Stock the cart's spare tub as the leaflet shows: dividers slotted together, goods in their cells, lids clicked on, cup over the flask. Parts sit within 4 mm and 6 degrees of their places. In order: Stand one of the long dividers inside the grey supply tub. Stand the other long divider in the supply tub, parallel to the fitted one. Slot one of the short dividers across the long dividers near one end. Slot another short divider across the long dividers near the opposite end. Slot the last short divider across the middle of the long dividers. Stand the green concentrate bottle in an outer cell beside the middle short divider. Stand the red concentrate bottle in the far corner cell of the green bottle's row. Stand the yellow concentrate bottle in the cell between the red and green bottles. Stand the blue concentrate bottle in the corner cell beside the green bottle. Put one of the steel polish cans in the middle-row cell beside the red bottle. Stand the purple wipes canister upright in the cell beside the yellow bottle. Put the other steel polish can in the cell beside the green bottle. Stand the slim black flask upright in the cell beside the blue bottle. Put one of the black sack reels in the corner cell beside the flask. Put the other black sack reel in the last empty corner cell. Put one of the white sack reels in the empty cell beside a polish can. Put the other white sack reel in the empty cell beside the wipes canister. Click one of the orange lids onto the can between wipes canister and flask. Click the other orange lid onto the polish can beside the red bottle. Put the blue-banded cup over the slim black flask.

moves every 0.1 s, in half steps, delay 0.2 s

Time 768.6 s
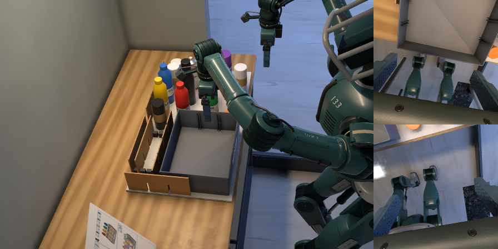C544 R549752588500600500519500598110e604709639 L497749522500600500519500598110e531711457

hold
R500496500 L500496500
R500484500e500484500 L500484500e500484500
R500468500e500466500 L500468500e500466500
R500454500e500456500 L500454500e500456500
R500446500e499454498 L500446500e502454504
R500452500e499456498 L500452500e501456502
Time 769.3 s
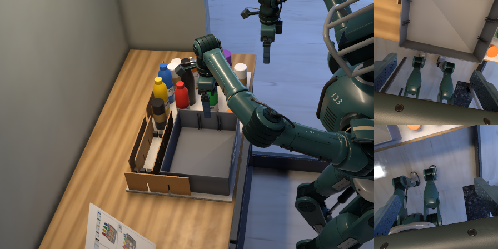C544 R549746588500600500519500598110e604703639 L497743522500600500519500598110e531704457

R500458500e500458500 L500458500e500458500
R500460500e500458500 L500460500e500458500
R500460500e500460500 L500460500e500458500
R500460500e500460500 L500460500e500460500
R500462500e500460500 L500462500e499462498
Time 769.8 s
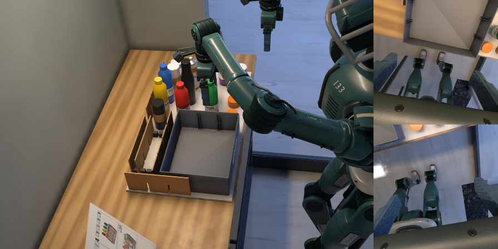C544 R549733588500600500519500598110e604691639 L497730523500600501519500598110e531692457

R500470500e501462502 L500470500e498464496
R500486500e501476502 L500486500e498476496
hold
R500500500
hold
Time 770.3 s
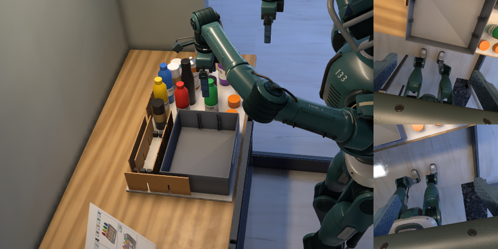C544 R549727588500600500519500598110e604684639 L497724522500600500519500598110e531685457

hold
hold
B505500507
B514500522
B525500540
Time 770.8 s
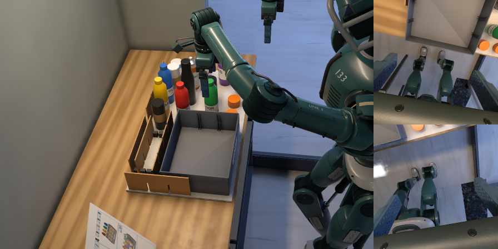C544 R548727588500600500519500598110e602684639 L497724522500600500518500598110e531685456

B534500554
B539500561
B540500563
B537500558
B530500547
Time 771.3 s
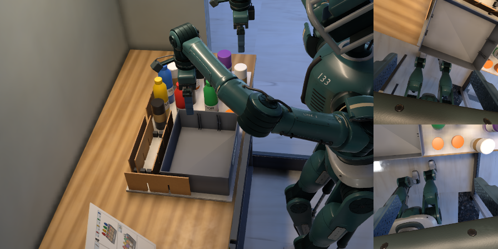C544 R517727574500600500499500600110e561684635 L479724499500600500499500600110e526685442

B520500532
B508500514
hold
hold
hold
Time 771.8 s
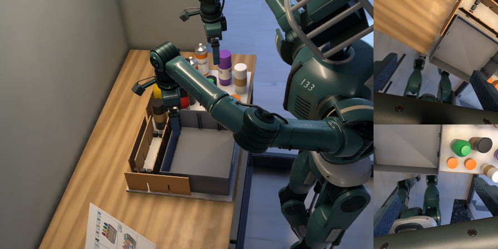C544 R502727565500600500489500599110e539684630 L472724486500600501488499599110e525685434

hold
hold
hold
hold
hold
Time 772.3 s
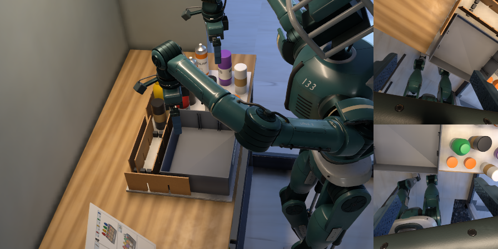C544 R503727565500600500489500599110e540684630 L473724487500600500489500599110e525685434

hold
R496484498500504500460
R492470497500508500460
R483478492500516500460
R475496486500526500460
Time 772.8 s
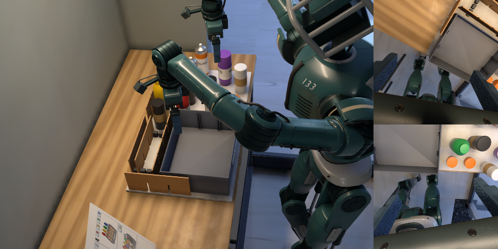C544 R502724565500600500492500600099e540683629 L473724487500600500489500599110e525685434

R468514485500534500460
R464528483500536500460
R462538482500536500460e480492478
R462542482500538500460e480492476
R462546482500538502461e478498478
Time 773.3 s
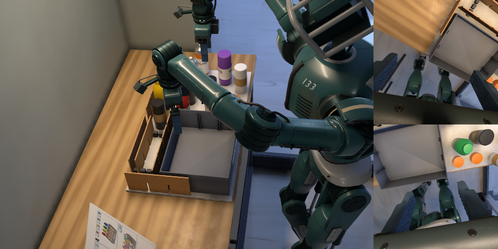C544 R494727561500600500518500598059e536681625 L473724487500600500489500599110e525685434

R462550482500538502500e474502478
R462550482498538500500e472502477
R462552484498538500500
R464554483500536500500
R464556481500536500500
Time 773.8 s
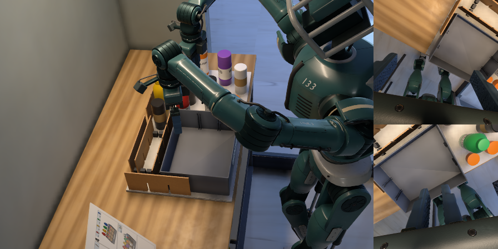C544 R483742555500600500555500583015e527680617 L473724487500600500489500599110e525685434

R462556482500538502500e465524475
R462556482500538502500e464530477
R462554482500538500500
R462554482500538500500
R464556481500536502500
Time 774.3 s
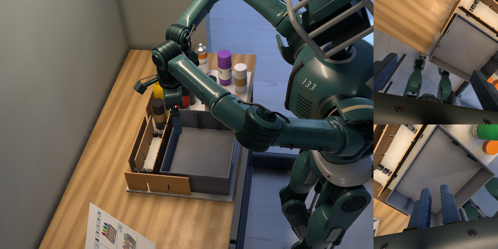C544 R473757550500600500581500559015e517686609 L473724487500600500489500599110e525685434

R462556482498536502500e468538477
R462556484498538500500e468544477
R462556484500538500500e471534469
R462556482500536502500e474526462
R464556481500538502500
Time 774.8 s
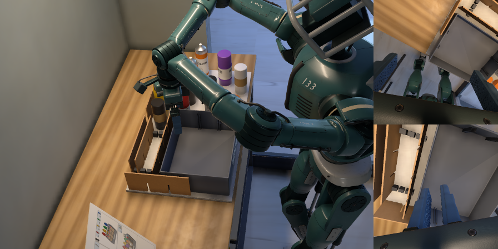C544 R462773546500600500596500527015e509695601 L473724487500600500489500599110e525685434

R464554483500538500500
R462554484500536500500
R466548485500532502500
R473540487500528502500e486540479
R479530490500520500500e488540485
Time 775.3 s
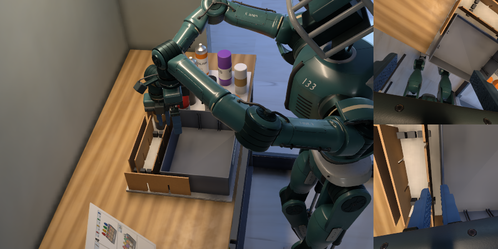C544 R453788541500600500600500493015e502704590 L473724487500600500489500599110e525685434

R485522493500514500500e495522488
R494510497
R498502498
hold
hold
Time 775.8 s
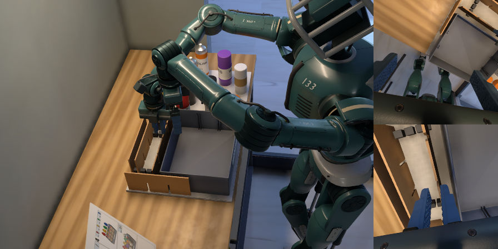C544 R449792539500600500598500482015e501709587 L473724487500600500489500599110e525685434

R502516498498500500500
R504532498
R504544500
R502546500
R500548500
R498546500
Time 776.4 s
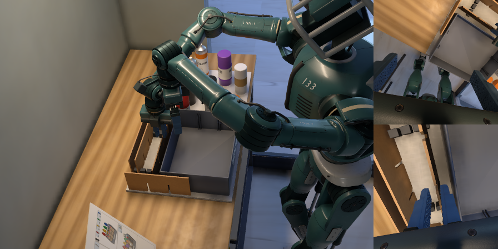C544 R450800539500600499598500482015e500714587 L473724487500600500489500599110e525685434

R500536498
R500524498
R500512500
hold
hold
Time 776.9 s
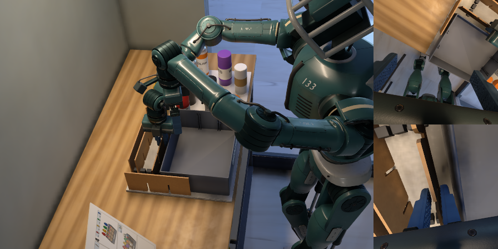C544 R450809538500600499598500482015e499719585 L473724487500600500489500599110e525685434

R500498500500500500484
hold
hold
hold
R500498500
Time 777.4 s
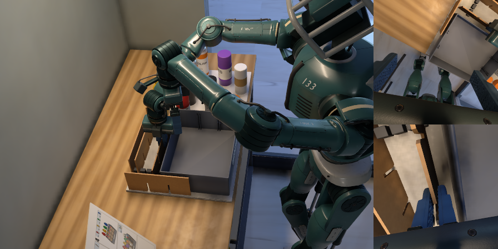C544 R450809539500600499598500482004e499719585 L473724487500600500489500599110e525685434

R500482500
R500460500
R500434500
R500412500
R502398500
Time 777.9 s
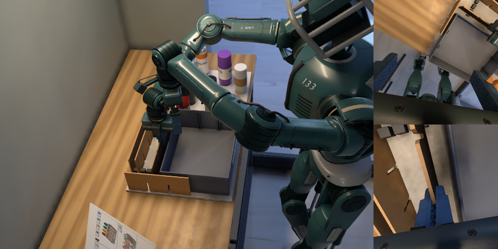C544 R450803539500600499598500482003e500715587 L473724487500600500489500599110e525685434

R508396499e513440513
R522408496e517440514
R540426494
R559456490
R575484487
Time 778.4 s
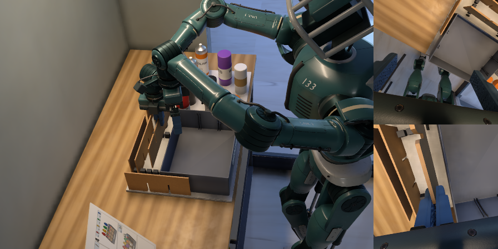C544 R453778538499600499598501482003e504699592 L473724487500600500489500599110e525685434

R579504486
R575512487
R559514488
R539510492
R520506496
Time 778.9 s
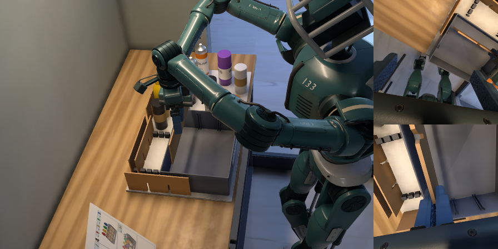C544 R473775535499600500598501482003e508694597 L473724487500600500489500599110e525685434

hold
hold
hold
R500506500498500500500e500498498
R500514500
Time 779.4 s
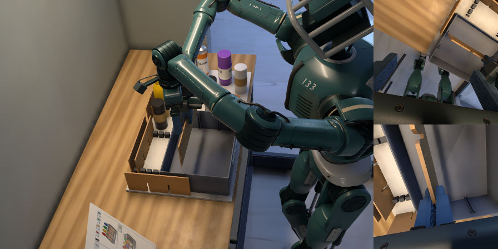C544 R476776534500600499598500482003e508694598 L473724487500600500489500599110e525685434

R500518500496500500500
R500520500496500500500
R500518500496500500500
R500516500496500500500
R500516502
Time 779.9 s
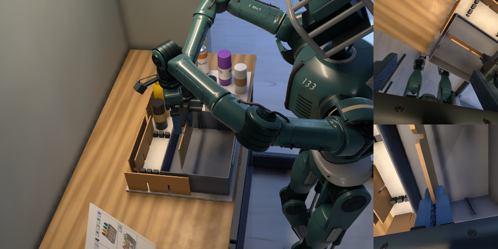C544 R476781534500600496598500482003e507696598 L473724487500600500489500599110e525685434

R500518504
R500516502502500500500
R500512500504500500500
R500510498504500500500
R500512498506500499500
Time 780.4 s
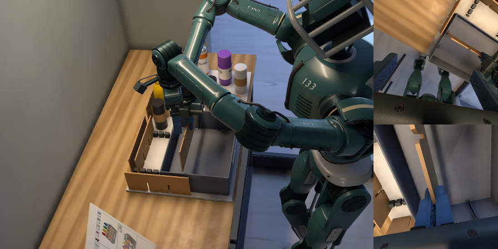C544 R477785534500600497598500482003e507698598 L473724487500600500489500599110e525685434

R500516498
R500518498
R500518500
R500522500
R500534500
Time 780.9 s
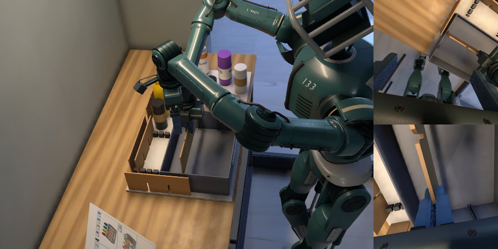C544 R477789534500600499598500482003e505700595 L473724487500600500489500599110e525685434

R500546500
R498550500e490542499
R500550500e490544497
R500546500
R500538500
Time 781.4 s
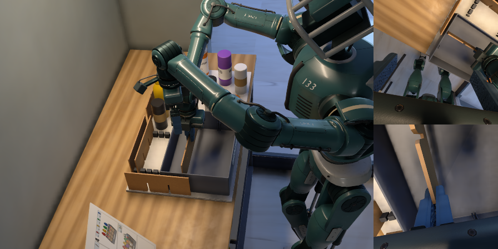C544 R477801534500600499598500482003e503708594 L473724487500600500489500599110e525685434

R500528500
R500520500
hold
R500502500500500500510
hold
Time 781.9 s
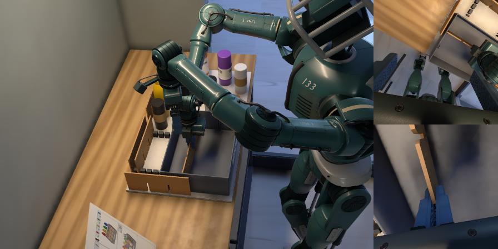C544 R477808534500600499598500482003e502712593 L473724487500600500489500599110e525685434

hold
hold
hold
hold
hold
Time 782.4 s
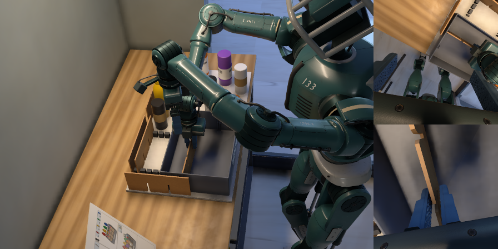C544 R477808534500600499598500482013e502712593 L473724487500600500489500599110e525685434

hold
R500478500
R500454500
R498434500
R499426506500500500512
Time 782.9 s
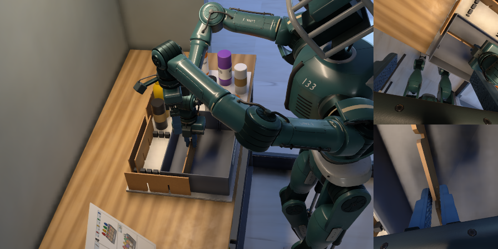C544 R476803534500600499598500482013e502709594 L473724487500600500489500599110e525685434

R493424527502500500500
R485432550504500500500
R477442571504500500500
R472452585506500497500e531478551
R469460593506500497500e531484549
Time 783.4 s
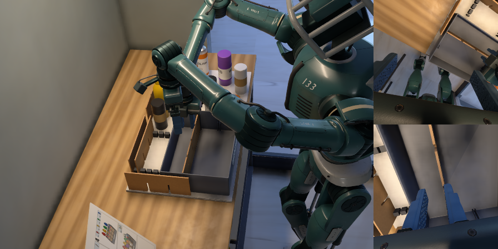C544 R473784544499600501598501482025e508701604 L473724487500600500489499599110e525685434

R467466596506500499500e531492547
R469472599506500499500e529508549
R467476600506500499500e527518548
R467480600506500497500
R467482600508500497500
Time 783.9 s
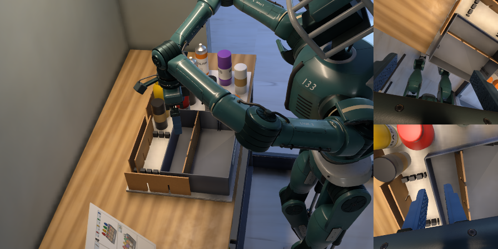C544 R464775570501600506598500482025e516700618 L473724487500600500489500599110e525685434

R467484600508500499500
R466484602506500499500
R466488602506500499500
R466492602506500499500
R465498600508500499500
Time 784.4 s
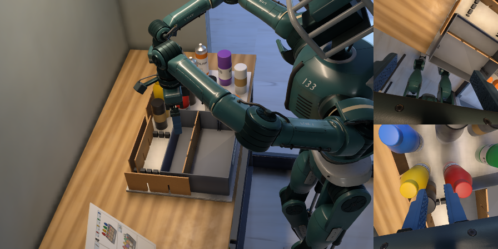C544 R455771598502599512598500482025e521703624 L473724487500600500489500599110e525685434

R465502600508500499500
R465512600506500499500
R467524598506500499500
R470542589506500501500
R473556575506500501500
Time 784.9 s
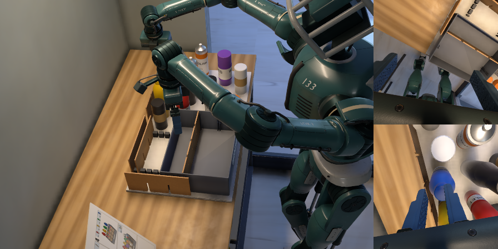C544 R446773626504598517598499482025e519708623 L473724487500600500489500599110e525685434

R481566552
R489568529
R493556513502498500500
R496538502
R498520498
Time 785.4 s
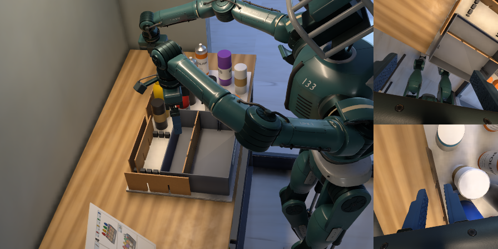C544 R442789638504598520598500482025e513719618 L473724487500600500489500599110e525685434

R500506498
hold
hold
R500516500
R498534502500502502500
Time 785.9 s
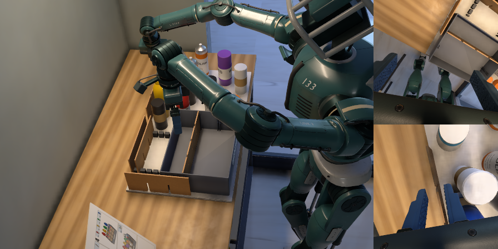C544 R442792638504598520598500483025e513720617 L473724487500600500489500599110e525685434

R498546500
R498548500
R500548500
R500546500
R498536498
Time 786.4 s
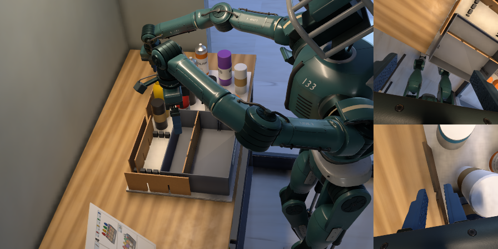C544 R442803638503598520598501482025e511727615 L473724487500600500489500599110e525685434

R500524500
R500512500
R500504500
hold
R500500502500500500475
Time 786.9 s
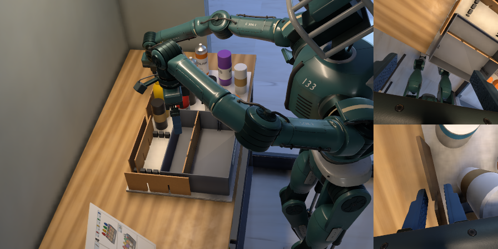C544 R442809638503598520598501482025e510731612 L473724487500600500489500599110e525685434

R500500500
hold
hold
hold
hold
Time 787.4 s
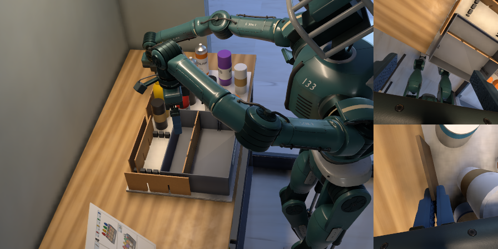C544 R442809638503598520598501482004e510731612 L473724487500600500489500599110e525685434

R500496500
R500480500
R500460502
R500434500
R502412500
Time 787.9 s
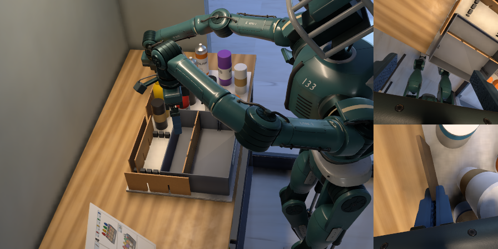C544 R441805638503598520598501482003e511728614 L473724487500600500489500599110e525685434

R502398500
R500392500
R500390500
R500390500
R502388498
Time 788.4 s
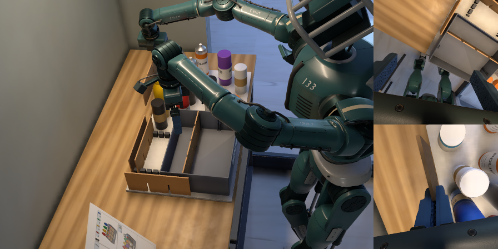C544 R442781638503598520598501482003e514717619 L473724487500600500489500599110e525685434

R503390492
R508398475e507448491
R512410455
R521434432
R530458415
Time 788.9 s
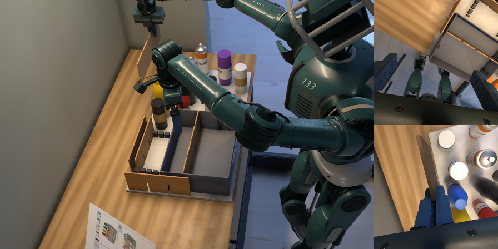C544 R443749633503598521598501482003e517701618 L473724487500600500489500599110e525685434

R535482404
R540502400500500498500
R544512399
R548516399e511488505
R553516402e508488501
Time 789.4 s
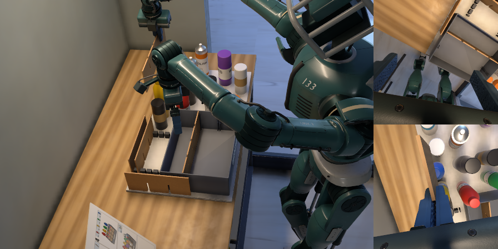C544 R452744610503598522598501482003e522696622 L473724487500600500489500599110e525685434

R557516402e504490498
R557518406
R561518408
R566520411
R568520415
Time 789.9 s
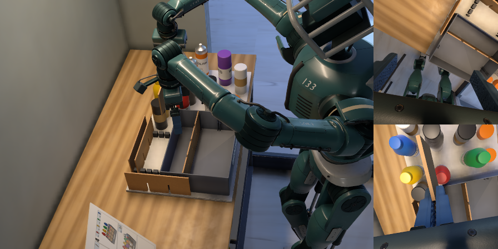C544 R469749582503598521598501482003e523693621 L473724487500600500489500599110e525685434

R570524417e490488481
R575528420e488486475
R575532426
R572538433
R561546444
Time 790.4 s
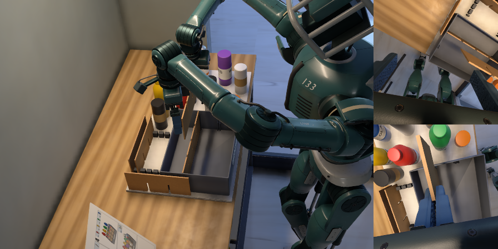C544 R488756560503598521598501482003e520690616 L473724487500600500489500599110e525685434

R544552460
R524560480
R507564493
R500556500e487518491
R500540500
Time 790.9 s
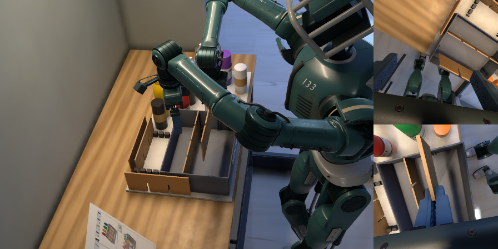C544 R499771551504598520598500482003e514694610 L473724487500600500489500599110e525685434

R500520500
R500506500
hold
hold
R500484500
R500468500
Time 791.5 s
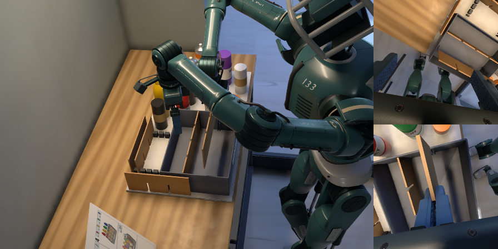C544 R499776551504598520598500482003e512696609 L473724487500600500489500599110e525685434

R500454500
R500450502
R501458506
R503474512
R503500510
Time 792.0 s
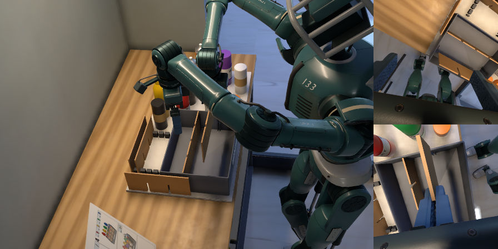C544 R499766551503598520598500482003e516691611 L473724487500600500489500599110e525685434

R501526506
R500546504
R500554502e487516493
R500546500
R500532498
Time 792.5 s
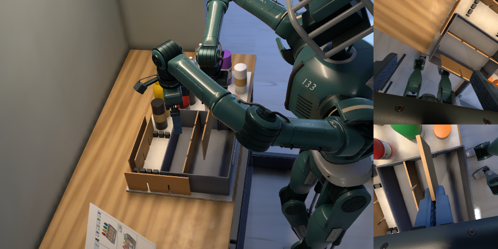C544 R499771553504598520598500482003e515694611 L473724487500600500489500599110e525685434

R500516500
hold
hold
hold
R500506498498500502500
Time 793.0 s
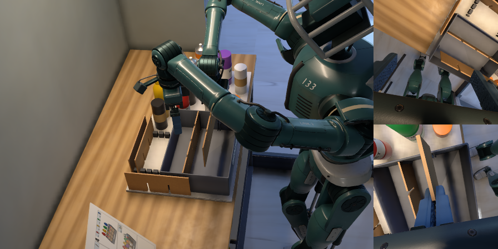C544 R499777553504598520598500482003e513696611 L473724487500600500489500599110e525685434

R500514498
R502518500496500500500
R500518500
R500518500496500500500
R500518498
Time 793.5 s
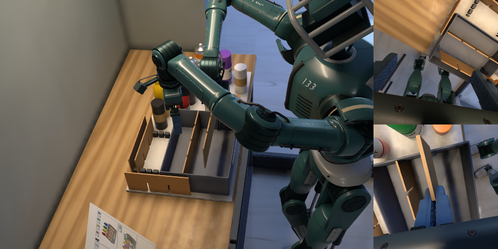C544 R499780553503598518598501482003e513698612 L473724487500600500489500599110e525685434

R500516500496500500500
R500516500
R500516502
R500518504
R501520506500500500500
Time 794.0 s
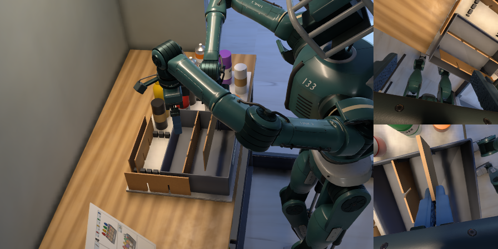C544 R499784553502599517598501482003e512700611 L473724487500600500489499599110e525685434

R501522506502500500500
R500522504502500500500
R500524504
R501528506500500498500
R501534508
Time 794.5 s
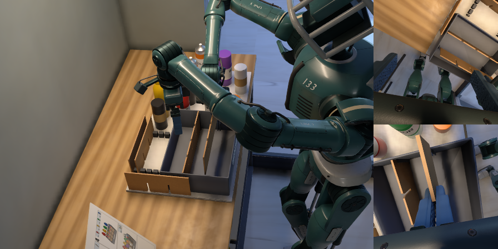C544 R499785552502598520598501482004e511700609 L473724486500600501489499599110e525685434

R501536506
R503540508496500500500
R503552510
R503562512e492528497
R504578516e489532495
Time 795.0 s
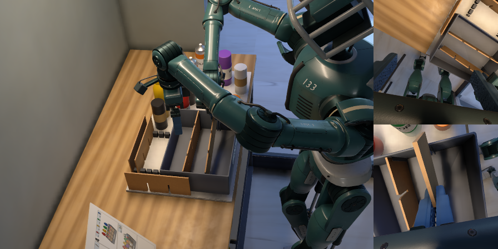C544 R499791551502598520598502482004e509703607 L473724486500600501489499599110e525685434

R502592516e485546489
R494504503500500500500
hold
hold
hold
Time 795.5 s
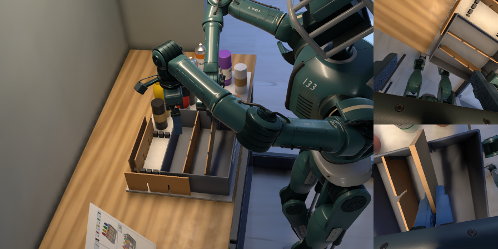C544 R498793551501598519598502482004e509704607 L473724487500600500489500599110e525685434

hold
R502490502496500498500
R502478504490500499500
R500476504486500501500
R500480504484500504500
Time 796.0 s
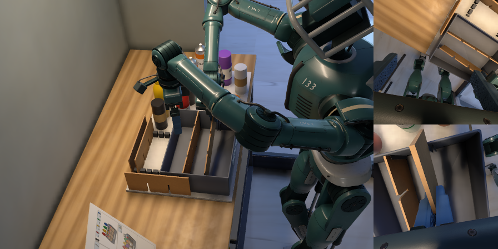C544 R498791551501599516598502482003e510703610 L473724487500600500489500599110e525685434

R500484504482500502500
R500486504482500502500
R500488504482500502500
R500488502482500502500
R501488494482500502500
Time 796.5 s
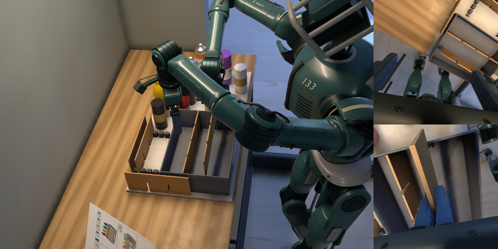C544 R498786553499600500598501482003e518704621 L473724487500600500489500599110e525685434

R501488486484500502500
R500490482486500501500
R500494484490500501500
R501496490494500501500
hold
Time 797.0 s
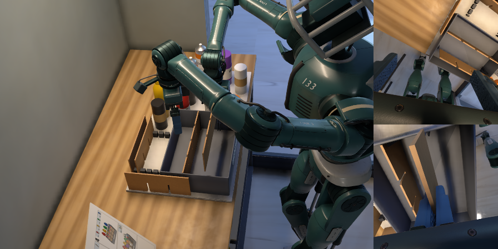C544 R499783549498599486598500482003e522706626 L473724487500600500489500599110e525685434

hold
hold
R500506500498500500500
R500512500494500501500
R500514500494500501500
R500514500494500503500e505502506
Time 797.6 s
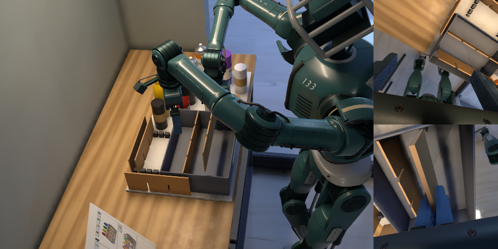C544 R499784549497599483598500482003e522707627 L473724487500600500489500599110e525685434

R500514498
R500514500498500500500
R500514502
R500512504
R500510502502500500500
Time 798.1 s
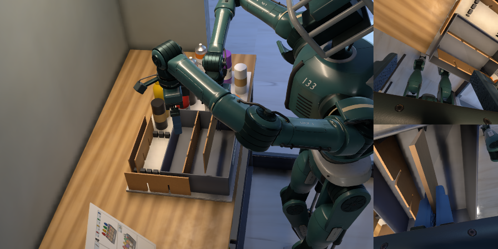C544 R499788549497598480598500482003e523708627 L473724487500600500489500599110e525685434

R500508500504500500500
R500510498506500499500
R500512498
R500514498502500500500
R500516500
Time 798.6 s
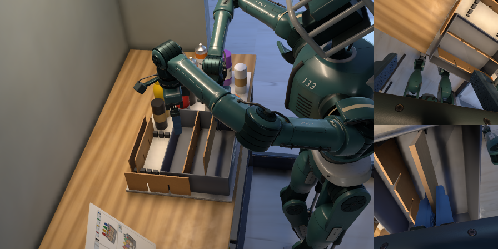C544 R499791549497599483598500482003e521709625 L473724487500600500489500599110e525685434

R500520500
R500524500
R500534500
R500546500
R500550500
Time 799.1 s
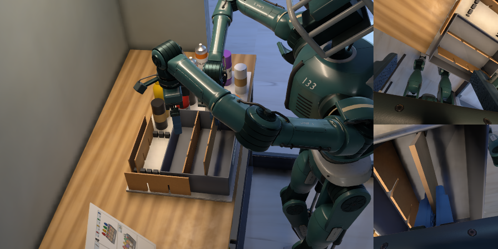C544 R499797549497599484598500482003e519712624 L473724487500600500489500599110e525685434

R500548500
R500542500e493532495
R500534500e498532500
R500526500500500500500
R500518500
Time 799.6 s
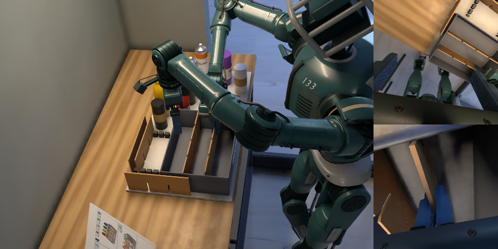C544 R499809548497599483598500482003e517719622 L473724487500600500489500599110e525685434

R500508500
R500506502498500500510
hold
hold
hold
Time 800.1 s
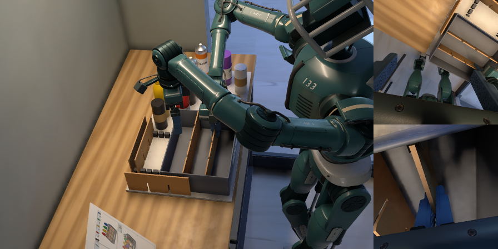C544 R499812549497599484598500482013e516721622 L473724487500600500489500599110e525685434

R500500498500500500500
hold
hold
hold
R500476500 L484516506500504504460
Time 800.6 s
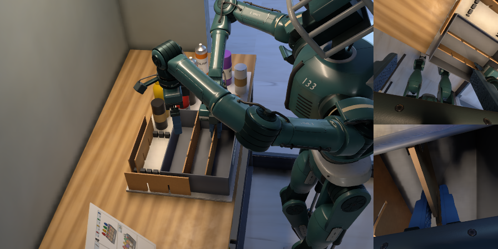C544 R499812548497599484598500482013e516721622 L473724487500600500489500599110e525685434

R500450500 L467536513499510506460
R500422502 L448556519499514510460
R500404502 L432568525499518514460
R497396508504500500500e522448516 L428576525499520514460
R492394517508500499500e521448512 L430582525501520514460
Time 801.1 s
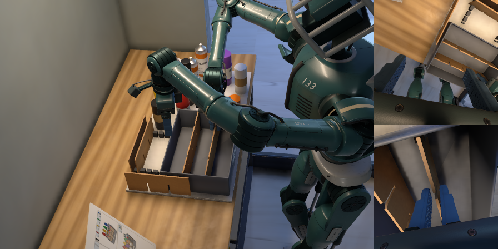C544 R499796549497599484598500482013e520714626 L462735491493600500499500600078e520691439

R485396530512500497500e521454508 L440590522501516514460
R480402540516500494500e519458506 L450596519501512512460
R473406553522500496500 L459602516501510510465
R472412559524498496500 L469604513501510508500
R473424555522500496500 L476606506501506506500
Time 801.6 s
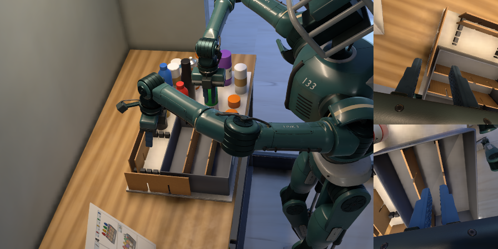C544 R495771556499600494598500482013e525704628 L448757496483599503512499599037e515701445

R475436549520500496500 L484606506500504504500
R481450536516500496500 L490596505
R488466525512500497500 L494580503500502502500
R493484513 L498560500
L500542500
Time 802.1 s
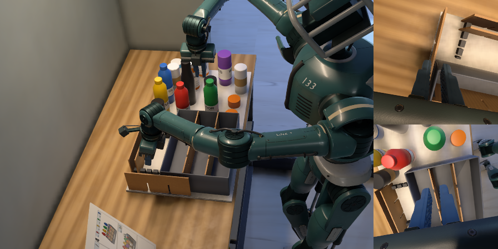C544 R488752570503599512598500482013e527696627 L444786498480598504517500599016e512719449

L500520500
hold
hold
L502516500
L502532502502500500500
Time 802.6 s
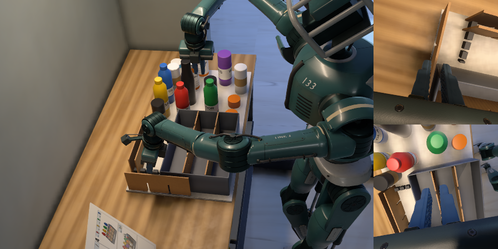C544 R488752570503599513598500482013e527696627 L444792498479598504517500598016e512722450

L502544502
L500548500
L500550500
L500548500
L500536500
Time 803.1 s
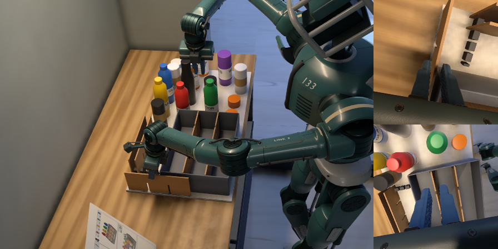C544 R488752570503599513598500482013e527696627 L444804498480598505517499598016e512729451

L500526502
L500512502
hold
L500500498
L500500498500500500484
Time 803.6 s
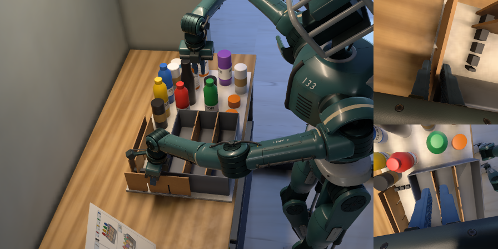C544 R488752570503599513598500482013e527696627 L444810499479598505517499598016e513732453

hold
hold
hold
hold
hold
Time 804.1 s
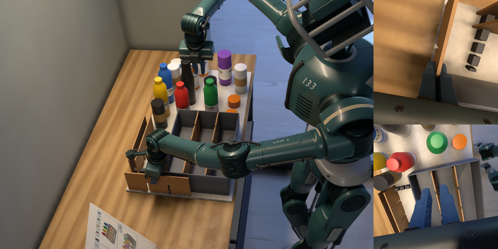C544 R488752570503599513598500482013e527696627 L444810498479598505517499598003e513732453

L500496500
L500482500
L500462500
L500436500
L500416500
L500402500
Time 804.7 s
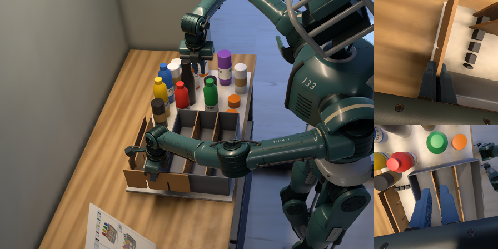C544 R488752570503599513598500482013e527696627 L444802498479598505517499598003e512727450

L500398500e501436492
Re502492498 L500402502e504440496
L506414501
L521434510
L538456518
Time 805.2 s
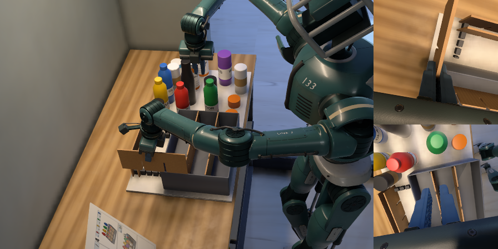C544 R488752570503599513598500482013e527695627 L445776499479598505517499598003e513712447

L563480532
L582500540
L591516543
L591524543
L580524538500502500500
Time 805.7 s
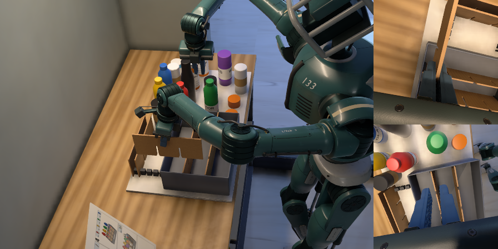C544 R488752570503599513598500482013e527695627 L460771506479598505517499598003e514706443

L568522534
L551516525
L534510517
L517506508
hold
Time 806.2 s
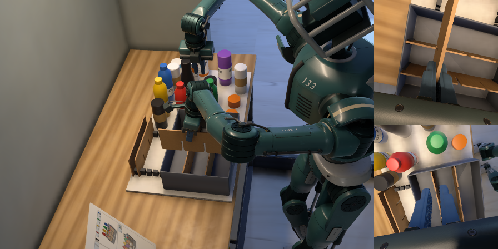C544 R488752570503599513598500482013e527695627 L479776515479598505518499598003e515705443

hold
hold
L500506500
L500514500500500502500
L502518500500500504500
L502518500501500506500
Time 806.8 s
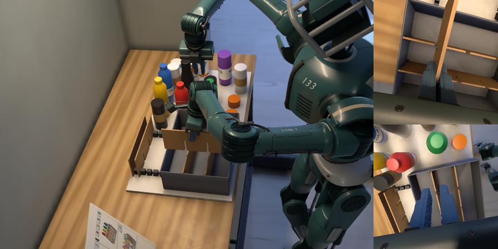C544 R488752570503599513598500482013e527695627 L480778515479598505518499598003e515706443

L500516500501500506500
L500516500
L500516500500500502500
L500518500
L504516500
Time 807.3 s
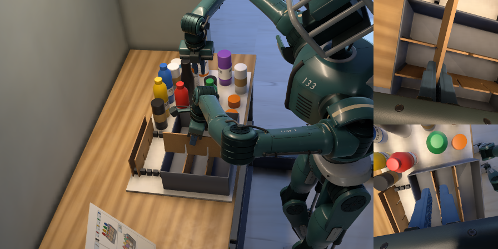C544 R488752570503599513598500482013e527695627 L480782516475597506518499598003e514707443

L504512500500500498500
L502508500500500496500
L498510500499500494500
L496510500499500494500
L498510500499500494500
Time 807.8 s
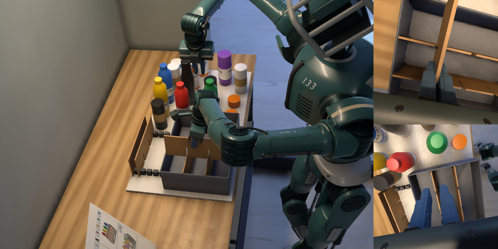C544 R488752570503599513598500482013e527695627 L481786515477597505518499598003e514710444

L498512502
L498516502
L500520500e499504506
L500524500
L500534500
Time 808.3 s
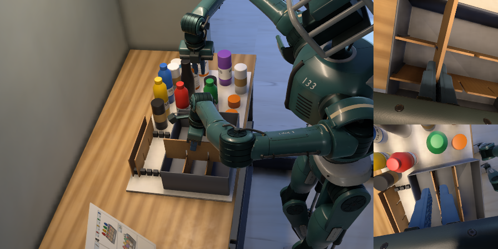C544 R488752570503599513598500482013e527695627 L480790516480598505518499598003e513712445

L500546500
L500552500
L500550500
L502544500
L502536500
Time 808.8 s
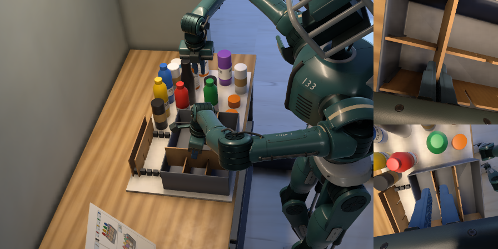C544 R488752570503599513598500482013e527695627 L480802516480598505518499598003e512718447

L500526500
L500520500
hold
L500502500500500500510
hold
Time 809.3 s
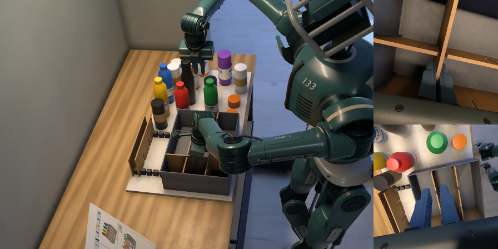C544 R488752570503599513598500482013e527695627 L480808516480598505518499598003e512722448

hold
hold
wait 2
R481508490498500502500 L500478500
R458518480492500503500 L500454498
R437528468488500501500 L498430498
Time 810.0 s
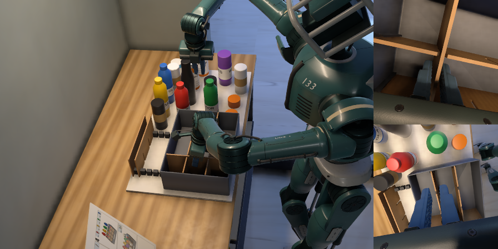C544 R487752570502599513598500482013e526695626 L481808516480598505518499598013e512721448

R420536460484500502500 L502418496
R411540454482500504500 L510414479
R409540453480500506500e458520456 L520418458500500498500
R409540451480500506500e457522450 L530426439
R407540451482500506500 L539436426500500498500
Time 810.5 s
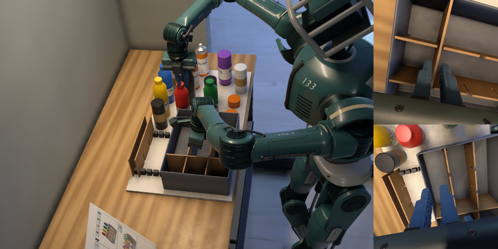C544 R468761560501600500598499482013e515700616 L482788513480598505518498598013e515709440

R409546453482500504500 L542444420498500496500e543456422
R411550454480500504500 L542450418
R418558458482502506500 L544456413500500496500
R426566461484502506500 L546462411500500496500
R441568470488500503500 L548464411
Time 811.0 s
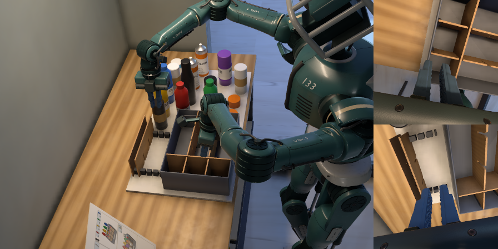C544 R443774547498598483598499482013e504711600 L492771492482598505519499598013e527699417

R458564480492500503500 L548464411498500496500
R477552488494500503500 L548466411
R491538495 L547466409500500496500e590504433
R498520498 L545466409500500496500
L546466411498500496500
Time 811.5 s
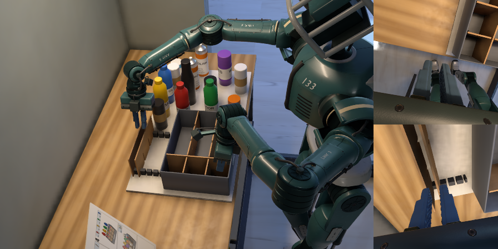C544 R432790541496597475598499482013e500723589 L505761467484599504519499598013e549699396

L541470422498500496500
L534476432
L523482450
L517488466
L508494483
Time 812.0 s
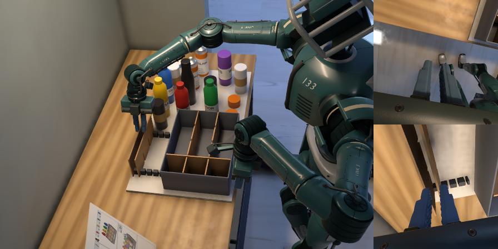C544 R432792541496597475598500482013e500723589 L515753446485599504518499598013e570705385

L501498494500500498500
hold
hold
R500518500
R500536500
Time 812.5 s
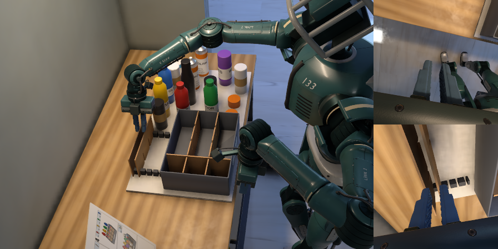C544 R432792541496597475598500482013e500723589 L517752443486599504519499598013e573706384

R502550498
R500550500
R500540500
R500528500
R500516500
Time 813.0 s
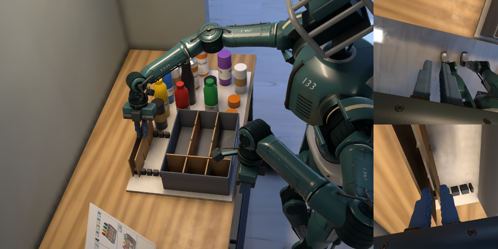C544 R432802541496597475598500482013e500730586 L517752443486599504519499598013e573706384

hold
hold
R500500500500500500486
hold
hold
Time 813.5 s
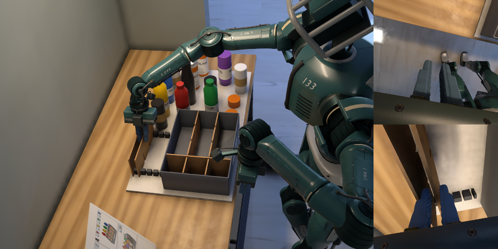C544 R432805541496597475598500482012e500731586 L517752443486599504519499598013e573706384

hold
R500496500
R500482500
R500460500
R500434500
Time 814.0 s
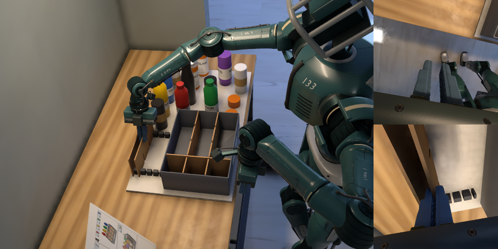C544 R432804541496597475598500482003e500730586 L517752443486599504519499598013e573706384

R500416500
R504408498500496500500
R512410495500492500500
R523426490500482500500e506456516
R535446489500474500500e508464519
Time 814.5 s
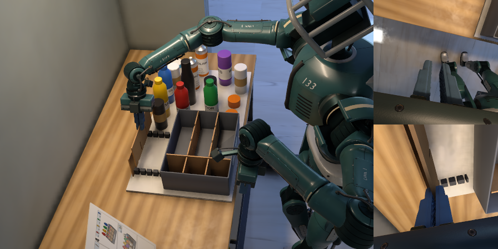C544 R432784541496597475599500484003e501718591 L517752443486599504519499598013e573706384

R545466488500468498500
R549478487500464498500
R549484487500462500500
R551488489500462500500
R552492493500462498500
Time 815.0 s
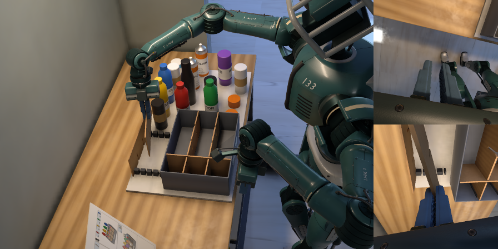C544 R443772537503597474599500511003e503712597 L517752443486599504518499598013e573706384

R552494497500462498500
R550498501500462500500
R550500501500464500500
R551500505500464500500
R551500507500462498500
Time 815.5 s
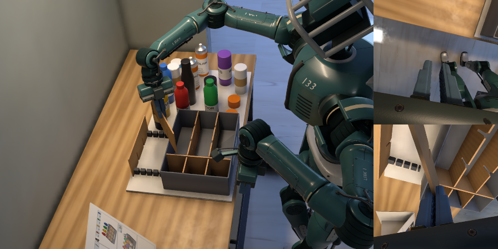C544 R457771536511597477589500546003e505712602 L517752443486599504519499598013e573706384

R549502511500462498500e510494519
R550504515500464500500
R548502517500464500500
R548500519500462500500
R546500522502462498500
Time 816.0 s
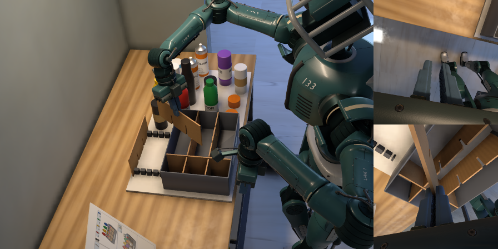C544 R471771539518597482568501573003e508711609 L517752443486599504519499598013e573706384

R545502524502464498500
R543502526500464500500
R541502528500464500500
R537502527500466500500
R530502523500472500500
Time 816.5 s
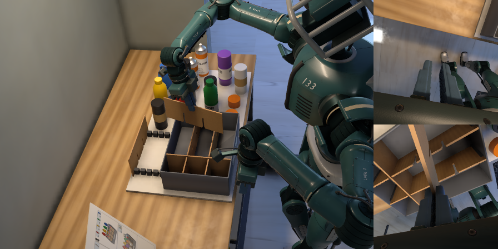C544 R483771546523597490538500592003e512712615 L517752443486599504519499598013e573706384

R522500518500480498500
R513500513500486498500
R507500507
R502500502
hold
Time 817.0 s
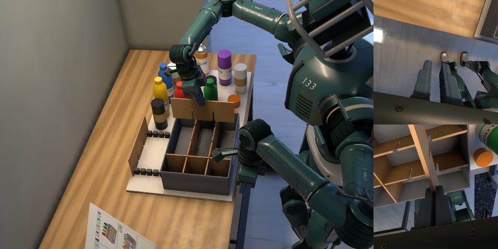C544 R490772551525597495518500598003e514712619 L517752443486599504518499598013e573706384

hold
R500508500500500502500
R500516500502500504500
R502518500503500506500
R502518498501500506500e502500504
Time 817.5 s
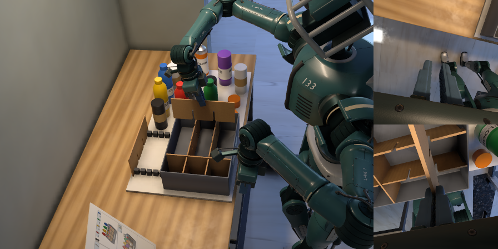C544 R490773551524597496518500598003e514713619 L517752443486599504518499598013e573706384

R502518500501500506500e502496502
R502516500
R502516500500500502500
R500516500
R502514500
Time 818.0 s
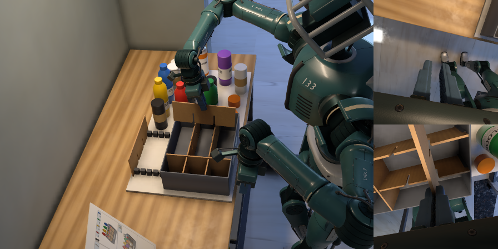C544 R490778551520598497518500598003e514713619 L517752443486599504519499598013e573706384

R502512500500500498500
R500510500500500496500
R498508500499500494500
R496508500499500494500
R496510500497500494500
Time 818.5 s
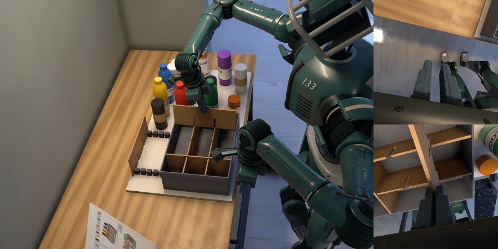C544 R490781551522597496518500598003e514715618 L517752443486599504519499598013e572706384

R498514500
R500516502500500500500
R500518500
R500524500
R498536500
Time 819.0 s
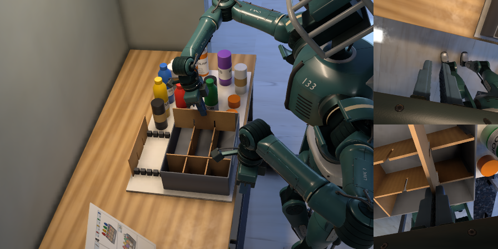C544 R490785551525597495518500598003e513717618 L517752443486599504519499598013e572706384

R498546500
R500550500
R500550500
R500544500
R500536500
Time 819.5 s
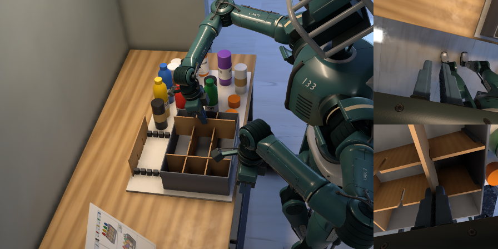C544 R490797551525597495518500598003e512722616 L517752443486599504519499598013e573706384

R500528500
R500520500
R500510500
R500502500500500500510
hold
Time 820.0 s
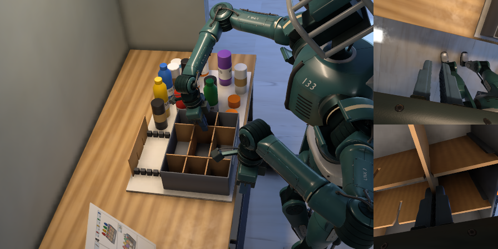C544 R490804551525597495518500598003e511726615 L517752443486599504519499598013e572706384

hold
hold
hold
hold
hold
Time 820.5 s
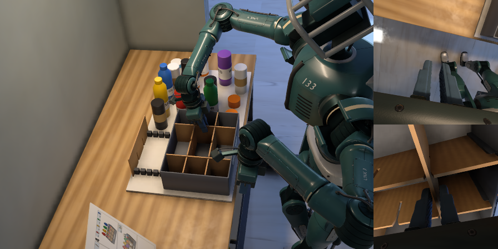C544 R490804551525597495518500598013e511726615 L517752443486599504518499598013e573706384

R500478500
R498454500e503474506
R494440501500504500500e503468508
R488440501500510502513e505470506
R474452503500520504500
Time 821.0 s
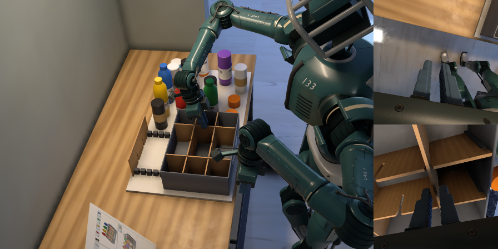C544 R489796551525597495519500598013e512721617 L517752443486599504519499598013e572706384

R462468504502528504500
R454482504502532504500
R450490505503536506500
R450494507503538506500
R448498507503536506500
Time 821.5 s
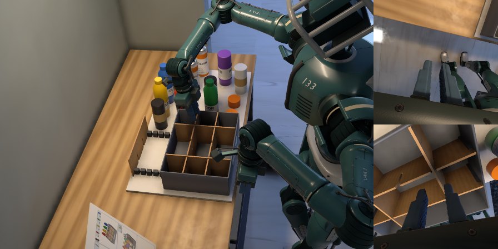C544 R479787552519598491544500590026e512718617 L517752443486599504518499598013e573706384

R448502507503536506500
R450504507505536506500
R450504507505536506500
R450506507504538504500
R450506507504538504500
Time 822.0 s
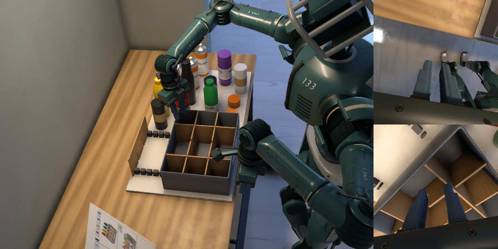C544 R465788554510599489572500569026e510718614 L517752443486599504519499598013e573706384

R451508509505536506500
R451508509504536504500
R451508509506536503500e485496471
R450506507506536503500
R450504507506538503500
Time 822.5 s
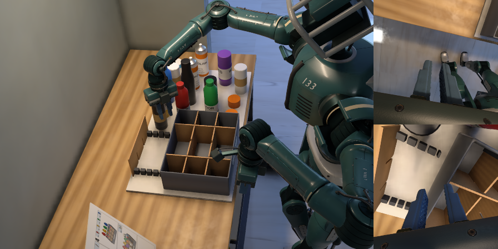C544 R452790556504600491592500540026e507718607 L517752443486599503519499598013e573706384

R453508509506538501500
R451508509506536501500
R451506509506536501500
R452506507506536501500
R458506506506532501500
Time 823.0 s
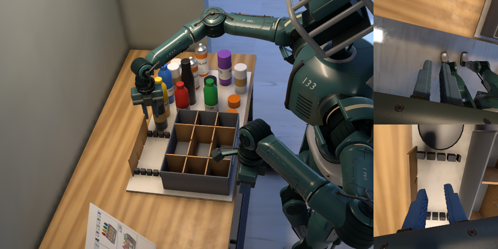C544 R438791558501600496600500506026e502720597 L517752443486599504519499598013e573706384

R465506507504526502500
R473504507504520502500
R482502504502514502500
R490500501
R496500500500502500500
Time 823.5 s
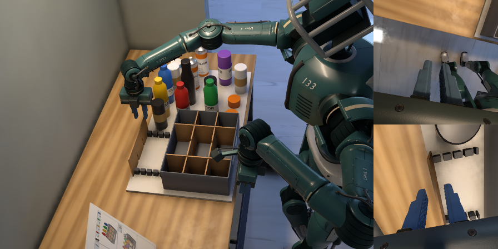C544 R430793560500600500598500483026e499724585 L517752443486599504518499598013e573706384

hold
hold
R502516500
R502532500
R502542500
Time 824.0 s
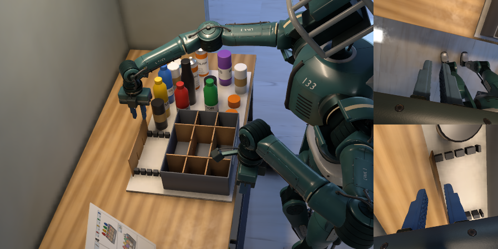C544 R429794560500600500598500482026e499724584 L517752443486599504519499598013e573706384

R500546500
R500548500
R500544498
R500534500
R498524500
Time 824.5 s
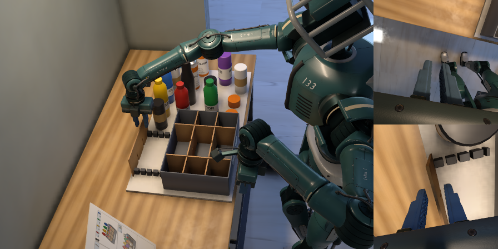C544 R430806560500600500598500482026e499732581 L517752443486599504518499598013e573706384

hold
R500502500
hold
R500500502500500500474
hold
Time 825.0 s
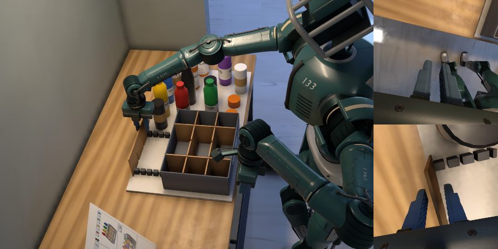C544 R429809560500600500598500482026e500734579 L517752443486599504519499598013e573706384

hold
hold
hold
hold
R500492500
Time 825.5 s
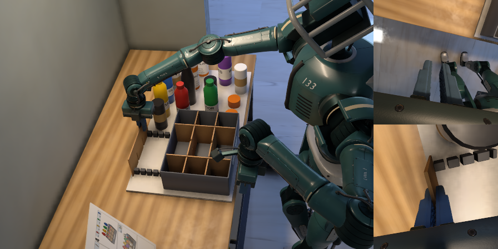C544 R429809560500600500598500482003e500734579 L517752443486599504519499598013e573706384

R500474500
R500450500
R500428498
R500412500
R502400500
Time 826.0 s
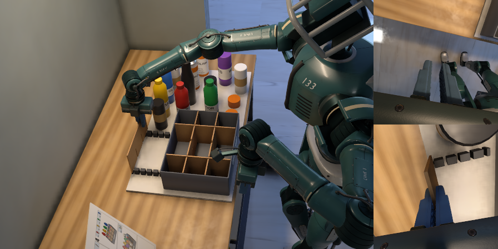C544 R429799560499600500598501482003e499728583 L517752443486599504519499598013e573706384

R506402495500494498500
R513410491500484498500
R523424486500474500500
R529440483500468500500
R530456481500466500500
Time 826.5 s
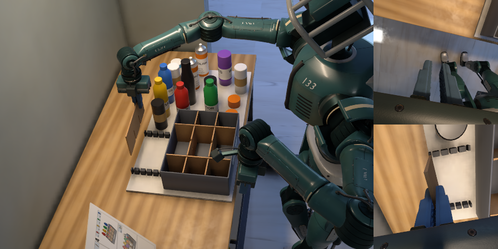C544 R432775558500600500600500493003e501714590 L517752443486599504519499598013e573706384

R532468481500464500500e508470519
R532474481500464498500
R530480481500464498500
R530484481500464500500
R532486481500464500500
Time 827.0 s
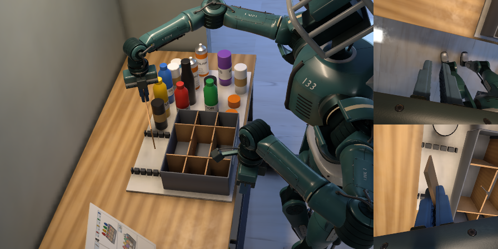C544 R440765553500600500596500526003e503707595 L517752443486599504518499598013e573706384

R532486479500464500500
R532488479500464500500
R530492481500464498500
R530494481500464498500
R532494481500466500500
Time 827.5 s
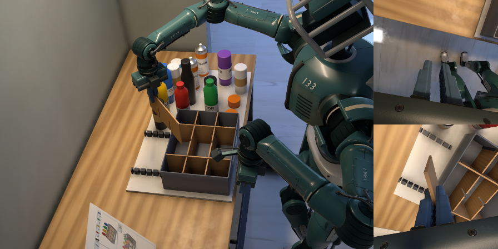C544 R449762547499600500582500558003e505705599 L517752443486599504519499598013e573706384

R532492481500466500500
R532494481500464498500
R530496481500464498500
R530498481500464500500
R530500479500464500500
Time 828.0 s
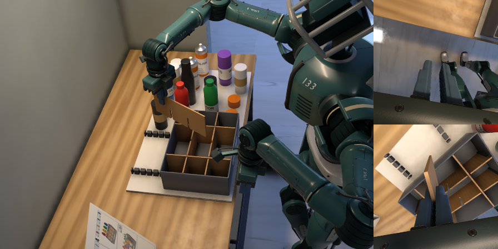C544 R458761542500600500558500582003e506704601 L517752443486599504519499598013e573706384

R530504479500464500500
R532510481500466498500
R529516483500468498500
R525524486500472500500e498504498
R519538488500480500500e498508500
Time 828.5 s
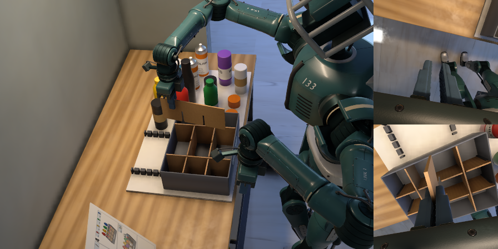C544 R465762537500600500531500595003e506704601 L517752443486599504519499598013e573706384

R509554493498490500500
R504556498498496500500
R500544500
R500528500
hold
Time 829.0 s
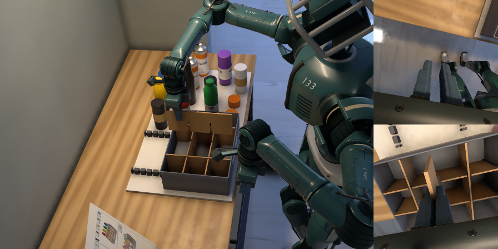C544 R469775535500600500518500598003e505710601 L517752443486599504519499598013e573706384

hold
hold
hold
R500508500502500502500
R500516500502500504500
R500518500501498506500
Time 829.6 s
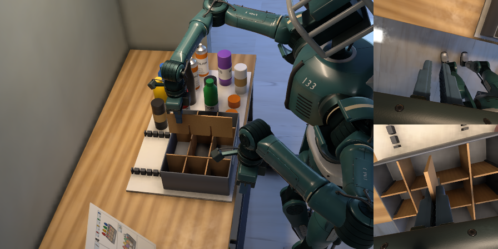C544 R469777535499600500518500598003e505710601 L517752443486599504518499598013e573706384

R500518502501500506500
R502518502500500504500
R502518500500500504500
R502516500500500502500
R504514500
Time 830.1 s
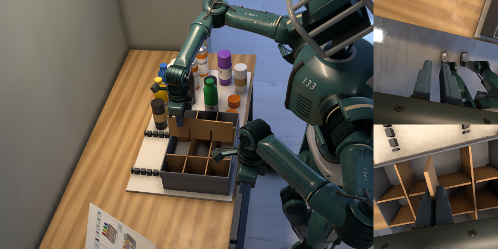C544 R469782535494600501518500598003e505712602 L517752443486599504519499598013e573706384

R502514500500500496500
R498514500499500494500
R496514500499500494500
R498514500499500494500
R498514500
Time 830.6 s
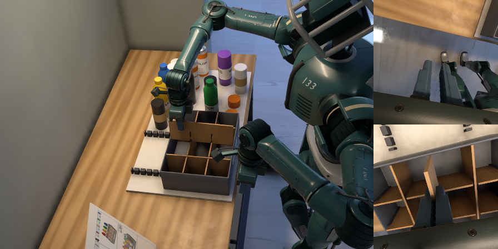C544 R469786535498600501518500598003e504715601 L517752443486599504519499598013e573706384

R498516500498500498500
R500518500
R500522500
R498532500
R500546500
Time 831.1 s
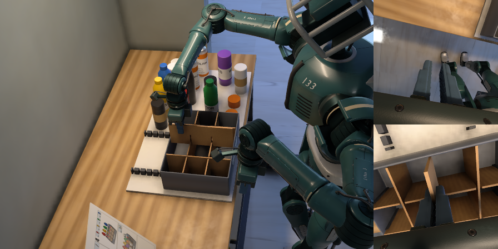C544 R469791535500600500518501598003e504717600 L517752443486599504519499598013e573706384

R500552502
R500552500
R500546500
R500540500e497514492
R500530500
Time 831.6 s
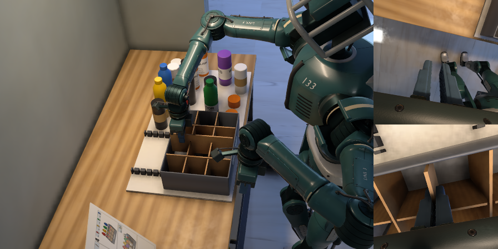C544 R469804535500600499518501598003e503724599 L517752443486599504519499598013e573706384

R500520500
R500510500
R500504500502500500510
hold
R500504500500500500500
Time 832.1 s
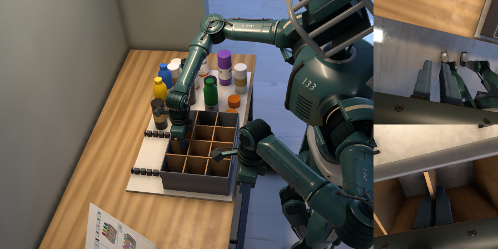C544 R469808535500600500518500598003e502726597 L517752443486599504519499598013e573707384

R500500500
hold
hold
hold
hold
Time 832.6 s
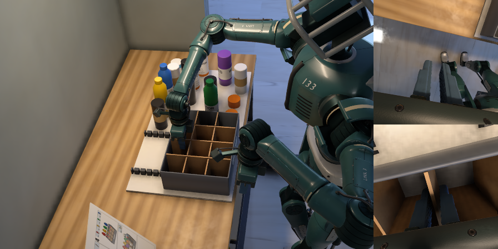C544 R469808535500600500518500598013e502726597 L517752443486599504519499598013e573707384

hold
hold
hold
R500496500
R500478502
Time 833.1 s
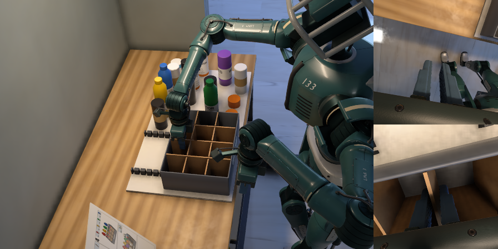C544 R469808535500600500518500598013e502726597 L517752443486599504519499598013e573707384

R502454504
R508426515
R515408527500500500538
R524408544
R532418561
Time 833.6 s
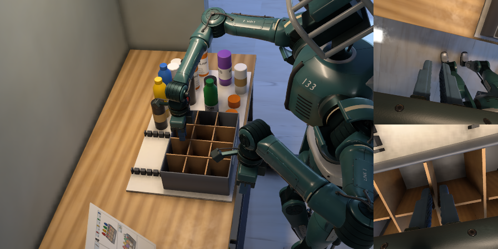C544 R470793539499600500518500598013e505718603 L517752443486599504519499598013e573707384

R537434575e547462574
R542448584
R547462590
R549470594500502498500
R550474598
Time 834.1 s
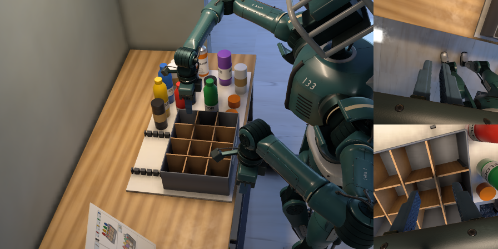C544 R479777556499600500518500598051e515710619 L517752443486599504519499598013e573706384

R549476596
R544478584
R537482573
R525488554 L500500500
R518492536
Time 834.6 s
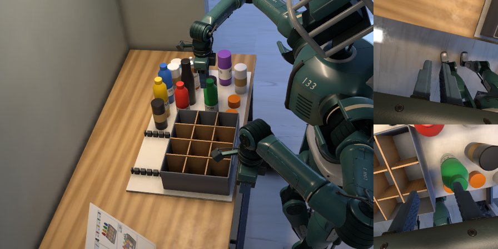C544 R493770583499600499519501598051e541714642 L517752443486599504519499598013e573706384

R508496519
hold
R500500500502500500500
hold
R500504500
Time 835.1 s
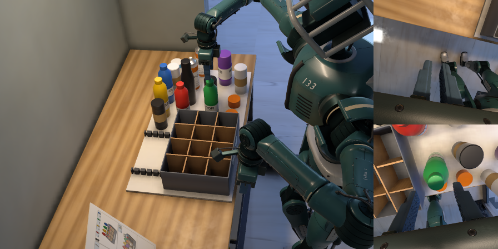C544 R495768588500600500519500598051e546715644 L517752443486599504519499598013e573706384

R500516500
R502530500
R502540500
R500544500
R500536500
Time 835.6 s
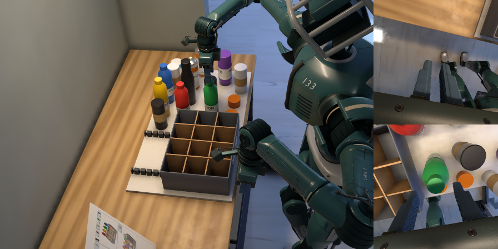C544 R496774588500600501519499598051e546716644 L517752443486599504519499598013e572706384

R500524500
R500512500
hold
hold
R500500500500500500460
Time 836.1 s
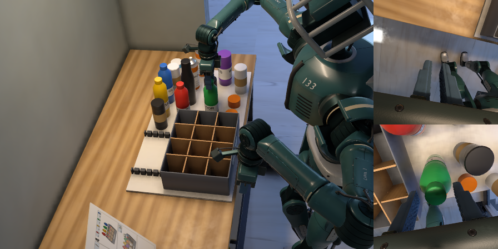C544 R496780588500600500519500598051e546718644 L517752443486599504519499598013e572706384

R500500500500500500460
R500500500500500500460
R500500500500500500460
R500500500500500500466
hold
R500498500
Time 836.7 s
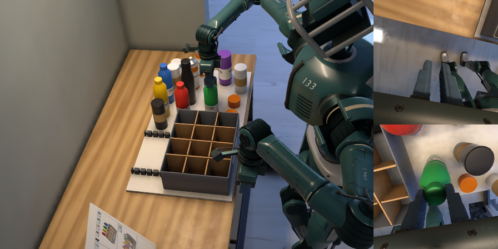C544 R496780588500600500519500598029e546718644 L517752443486599504519499598013e572706384

R500482500
R500462500
R498436498e502482500
R498416498e502476500
R498402496e496476496
R497400492e487476491
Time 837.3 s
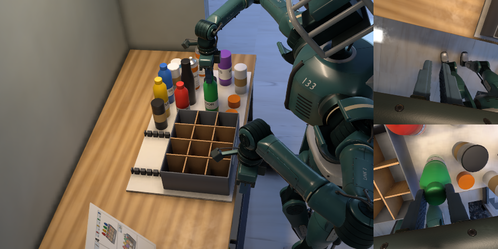C544 R495770588500600500519500598029e546715644 L517752443486599504518499598013e573706384

R486410479e474466484
R476424462
R462446441
R452466424
R448484415
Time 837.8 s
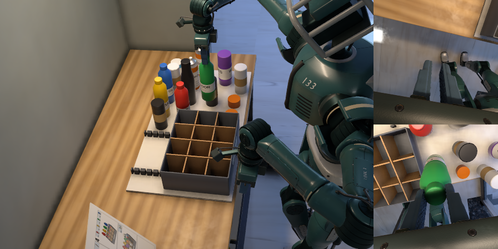C544 R492747582500600501519499598029e537705637 L517752443486599503518499598013e572706384

R445500413e431470432
R445508413e435476428
R448510417e441484427
R454510424e449492431
R462506437e460496440
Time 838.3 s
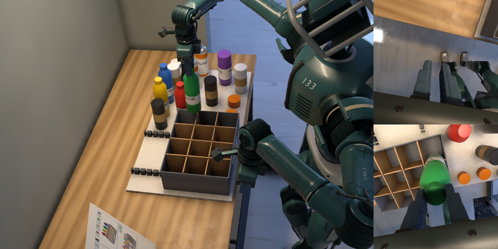C544 R477745559500600501519499598029e518698618 L517752443486599503518499598013e572706384

R471504455e471500455
R479502470e483498470
R489500485e492496485
R498498496500498500500
hold
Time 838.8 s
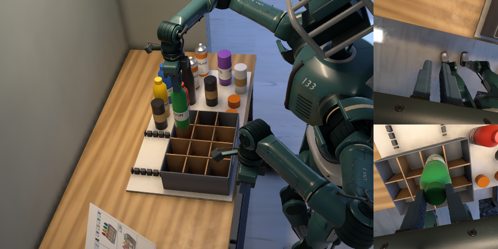C544 R469748545500600500519500598029e511698607 L517752443486599504519499598013e572706384

hold
hold
hold
R500518500
R500540500
R500558502
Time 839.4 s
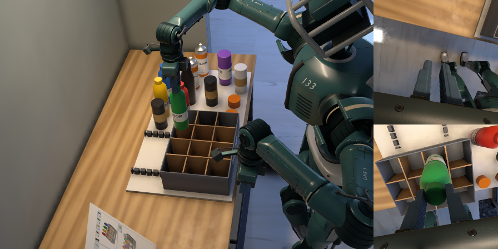C544 R469748545500600500518500598029e511698608 L517752443486599504519499598013e573706384

R500564500
R502568500
R502566500
R500560500
R500554500e496518498
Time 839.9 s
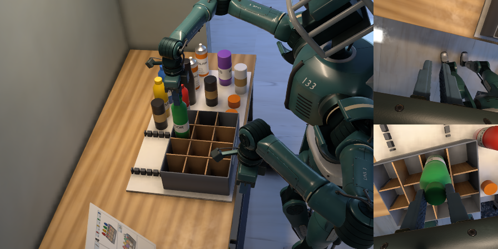C544 R469765545500600500518500598029e509706609 L517752443486599504518499598013e573706384

R500542500e496514496
R502532500e498512500
R500522500e498508498
R500514500
R500506500
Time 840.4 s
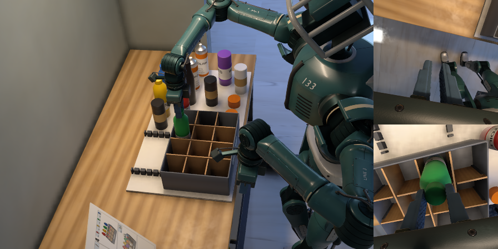C544 R469778545500600500518500598029e508711608 L517752443486599504518499598013e573706384

R502502500500500500510
R502502500500500500508
hold
R500502500
hold
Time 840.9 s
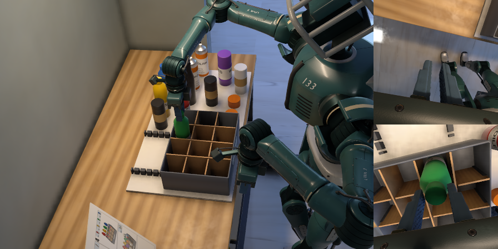C544 R469780545500600500518500598037e508711608 L517752443486599504519499598013e572706384

hold
hold
R500480500
R500458500
R499442506
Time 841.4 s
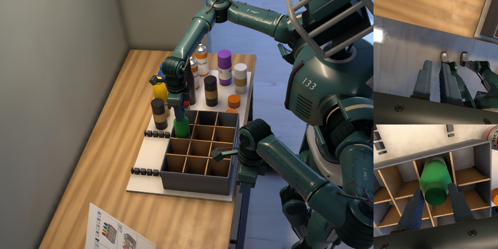C544 R469778545500600500518500598037e508711608 L517752443486599504519499598013e572706384

R500440516500502500514
R500450538
R498466560
R498488583
R497502595e542504558
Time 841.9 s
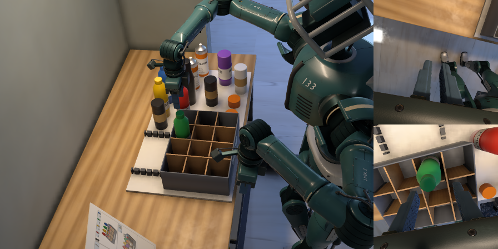C544 R468765553500600500519500598051e512706614 L517752443486599504519499598013e573706384

R498512599
R497516595
R498518585
R497514571
R499510550500502500500
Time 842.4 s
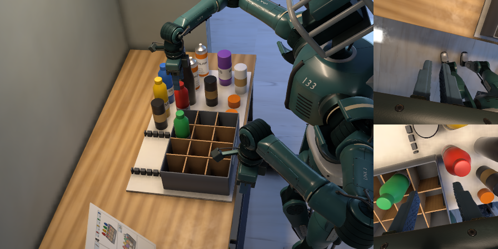C544 R468767578500600500519500598051e524709629 L517752443486599504519499598013e573706384

R499508534
R500504518
hold
hold
hold
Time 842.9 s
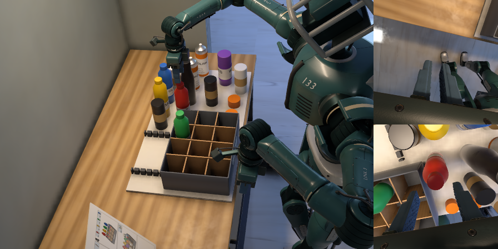C544 R468769587500600500520500598051e528711632 L517752443486599504518499598013e573706384

hold
R498514498
R498530498
R498542500
R500542502
R500534500
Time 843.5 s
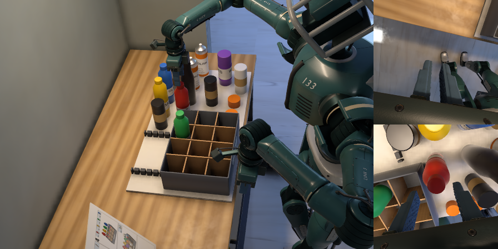C544 R467775586500600500520500598051e527713632 L517752443486599504519499598013e573706384

R500524500
R500514500
Re502492500
Le500496502
R500498498500498500460
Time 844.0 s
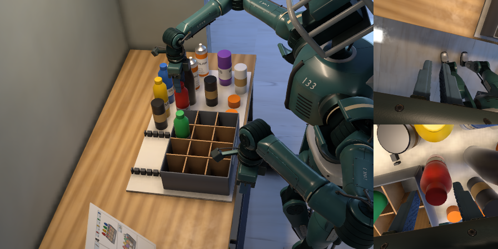C544 R467781586500600500520500598051e527714632 L517752443486599504518499598013e573706384

R500500500500500500460
R500500502500500500460
R500500500500500500460
hold
hold
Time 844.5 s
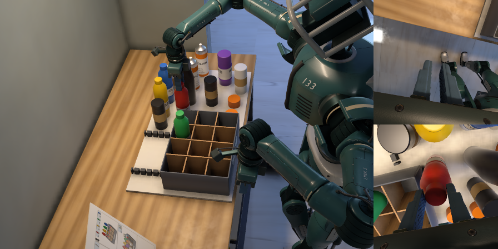C544 R467780586500600500519500598029e527713632 L517752443486599504519499598013e573706384

R500496500
R500482500
R500460500
R500432498
R500410498
R500398500
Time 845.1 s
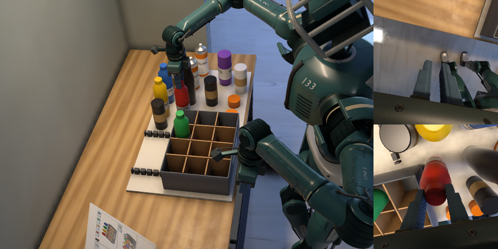C544 R467775586500600500519500598029e527711632 L517752443486599504518499598013e573706384

R498394500
R498402498
R493414493
R478430476
R460446458
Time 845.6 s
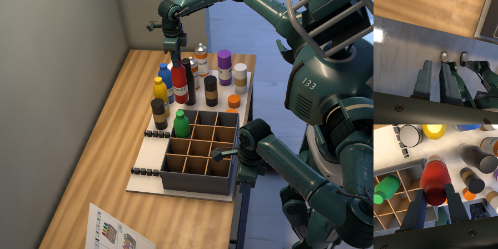C544 R467749586500600500519500598029e527703630 L517752443486599504518499598013e573706384

R446466437e449470435
R438480422e446472421
R441492413
R449500407
R460508401
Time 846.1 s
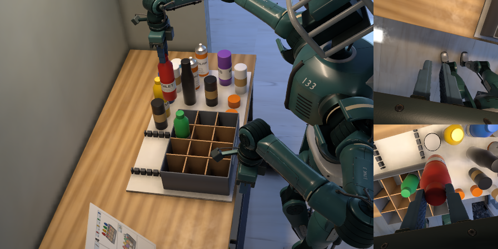C544 R454738571500600500519500598029e513697611 L517752443486599503518499598013e573706384

R472512398
R486512397
R500512396
R516514396500498500500
R526514397
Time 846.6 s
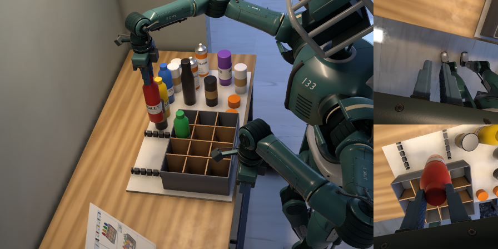C544 R446741543500600500519500598029e504697589 L517752443486599503518499598013e573706384

R537514402
R545514409e498496456
R549512421e503490466
R544508437e501494472
R536506454
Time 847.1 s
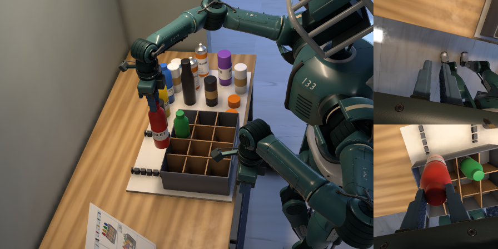C544 R455746517500600500518500598029e502697575 L517752443486599504519499598013e573706384

R523504470
R511500485
hold
hold
hold
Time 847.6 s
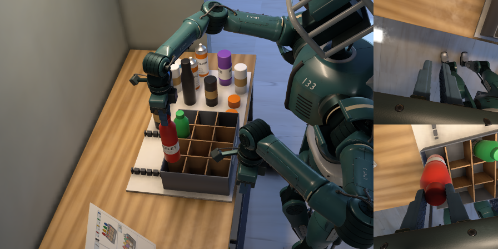C544 R462748507500600500518500598029e502697571 L517752443486599504519499598013e573706384

hold
R500518502
R500540502
R500558502
R500564500
R502568500
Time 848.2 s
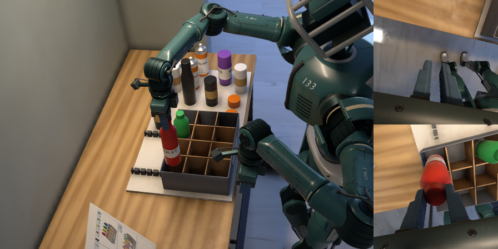C544 R462755508500600500518500598029e501701573 L517752443486599504519499598013e573706384

R502566500
R500562500
R500552500
R500542500
R502532500
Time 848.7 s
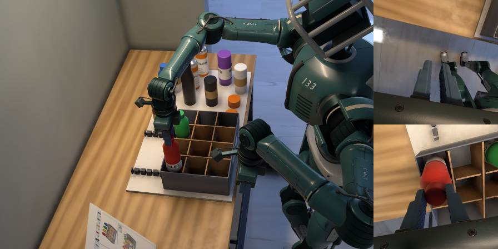C544 R462773507500600500518500598029e499710573 L517752443486599504518499598013e573706384

R502522500
R500514500
R500506500
R500502500500500500510
R500502500500500500508
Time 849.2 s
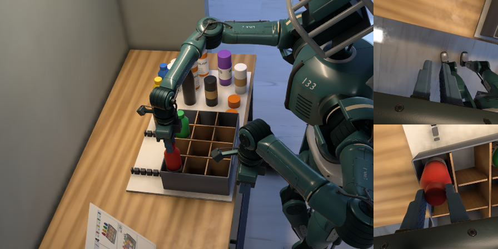C544 R462779508500600500518500598029e499713573 L517752443486599504518499598013e573706384

hold
hold
hold
hold
R500478500
R500458502
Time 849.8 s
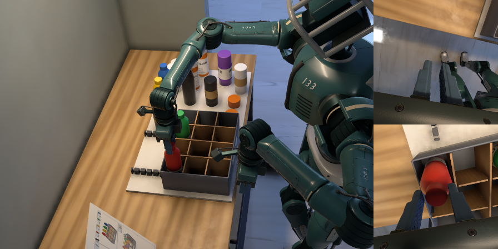C544 R462780507500600500518500598037e499713573 L517752443486599504519499598013e573706384

R499448508
R498448518500500500514e506470518
R492456543e508470537
R487466572
R483478590
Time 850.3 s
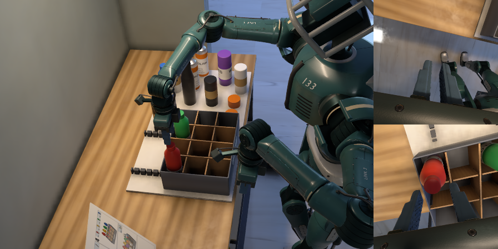C544 R461767512500600500518500598050e500706577 L517752443486599504519499598013e573706384

R481490598
R482498600500500500500
R482502600
R482504600
R482506602
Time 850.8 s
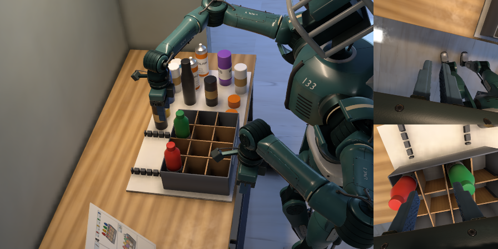C544 R456764538500600499518501598051e504706597 L517752443486599504519499598013e573706384

R482508600e526504556
R482510600e527502552
R482508600 L500500500
R482510600
R481510598500502500500
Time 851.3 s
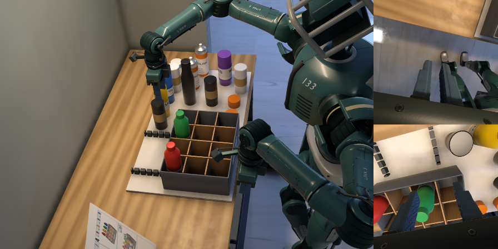C544 R451766566500600500518500598051e511707613 L517752443486599504518499598013e573706384

R483510596
R486508584
R487506570
R489504551
R493504535
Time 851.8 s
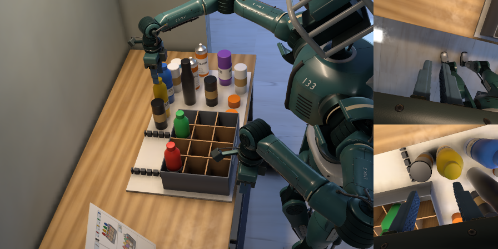C544 R447769590500600499519501598051e516711621 L517752443486599504519499598013e573706384

R496502518
R499500506
hold
hold
R500514500
R500530500
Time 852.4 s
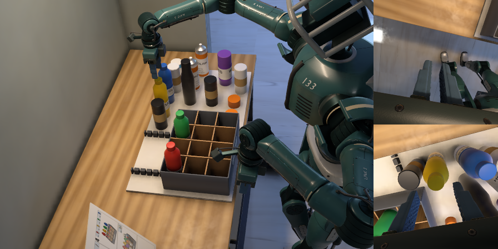C544 R446769595500600500519500598051e517711622 L517752443486599504519499598013e573706384

R500542500
R500544500
R500534500
R502524500
hold
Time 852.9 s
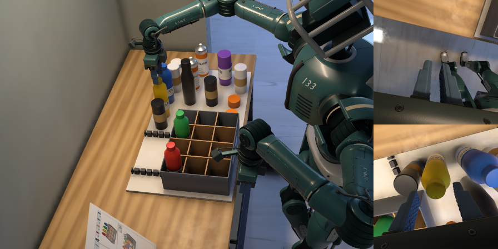C544 R446778595500600500519500598051e516715622 L517752443486599504519499598013e573706384

R500504500
hold
R500500500502500500460
R500500500502500500460e498490496
R500500500500500500460e502492500
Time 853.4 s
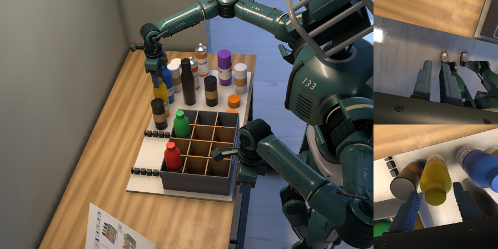C544 R446781595500600500519500598050e516716622 L517752443486599504519499598013e573706384

R500498500498500500463
hold
R500500498500500500500
R500490498
R500472500
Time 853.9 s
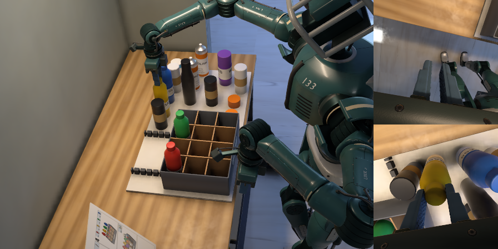C544 R446780595500600500519500598029e516715622 L517752443486599504519499598013e573706384

R500442500
R500416500
R500398498
R500392498
R500390500
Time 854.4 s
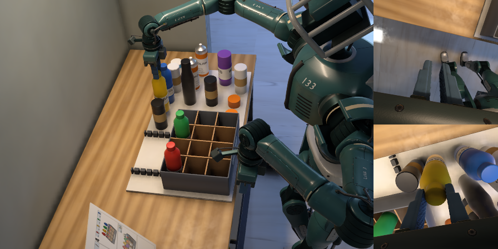C544 R446767595500600500519500598029e517709621 L517752443486599504518499598013e573706384

R500394500
R498408496
R495428490e494464475
R485448471
R473464444
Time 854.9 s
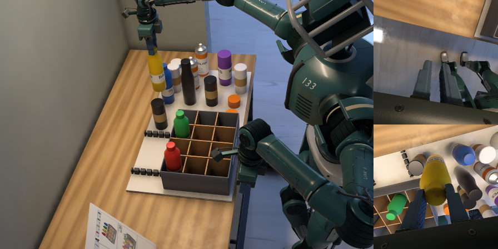C544 R446740595500600500519500598029e516699617 L517752443486599504518499598013e573706384

R464480417
R464496401
R472508396
R484514395
R502518393
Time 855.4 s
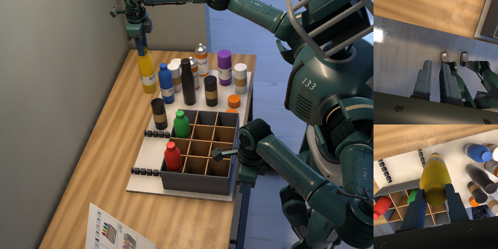C544 R438735575500600500519500598029e507696597 L517752443486599503518499598013e573706384

R518520394500498500500
R535520400
R549520407
R562520416e502492502
R575522422e505490508
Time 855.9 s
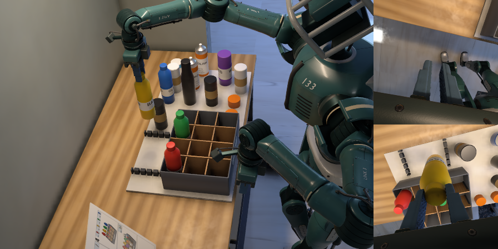C544 R442740547500600501518499598029e504698589 L517752443486599504519499598013e573706384

R578520434
R571518449
R557512464
R544508476
R527502485
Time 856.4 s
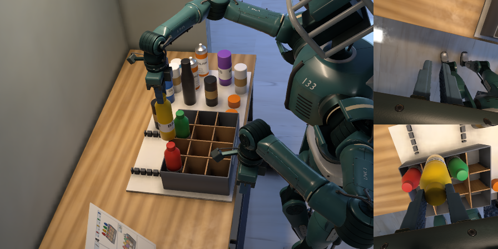C544 R461747529500600500518500598029e505696591 L517752443486599504519499598013e573706384

hold
R502498500
hold
hold
R498518500
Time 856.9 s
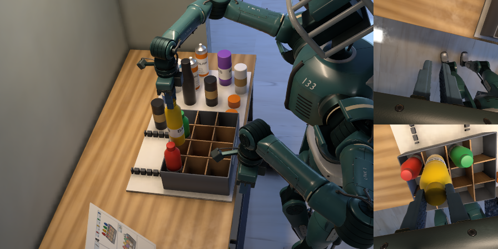C544 R466748526500600500518500598029e505696591 L517752443486599504518499598013e573706384

R498540500
R500558502
R500564502
R500568500
R502568500e494522499
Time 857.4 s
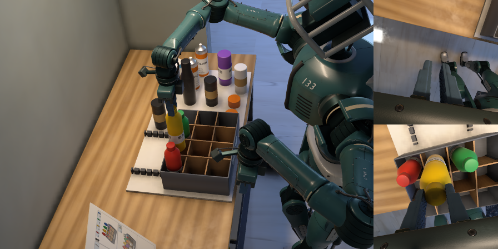C544 R465759526500600500518500598029e503702592 L517752443486599504519499598013e573706384

R502560500e496520500
R500552500
R500542500
R500532500
R502522500
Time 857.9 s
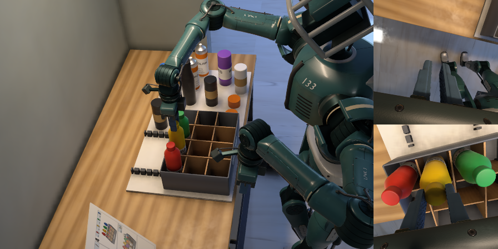C544 R465776526500600500518500598029e502708592 L517752443486599504518499598013e573706384

R502516500
R500508500
R500502500500500500510
R500502500500500500508
hold
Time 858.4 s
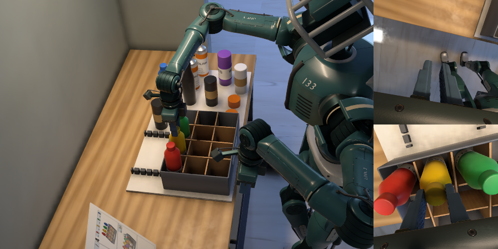C544 R466780526500600500518500598031e501710591 L517752443486599504518499598013e573706384

hold
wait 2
R500480502
R500458502
R499446506
R498448518500500500514
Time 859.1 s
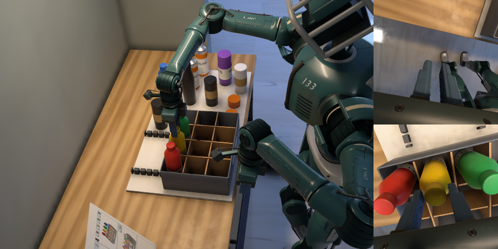C544 R465777526500600500518500598037e502709592 L517752443486599504519499598013e573706384

R492456547500502500500
R487466574500504500500
R483478592500504500500
R482488600500504500500e530494565
R482496604500504500500
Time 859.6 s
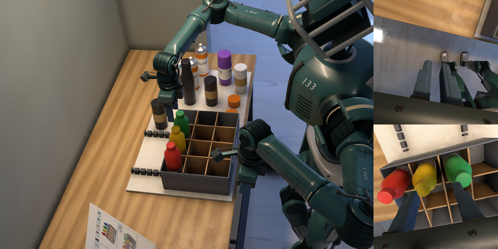C544 R463765538500600500520500598051e507705603 L517752443486599504519499598013e573706384

R482500602500504500500
R484506604502506500500
R482508604502506500500
R482510602500504500500
R482510602500504500500
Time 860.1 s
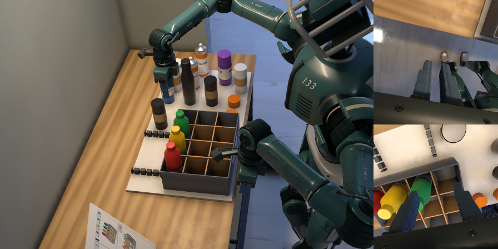C544 R458765567499600500524500597051e516707619 L517752443486599504519499598013e573706384

R482508602500504500500e527506532
R482508602502504500500e525504526
R482508600502506500500e522506522
R483508598
R484508588500504500500
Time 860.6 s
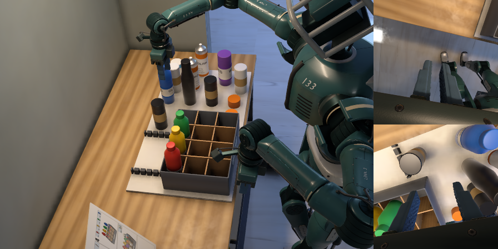C544 R453767595500600500528500596051e523709627 L517752443486599504519499598013e573706384

R487508574500504500500
R489504555
R494502537
R496502518
hold
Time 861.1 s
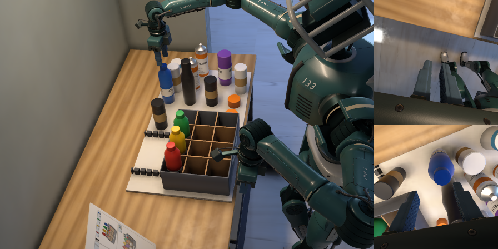C544 R450769615500600500531500595051e524712629 L517752443486599504519499598013e573706384

hold
hold
hold
R502514500500502500500
R502530500
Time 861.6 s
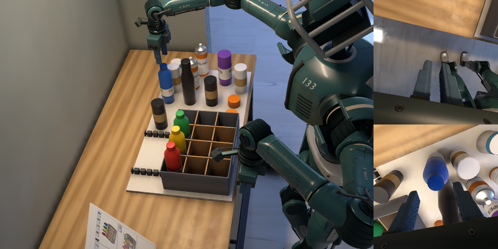C544 R449769617500600500531500595051e524712629 L517752443486599504518499598013e573706384

R500542500
R500544500
R500534500
R500524500
R500512500
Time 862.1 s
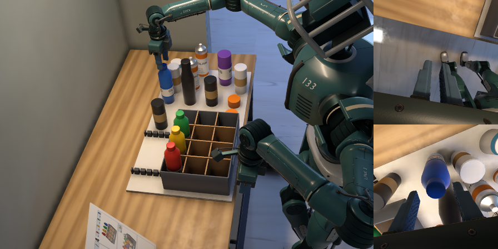C544 R450778617500600500532500595051e524715630 L517752443486599504519499598013e573706384

hold
hold
R500500500500500500460
R500500500500500500460
R500500500500500500460
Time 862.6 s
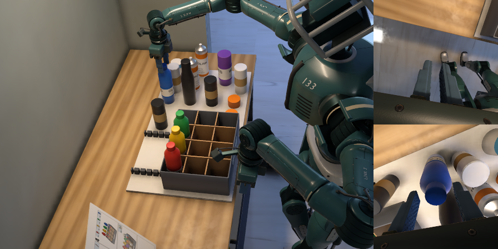C544 R450780617500600500532500595047e524716630 L517752443486599504519499598013e573706384

R500500500500500500462
hold
hold
R500496500
R500480500
R500458500
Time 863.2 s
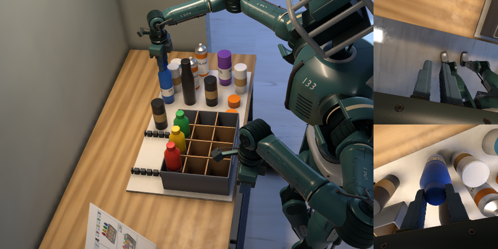C544 R450780617500600500532500595029e524716630 L517752443486599504519499598013e573706384

R500430498
R500408498
R501400494e506460495
R505404487e503460494
R515420466e506468497
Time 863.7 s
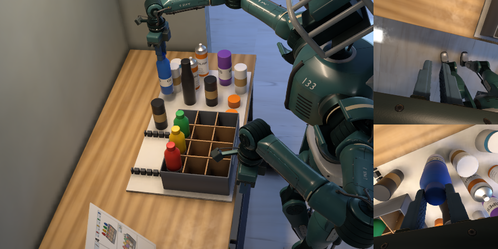C544 R450762616500600500532500595029e524709629 L517752443486599504518499598013e573706384

R524436441
R534456418
R539474406
R542488399500498500500
R542496399
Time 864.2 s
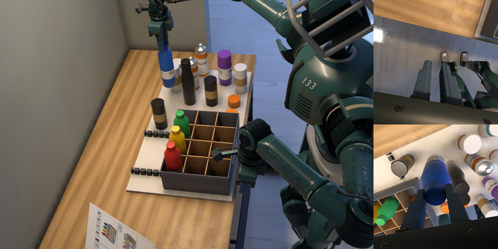C544 R457747599500600501532500595029e526703629 L517752443486599504519499598013e573705384

R542500399e490484485
R541502402
R537500410
R533500422
R523500444
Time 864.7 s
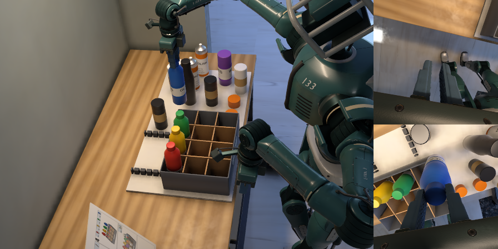C544 R468747573500600501531499595029e523700625 L517752443486599504518499598013e573706384

R516500462
R508500481
hold
hold
R500518502
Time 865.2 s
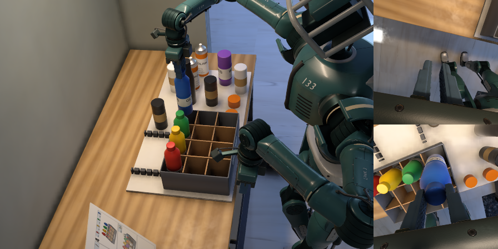C544 R472747564500600500531500595029e520699622 L517752443486599504519499598013e573706384

R500538502
R500556500498500500500
R500564500e499520506
R502568500e496520502
R500566500e494522501
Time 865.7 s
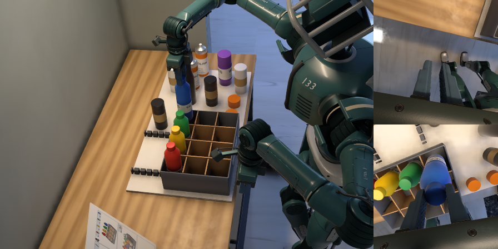C544 R472759564500600499531501595029e520704623 L517752443486599504519499598013e573706384

R502560500e496522502
R502552500e496518500
R500542500
R500532500
R500522500
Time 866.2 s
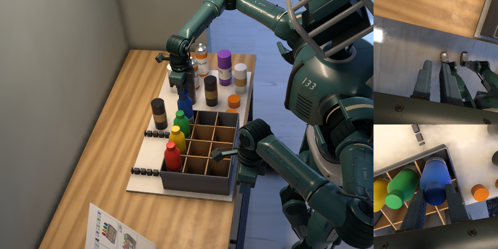C544 R472775564500600499531501595029e518709623 L517752443486599504518499598013e573706384

R500516500
R500506500
R500502500500498500510
R500500500500498500508
hold
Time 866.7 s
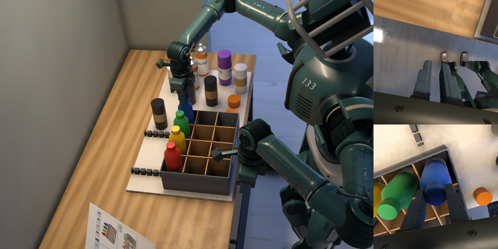C544 R472779564500600499531501595029e518711623 L517752443486599504518499598013e573706384

hold
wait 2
R502480500
R502460502
R503450506
R508452515500502500540
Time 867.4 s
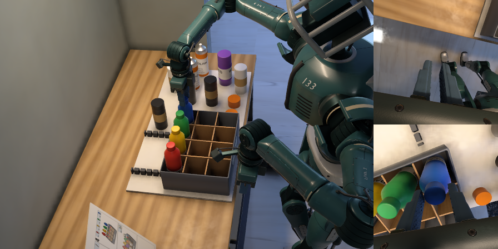C544 R472776564500600499530501595037e519709623 L517752443486599504519499598013e573706384

R520460538500502500540
R532474561502500500539
R540488579
R543498586e572512557
R545506590
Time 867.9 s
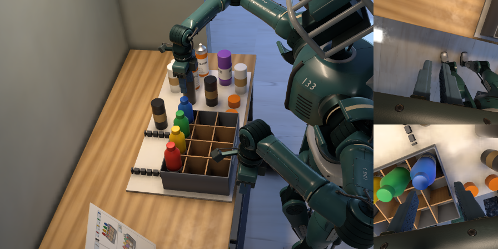C544 R477766574499600500531500595063e529709633 L517752443486599504519499598013e573706384

R545512590
R545516592
R545516592
R547516592500502500500
R547518590
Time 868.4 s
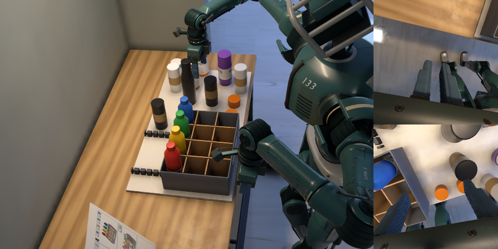C544 R489768599499600500531500595080e552717646 L517752443486599504519499598013e573706384

R545522586
R542524582500500498500
R542522582e573536503
R542520582
R537516575
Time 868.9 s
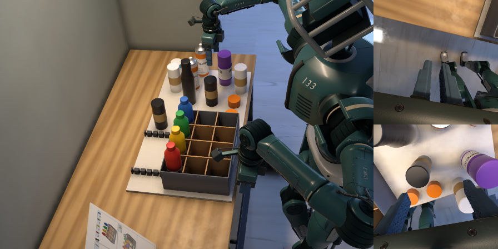C544 R502774623500600500532501595080e574726650 L517752443486599504518499598013e573706384

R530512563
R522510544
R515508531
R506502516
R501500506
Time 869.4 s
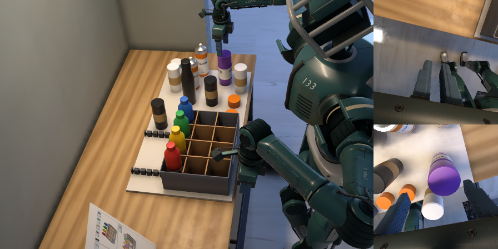C544 R510778640500600500532500595080e585730649 L517752443486599504518499598013e573706384

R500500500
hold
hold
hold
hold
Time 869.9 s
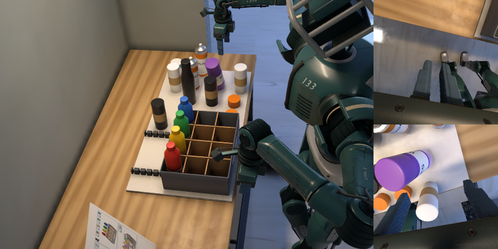C544 R511778641500600500532500595080e586730649 L517752443486599504519499598013e573706384

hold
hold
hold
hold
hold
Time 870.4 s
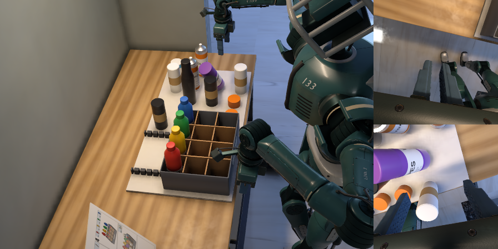C544 R511778641500600500532500595080e586730649 L517752443486599504519499598013e573706384

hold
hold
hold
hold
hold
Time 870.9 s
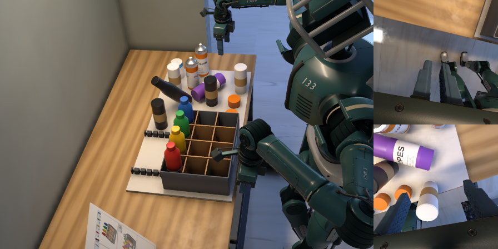C544 R511778641500600500532500595080e586730649 L517752443486599504519499598013e573706384

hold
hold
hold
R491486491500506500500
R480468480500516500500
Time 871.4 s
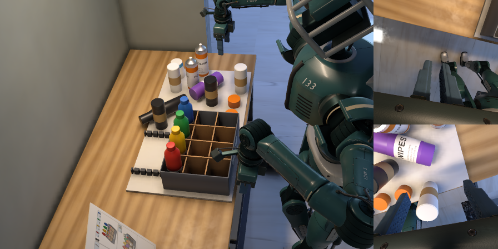C544 R511778641500600500532500595080e586730649 L517752443486599504519499598013e573706384

R467450469500524500500
R458436460500530500500
R456430456500534500500
R455428454500536500500
R456426456500536500500
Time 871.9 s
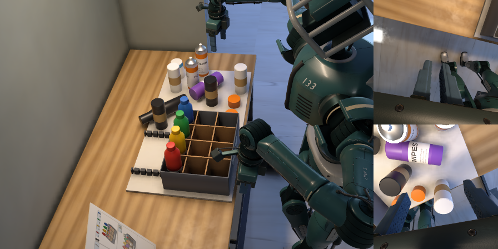C544 R503766633499600500550500587080e574725650 L517752443486599504518499598013e573706384

R454424458500536500500
R454426456500536500500
R453428452500536500500
R453428452500534500500e435450476
R453430454500534500500
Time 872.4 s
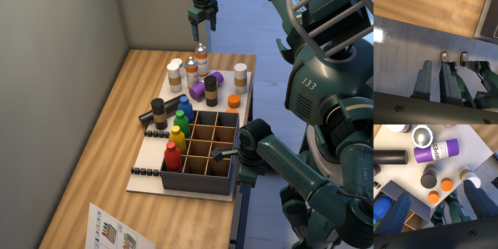C544 R490746621499600500576500565080e555716647 L517752443486599503518499598013e573706384

R460436462500530500500
R467450467500524500500
R476462476500518500500
R484474483500514500500
R491486491
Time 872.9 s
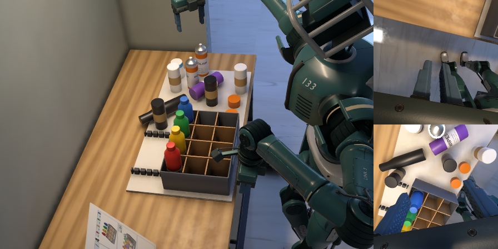C544 R479729610500600500591500541080e541704640 L517752443486599504519499598013e573706384

hold
hold
hold
hold
R499516512502496502494
R499532528504490502500
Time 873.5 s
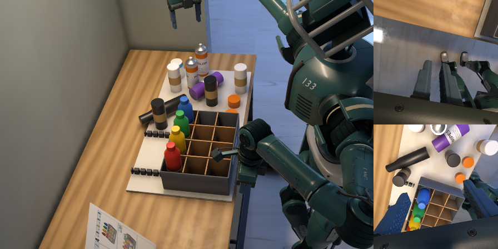C544 R478726608500600500593500537080e540703638 L517752443486599504519499598013e573706384

R496548545506484503500
R495560555506480503500
R496570561509478505500
R496574561509476505500
R497578557507478505500
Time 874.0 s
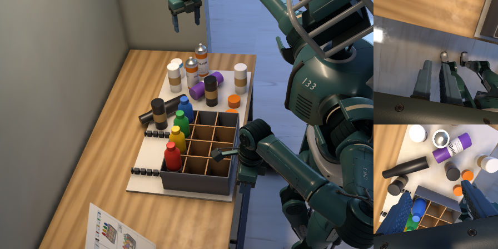C544 R477738619497600505587500549074e546710643 L517752443486599504519499598013e573706384

R497582551507482505500
R496584539506486503500
R497584528504488504500
R498576520
R499564512500496502500
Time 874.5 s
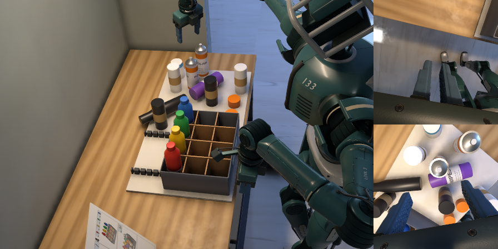C544 R476760632492599510577500564074e553718647 L517752443486599504518499598013e573706384

R501548506
R500532500
R500516498
hold
R500500500
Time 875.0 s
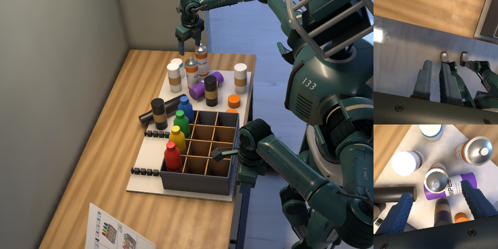C544 R476774635490599510575500566074e555719647 L517752443486599504518499598013e573706384

hold
R500504500
R500520500
R500540500
R500554500
R500558498
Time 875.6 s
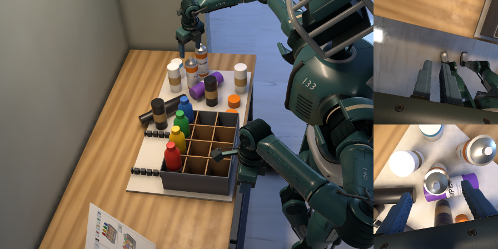C544 R476779634490599510575500566074e555720647 L517752443486599504519499598013e573706384

R500560498
R500558500e490500497
R500546502500500500500e490498499
R502532500e492500499
R502518498
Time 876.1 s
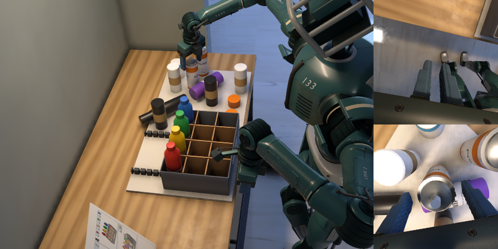C544 R476794634491599510575500566074e552721646 L517752443486599504519499598013e573705384

R500504500
hold
R498498500500500500460
R500500500500500500460
R500500500500500500460
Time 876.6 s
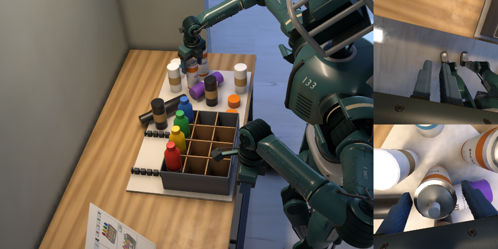C544 R476796634491599510575500566070e552721646 L517752443486599504519499598013e573705384

R500500500500500500460
R500500500500500500460
R500500500500500500490
R500496500500500500490
R500480500500500500490
R500458500
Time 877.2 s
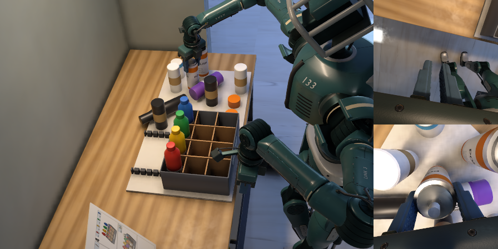C544 R476796634491599510575500566051e552721646 L517752443486599504518499598013e573705384

R500432500
R500410498
R500396498
R504392496
R512394481502500500500
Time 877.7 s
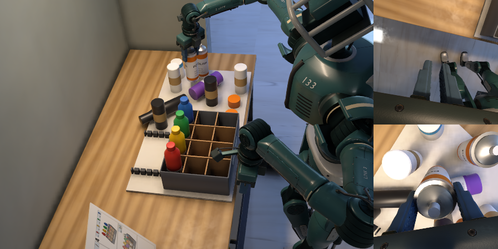C544 R476777634491599510575500566051e555719647 L517752443486599504518499598013e573705384

R524404461
R534422438
R543442422
R543462409
R543478401e487486493
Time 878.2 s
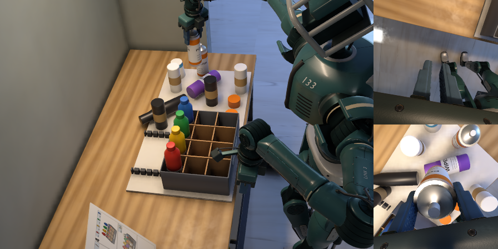C544 R483753622490599511575500566051e555717647 L517752443486599504519499598013e573705384

R540488396e475482490
R536494392e464474485
R530502391
R525508389
R519512390498498500500
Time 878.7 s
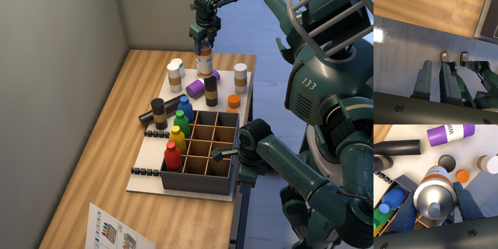C544 R494750594490599512575500566051e547711644 L517752443486599503519499598013e573706384

R515514388
R509516387e420464439
R503518387e419462428
R495516390e420470417
R491516390e423480411
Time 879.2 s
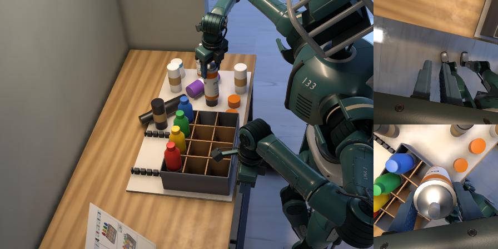C544 R497754564490599511574500567051e527702630 L517752443486599503518499598013e573706384

R485516389e428484402
R481516389e438486400
R475516392e446492397
R470516394e454500398
R464516395e462504397
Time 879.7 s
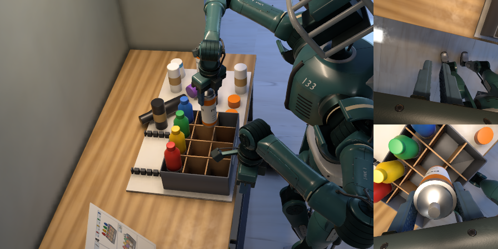C544 R493758535491599511574500567051e509698604 L517752443486599503518499598013e573706384

R462516397e470508398
R463514409e479510410
R465512425e486512423
R471508447e493512444
R478506464e496508462
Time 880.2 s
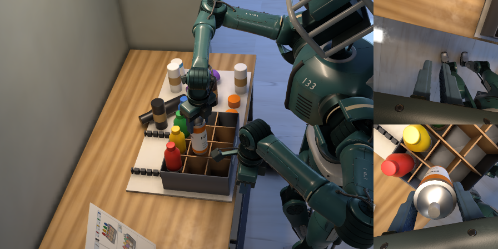C544 R484762509491599511574500567051e501700578 L517752443486599503518499598013e573705384

R488504481e500500480
Re499502494
hold
R500498500
R500502500
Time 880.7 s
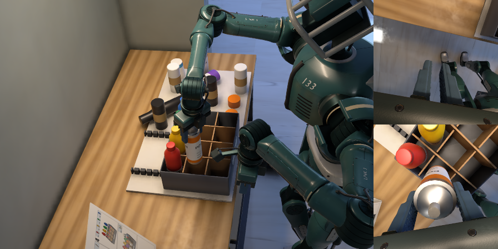C544 R481763504490599510574500567051e501702573 L517752443486599504519499598013e573706384

R500518500
R502538500
R502556500
R500566500
R500570500
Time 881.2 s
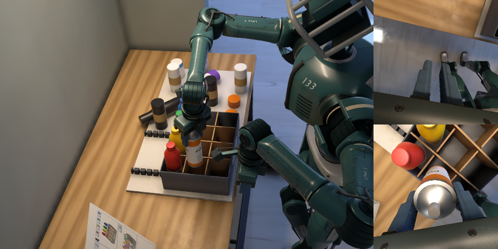C544 R481771504490599510574500567051e500705573 L517752443486599504519499598013e573706384

R500568500
R500562500
R500554500
R502544500498498500500
R502534500
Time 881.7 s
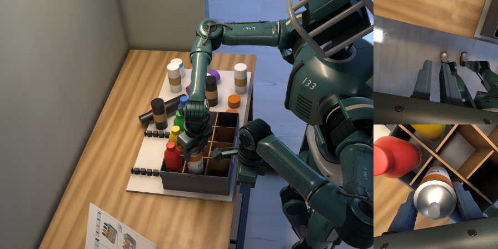C544 R481789504491599510574500567051e498715571 L517752443486599504518499598013e573706384

R500522500500500500500
R500516500
hold
R500502500500500500510
R500502500500500500509
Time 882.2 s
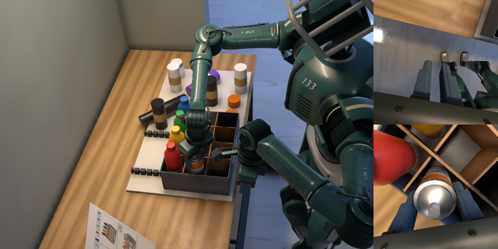C544 R481795504491599510574501567051e498718571 L517752443486599504519499598013e573706384

hold
hold
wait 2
R500478500e502478500
R500452500e502464504
R500428502e503460510
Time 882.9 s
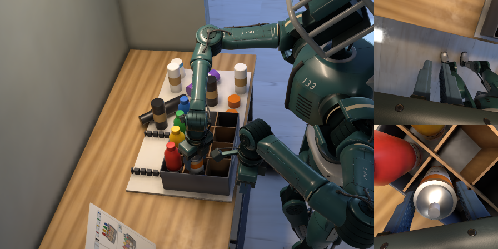C544 R481795504491599510574500567060e498717570 L517752443486599504518499598013e573706384

R499416510500504500521
R499424536504514502500
R496434561506522503500
R496452583509530505500
R495466595509534507500
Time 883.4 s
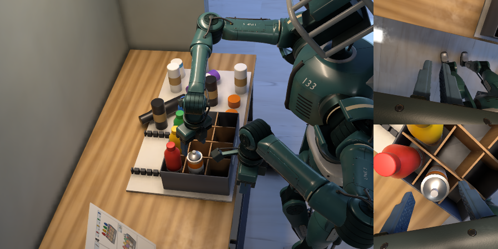C544 R481776510490599512578500562075e500705578 L517752443486599504519499598013e573706384

R496480599511536505500
R496488599512538503500
R496494599512536503500
R496498599513536505500
R498500601512536503500e524492556
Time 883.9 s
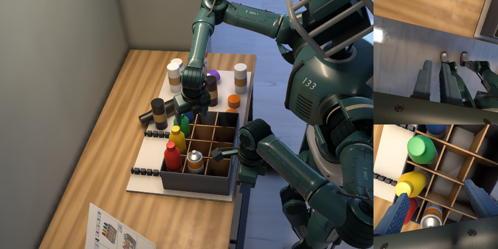C544 R480769535491597524594500533081e505701596 L517752443486599504519499598013e573706384

R500502599512536501500
R497504597512536501500
R497506597512536501500
R498506599512536499500
R500506599512536499500
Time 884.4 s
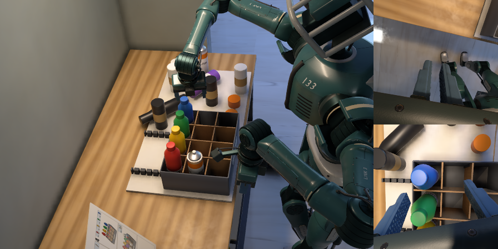C544 R479769563500593536600500500081e511701611 L517752443486599504519499598013e573706384

R500508599512536499500
R499510597512536497500e526506536
R499514597512536495500
R501516594512536495500
R501520594512536495500
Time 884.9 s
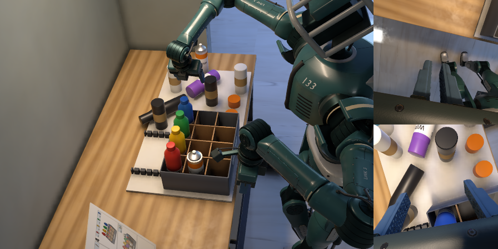C544 R478772590516589544594500466081e519704622 L517752443486599504519499598013e573706384

R501524594512536495500
R501536592510534495500
R500548586509532493500
R500560562508522495500
R499568534504512498500e487526491
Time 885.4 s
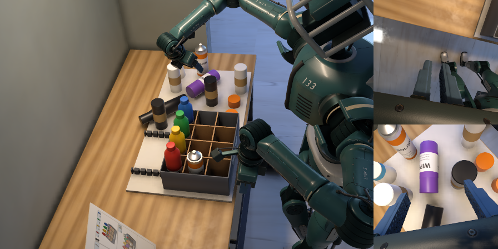C544 R479779616535583543577500436081e522711627 L517752443486599504519499598013e573706384

R499574514502506500500e483526486
R498574502
R500562500
R500542498
R500520498
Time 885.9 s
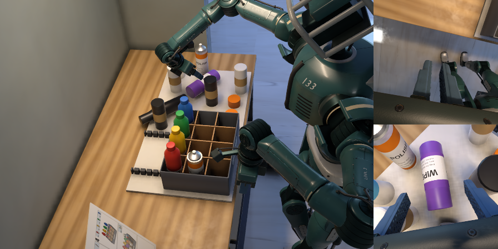C544 R479796623541581542571501429081e518717624 L517752443486599504518499598013e573706384

hold
hold
R502516504500502500500
R505532506500506498500
R502542504e497532494
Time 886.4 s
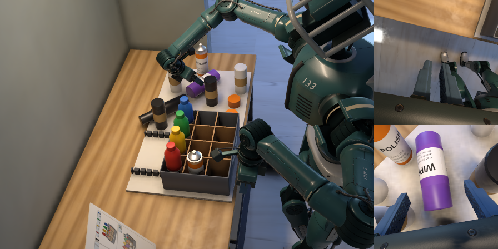C544 R479802622541581542571501430081e517720623 L517752443486599504519499598013e573706384

R500544500e497534494
R500546500
R500544500
R500538500
R500528500
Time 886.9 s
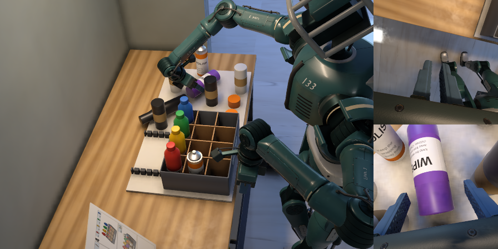C544 R479814623543581541569500428081e515729620 L517752443486599504518499598013e573706384

R500516500
hold
hold
R500500500500500500494
hold
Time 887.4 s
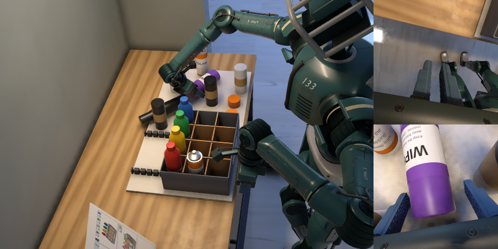C544 R479819623542581541569500428081e515731619 L517752443486599504519499598013e573706384

R500500500500500500494
R500500500500500500494
hold
R500500500500500500494
hold
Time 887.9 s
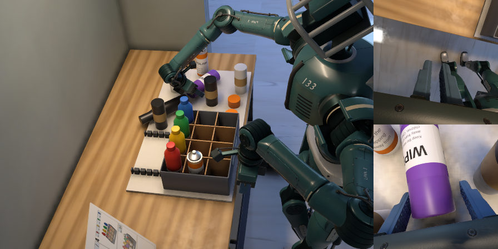C544 R479819623542581541569500428069e515731619 L517752443486599504519499598013e573706384

R500500500500500500494
hold
R500500500500500500494
hold
hold
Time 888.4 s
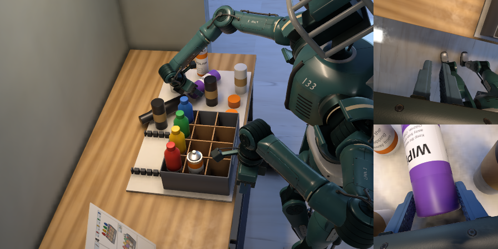C544 R479819623542581541569500428058e515731619 L517752443486599504519499598013e573706384

R500496500
R500480500
R500462500
R500442500
R500426500
R500418500498502502500
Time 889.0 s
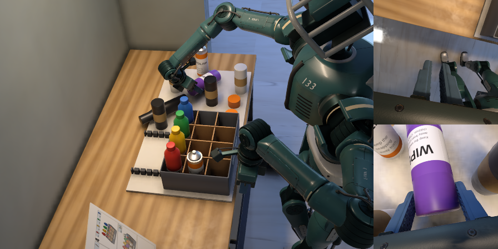C544 R479812623542581541569500428057e516727622 L517752443486599504519499598013e573706384

R500420500494502505500
R500422500489500511500
R498426498485500515504
R500434500483500516500
R498442500484500518500
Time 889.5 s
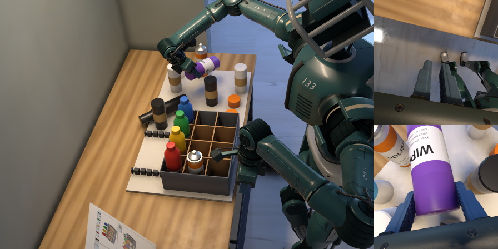C544 R479791623535587534569501427057e526717631 L517752443486599504519499598013e573706384

R498448498482500520500
R500454496482500518500e545488528
R497460492482500518500e543490524
R497464486482500520500
R496468480482500520500
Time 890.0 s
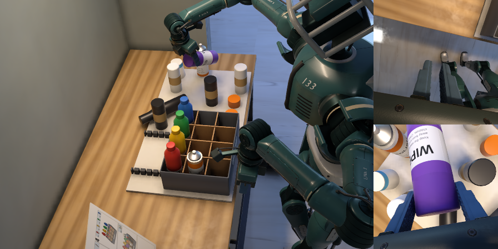C544 R478777622518597518569501427057e538713640 L517752443486599504519499598013e573706384

R496472478482500518500
R494476476484500518500
R494482478483500516500
R496488484487500513500
R497494492491500509500
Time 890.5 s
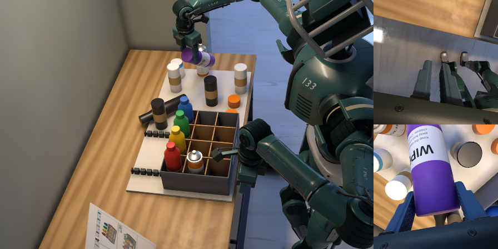C544 R477770617501600501569500427057e547715644 L517752443486599504519499598013e573706384

R500496496
hold
hold
hold
R500478500500502500500
R500456498500502502500
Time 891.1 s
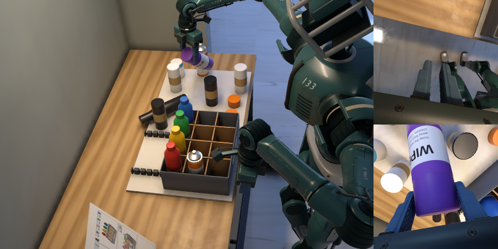C544 R477769615497600497569500427057e549716645 L517752443486599504518499598013e573706384

R501432486498504502500
R503422472496506504500
R503426451495512509500
R506440433491518511500
R504458419487520515500
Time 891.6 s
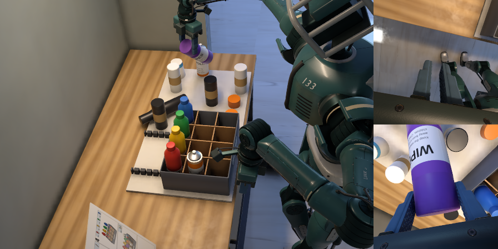C544 R477754611493600495565501424057e548713644 L517752443486599504518499598013e573706384

R503474411488522517500e496486496
R505490407488524517500
R505500407490524517500
R505508407490524519500
R505512407490524519500
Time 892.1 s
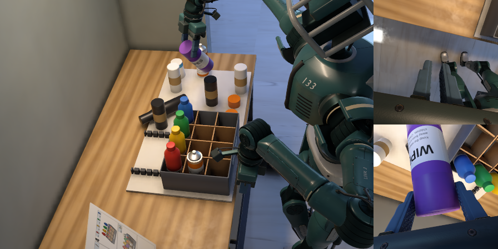C544 R478746588476596487548501412057e546710643 L517752443486599504519499598013e573706384

R505516409490524519500
R505520409492524519500e457474474
R505520411494524521500
R505518411494524521500
R505520411494524521500
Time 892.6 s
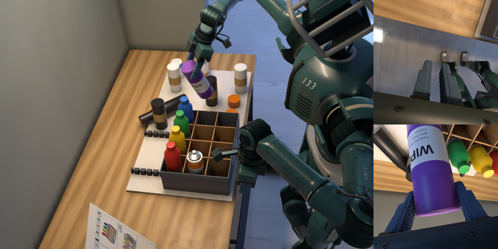C544 R480751563456589487528500404057e535705636 L517752443486599503518499598013e573706384

R505520411496524520500
R506520413496524520500e416476398
R506520415496524520500e420480383
R506518421498522518500e432490378
R505516429500520516500e446496381
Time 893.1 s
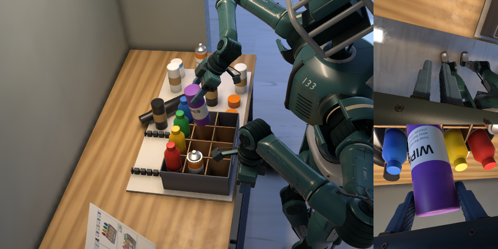C544 R481756538437578496506499400057e513698611 L517752443486599503518499598013e573706384

R505512445499516514500
R502506464499510510500
R502504482
hold
hold
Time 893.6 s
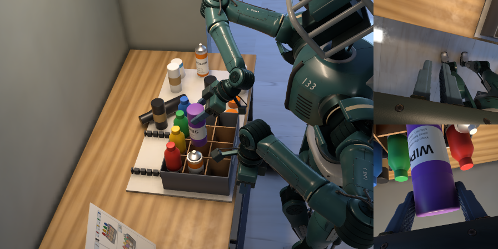C544 R483760523428569505492499400057e504699590 L517752443486599504519499598013e573706384

hold
R500518500500502502500
R500540502
R500558502
R500566500
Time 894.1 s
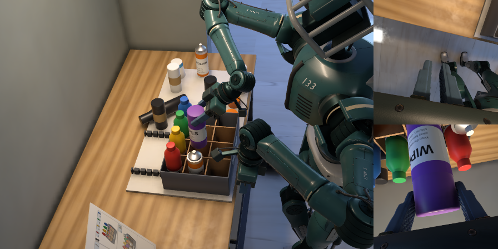C544 R483763523427569505491498400057e502701588 L517752443486599504519499598013e573706384

R500570500
R500568500e490536485
R502562500e492532485
R502556500e494534484
R500544500e495526492
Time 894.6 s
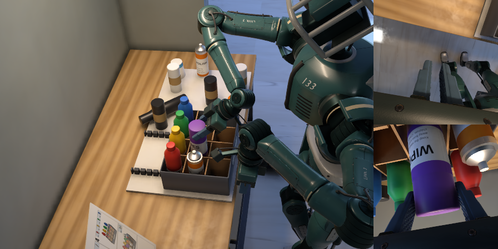C544 R482781523427568505491498400057e500712584 L517752443486599504518499598013e573706384

R500532500
R502524500
R502518500
R500508500
R500502500500500500510
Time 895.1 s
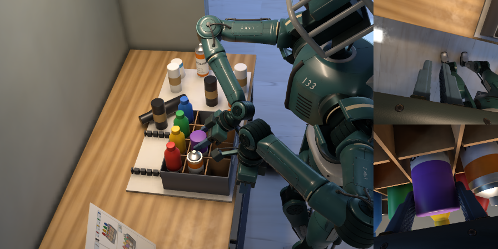C544 R483792523428569505491498400057e499718582 L517752443486599504519499598013e573706384

R500502500500500500509
hold
hold
hold
hold
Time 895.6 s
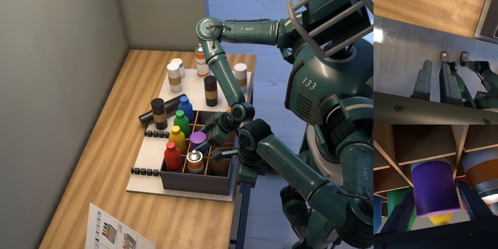C544 R483792523427569505491498400066e499719582 L517752443486599504519499598013e573706384

hold
R500478500
R500452500
R500434502
R501426506500498500508e510448521
R494432521500496496500
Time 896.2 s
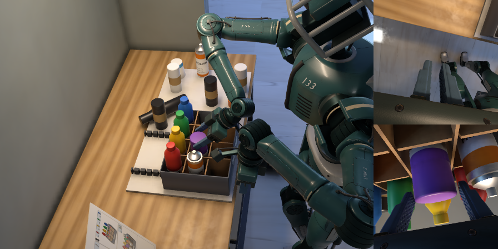C544 R483784523428569505491498400066e500713584 L517752443486599504519499598013e573706384

R490444541499494492500
R485460570501490486500
R483472590500486484500e563476635
R482482600500484482500e582486639
R484490602500484482500e593500630
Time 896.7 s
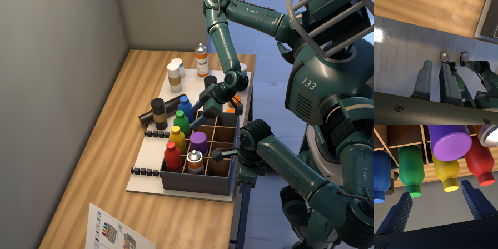C544 R479770537434575500499499400074e510703608 L517752443486599504519499598013e573706384

R488496604500486482500
R490500605502486482500
R490504607504484482500
R494506607504484482500
R496506607504484482500
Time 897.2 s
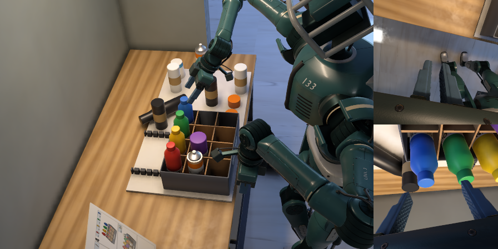C544 R476768566448585492513499401074e536708637 L517752443486599504519499598013e573706384

R498508607506484481500
R502508608506484481500
R505508610506484481500
R507508610506484483500
R511508609508484483500
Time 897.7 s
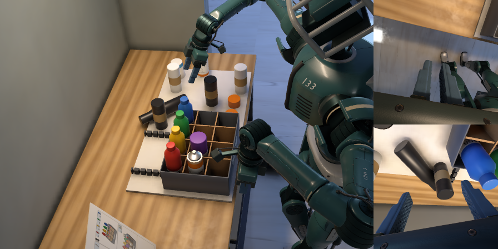C544 R476770596465593490527499404074e555718647 L517752443486599504519499598013e573706384

R513508609508484483500
R515508609508484481500
R519508609510484481500
R520508607510484483500
R523508608511484485500
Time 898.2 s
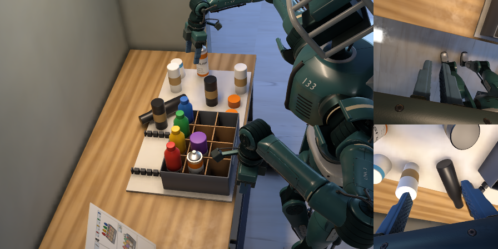C544 R479772626482598492541500409074e562721649 L517752443486599504519499598013e573706384

R522506604511484485500
R523506592509486485500
R520506578509488487500
R514504559507492491500
R510502539506494495500
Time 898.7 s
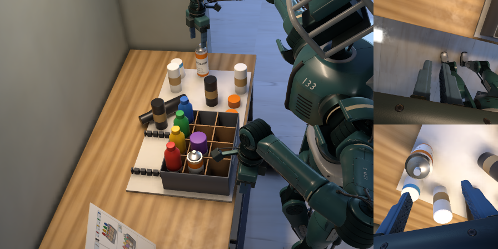C544 R486774652497600499553501415074e563722649 L517752443486599504519499598013e573706384

R506500520
R503500506
hold
hold
R498518500500500498500
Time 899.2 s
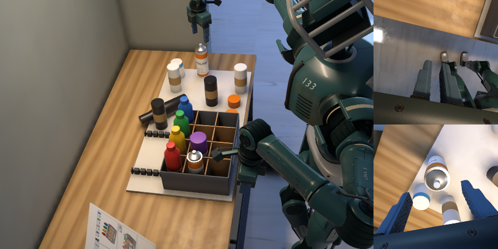C544 R487774658499600501555501417074e563722649 L517752443486599504518499598013e573706384

R498536500
R498550500
R500558500
R500564496
R501566492498500500500
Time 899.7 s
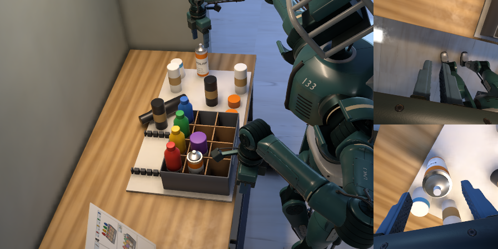C544 R487785658500600501555501417074e562722649 L517752443486599504519499598013e573706384

R499554492
R500536498
R500516500
hold
hold
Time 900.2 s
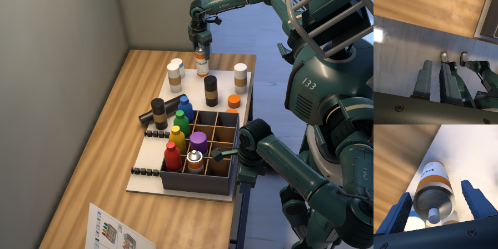C544 R487797656500600500555500417074e559722648 L517752443486599504519499598013e573706384

R500498500500500500460
R500500500500500500460
R500500500500500500460
R500500500500500500460
R500500498500500500460
R500500498500500500490
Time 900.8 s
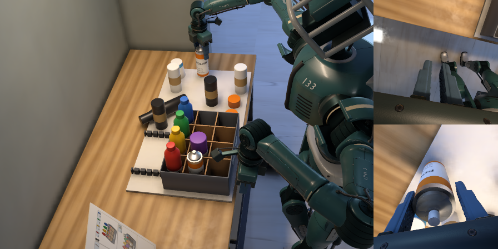C544 R487797656500600500555500417052e559722648 L517752443486599504519499598013e573706384

R500496500498500500490
R500480500498500500490
R500458500500500500500
R498426504502500500500
R499400506504500500500
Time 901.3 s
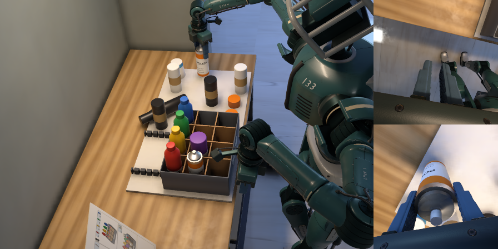C544 R487794656500600499555499417051e560722648 L517752443486599504519499598013e573706384

R500388502
R503390490
R508404463498500500500
R514418438496500500500
R518436418
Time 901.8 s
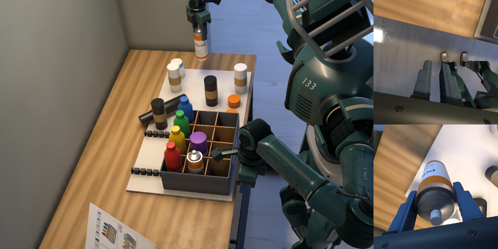C544 R487767655500600501555501417051e562721649 L517752443486599503518499598013e573706384

R521452406
R522468397
R520480394
R516488392500500500500
R514494392502498500500
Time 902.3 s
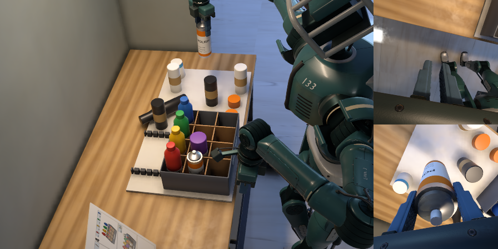C544 R493754631500600500555500417051e563720649 L517752443486599503519499598013e573706384

R509502389e463478492 Le500500502
R505510387
R501512385
R499518386
R495518386
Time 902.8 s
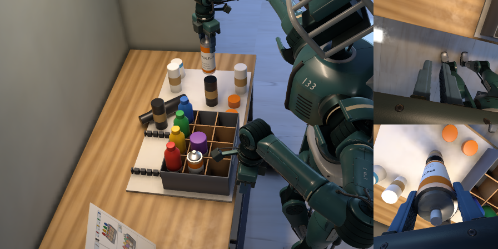C544 R495754602500600501556501417051e552714646 L517752443486599503519499598013e573706384

R491516386e424462459
R487516387e419462448
R485516387e418466440
R483516389
R479516391498498500500
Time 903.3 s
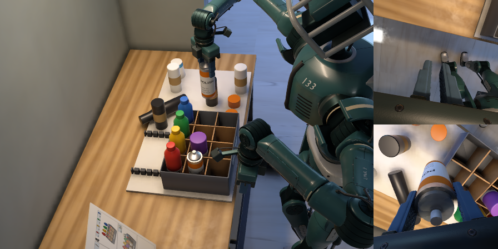C544 R493758571500600501556501417051e531705633 L517752443486599503518499598013e573706384

R479514404
R480512418
R484510437
R488506459
R494502478
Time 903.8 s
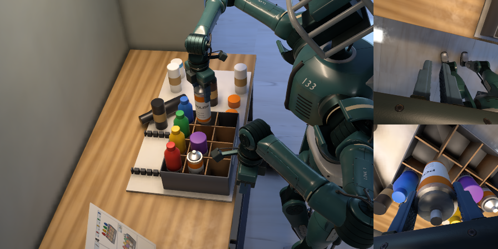C544 R488762545500600500557500418051e514702615 L517752443486599503518499598013e573706384

hold
hold
hold
R500518502e500502500
R502542502500500498500e498512504
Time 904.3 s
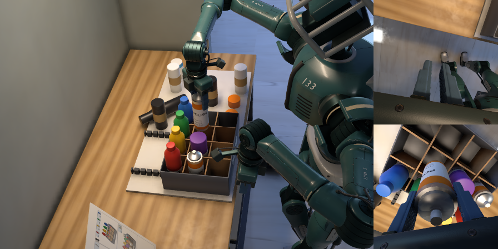C544 R487763541500600500557500418051e512702613 L517752443486599504519499598013e573706384

R502558502e494522501
R502566502e492528499
R502570500e492528499
R502570500
R500564500
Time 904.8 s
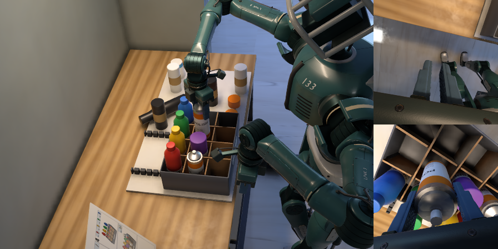C544 R488779542501600499557499418051e511708612 L517752443486599504518499598013e573706384

R500556500
R500546500
R500534500
R500524500
R502518500
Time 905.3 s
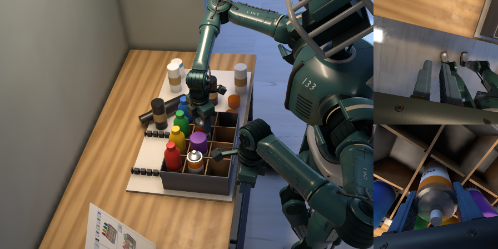C544 R488794542501600499557499418051e509715611 L517752443486599504519499598013e573706384

hold
R500502500500500500510
R500502500500500500509
hold
hold
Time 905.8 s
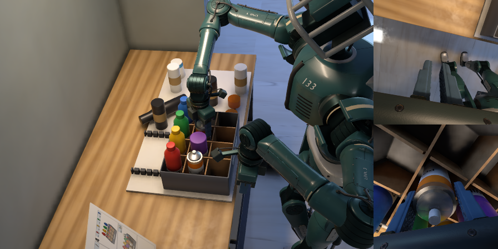C544 R488796542501600499557499418060e508716611 L517752443486599504519499598013e573706384

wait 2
R500478500
R500456500
R500438500
R500434504
R504444516e516470519
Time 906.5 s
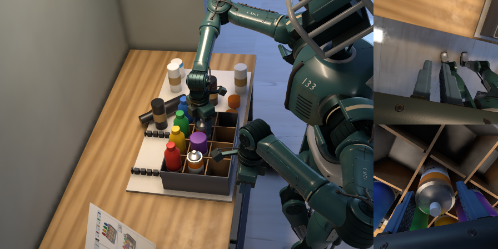C544 R488790542501600499557499418060e510713612 L517752443486599504519499598013e573706384

R509462533500502498515e525478534
R514486563502502498500e537494551
R516504585504502498500
R511518597504502496500
R506526600
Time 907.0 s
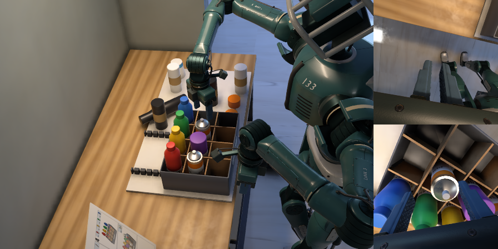C544 R490780552501600500556499417075e518709623 L517752443486599504519499598013e573706384

R492532599502502496500
R479536594504504496500
R462538588504502496500
R448538581504502496500e509508507
R435540571504502498500
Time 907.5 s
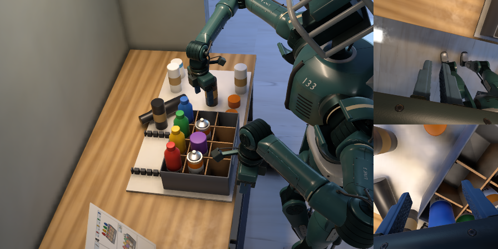C544 R488788579505600502554499416075e531716635 L517752443486599504519499598013e573706384

R426538561504502498500
R420540550504502498500
R417538540502502498500
R422534528502502498500
R431528519502502500500
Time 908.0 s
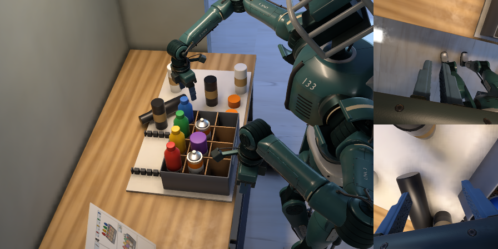C544 R469799596509599505553499415075e523719630 L517752443486599504518499598013e573706384

R447520511502502500500
R464514505
R482508502
R494502501
hold
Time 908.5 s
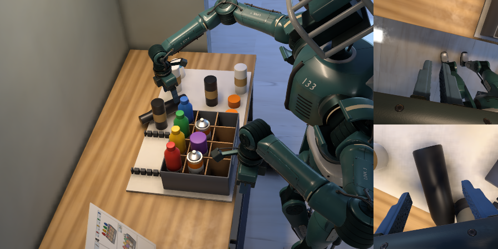C544 R455805600511599506551500414075e515723621 L517752443486599504519499598013e573706384

hold
R502514498
R502530496502500500500
R502540496
R500540498
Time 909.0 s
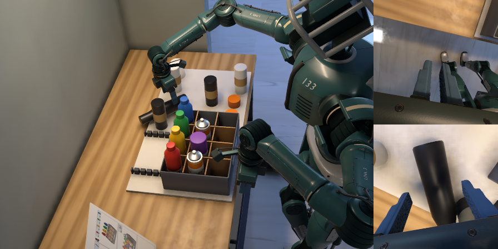C544 R455808600511599506551500414075e515725620 L517752443486599504519499598013e573706384

R500540502
R500540500
R500534500
R500524500
R500512500
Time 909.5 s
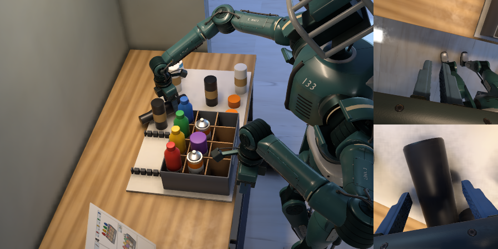C544 R455819600511599507551500414075e513730617 L517752443486599504519499598013e573706384

hold
hold
R500500500500500500460
R500500500500500500460
R500500500500500500460
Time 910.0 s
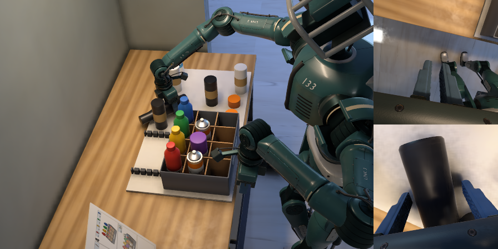C544 R455820600510599507551500414072e513731617 L517752443486599504519499598013e573706384

R500500500500500500460
R500500500500500500460
R500500500500500500490
R498496500500500500490
R496484502500500500490e498486500
R496468504
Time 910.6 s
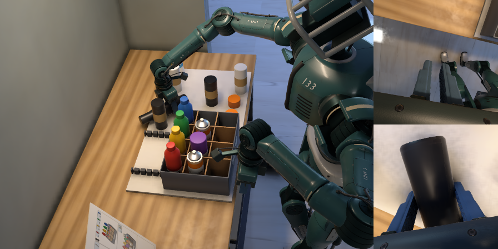C544 R455820600510599507551500414053e513731617 L517752443486599504519499598013e573706384

R498454504
R498442504
R498424502
R498414500
R500408500
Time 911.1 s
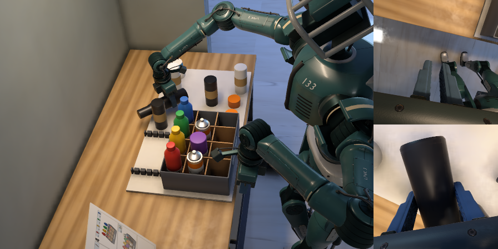C544 R454809601510599507551501414053e515724620 L517752443486599504519499598013e573706384

R500410500
R502424504496500504500
R505438506495498509500
R511458513491498515500
R514476519486498521500
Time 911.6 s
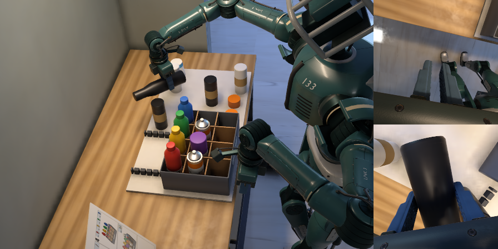C544 R454786601508600505551501414053e520715626 L517752443486599504519499598013e573706384

R516488523482498526500
R516492523482496526500
R516496523482496526500
R516498521482498526500
R516502523482498526500
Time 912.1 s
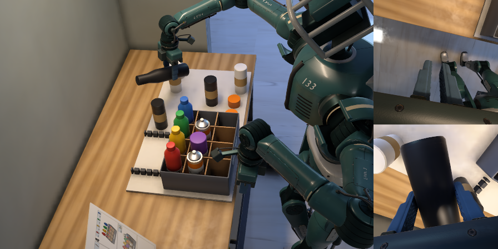C544 R458781607487599492554500416053e537717639 L517752443486599504519499598013e573706384

R518502522482496526500
R518504522482496526500
R518504524482498526500
R518506522480498526500
R520510518480498526500
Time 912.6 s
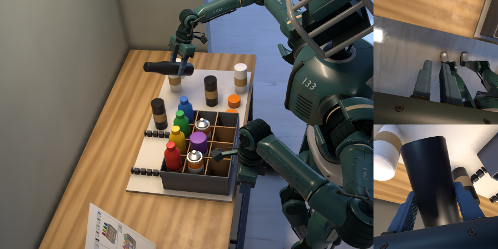C544 R463782613464590475556500417053e557721648 L517752443486599504519499598013e573706384

R518508518480496526500
R518504518482496526500
R518504520482496526500
R518504522482496526500
R518506524482498524500e540520498
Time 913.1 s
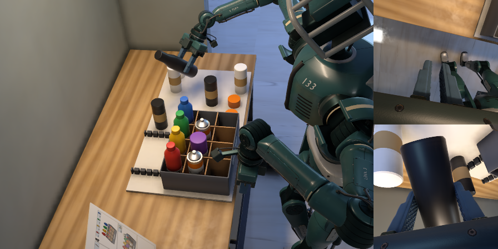C544 R468783618444573460558500419053e572724650 L517752443486599504518499598013e573706384

R518508524480496524500
R520508522480496526500
R520510522482496526500e522520498
R520512522480496526500e512518497
R520516522480496524500e502518498
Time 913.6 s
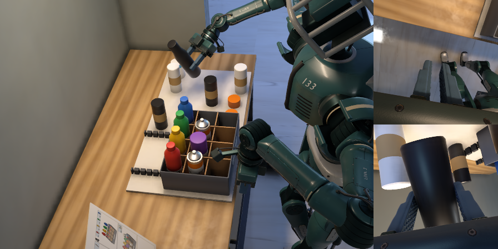C544 R473786625431550447561499421053e581730649 L517752443486599504519499598013e573706384

R518516520482498522500e490506499
R520518520486498519500
R516520521486498519500
R514534523488498517500
R508542521490500517500
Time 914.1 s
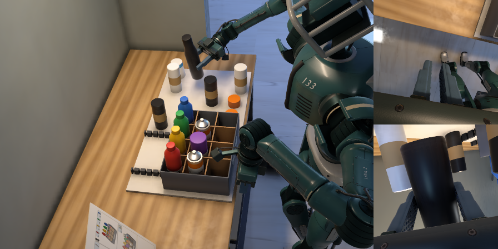C544 R479791631426526439563499423053e573727650 L517752443486599504519499598013e573705384

R505538514493502513500e422518485
R502528504e459522490
R500514500e483512496
Re496502498
hold
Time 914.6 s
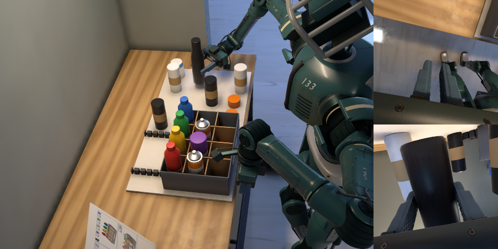C544 R481800634424514437564500423053e556728647 L517752443486599504518499598013e573706384

R500498500
R500500500498500500500
R500510500
R500518500498500500500
R500520500498500500500e485520493
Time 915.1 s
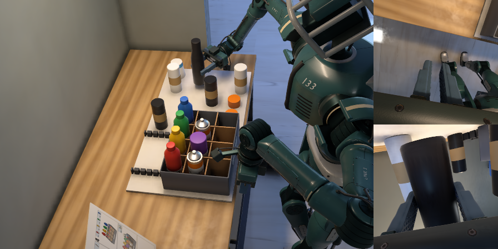C544 R481801634424514437564500423053e554729646 L517752443486599504519499598013e573706384

R500520500
R502520502
R500516500
hold
R500502498500500500520
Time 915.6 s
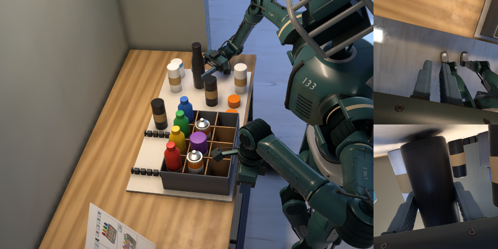C544 R481807635424513437564499423053e550734644 L517752443486599504519499598013e573706384

hold
hold
hold
hold
hold
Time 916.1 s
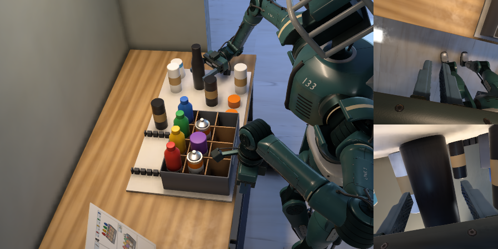C544 R481807634424513437564499423073e550734644 L517752443486599504519499598013e573706384

hold
hold
R500484502500500500517e523492510
R500468502502500498500
R502466502507500491500
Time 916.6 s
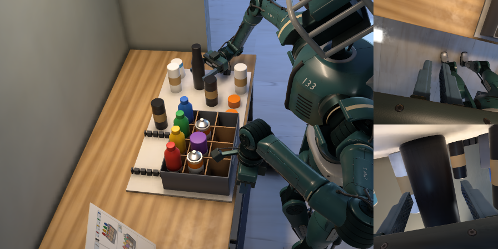C544 R481806634424513437564499423076e552733645 L517752443486599504518499598013e573706384

R500468500513498485500
R500470502518498478500
R503466506522500474500e578464513 Le500502500
R505464506523500472500
R505466506525500471500
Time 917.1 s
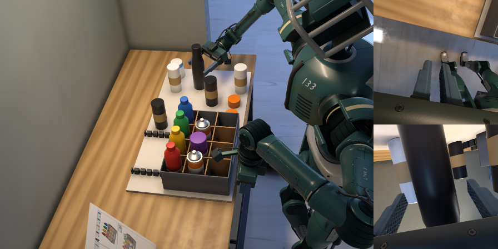C544 R481797635427533440564499423090e569723650 L517752443486599504519499598013e573706384

R502468504526500473500
R502472504524500474500
R502472504523500472500
R502472502523500472500
R502474502523500472500
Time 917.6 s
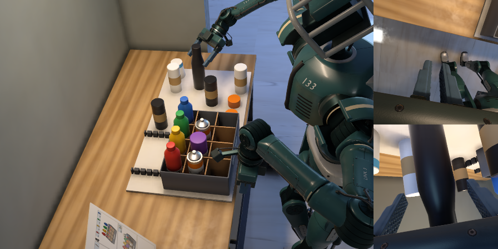C544 R482788637439563451563501422090e579715650 L517752443486599504518499598013e573706384

R500476502521500472500
R500478504521500472500
R500480502523500472500
R502482502524500474500
R502484502524500474500
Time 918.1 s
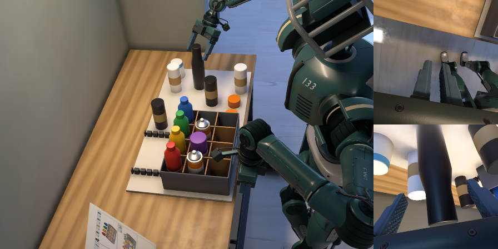C544 R482781637459585467563501423090e576710649 L517752443486599503519499598013e573706384

R502486502523500472500
R500488502521500472476
R500490502522500474500
R502492502522502474500
R502494502520502476500
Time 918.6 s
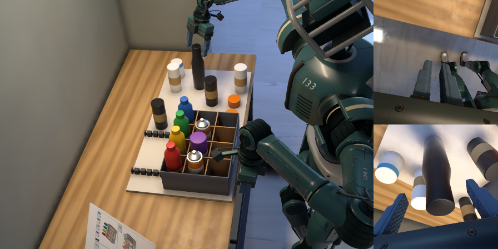C544 R483777638482597486564501423078e567716649 L517752443486599504519499598013e573706384

R500496500518500480500
R500500500513500485500
R502500500507500489500
R502500500504500496500
hold
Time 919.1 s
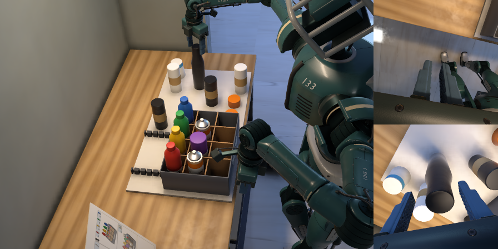C544 R483776638499600500563500422066e558725648 L517752443486599504519499598013e573706384

hold
hold
R499508494
R499514490498498498500
R499516492
R500514498
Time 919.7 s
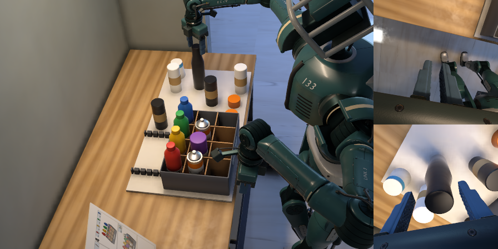C544 R483777637499600501563501422066e558725648 L517752443486599504518499598013e573706384

hold
R500502500
R500500500500500500460
R500500500500500500460
R500500500500500500460
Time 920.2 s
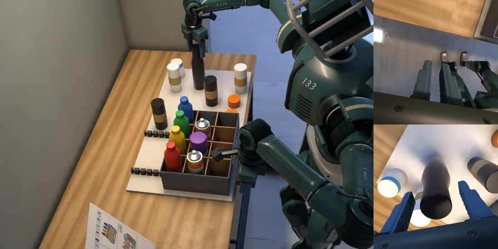C544 R483780636500600500564500423064e557726648 L517752443486599504519499598013e573706384

R500500500500500500460
R500500500500500500460
R500500500500500500490
R500496500500500500490
R500480500500500500490
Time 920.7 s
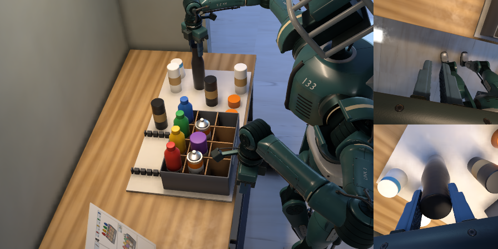C544 R483780636500600500564500423037e557726648 L517752443486599504519499598013e573706384

R500458500
R500432498
R498410498
R498396498
R500394496e471498493
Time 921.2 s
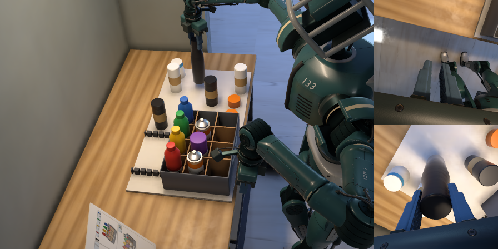C544 R483766636500600500564500423037e556725647 L517752443486599504518499598013e573706384

R501418490e475494492
R502446484e485486495 Le500500500
R502462480e494474499 Le500502500
R502464482e498468500 Le500502500
R502462478e498466498 Le500500500
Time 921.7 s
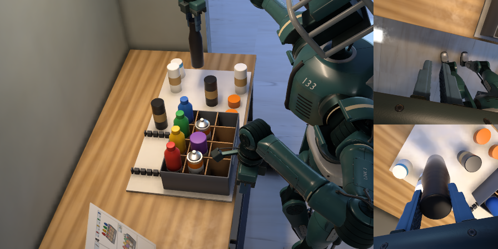C544 R483746633501600500564500423037e550722646 L517752443486599503519499598013e573706384

R505460451e495464494
R507458425e491462493
R509470407e481472490
R510486397e473482487
R511504390
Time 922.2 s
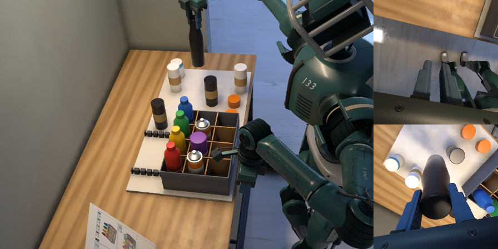C544 R484736617500600500564500423037e548713644 L517752443486599504518499598013e573706384

R511514390
R512520392
R512522392
R510524393
R510522393e448482463
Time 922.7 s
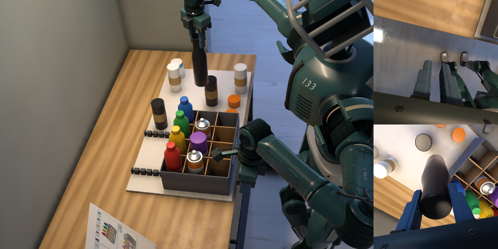C544 R488740588500600500564500423037e537711639 L517752443486599503518499598013e573706384

R509520403
R510518415
R508514435
R504508457
R502504478
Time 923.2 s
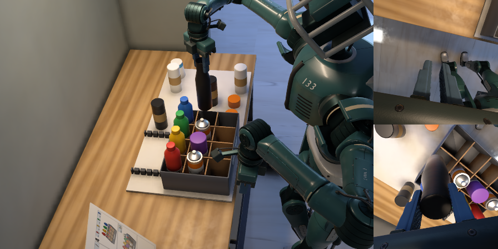C544 R490745563500600500564500423037e524707629 L517752443486599504519499598013e573706384

hold
hold
hold
R500520500
R500542500
R500558502
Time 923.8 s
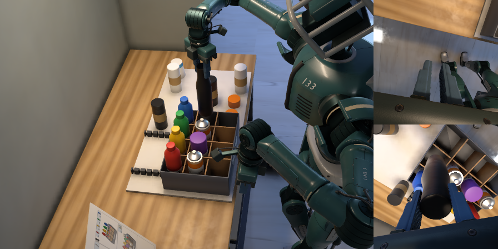C544 R491746560500600500564500423037e523708627 L517752443486599504519499598013e573706384

R502566500
R502568500
R500568500
R500562500e503518506
R500556500e500516502
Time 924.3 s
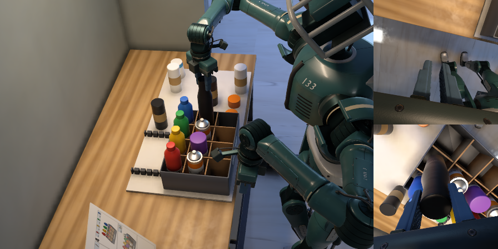C544 R491764560500600500564500423037e523715629 L517752443486599504518499598013e573706384

R500544500e500514502
R500534500e500512502
R500526500e500510502
R502518500e500506500
R500508500
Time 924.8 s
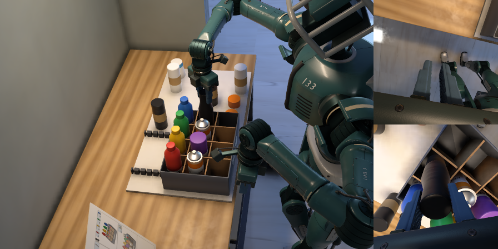C544 R491777560500600500564500423037e523719629 L517752443486599504519499598013e573706384

R500500498500500500510
R500502500500500500508
hold
R500500500
hold
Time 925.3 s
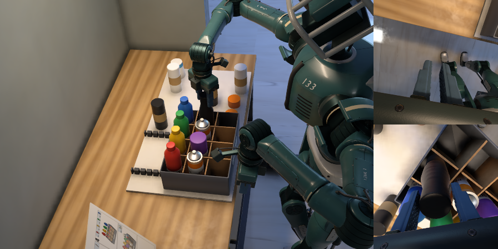C544 R491779560500600500564500423045e523719629 L517752443486599504518499598013e573706384

hold
hold
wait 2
R505482506
R511468513
R523468532
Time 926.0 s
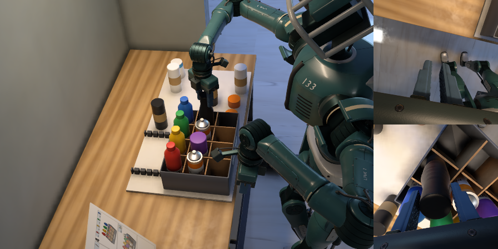C544 R491777561500600500564500423045e523719629 L517752443486599504519499598013e573706384

R535480551
R539496573500498500500
R539510587500498500529
R527522594500498500500
R513528595
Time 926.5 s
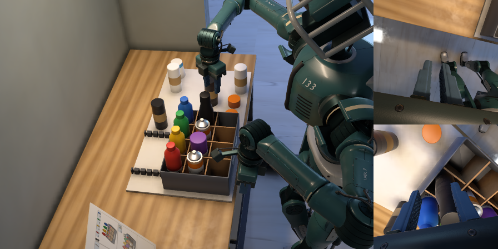C544 R500773576500600500565500424050e540719641 L517752443486599504519499598013e573706384

R499530595
R487530594502498500500
R478526581
R474522567
R478516546
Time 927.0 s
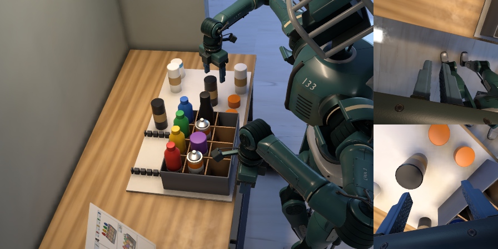C544 R499781601500600500566500425074e558722648 L517752443486599504518499598013e573706384

R485512530500498500500
R491506515
hold
hold
hold
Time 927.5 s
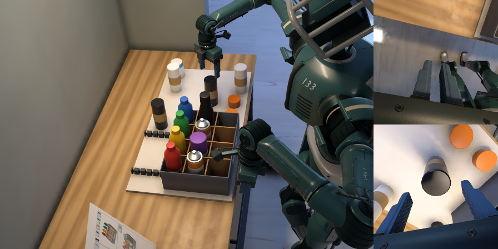C544 R495784609500600500567500425074e560722648 L517752443486599504519499598013e573706384

R500520498
R500540496
R500552498
R500552498
R500546500
R500532500
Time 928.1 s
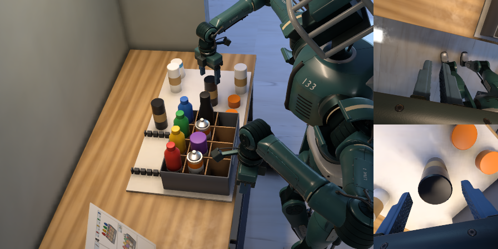C544 R495794608500600500567500425074e558723648 L517752443486599504519499598013e573706384

R500516500
hold
hold
R500500500500502500494
hold
hold
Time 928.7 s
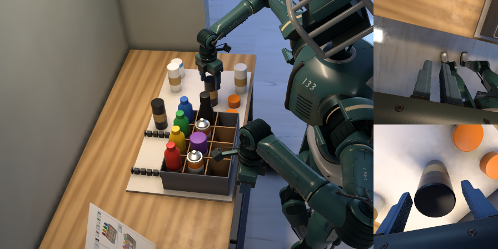C544 R495798608500600500566500425074e557724648 L517752443486599504519499598013e573706384

R500500500500500500494
hold
R500500500500500500494
hold
R500500500500498500494
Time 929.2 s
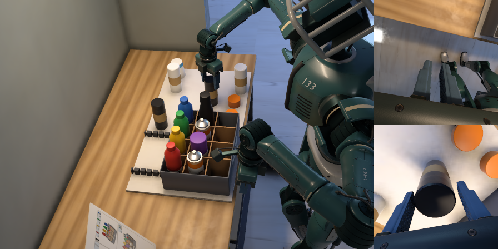C544 R495799608500600500566500425058e557724648 L517752443486599504519499598013e573706384

hold
R500500500500500500494
hold
hold
R500496500
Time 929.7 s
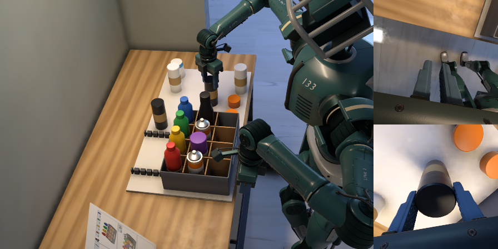C544 R495799608500600500566500425051e557724648 L517752443486599504519499598013e573706384

R500482500
R500462500
R500436500
R500416500
R500406500
R501404494
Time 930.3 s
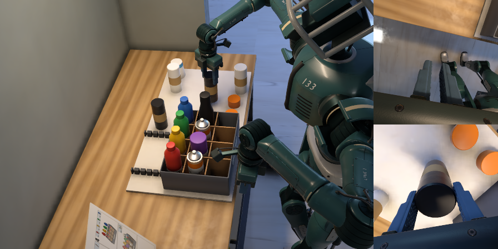C544 R495788608500600500566500425051e559722648 L517752443486599504518499598013e573706384

R507418473502502500500
R515436448502504500500
R521456424500506500500e463484490 Le500500500
R523472407498506500500
R524488399500506500500
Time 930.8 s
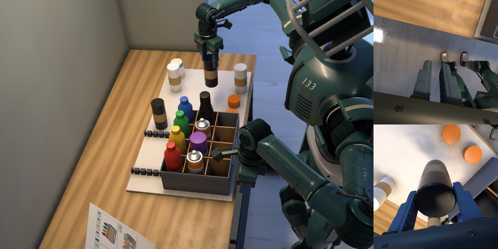C544 R497767601499600501565501424051e555720647 L517752443486599504519499598013e572706384

R528500397500506498500
R528502399498506500500
R527502401498508500500
R524504411e429480455
R519504426500506500500e440480458
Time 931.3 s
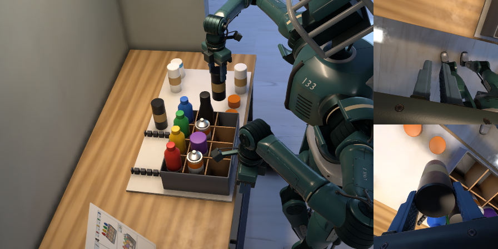C544 R505764573499600500560501420051e536717639 L517752443486599503518499598013e572706384

R515500444
R510500463
R506500481
hold
hold
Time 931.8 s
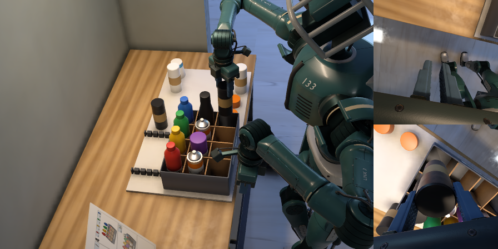C544 R509765557500600501557501418051e525713631 L517752443486599504519499598013e572706384

hold
R498520500498502498500
R500542500
R500558500
R500566500
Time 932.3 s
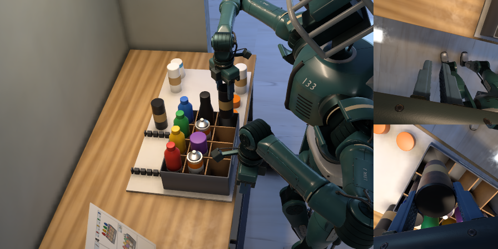C544 R509770557501600499556499417051e525716631 L517752443486599504519499598013e573706384

R500570500
R500570500
R500564500
R502556500
R502544500
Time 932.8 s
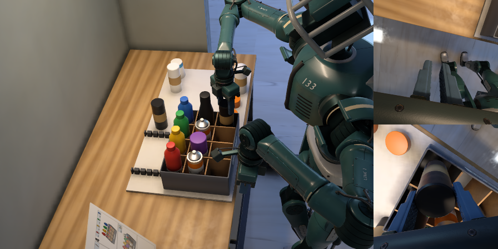C544 R509788557500600499556499417051e525724631 L517752443486599504518499598013e573706384

R500532500e495506494
R500524500
R500516500
R500508500
R500504500500500500510
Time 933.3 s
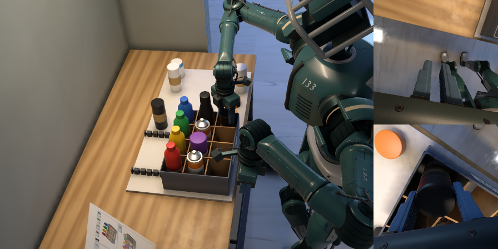C544 R510797557500600499557499418051e524727630 L517752443486599504518499598013e573707384

R500502500500500500508
hold
hold
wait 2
R500478500
R500454500
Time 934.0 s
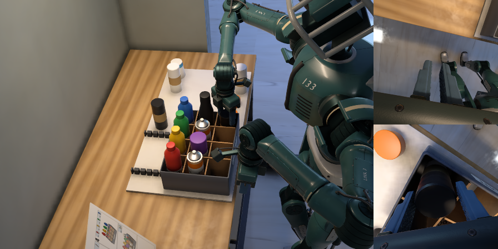C544 R510798557500600499557499418059e524727630 L517752443486599504519499598013e572706384

R498438502500498500500
R495434511500496500514
R485444532500490500500
R471458555500484500500
R455474575500476500500
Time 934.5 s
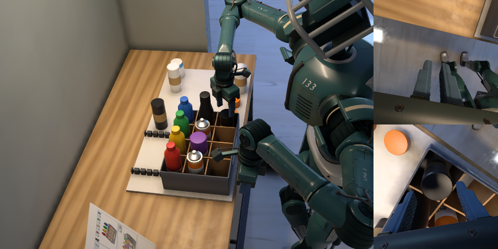C544 R509784558500600499559499419068e528721633 L517752443486599504519499598013e572706384

R442486584500472500500
R430496581500470500500
R419502572502470500500e513494507
R409508559502470500500
R402510544500468500500
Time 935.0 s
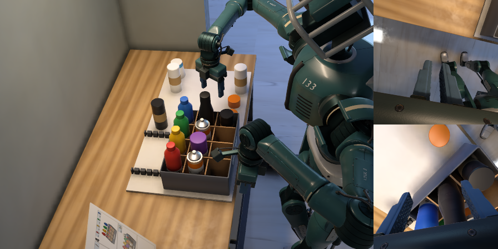C544 R493779579500600499576499435073e538720640 L517752443486599504519499598013e573706384

R396512524500468502500
R392512504500470502500
R392512486502470502500
R395512474502470502500
R407510469500472502500
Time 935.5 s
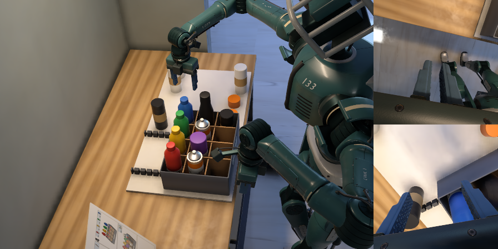C544 R466782587501600499591499459073e524721630 L517752443486599504518499598013e573706384

R422508467500476502500e443500435
R445508471500482502500
R463504475500488502500
R483504488
hold
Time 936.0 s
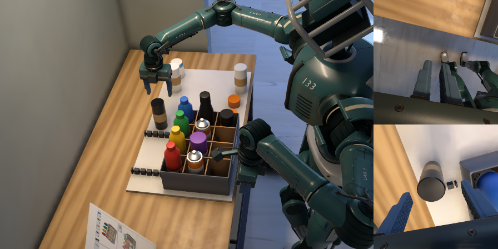C544 R446784580501600499598499479073e511722615 L517752443486599504519499598013e572706384

hold
R500500498
R500504498
R500520498500498500500
R500538500
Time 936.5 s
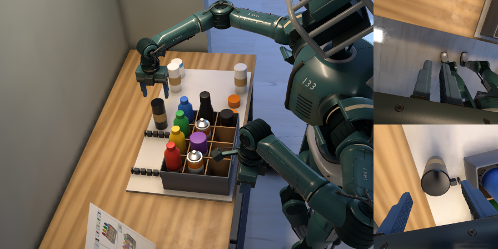C544 R444785579500600500598500480073e511722614 L517752443486599504519499598013e573706384

R500548500
R500552500
R500544500
R500532500
R498516500
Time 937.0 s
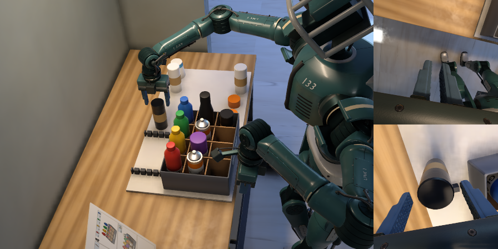C544 R444797579500600500598500481073e510727613 L517752443486599504518499598013e573706384

hold
hold
R502498498500500500494
hold
R500500500
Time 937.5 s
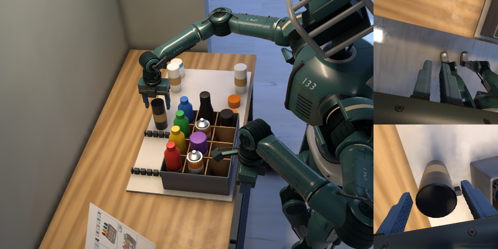C544 R444799578500600500598500481073e510728613 L517752443486599504518499598013e573706384

R498500502500500500494
hold
R500500500500500500494
hold
R500500498500500500494
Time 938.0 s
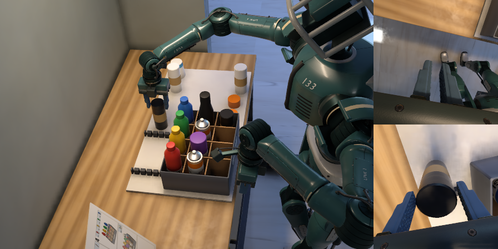C544 R444799579500600500598500481055e510728613 L517752443486599504519499598013e573706384

hold
R500500500500500500494
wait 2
R500498500
R500482500
R500462500
R500436500
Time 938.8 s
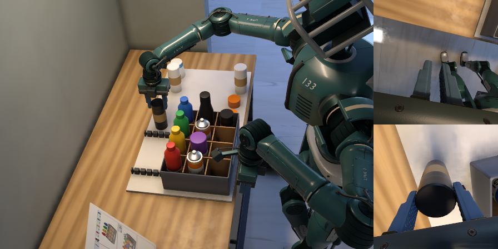C544 R444798579500600500598500481051e510728613 L517752443486599504519499598013e573706384

R500416500
R502402498
R504396496
R507396489500498500500
R514398481500496500500
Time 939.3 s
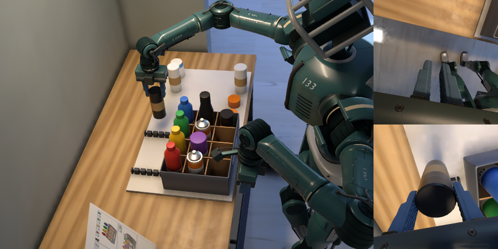C544 R444778578500600500598500481051e511718615 L517752443486599504519499598013e573706384

R523404468500494500500e501454494
R532412455500492500500e501456492
R541422442500488500500e501464490
R546434435500486500500e499472488
R551448427500486500500e496476484
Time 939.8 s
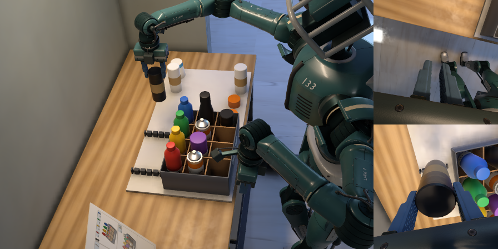C544 R450751570500600500599500487051e511707613 L517752443486599504518499598013e573706384

R557458420500484500500e494474478
R558470418500484498500
R560478416500484498500
R560486416500484500500
R560492416500484500500
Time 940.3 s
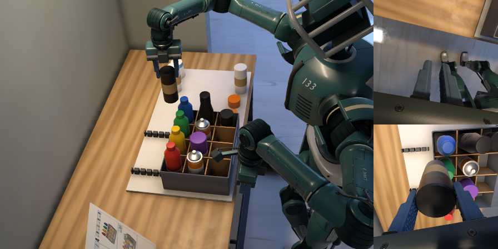C544 R465740549500600500600500501051e509701607 L517752443486599504519499598013e572706384

R562496414500482500500
R560502414500482500500
R560510414498484498500
R560518416498484498500
R559528420500484500500
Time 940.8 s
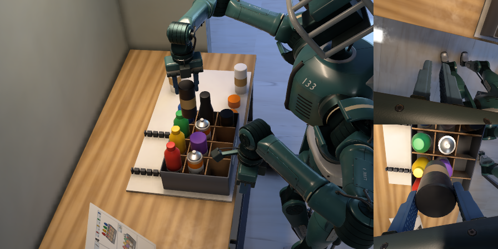C544 R482739525500600500599500517051e505699594 L517752443486599504518499598013e572706384

R555540422500484500500e486504441
R546558433500486500500e487514447
R539572446500490500500e488526455
R527576463498492500500e489534471
R516570478e492530481
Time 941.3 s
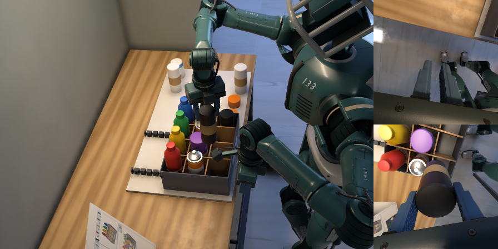C544 R497750505500600500595500531051e501702579 L517752443486599504519499598013e572706384

R507554491e493528495
R502536498500500500500e496522496
R500518500e498510500
Re500502500
hold
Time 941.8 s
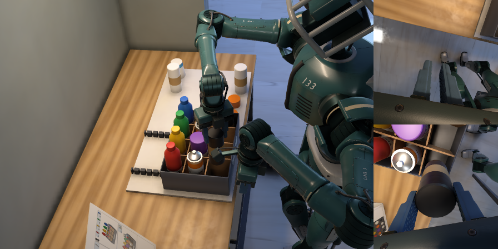C544 R500765501500600499594500533051e499709577 L517752443486599504519499598013e573706384

hold
R500498500
hold
R500510500
R500530500
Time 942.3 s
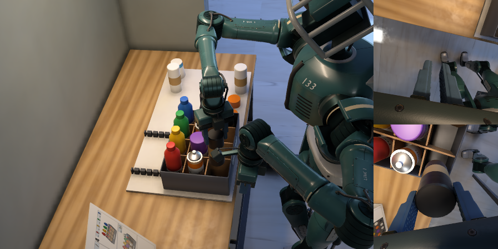C544 R500765501500600499594500533051e499709577 L517752443486599504518499598013e573706384

R500550500
R500562500
R502568500
R502570500
R500566502
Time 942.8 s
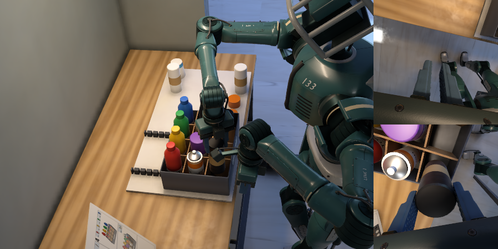C544 R500779501500600499594500534051e498716576 L517752443486599504519499598013e573706384

R500560500
R500550500
R500538500
R500528500
R500522500
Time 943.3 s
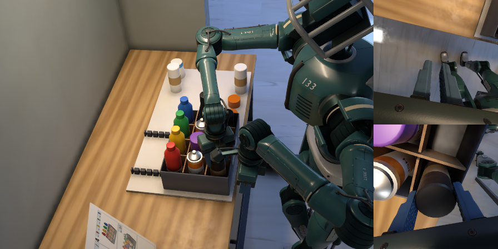C544 R500794501500600499594500533051e498724575 L517752443486599504519499598013e573706384

R500514500
hold
R500502500500500500510
R500502500500500498508
hold
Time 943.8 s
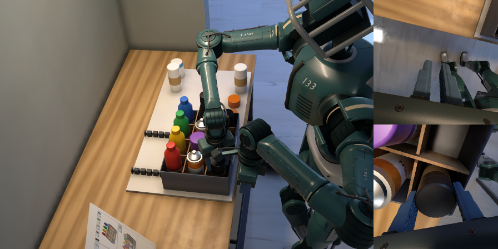C544 R500797501500600499594500534052e498726575 L517752443486599504519499598013e573706384

R500500500500500500500
hold
hold
R500478500
R500452500
R500426500
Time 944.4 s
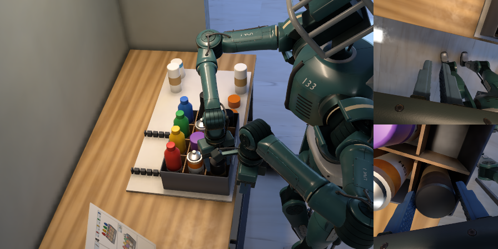C544 R500796501501600499594500534059e498725575 L517752443486599504518499598013e573706384

R500414502500500500514e501450510
R496416517e504446518
R487424535e506458540
R480438562e510472563
R472452585e518476583
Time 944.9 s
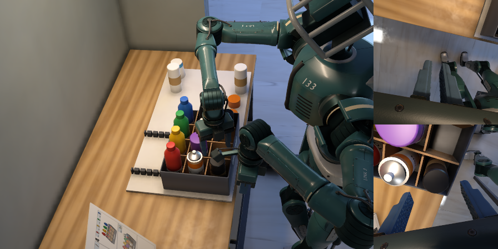C544 R499775504500600499594500534073e499713581 L517752443486599504519499598013e573706384

R469466595
R467474600
R468482602
R468488604
R466492604
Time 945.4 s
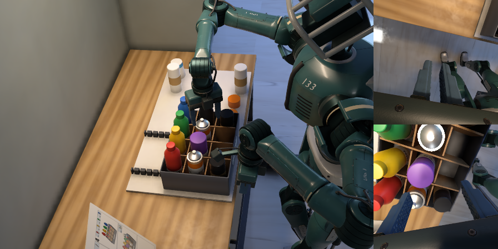C544 R490765530500600499594500534073e506710605 L517752443486599504519499598013e573707384

R466496604
R466498602
R466500604e548504560
R466502604
R466502604
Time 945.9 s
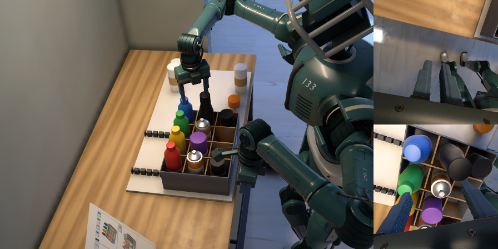C544 R481764559500600499594500534073e519713624 L517752443486599504519499598013e573706384

R468502604
R468502602502502500500
R468504602
R466506604
R466510604
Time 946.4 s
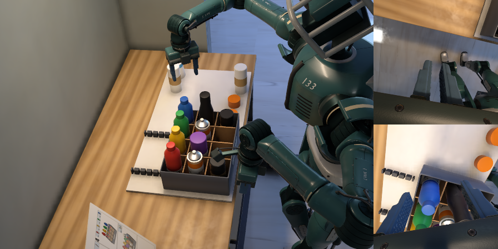C544 R472765587500600500594500533073e530715635 L517752443486599504519499598013e573706384

R466514602e519498512
R466516602e513502509
R467520600e509506505
R469532597
R471540591
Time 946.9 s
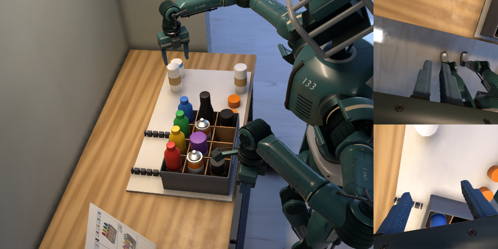C544 R463769615500600500594500533073e534717638 L517752443486599504519499598013e573706384

R477550573
R481554552
R489548529
R495536511
R498520502
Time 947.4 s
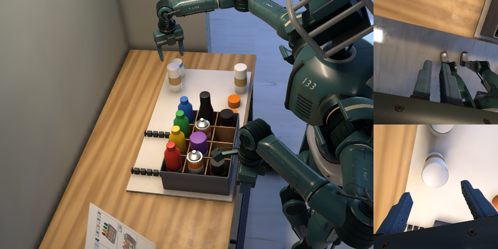C544 R457781633501600500594499533073e532720637 L517752443486599504519499598013e573706384

hold
hold
hold
R502518500
R502538500
R502552500
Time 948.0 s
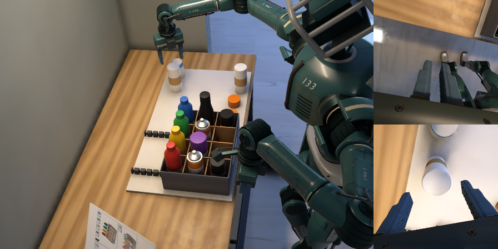C544 R457785633500600501594500533073e532722636 L517752443486599504518499598013e573706384

R500554500
R500544500
R500530500
R500516498
hold
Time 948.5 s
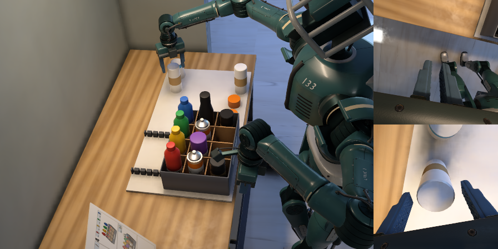C544 R457797633500600501594500533073e531726635 L517752443486599504519499598013e573706384

R500500500
R500500500498500500494
hold
hold
R500498502502500500494
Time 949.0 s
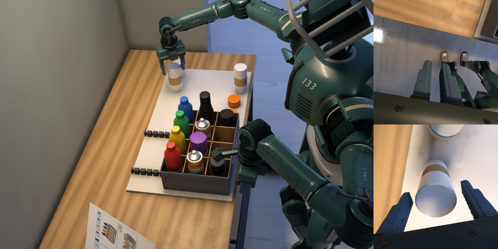C544 R457799633500600500594500533069e531726635 L517752443486599504519499598013e573706384

hold
R500500500500500500494
hold
R500500500500500500494
hold
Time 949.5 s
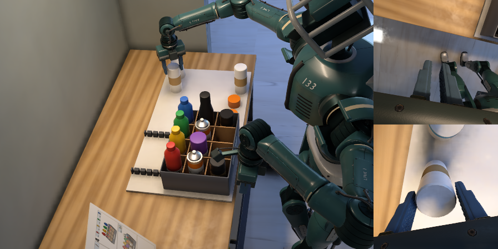C544 R457799633500600500594500533055e531726635 L517752443486599504519499598013e573706384

R500500500500500500494
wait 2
R500496500
R500480500
R500458500
R500434498
R500416500
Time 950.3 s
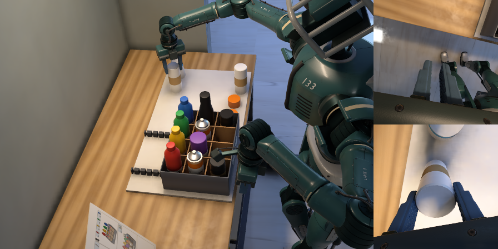C544 R457796633500600500594500533051e531725636 L517752443486599504519499598013e573706384

R502416500
R510426495
R532436481e530476517
R557442466
R576450454
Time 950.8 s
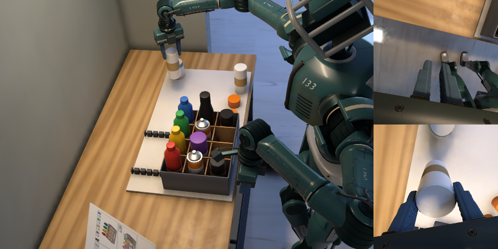C544 R459775632500600500594500533051e535718638 L517752443486599504518499598013e573706384

R583458446500500500500
R584466438
R584470432
R577472426
R573476421
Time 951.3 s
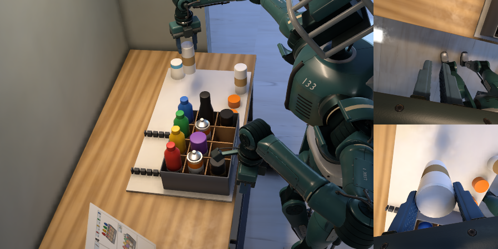C544 R479763618499600501594500533051e551718646 L517752443486599504519499598013e572706384

R568478413
R561480408
R553482402
R544482397e456476482
R536484392
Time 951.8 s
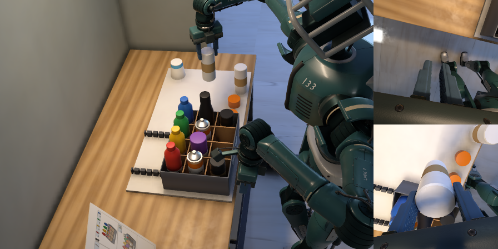C544 R498757596499600501594500533051e551717646 L517752443486599504518499598013e572706384

R529486389
R523490387
R515490388
R509494387e412466426
R503500389498498500500e417468416
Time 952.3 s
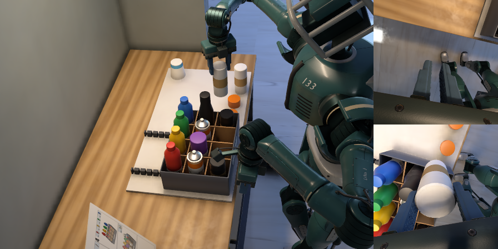C544 R506753567500600501594500533051e530709634 L517752443486599503518499598013e572706384

R498510400e430478420
R494520416
R495536444
R497546470
R499546490
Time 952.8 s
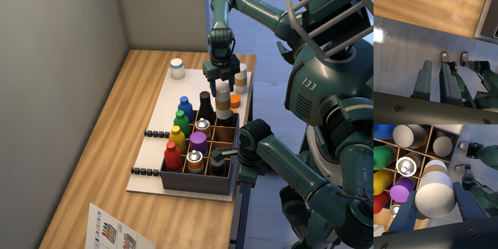C544 R507756541500600500594500534051e513705615 L517752443486599503518499598013e572706384

R500536498
R500520500
R500506500
hold
hold
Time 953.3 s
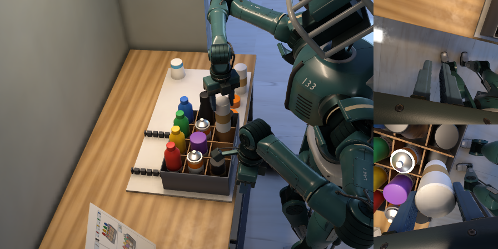C544 R506765538500600500594500534051e512709614 L517752443486599504519499598013e573706384

R500520500
R500542500
R500558502500500498500
R500566500e496524500
R500570500e496528498
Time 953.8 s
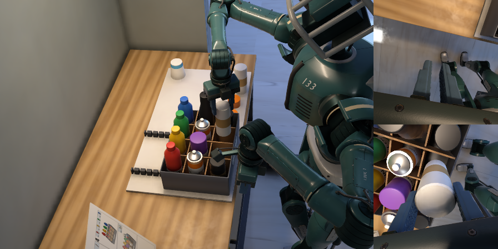C544 R506773538500600499594500534051e511713614 L517752443486599504518499598013e573706384

R500568500e493532495 Le500494502
R500564500
R500556500
R502546500
R500534500
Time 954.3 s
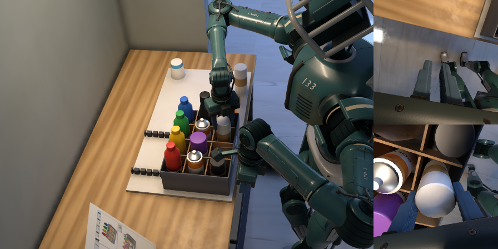C544 R506791538501600499594500534051e510721613 L517752443486599504519499598013e573706384

R500524500
R502518500
hold
R500504500500500500510
R500504500500500500508
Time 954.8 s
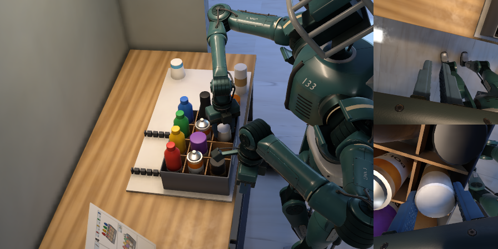C544 R507797538500600499594500534051e509724612 L517752443486599504519499598013e573706384

hold
hold
hold
hold
R500476500
R500450500
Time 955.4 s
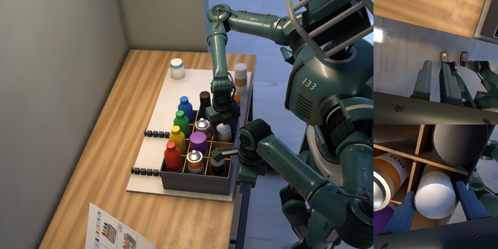C544 R507798538500600499594500534059e509725612 L517752443486599504518499598013e573706384

R498426500
R498408502500500500514
R499400512e513448515
R497402526e525448528
R495418549500498500500
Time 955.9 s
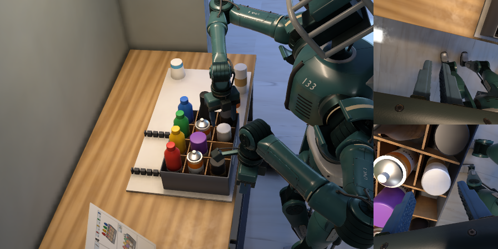C544 R506777539500600499594500534073e511715615 L517752443486599504519499598013e573705384

R495438569
R495462589502496500500
R498486603502496500500
R502504606500496498500
R508516606500496500500
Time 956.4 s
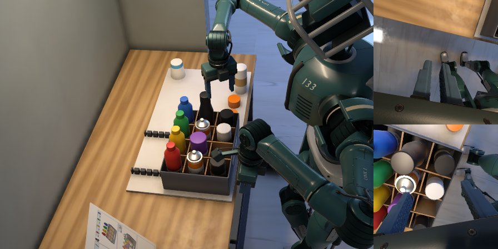C544 R505763559500600500593500536073e527711632 L517752443486599504519499598013e573706384

R514524605502496500500
R518530603502496500500
R524536600
R529538596500496500500
R533538593
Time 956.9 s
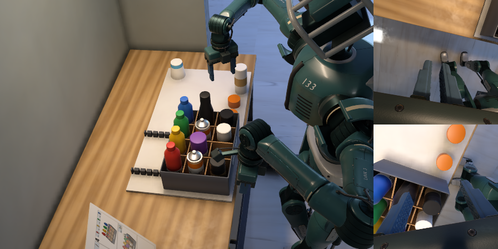C544 R509769588500600499592500539073e556720647 L517752443486599504519499598013e573706384

R535536593500496500500
R539534593500496500500e608518500
R545534590502496500500e604520492
R544530578502496500500e589516487
R538526563502496500500
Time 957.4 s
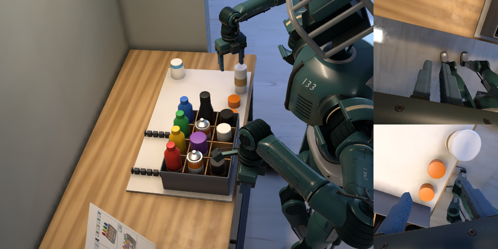C544 R519779614500600499590500543073e586725649 L517752443486599504519499598013e573706384

R529520547
R519514532
R510506515
R504502504
R500500500
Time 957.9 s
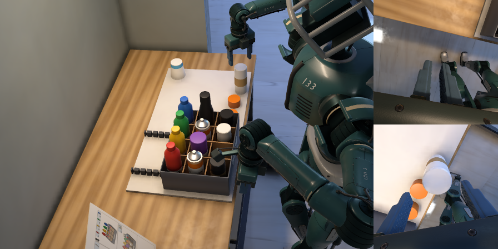C544 R526784625500600500590500544073e598726646 L517752443486599504519499598013e573706384

hold
R500502500
R500518500
R500538500500498500500
R500548502e494502501
R500552502e496502502
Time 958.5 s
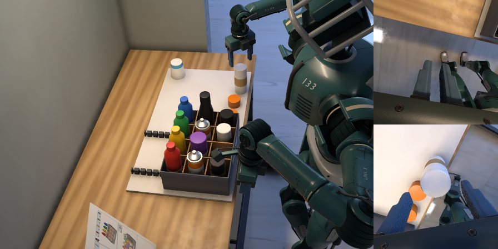C544 R526788625500600500589500545073e598726646 L517752443486599504519499598013e573706384

R500542500e494498503
R500530500e490500501
R500514500
R500504500
hold
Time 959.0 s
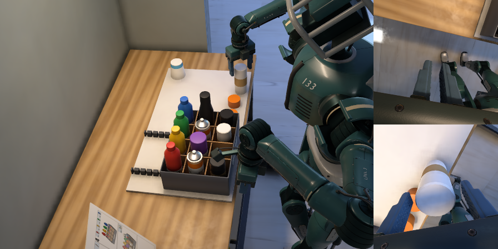C544 R526798625500600500589500545073e597726647 L517752443486599504519499598013e573705384

R500500500500500500494
R500500500
R500500500500500500494
hold
R500500500500500500494
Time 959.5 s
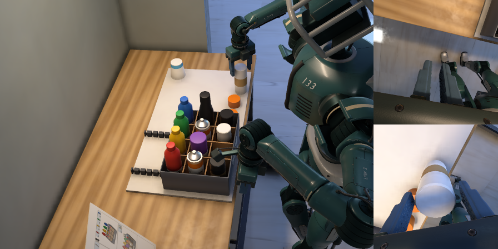C544 R527798625500600500589500545062e597726647 L517752443486599504519499598013e573706384

hold
R500500500500500500494
hold
R500500500500500500494
hold
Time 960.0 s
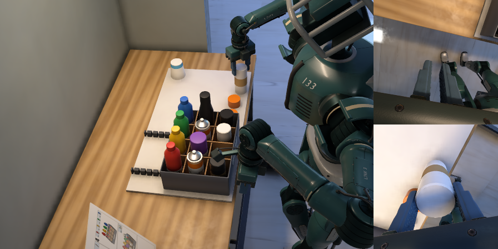C544 R527798625500600500589500545051e597726647 L517752443486599504518499598013e573706384

R500496500
R500482500
R500462498
R500438498
R498420500e508510497
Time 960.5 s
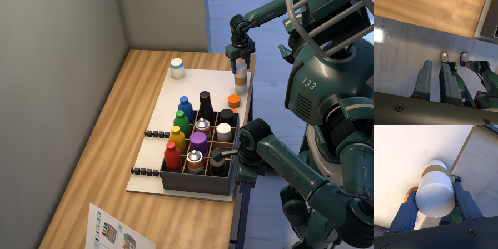C544 R527794625500600500589500545051e598726647 L517752443486599504518499598013e573706384

R498414498
R497418490
R493424469
R486434443
R483446423
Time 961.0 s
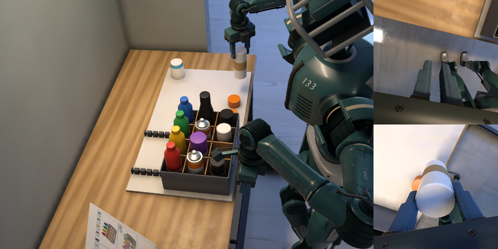C544 R526772622500600500589500545051e596726647 L517752443486599504519499598013e573706384

R479456410498500500500
R479462404
R478468402
R476474402500500500500
R477476404502502500500
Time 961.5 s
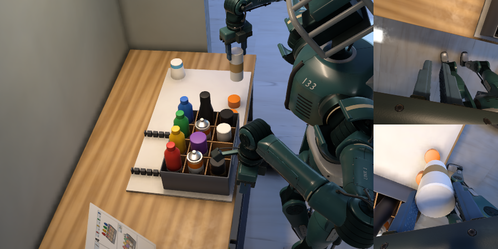C544 R520760598500600500589500545051e573722650 L517752443486599503518499598013e573706384

R476478400
R476482396498500500500e379464457
R476484396498498500500e386458445
R476484396
R476488396
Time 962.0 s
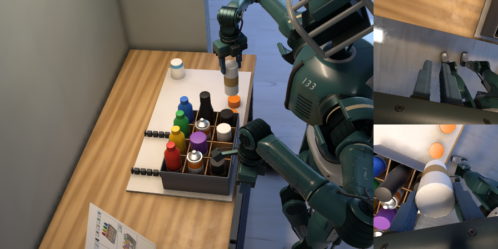C544 R514755570500600500589500545051e539713640 L517752443486599503518499598013e573706384

R476488396
R478490396
R478494396e429476408
R476500398e441478407
R476504400e449488409
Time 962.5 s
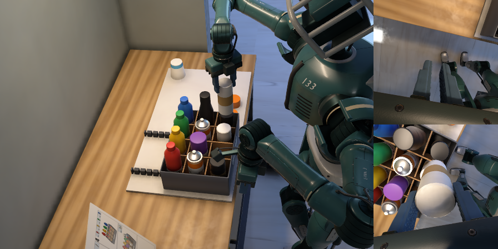C544 R508752542501600500589499545051e514706616 L517752443486599503518499598013e573706384

R479512412e460496417
R483524429e472502434
R490538457498498500500
R494548480
R495544494
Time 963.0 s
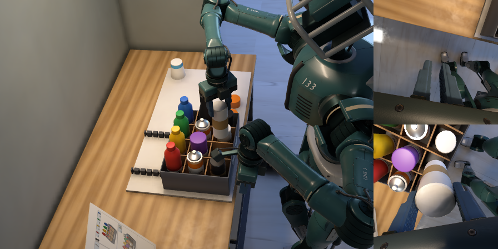C544 R504757520501600500589499546051e504705596 L517752443486599504519499598013e573706384

R498534500
R500518500
R500506500
hold
hold
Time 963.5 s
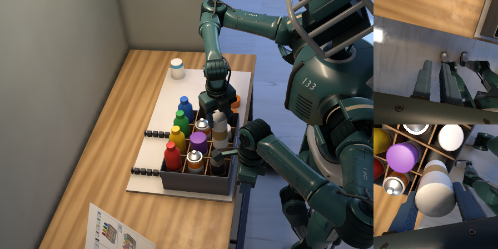C544 R503765519501600499589500546051e503709595 L517752443486599504519499598013e573706384

R500518502
R500540502
R500558502
R500566500
R502572500
R502570500
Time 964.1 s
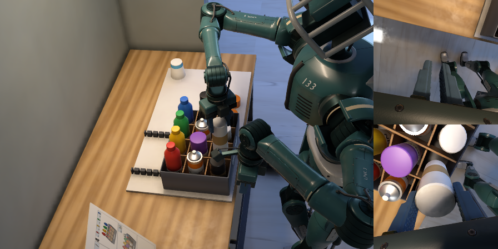C544 R503773520501600499589500546051e502713596 L517752443486599504518499598013e573706384

R500564500
R500556500
R500544500e499518492
R500534500e499512492
R500524500
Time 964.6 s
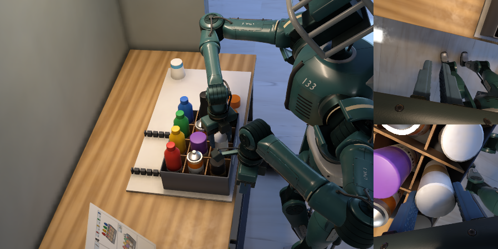C544 R503792520501600499589500546051e501724594 L517752443486599504519499598013e573705384

R502518502
R500508500
R500504500500500500510
R500504500500500500509
hold
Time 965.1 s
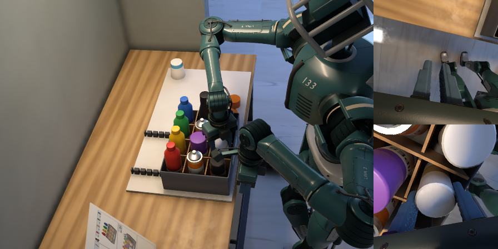C544 R503797520501600499589500546051e501726594 L517752443486599504519499598013e573705384

hold
hold
hold
R500478500
R500452500
R500428500
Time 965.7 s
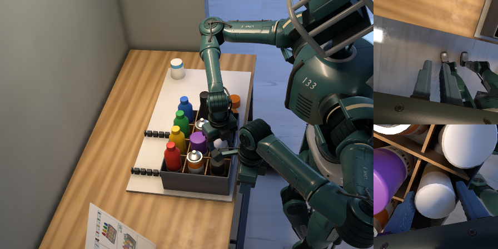C544 R503796520501600499589500546060e501725594 L517752443486599504518499598013e573705384

R500416502500500500513
R501420510
R505432526
R509448551
R514462577
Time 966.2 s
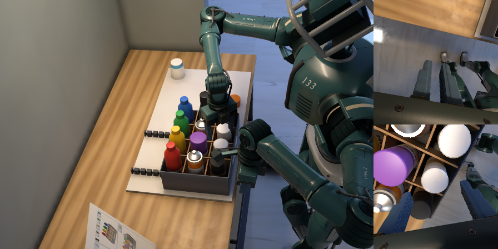C544 R504776522500600499589500546073e503715598 L517752443486599504519499598013e573705384

R517478595e549488592
R520492601e559496595
R520500603502502500500e570506598
R518506603e580512595
R518512605e591520592
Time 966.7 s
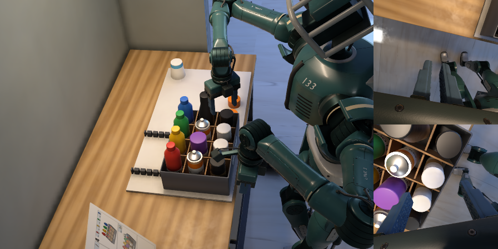C544 R508770547500600499589500545073e517713623 L517752443486599504519499598013e573706384

R518514605e600518581
R520520603
R520524603
R518530601
R518540599502502500500
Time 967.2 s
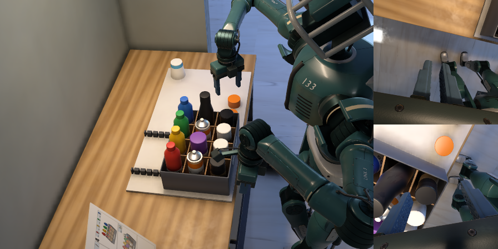C544 R513775576500600500589500545073e546719644 L517752443486599504519499598013e573706384

R517552589500502500500
R515562577
R512574565
R509582555
R506580538
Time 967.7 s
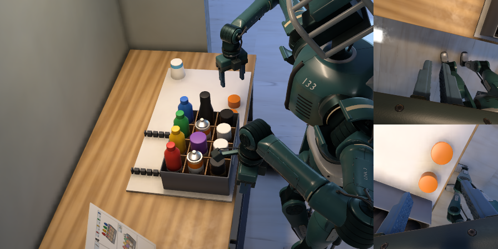C544 R517790599500600499590500544073e572723650 L517752443486599504518499598013e573706384

R502572522
R501554510
R500536504
R500518500
hold
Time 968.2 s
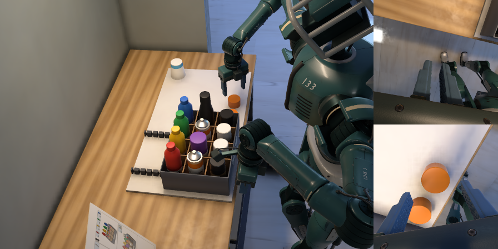C544 R519807605500600500589500545073e572722650 L517752443486599504519499598013e573706384

hold
hold
R498518500
R498536502
R500548502502498500500
R500548504
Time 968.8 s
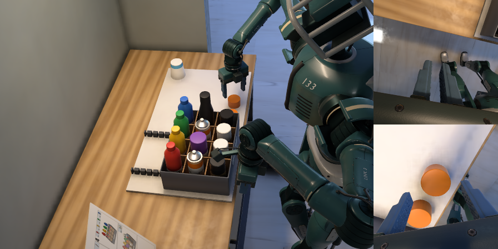C544 R518811605500600500590500544073e569723650 L517752443486599504519499598013e573706384

R500540504
R500528504
R500514500
R500504500500502500500
hold
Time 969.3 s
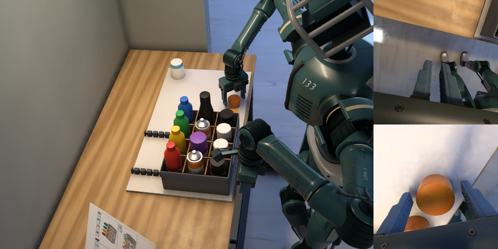C544 R519821605500600500589500545073e564725649 L517752443486599504519499598013e573706384

R500500500500500500497
hold
hold
R500498500500500500497
hold
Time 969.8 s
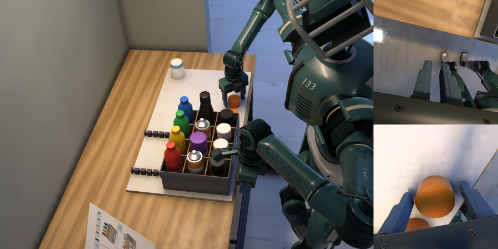C544 R518822605500600500589500545070e564725649 L517752443486599504519499598013e573706384

R500500500500500500497
hold
R500500500500500500497
hold
R500500500500500500497
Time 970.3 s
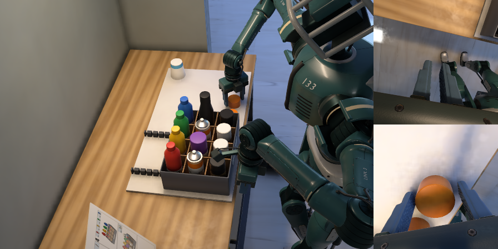C544 R519821605500600501589500545061e564725649 L517752443486599504519499598013e573706384

hold
R500500500500500500497
hold
R500500500500500500497
hold
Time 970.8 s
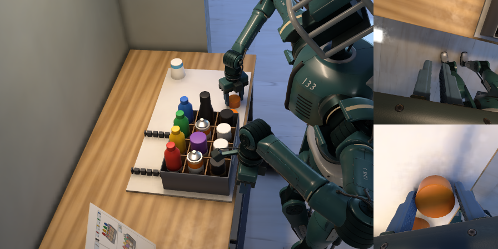C544 R519821605500600500589500545055e564725649 L517752443486599504519499598013e573706384

R500500500500500500497
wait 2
R500498500
R500484498500500500497
R500464496
R500440496
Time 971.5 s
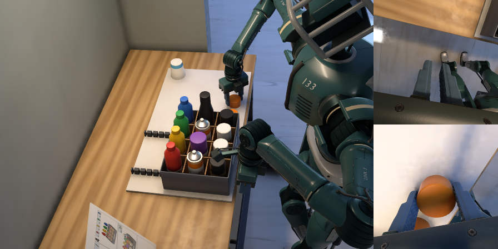C544 R518820605500600500589500545050e565724649 L517752443486599504519499598013e573706384

R500422496498500500500
R500408496e547498504 Le500498500
R499402492
R492400481
R485404469
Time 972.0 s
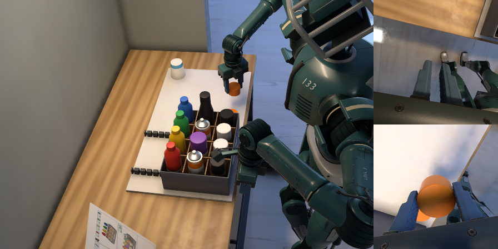C544 R518801604499600500589501545050e573723650 L517752443486599504518499598013e573706384

R477410454
R473418444
R468424439
R463428433502500500500
R461436425
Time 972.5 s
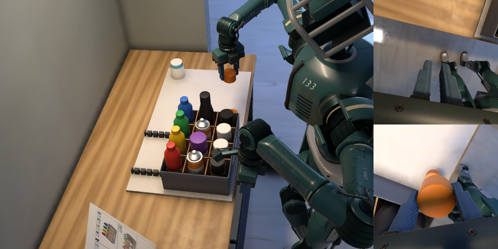C544 R512774591500600500589500545050e562721649 L517752443486599503518499598013e573706384

R460444419e396466460
R460448417
R458452416498498500500
R457460414
R457468412
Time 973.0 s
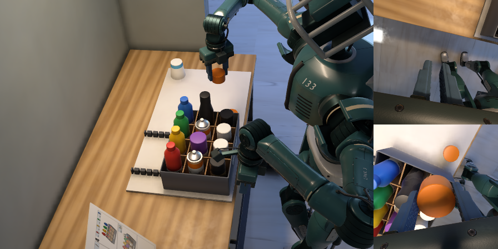C544 R501759570500600500589500545050e534713637 L517752443486599503518499598013e573706384

R457484412
R458502416
R465528431e452496442
R475550448
R483564468
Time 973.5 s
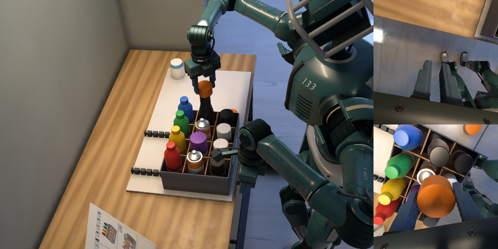C544 R490757547500600500589500545050e515708618 L517752443486599503518499598013e573706384

R490568483
R495556494
R500538498
R500518500
R500506500
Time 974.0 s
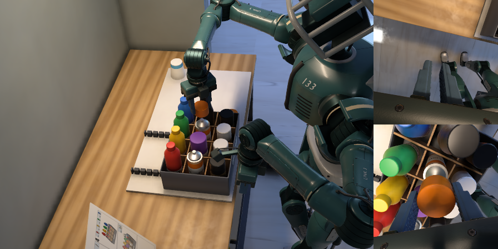C544 R488772542500600500589500545050e511714614 L517752443486599504519499598013e573706384

hold
hold
R500520502500500500497
R498538504498500500500
R498544504
R500542502
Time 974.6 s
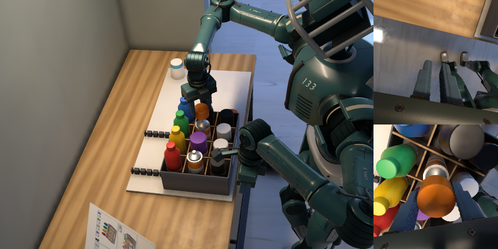C544 R488776542500600500589500546050e511717615 L517752443486599504518499598013e573706384

R500534500
R500526500500500500490
R500518500
R500512500
R500514500
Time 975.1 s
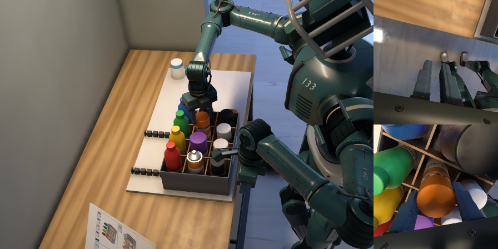C544 R488785543500600499589501546050e511721615 L517752443486599504518499598013e573706384

R500520500
R502524500
R502530502
hold
R502528502
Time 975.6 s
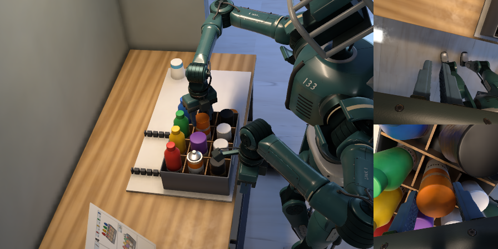C544 R487786542499600499589501546051e511721615 L517752443486599504519499598013e573706384

R502520502
R502508502e498498498
R502500502e500492498
R502494502
R502488500
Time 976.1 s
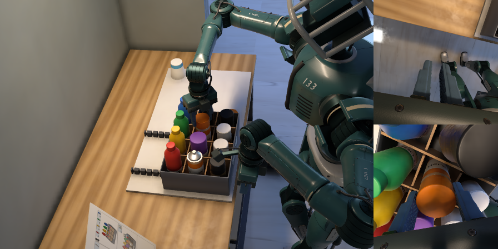C544 R487786542499600499589501546051e511721615 L517752443486599504519499598013e573706384

R500486500
R500490500
hold
hold
hold
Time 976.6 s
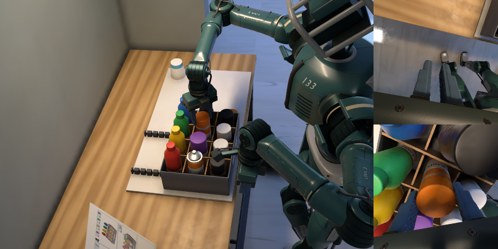C544 R488784543500600499589501546051e511719615 L517752443486599504518499598013e573705384

R498504498
R498510498
R498510498
R500506498
hold
R502502500498500502510
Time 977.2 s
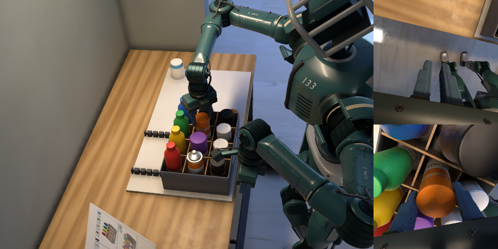C544 R487785542500600499589501546051e511720614 L517752443486599504519499598013e573705384

R500502500498500500508
hold
R500500500500500500500
hold
R500500500
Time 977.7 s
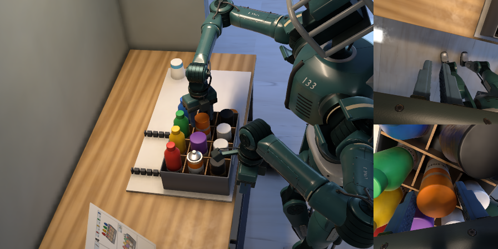C544 R487786542500600498589501546059e511720615 L517752443486599504519499598013e573705384

hold
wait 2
R500478500
R500452500
R505430506
R509418513500502500514
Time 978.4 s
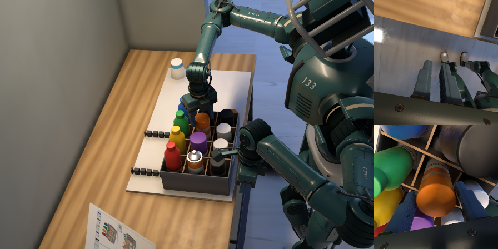C544 R487782542499600498589502546059e511718615 L517752443486599504519499598013e573705384

R521424534500504500500
R537440555502506498500
R551464573502506498500
R558482585500508500500
R561500589500510500500
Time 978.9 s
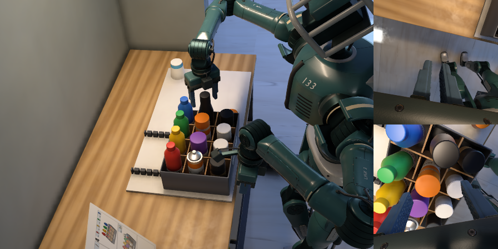C544 R493764551499600499590501543073e520712626 L517752443486599504519499598013e573705384

R559518589502508498500
R554546579502508498500
R545568568502508498500
R535586553
R526598538502502500500
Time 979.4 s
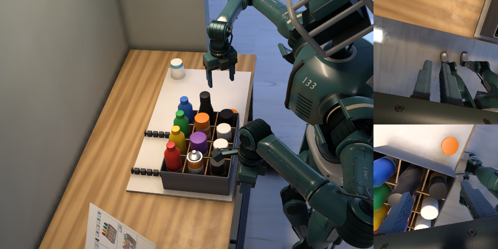C544 R509769574499600499594501535073e545718643 L517752443486599504519499598013e573705384

R518604524502502500500
R512604517500502500500
R507594511
R505580506
R502560502
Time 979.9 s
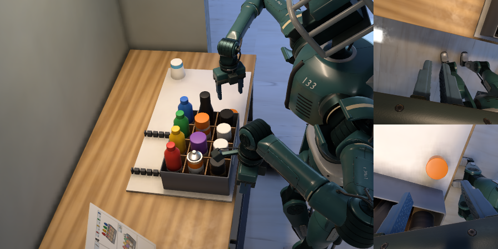C544 R514796582500600500594500533073e552724646 L517752443486599504518499598013e573705384

R500540500e485504495
R500520500
hold
hold
hold
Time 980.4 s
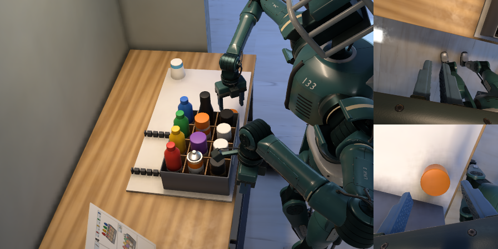C544 R515808583500600500594500533073e549726645 L517752443486599504519499598013e573705384

R498516498
R498532498
R500542500
R500544500500502500500
R500536500
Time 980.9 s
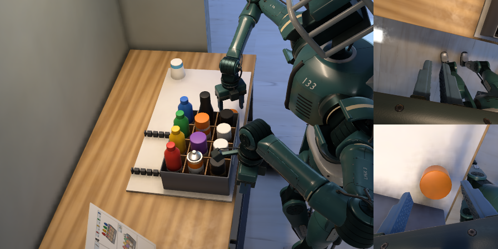C544 R515814583500600500594500533073e547728644 L517752443486599504519499598013e573705384

R500524500
R500512500
hold
hold
R500500500500500500497
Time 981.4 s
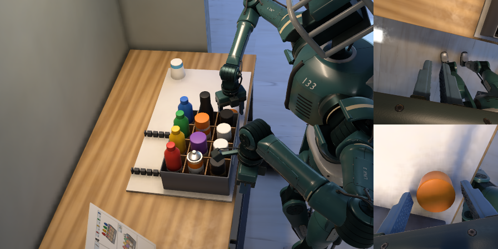C544 R515820583500600500595500533073e544730643 L517752443486599504519499598013e573705384

hold
R500500500500500500497
hold
R500498500500500500497
hold
R500500500500500500497
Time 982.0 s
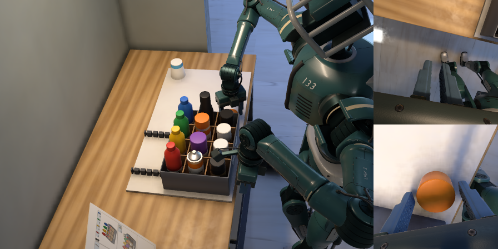C544 R515820583500600500595500533064e545730643 L517752443486599504519499598013e573705384

hold
R500500500500500500497
hold
R500500500500500500497
hold
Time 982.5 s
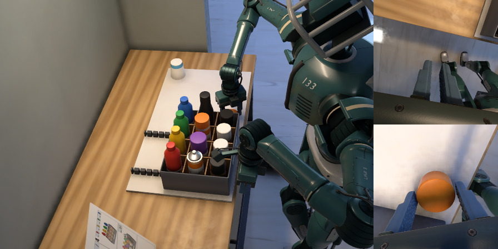C544 R515820583500600500595500533058e545730643 L517752443486599504519499598013e573705384

R500500500500500500497
hold
R500500500500500500497
hold
R500498500
R500482500
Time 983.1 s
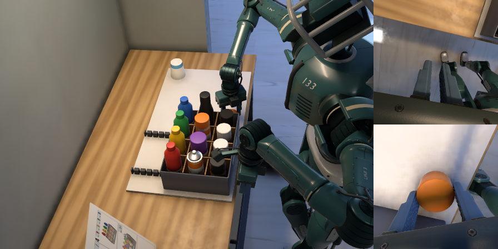C544 R515820583500600500595500533050e545730643 L517752443486599504519499598013e573705384

R500462500
R500440500
R500420500
R500404500500500500497
R500398496
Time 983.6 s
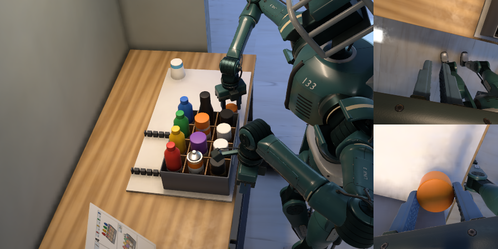C544 R515807583500600500595500532050e549726645 L517752443486599504519499598013e573705384

R498398482
R499402466
R497412448e444474479 Le500502500
R493422432
R488434419
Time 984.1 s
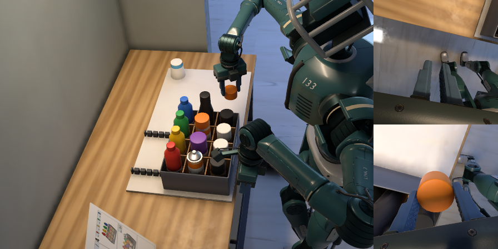C544 R514780576499600500595501532049e547721644 L517752443486599503519499598013e573706384

R485448409
R479460404
R474468402e409468416
R470476402500498500500e419472411
R464482403e429480408
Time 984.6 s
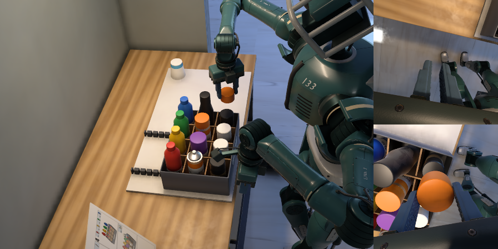C544 R510767551500600500595500532049e521712626 L517752443486599503518499598013e573706384

R458486404e441482409
R453490406498500500500
R447494409
R443496411
R440502417
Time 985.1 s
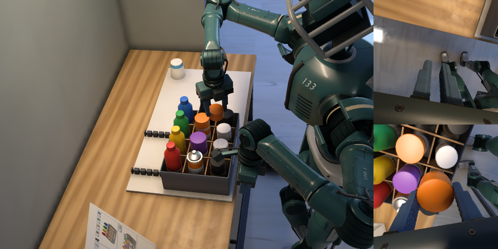C544 R498763525501600500594499533049e505708601 L517752443486599503518499598013e573706384

R436510424
R441522435
R451530451
R469534473
R485530489
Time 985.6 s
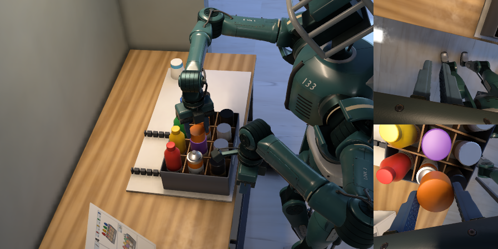C544 R483767506501600500594499533049e499711580 L517752443486599503518499598013e573706384

R494518499
R498508500500498500500
hold
hold
R502520500498500502497
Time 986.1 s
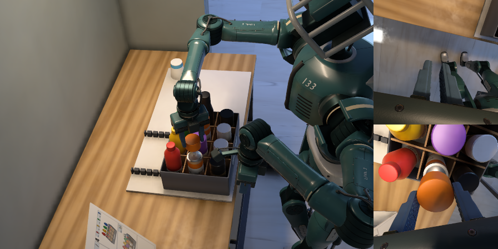C544 R481771504501600500594500534049e499713578 L517752443486599504519499598013e573706384

R502538500
R500546500
R500542500
R500534500
R502524500500500500490
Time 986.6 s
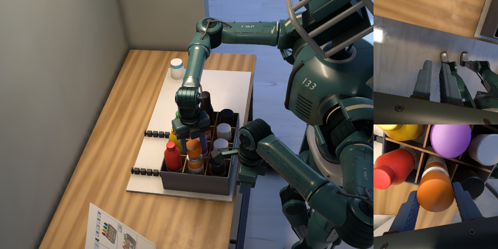C544 R481780504500600499594501534050e498717578 L517752443486599504518499598013e573706384

R500516500
R500514500
R500514500
R500520500
R500526500
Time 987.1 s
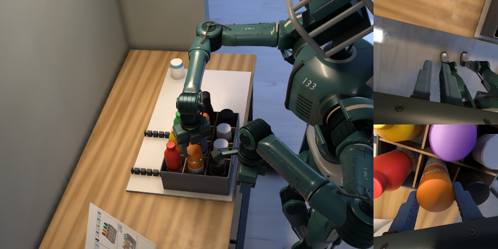C544 R481784504499600499594501534050e498719578 L517752443486599504519499598013e573706384

R500530500
R500530500
R500528502
R500520502
R500510502
R500500500
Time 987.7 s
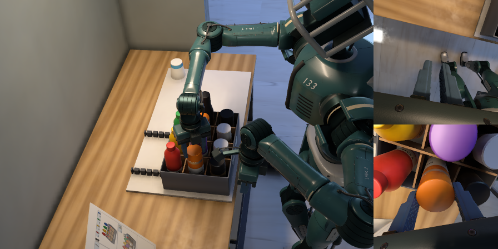C544 R481784504499600499594501534051e498720578 L517752443486599504519499598013e573706384

R500494500
R500488500
R500486500
hold
R500496500
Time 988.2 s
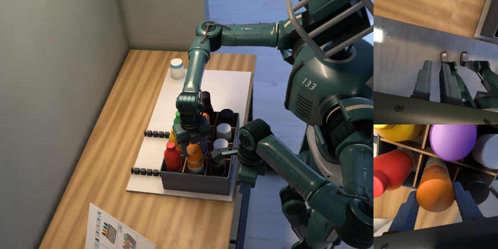C544 R481782504500600499594501534051e498719578 L517752443486599504518499598013e573706384

hold
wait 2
R500504500
R500508498
R500510498
R500506500
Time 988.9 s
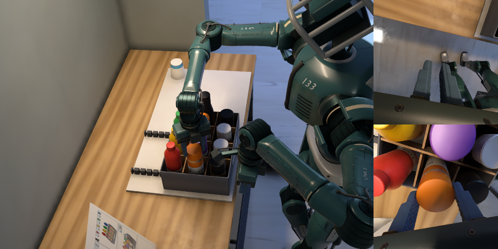C544 R481783504500600499594501534051e498719578 L517752443486599504519499598013e573706384

R500504500
R500502500500500500510
R500502500500500500509
hold
hold
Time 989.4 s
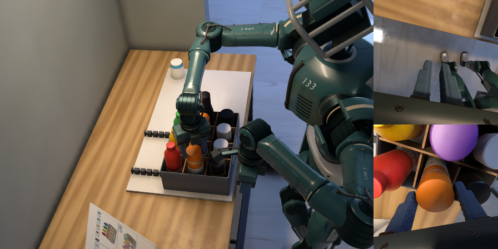C544 R481784504500600499594501534059e498720578 L517752443486599504519499598013e573706384

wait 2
R500478500
R500452502500500500520e503468506
R500436504
R499432510
R495440535
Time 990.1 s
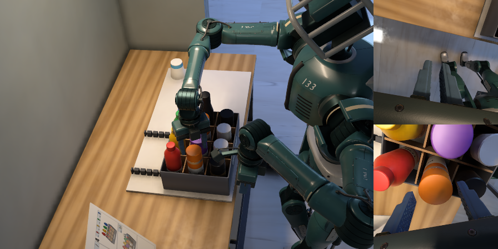C544 R481775504499600499594501534072e499715578 L517752443486599504518499598013e573706384

R490454563502500500500
R486468588
R484482602502500500500
R484492608504502502500
R484498608
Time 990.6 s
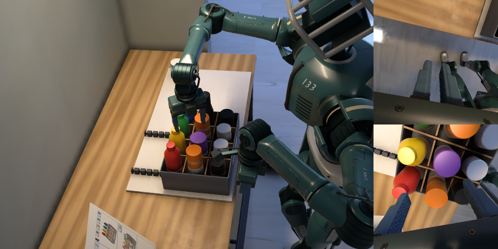C544 R478764523499600500594501534080e502710595 L517752443486599504519499598013e573706384

R484504608504500500500
R484508608504500500500e540504577
R484510608504500502500e543504572
R484510608e545508566
R484512608504500500500e546510560
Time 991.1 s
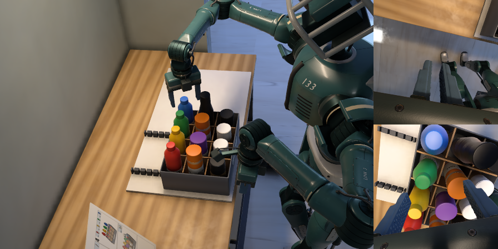C544 R474765552498600503594501533080e513711616 L517752443486599504519499598013e573706384

R484512606504500500500
R482512606504500502500
R484514608
R484516608504502500500
R484514608504502502500
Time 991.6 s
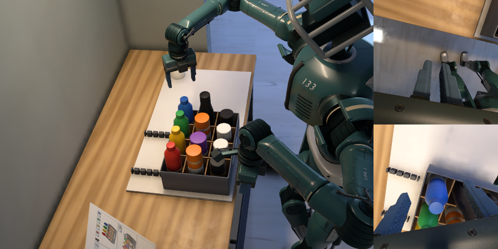C544 R469768582497600506594501534080e526715631 L517752443486599504519499598013e573706384

R484514606504500502500
R484514606
R484518608504500502500e530502519
R484520606
R484520606
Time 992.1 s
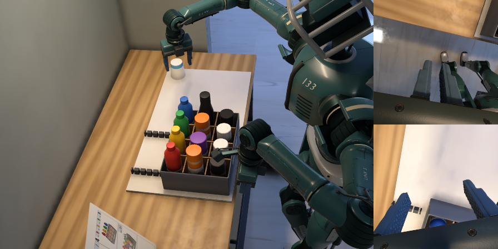C544 R465773612496600509594500533080e536717639 L517752443486599504519499598013e573706384

R484524604504500502500
R484530604
R486536602
R485544598502500500500
R487550590504500502500
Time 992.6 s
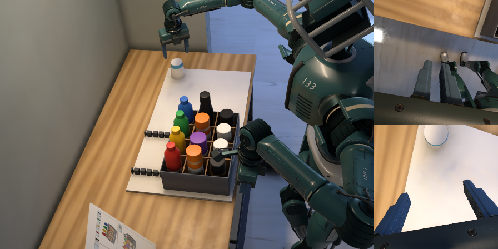C544 R461780641496599511594501533080e538720640 L517752443486599504519499598013e573706384

R489556571
R491558551
R495550527
R497538510
R498520502
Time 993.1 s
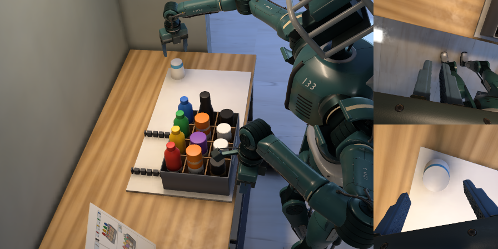C544 R458795658495599513594500533080e534725637 L517752443486599504518499598013e573706384

R500506500502502500500
R500500500
R498500500500500500500
hold
R500500498
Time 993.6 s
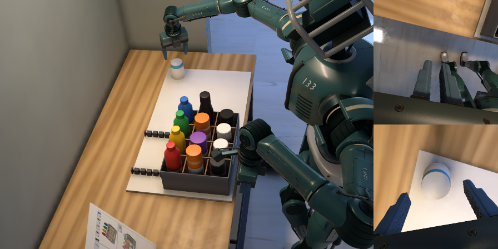C544 R458797659495599513595500532080e533726637 L517752443486599504518499598013e573706384

hold
R500502500
R500520500
R500540498
R500554500
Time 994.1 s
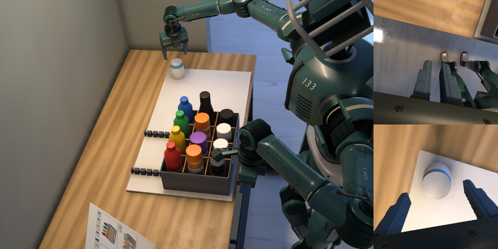C544 R458799658495599513595500533080e533726637 L517752443486599504519499598013e573706384

R500556502
R500548500
R500534498
R500518500
hold
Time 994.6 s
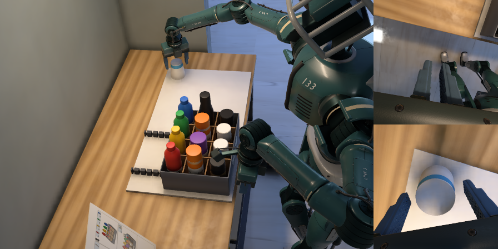C544 R458812658495599513595500533080e530732634 L517752443486599504519499598013e573706384

hold
R500500500500500500497
hold
R500500500500500500497
hold
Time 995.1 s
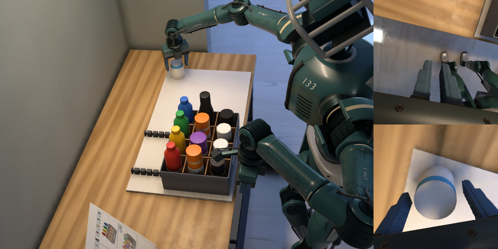C544 R458813658495599513595500533077e529732634 L517752443486599504518499598013e573706384

R502500500500500500497
hold
R500500500500500500497
hold
R500500500500500500497
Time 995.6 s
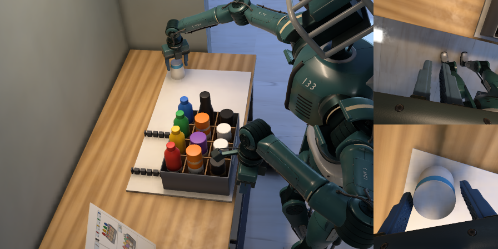C544 R459813658495599513595500533067e530732634 L517752443486599504519499598013e573706384

R500500500
R500500500500500500497
hold
R500500500500500500497
hold
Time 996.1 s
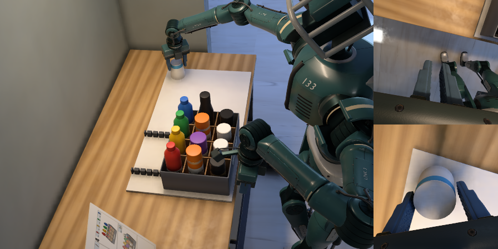C544 R458813658495599513595500533061e530732634 L517752443486599504519499598013e573706384

R500500500500500500497
hold
R500500500500500500497
hold
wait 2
R500500500500500500497
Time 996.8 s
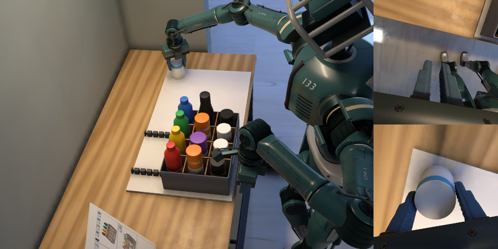C544 R458813658495599513595500533054e530732634 L517752443486599504519499598013e573706384

hold
R500496500
R500482500e502484504
R500462500500500500497
R500438500
R500420500
R500416498
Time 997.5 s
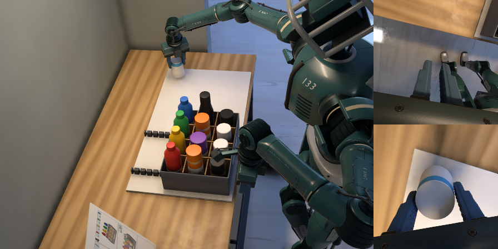C544 R458807658495599513594500533052e531728636 L517752443486599504518499598013e573706384

R503422492
R509428471500500500497
R517430448
R523436429
R528440419
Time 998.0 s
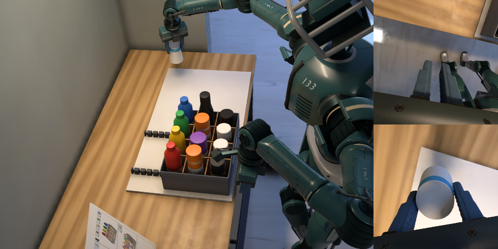C544 R459785654495599513595501533050e538721640 L517752443486599504518499598013e573706384

R528446415
R530450411
R531454409
R531456409500500498497
R529458407e491484495
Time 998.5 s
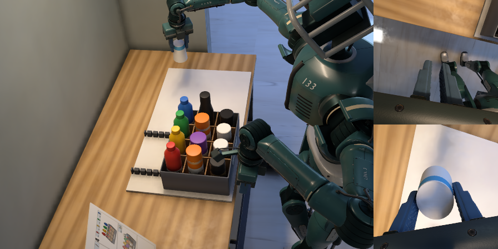C544 R467770631494599514595501533049e544718643 L517752443486599504518499598013e573706384

R529460405e485482491
R531460405e483480490
R531462405
R531462405500498500500
R531464405
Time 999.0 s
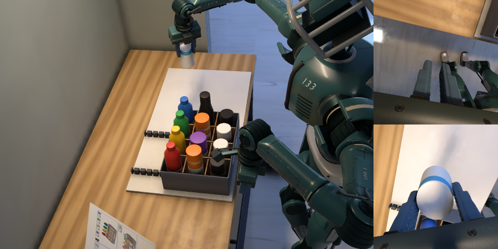C544 R476758606495599514595500533048e540713640 L517752443486599504518499598013e573706384

R531466405
R531468403498500498500
R531472403
R531480405
R528492417e460474458
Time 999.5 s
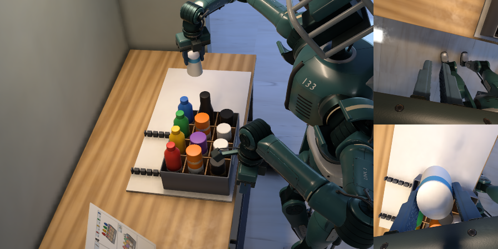C544 R484749579495599513594500533048e528707632 L517752443486599503518499598013e573706384

R523502431
R516514454
R508524477
R501518492
hold
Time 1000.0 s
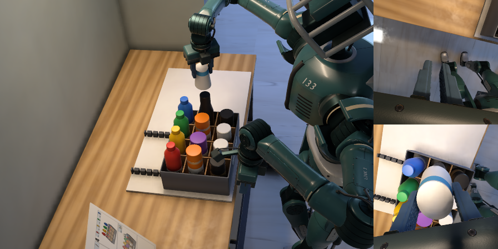C544 R491749561495599513594500533048e520704624 L517752443486599504519499598013e573706384

hold
hold
R500520500
R500542500
R500560500
R500566500
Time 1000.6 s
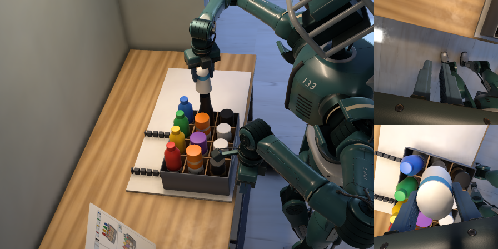C544 R491753561495599513594500533048e520706624 L517752443486599504519499598013e573706384

R500566500
R500560500
R500548500
R502536500
R500526500
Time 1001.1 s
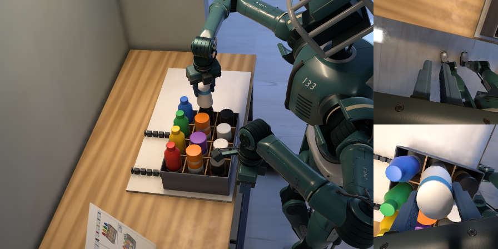C544 R491770561496599513594500533048e519713625 L517752443486599504518499598013e573706384

R500518500e500498500
R500510500e500498500
R500502500500500500517
R500500500
hold
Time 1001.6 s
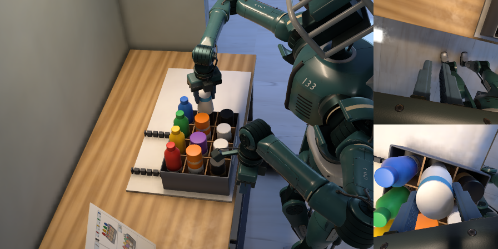C544 R491776560495599513594500533050e519715625 L517752443486599504518499598013e573706384

hold
hold
hold
R500480500
R500456500
R502432500
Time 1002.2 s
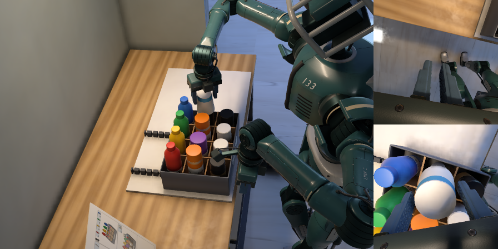C544 R491775561496599513594500533065e519714625 L517752443486599504519499598013e573706384

R508418499500500500524
R526414495
R545418492e510462501
R553434491e512462503
R551448491
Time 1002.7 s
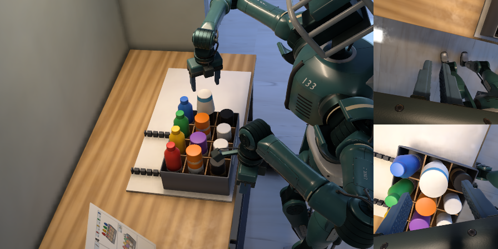C544 R495755560495599512594500533084e521706625 L517752443486599504518499598013e573706384

R540464494
R526478495
R514488497
hold
hold
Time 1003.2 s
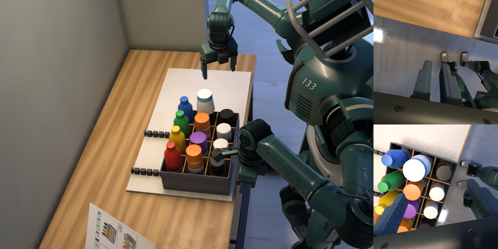C544 R505744558495599513594500533089e522700624 L517752443486599504518499598013e573706384

hold
hold
hold
hold
hold
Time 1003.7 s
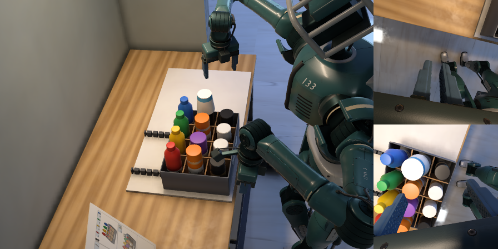C544 R506744558495599513594500533089e522700624 L517752443486599504519499598013e573706384

hold
hold
hold
hold
hold
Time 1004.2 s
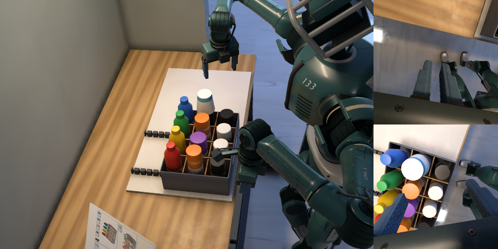C544 R506744558495599513594500533089e522700624 L517752443486599504519499598013e573706384

done
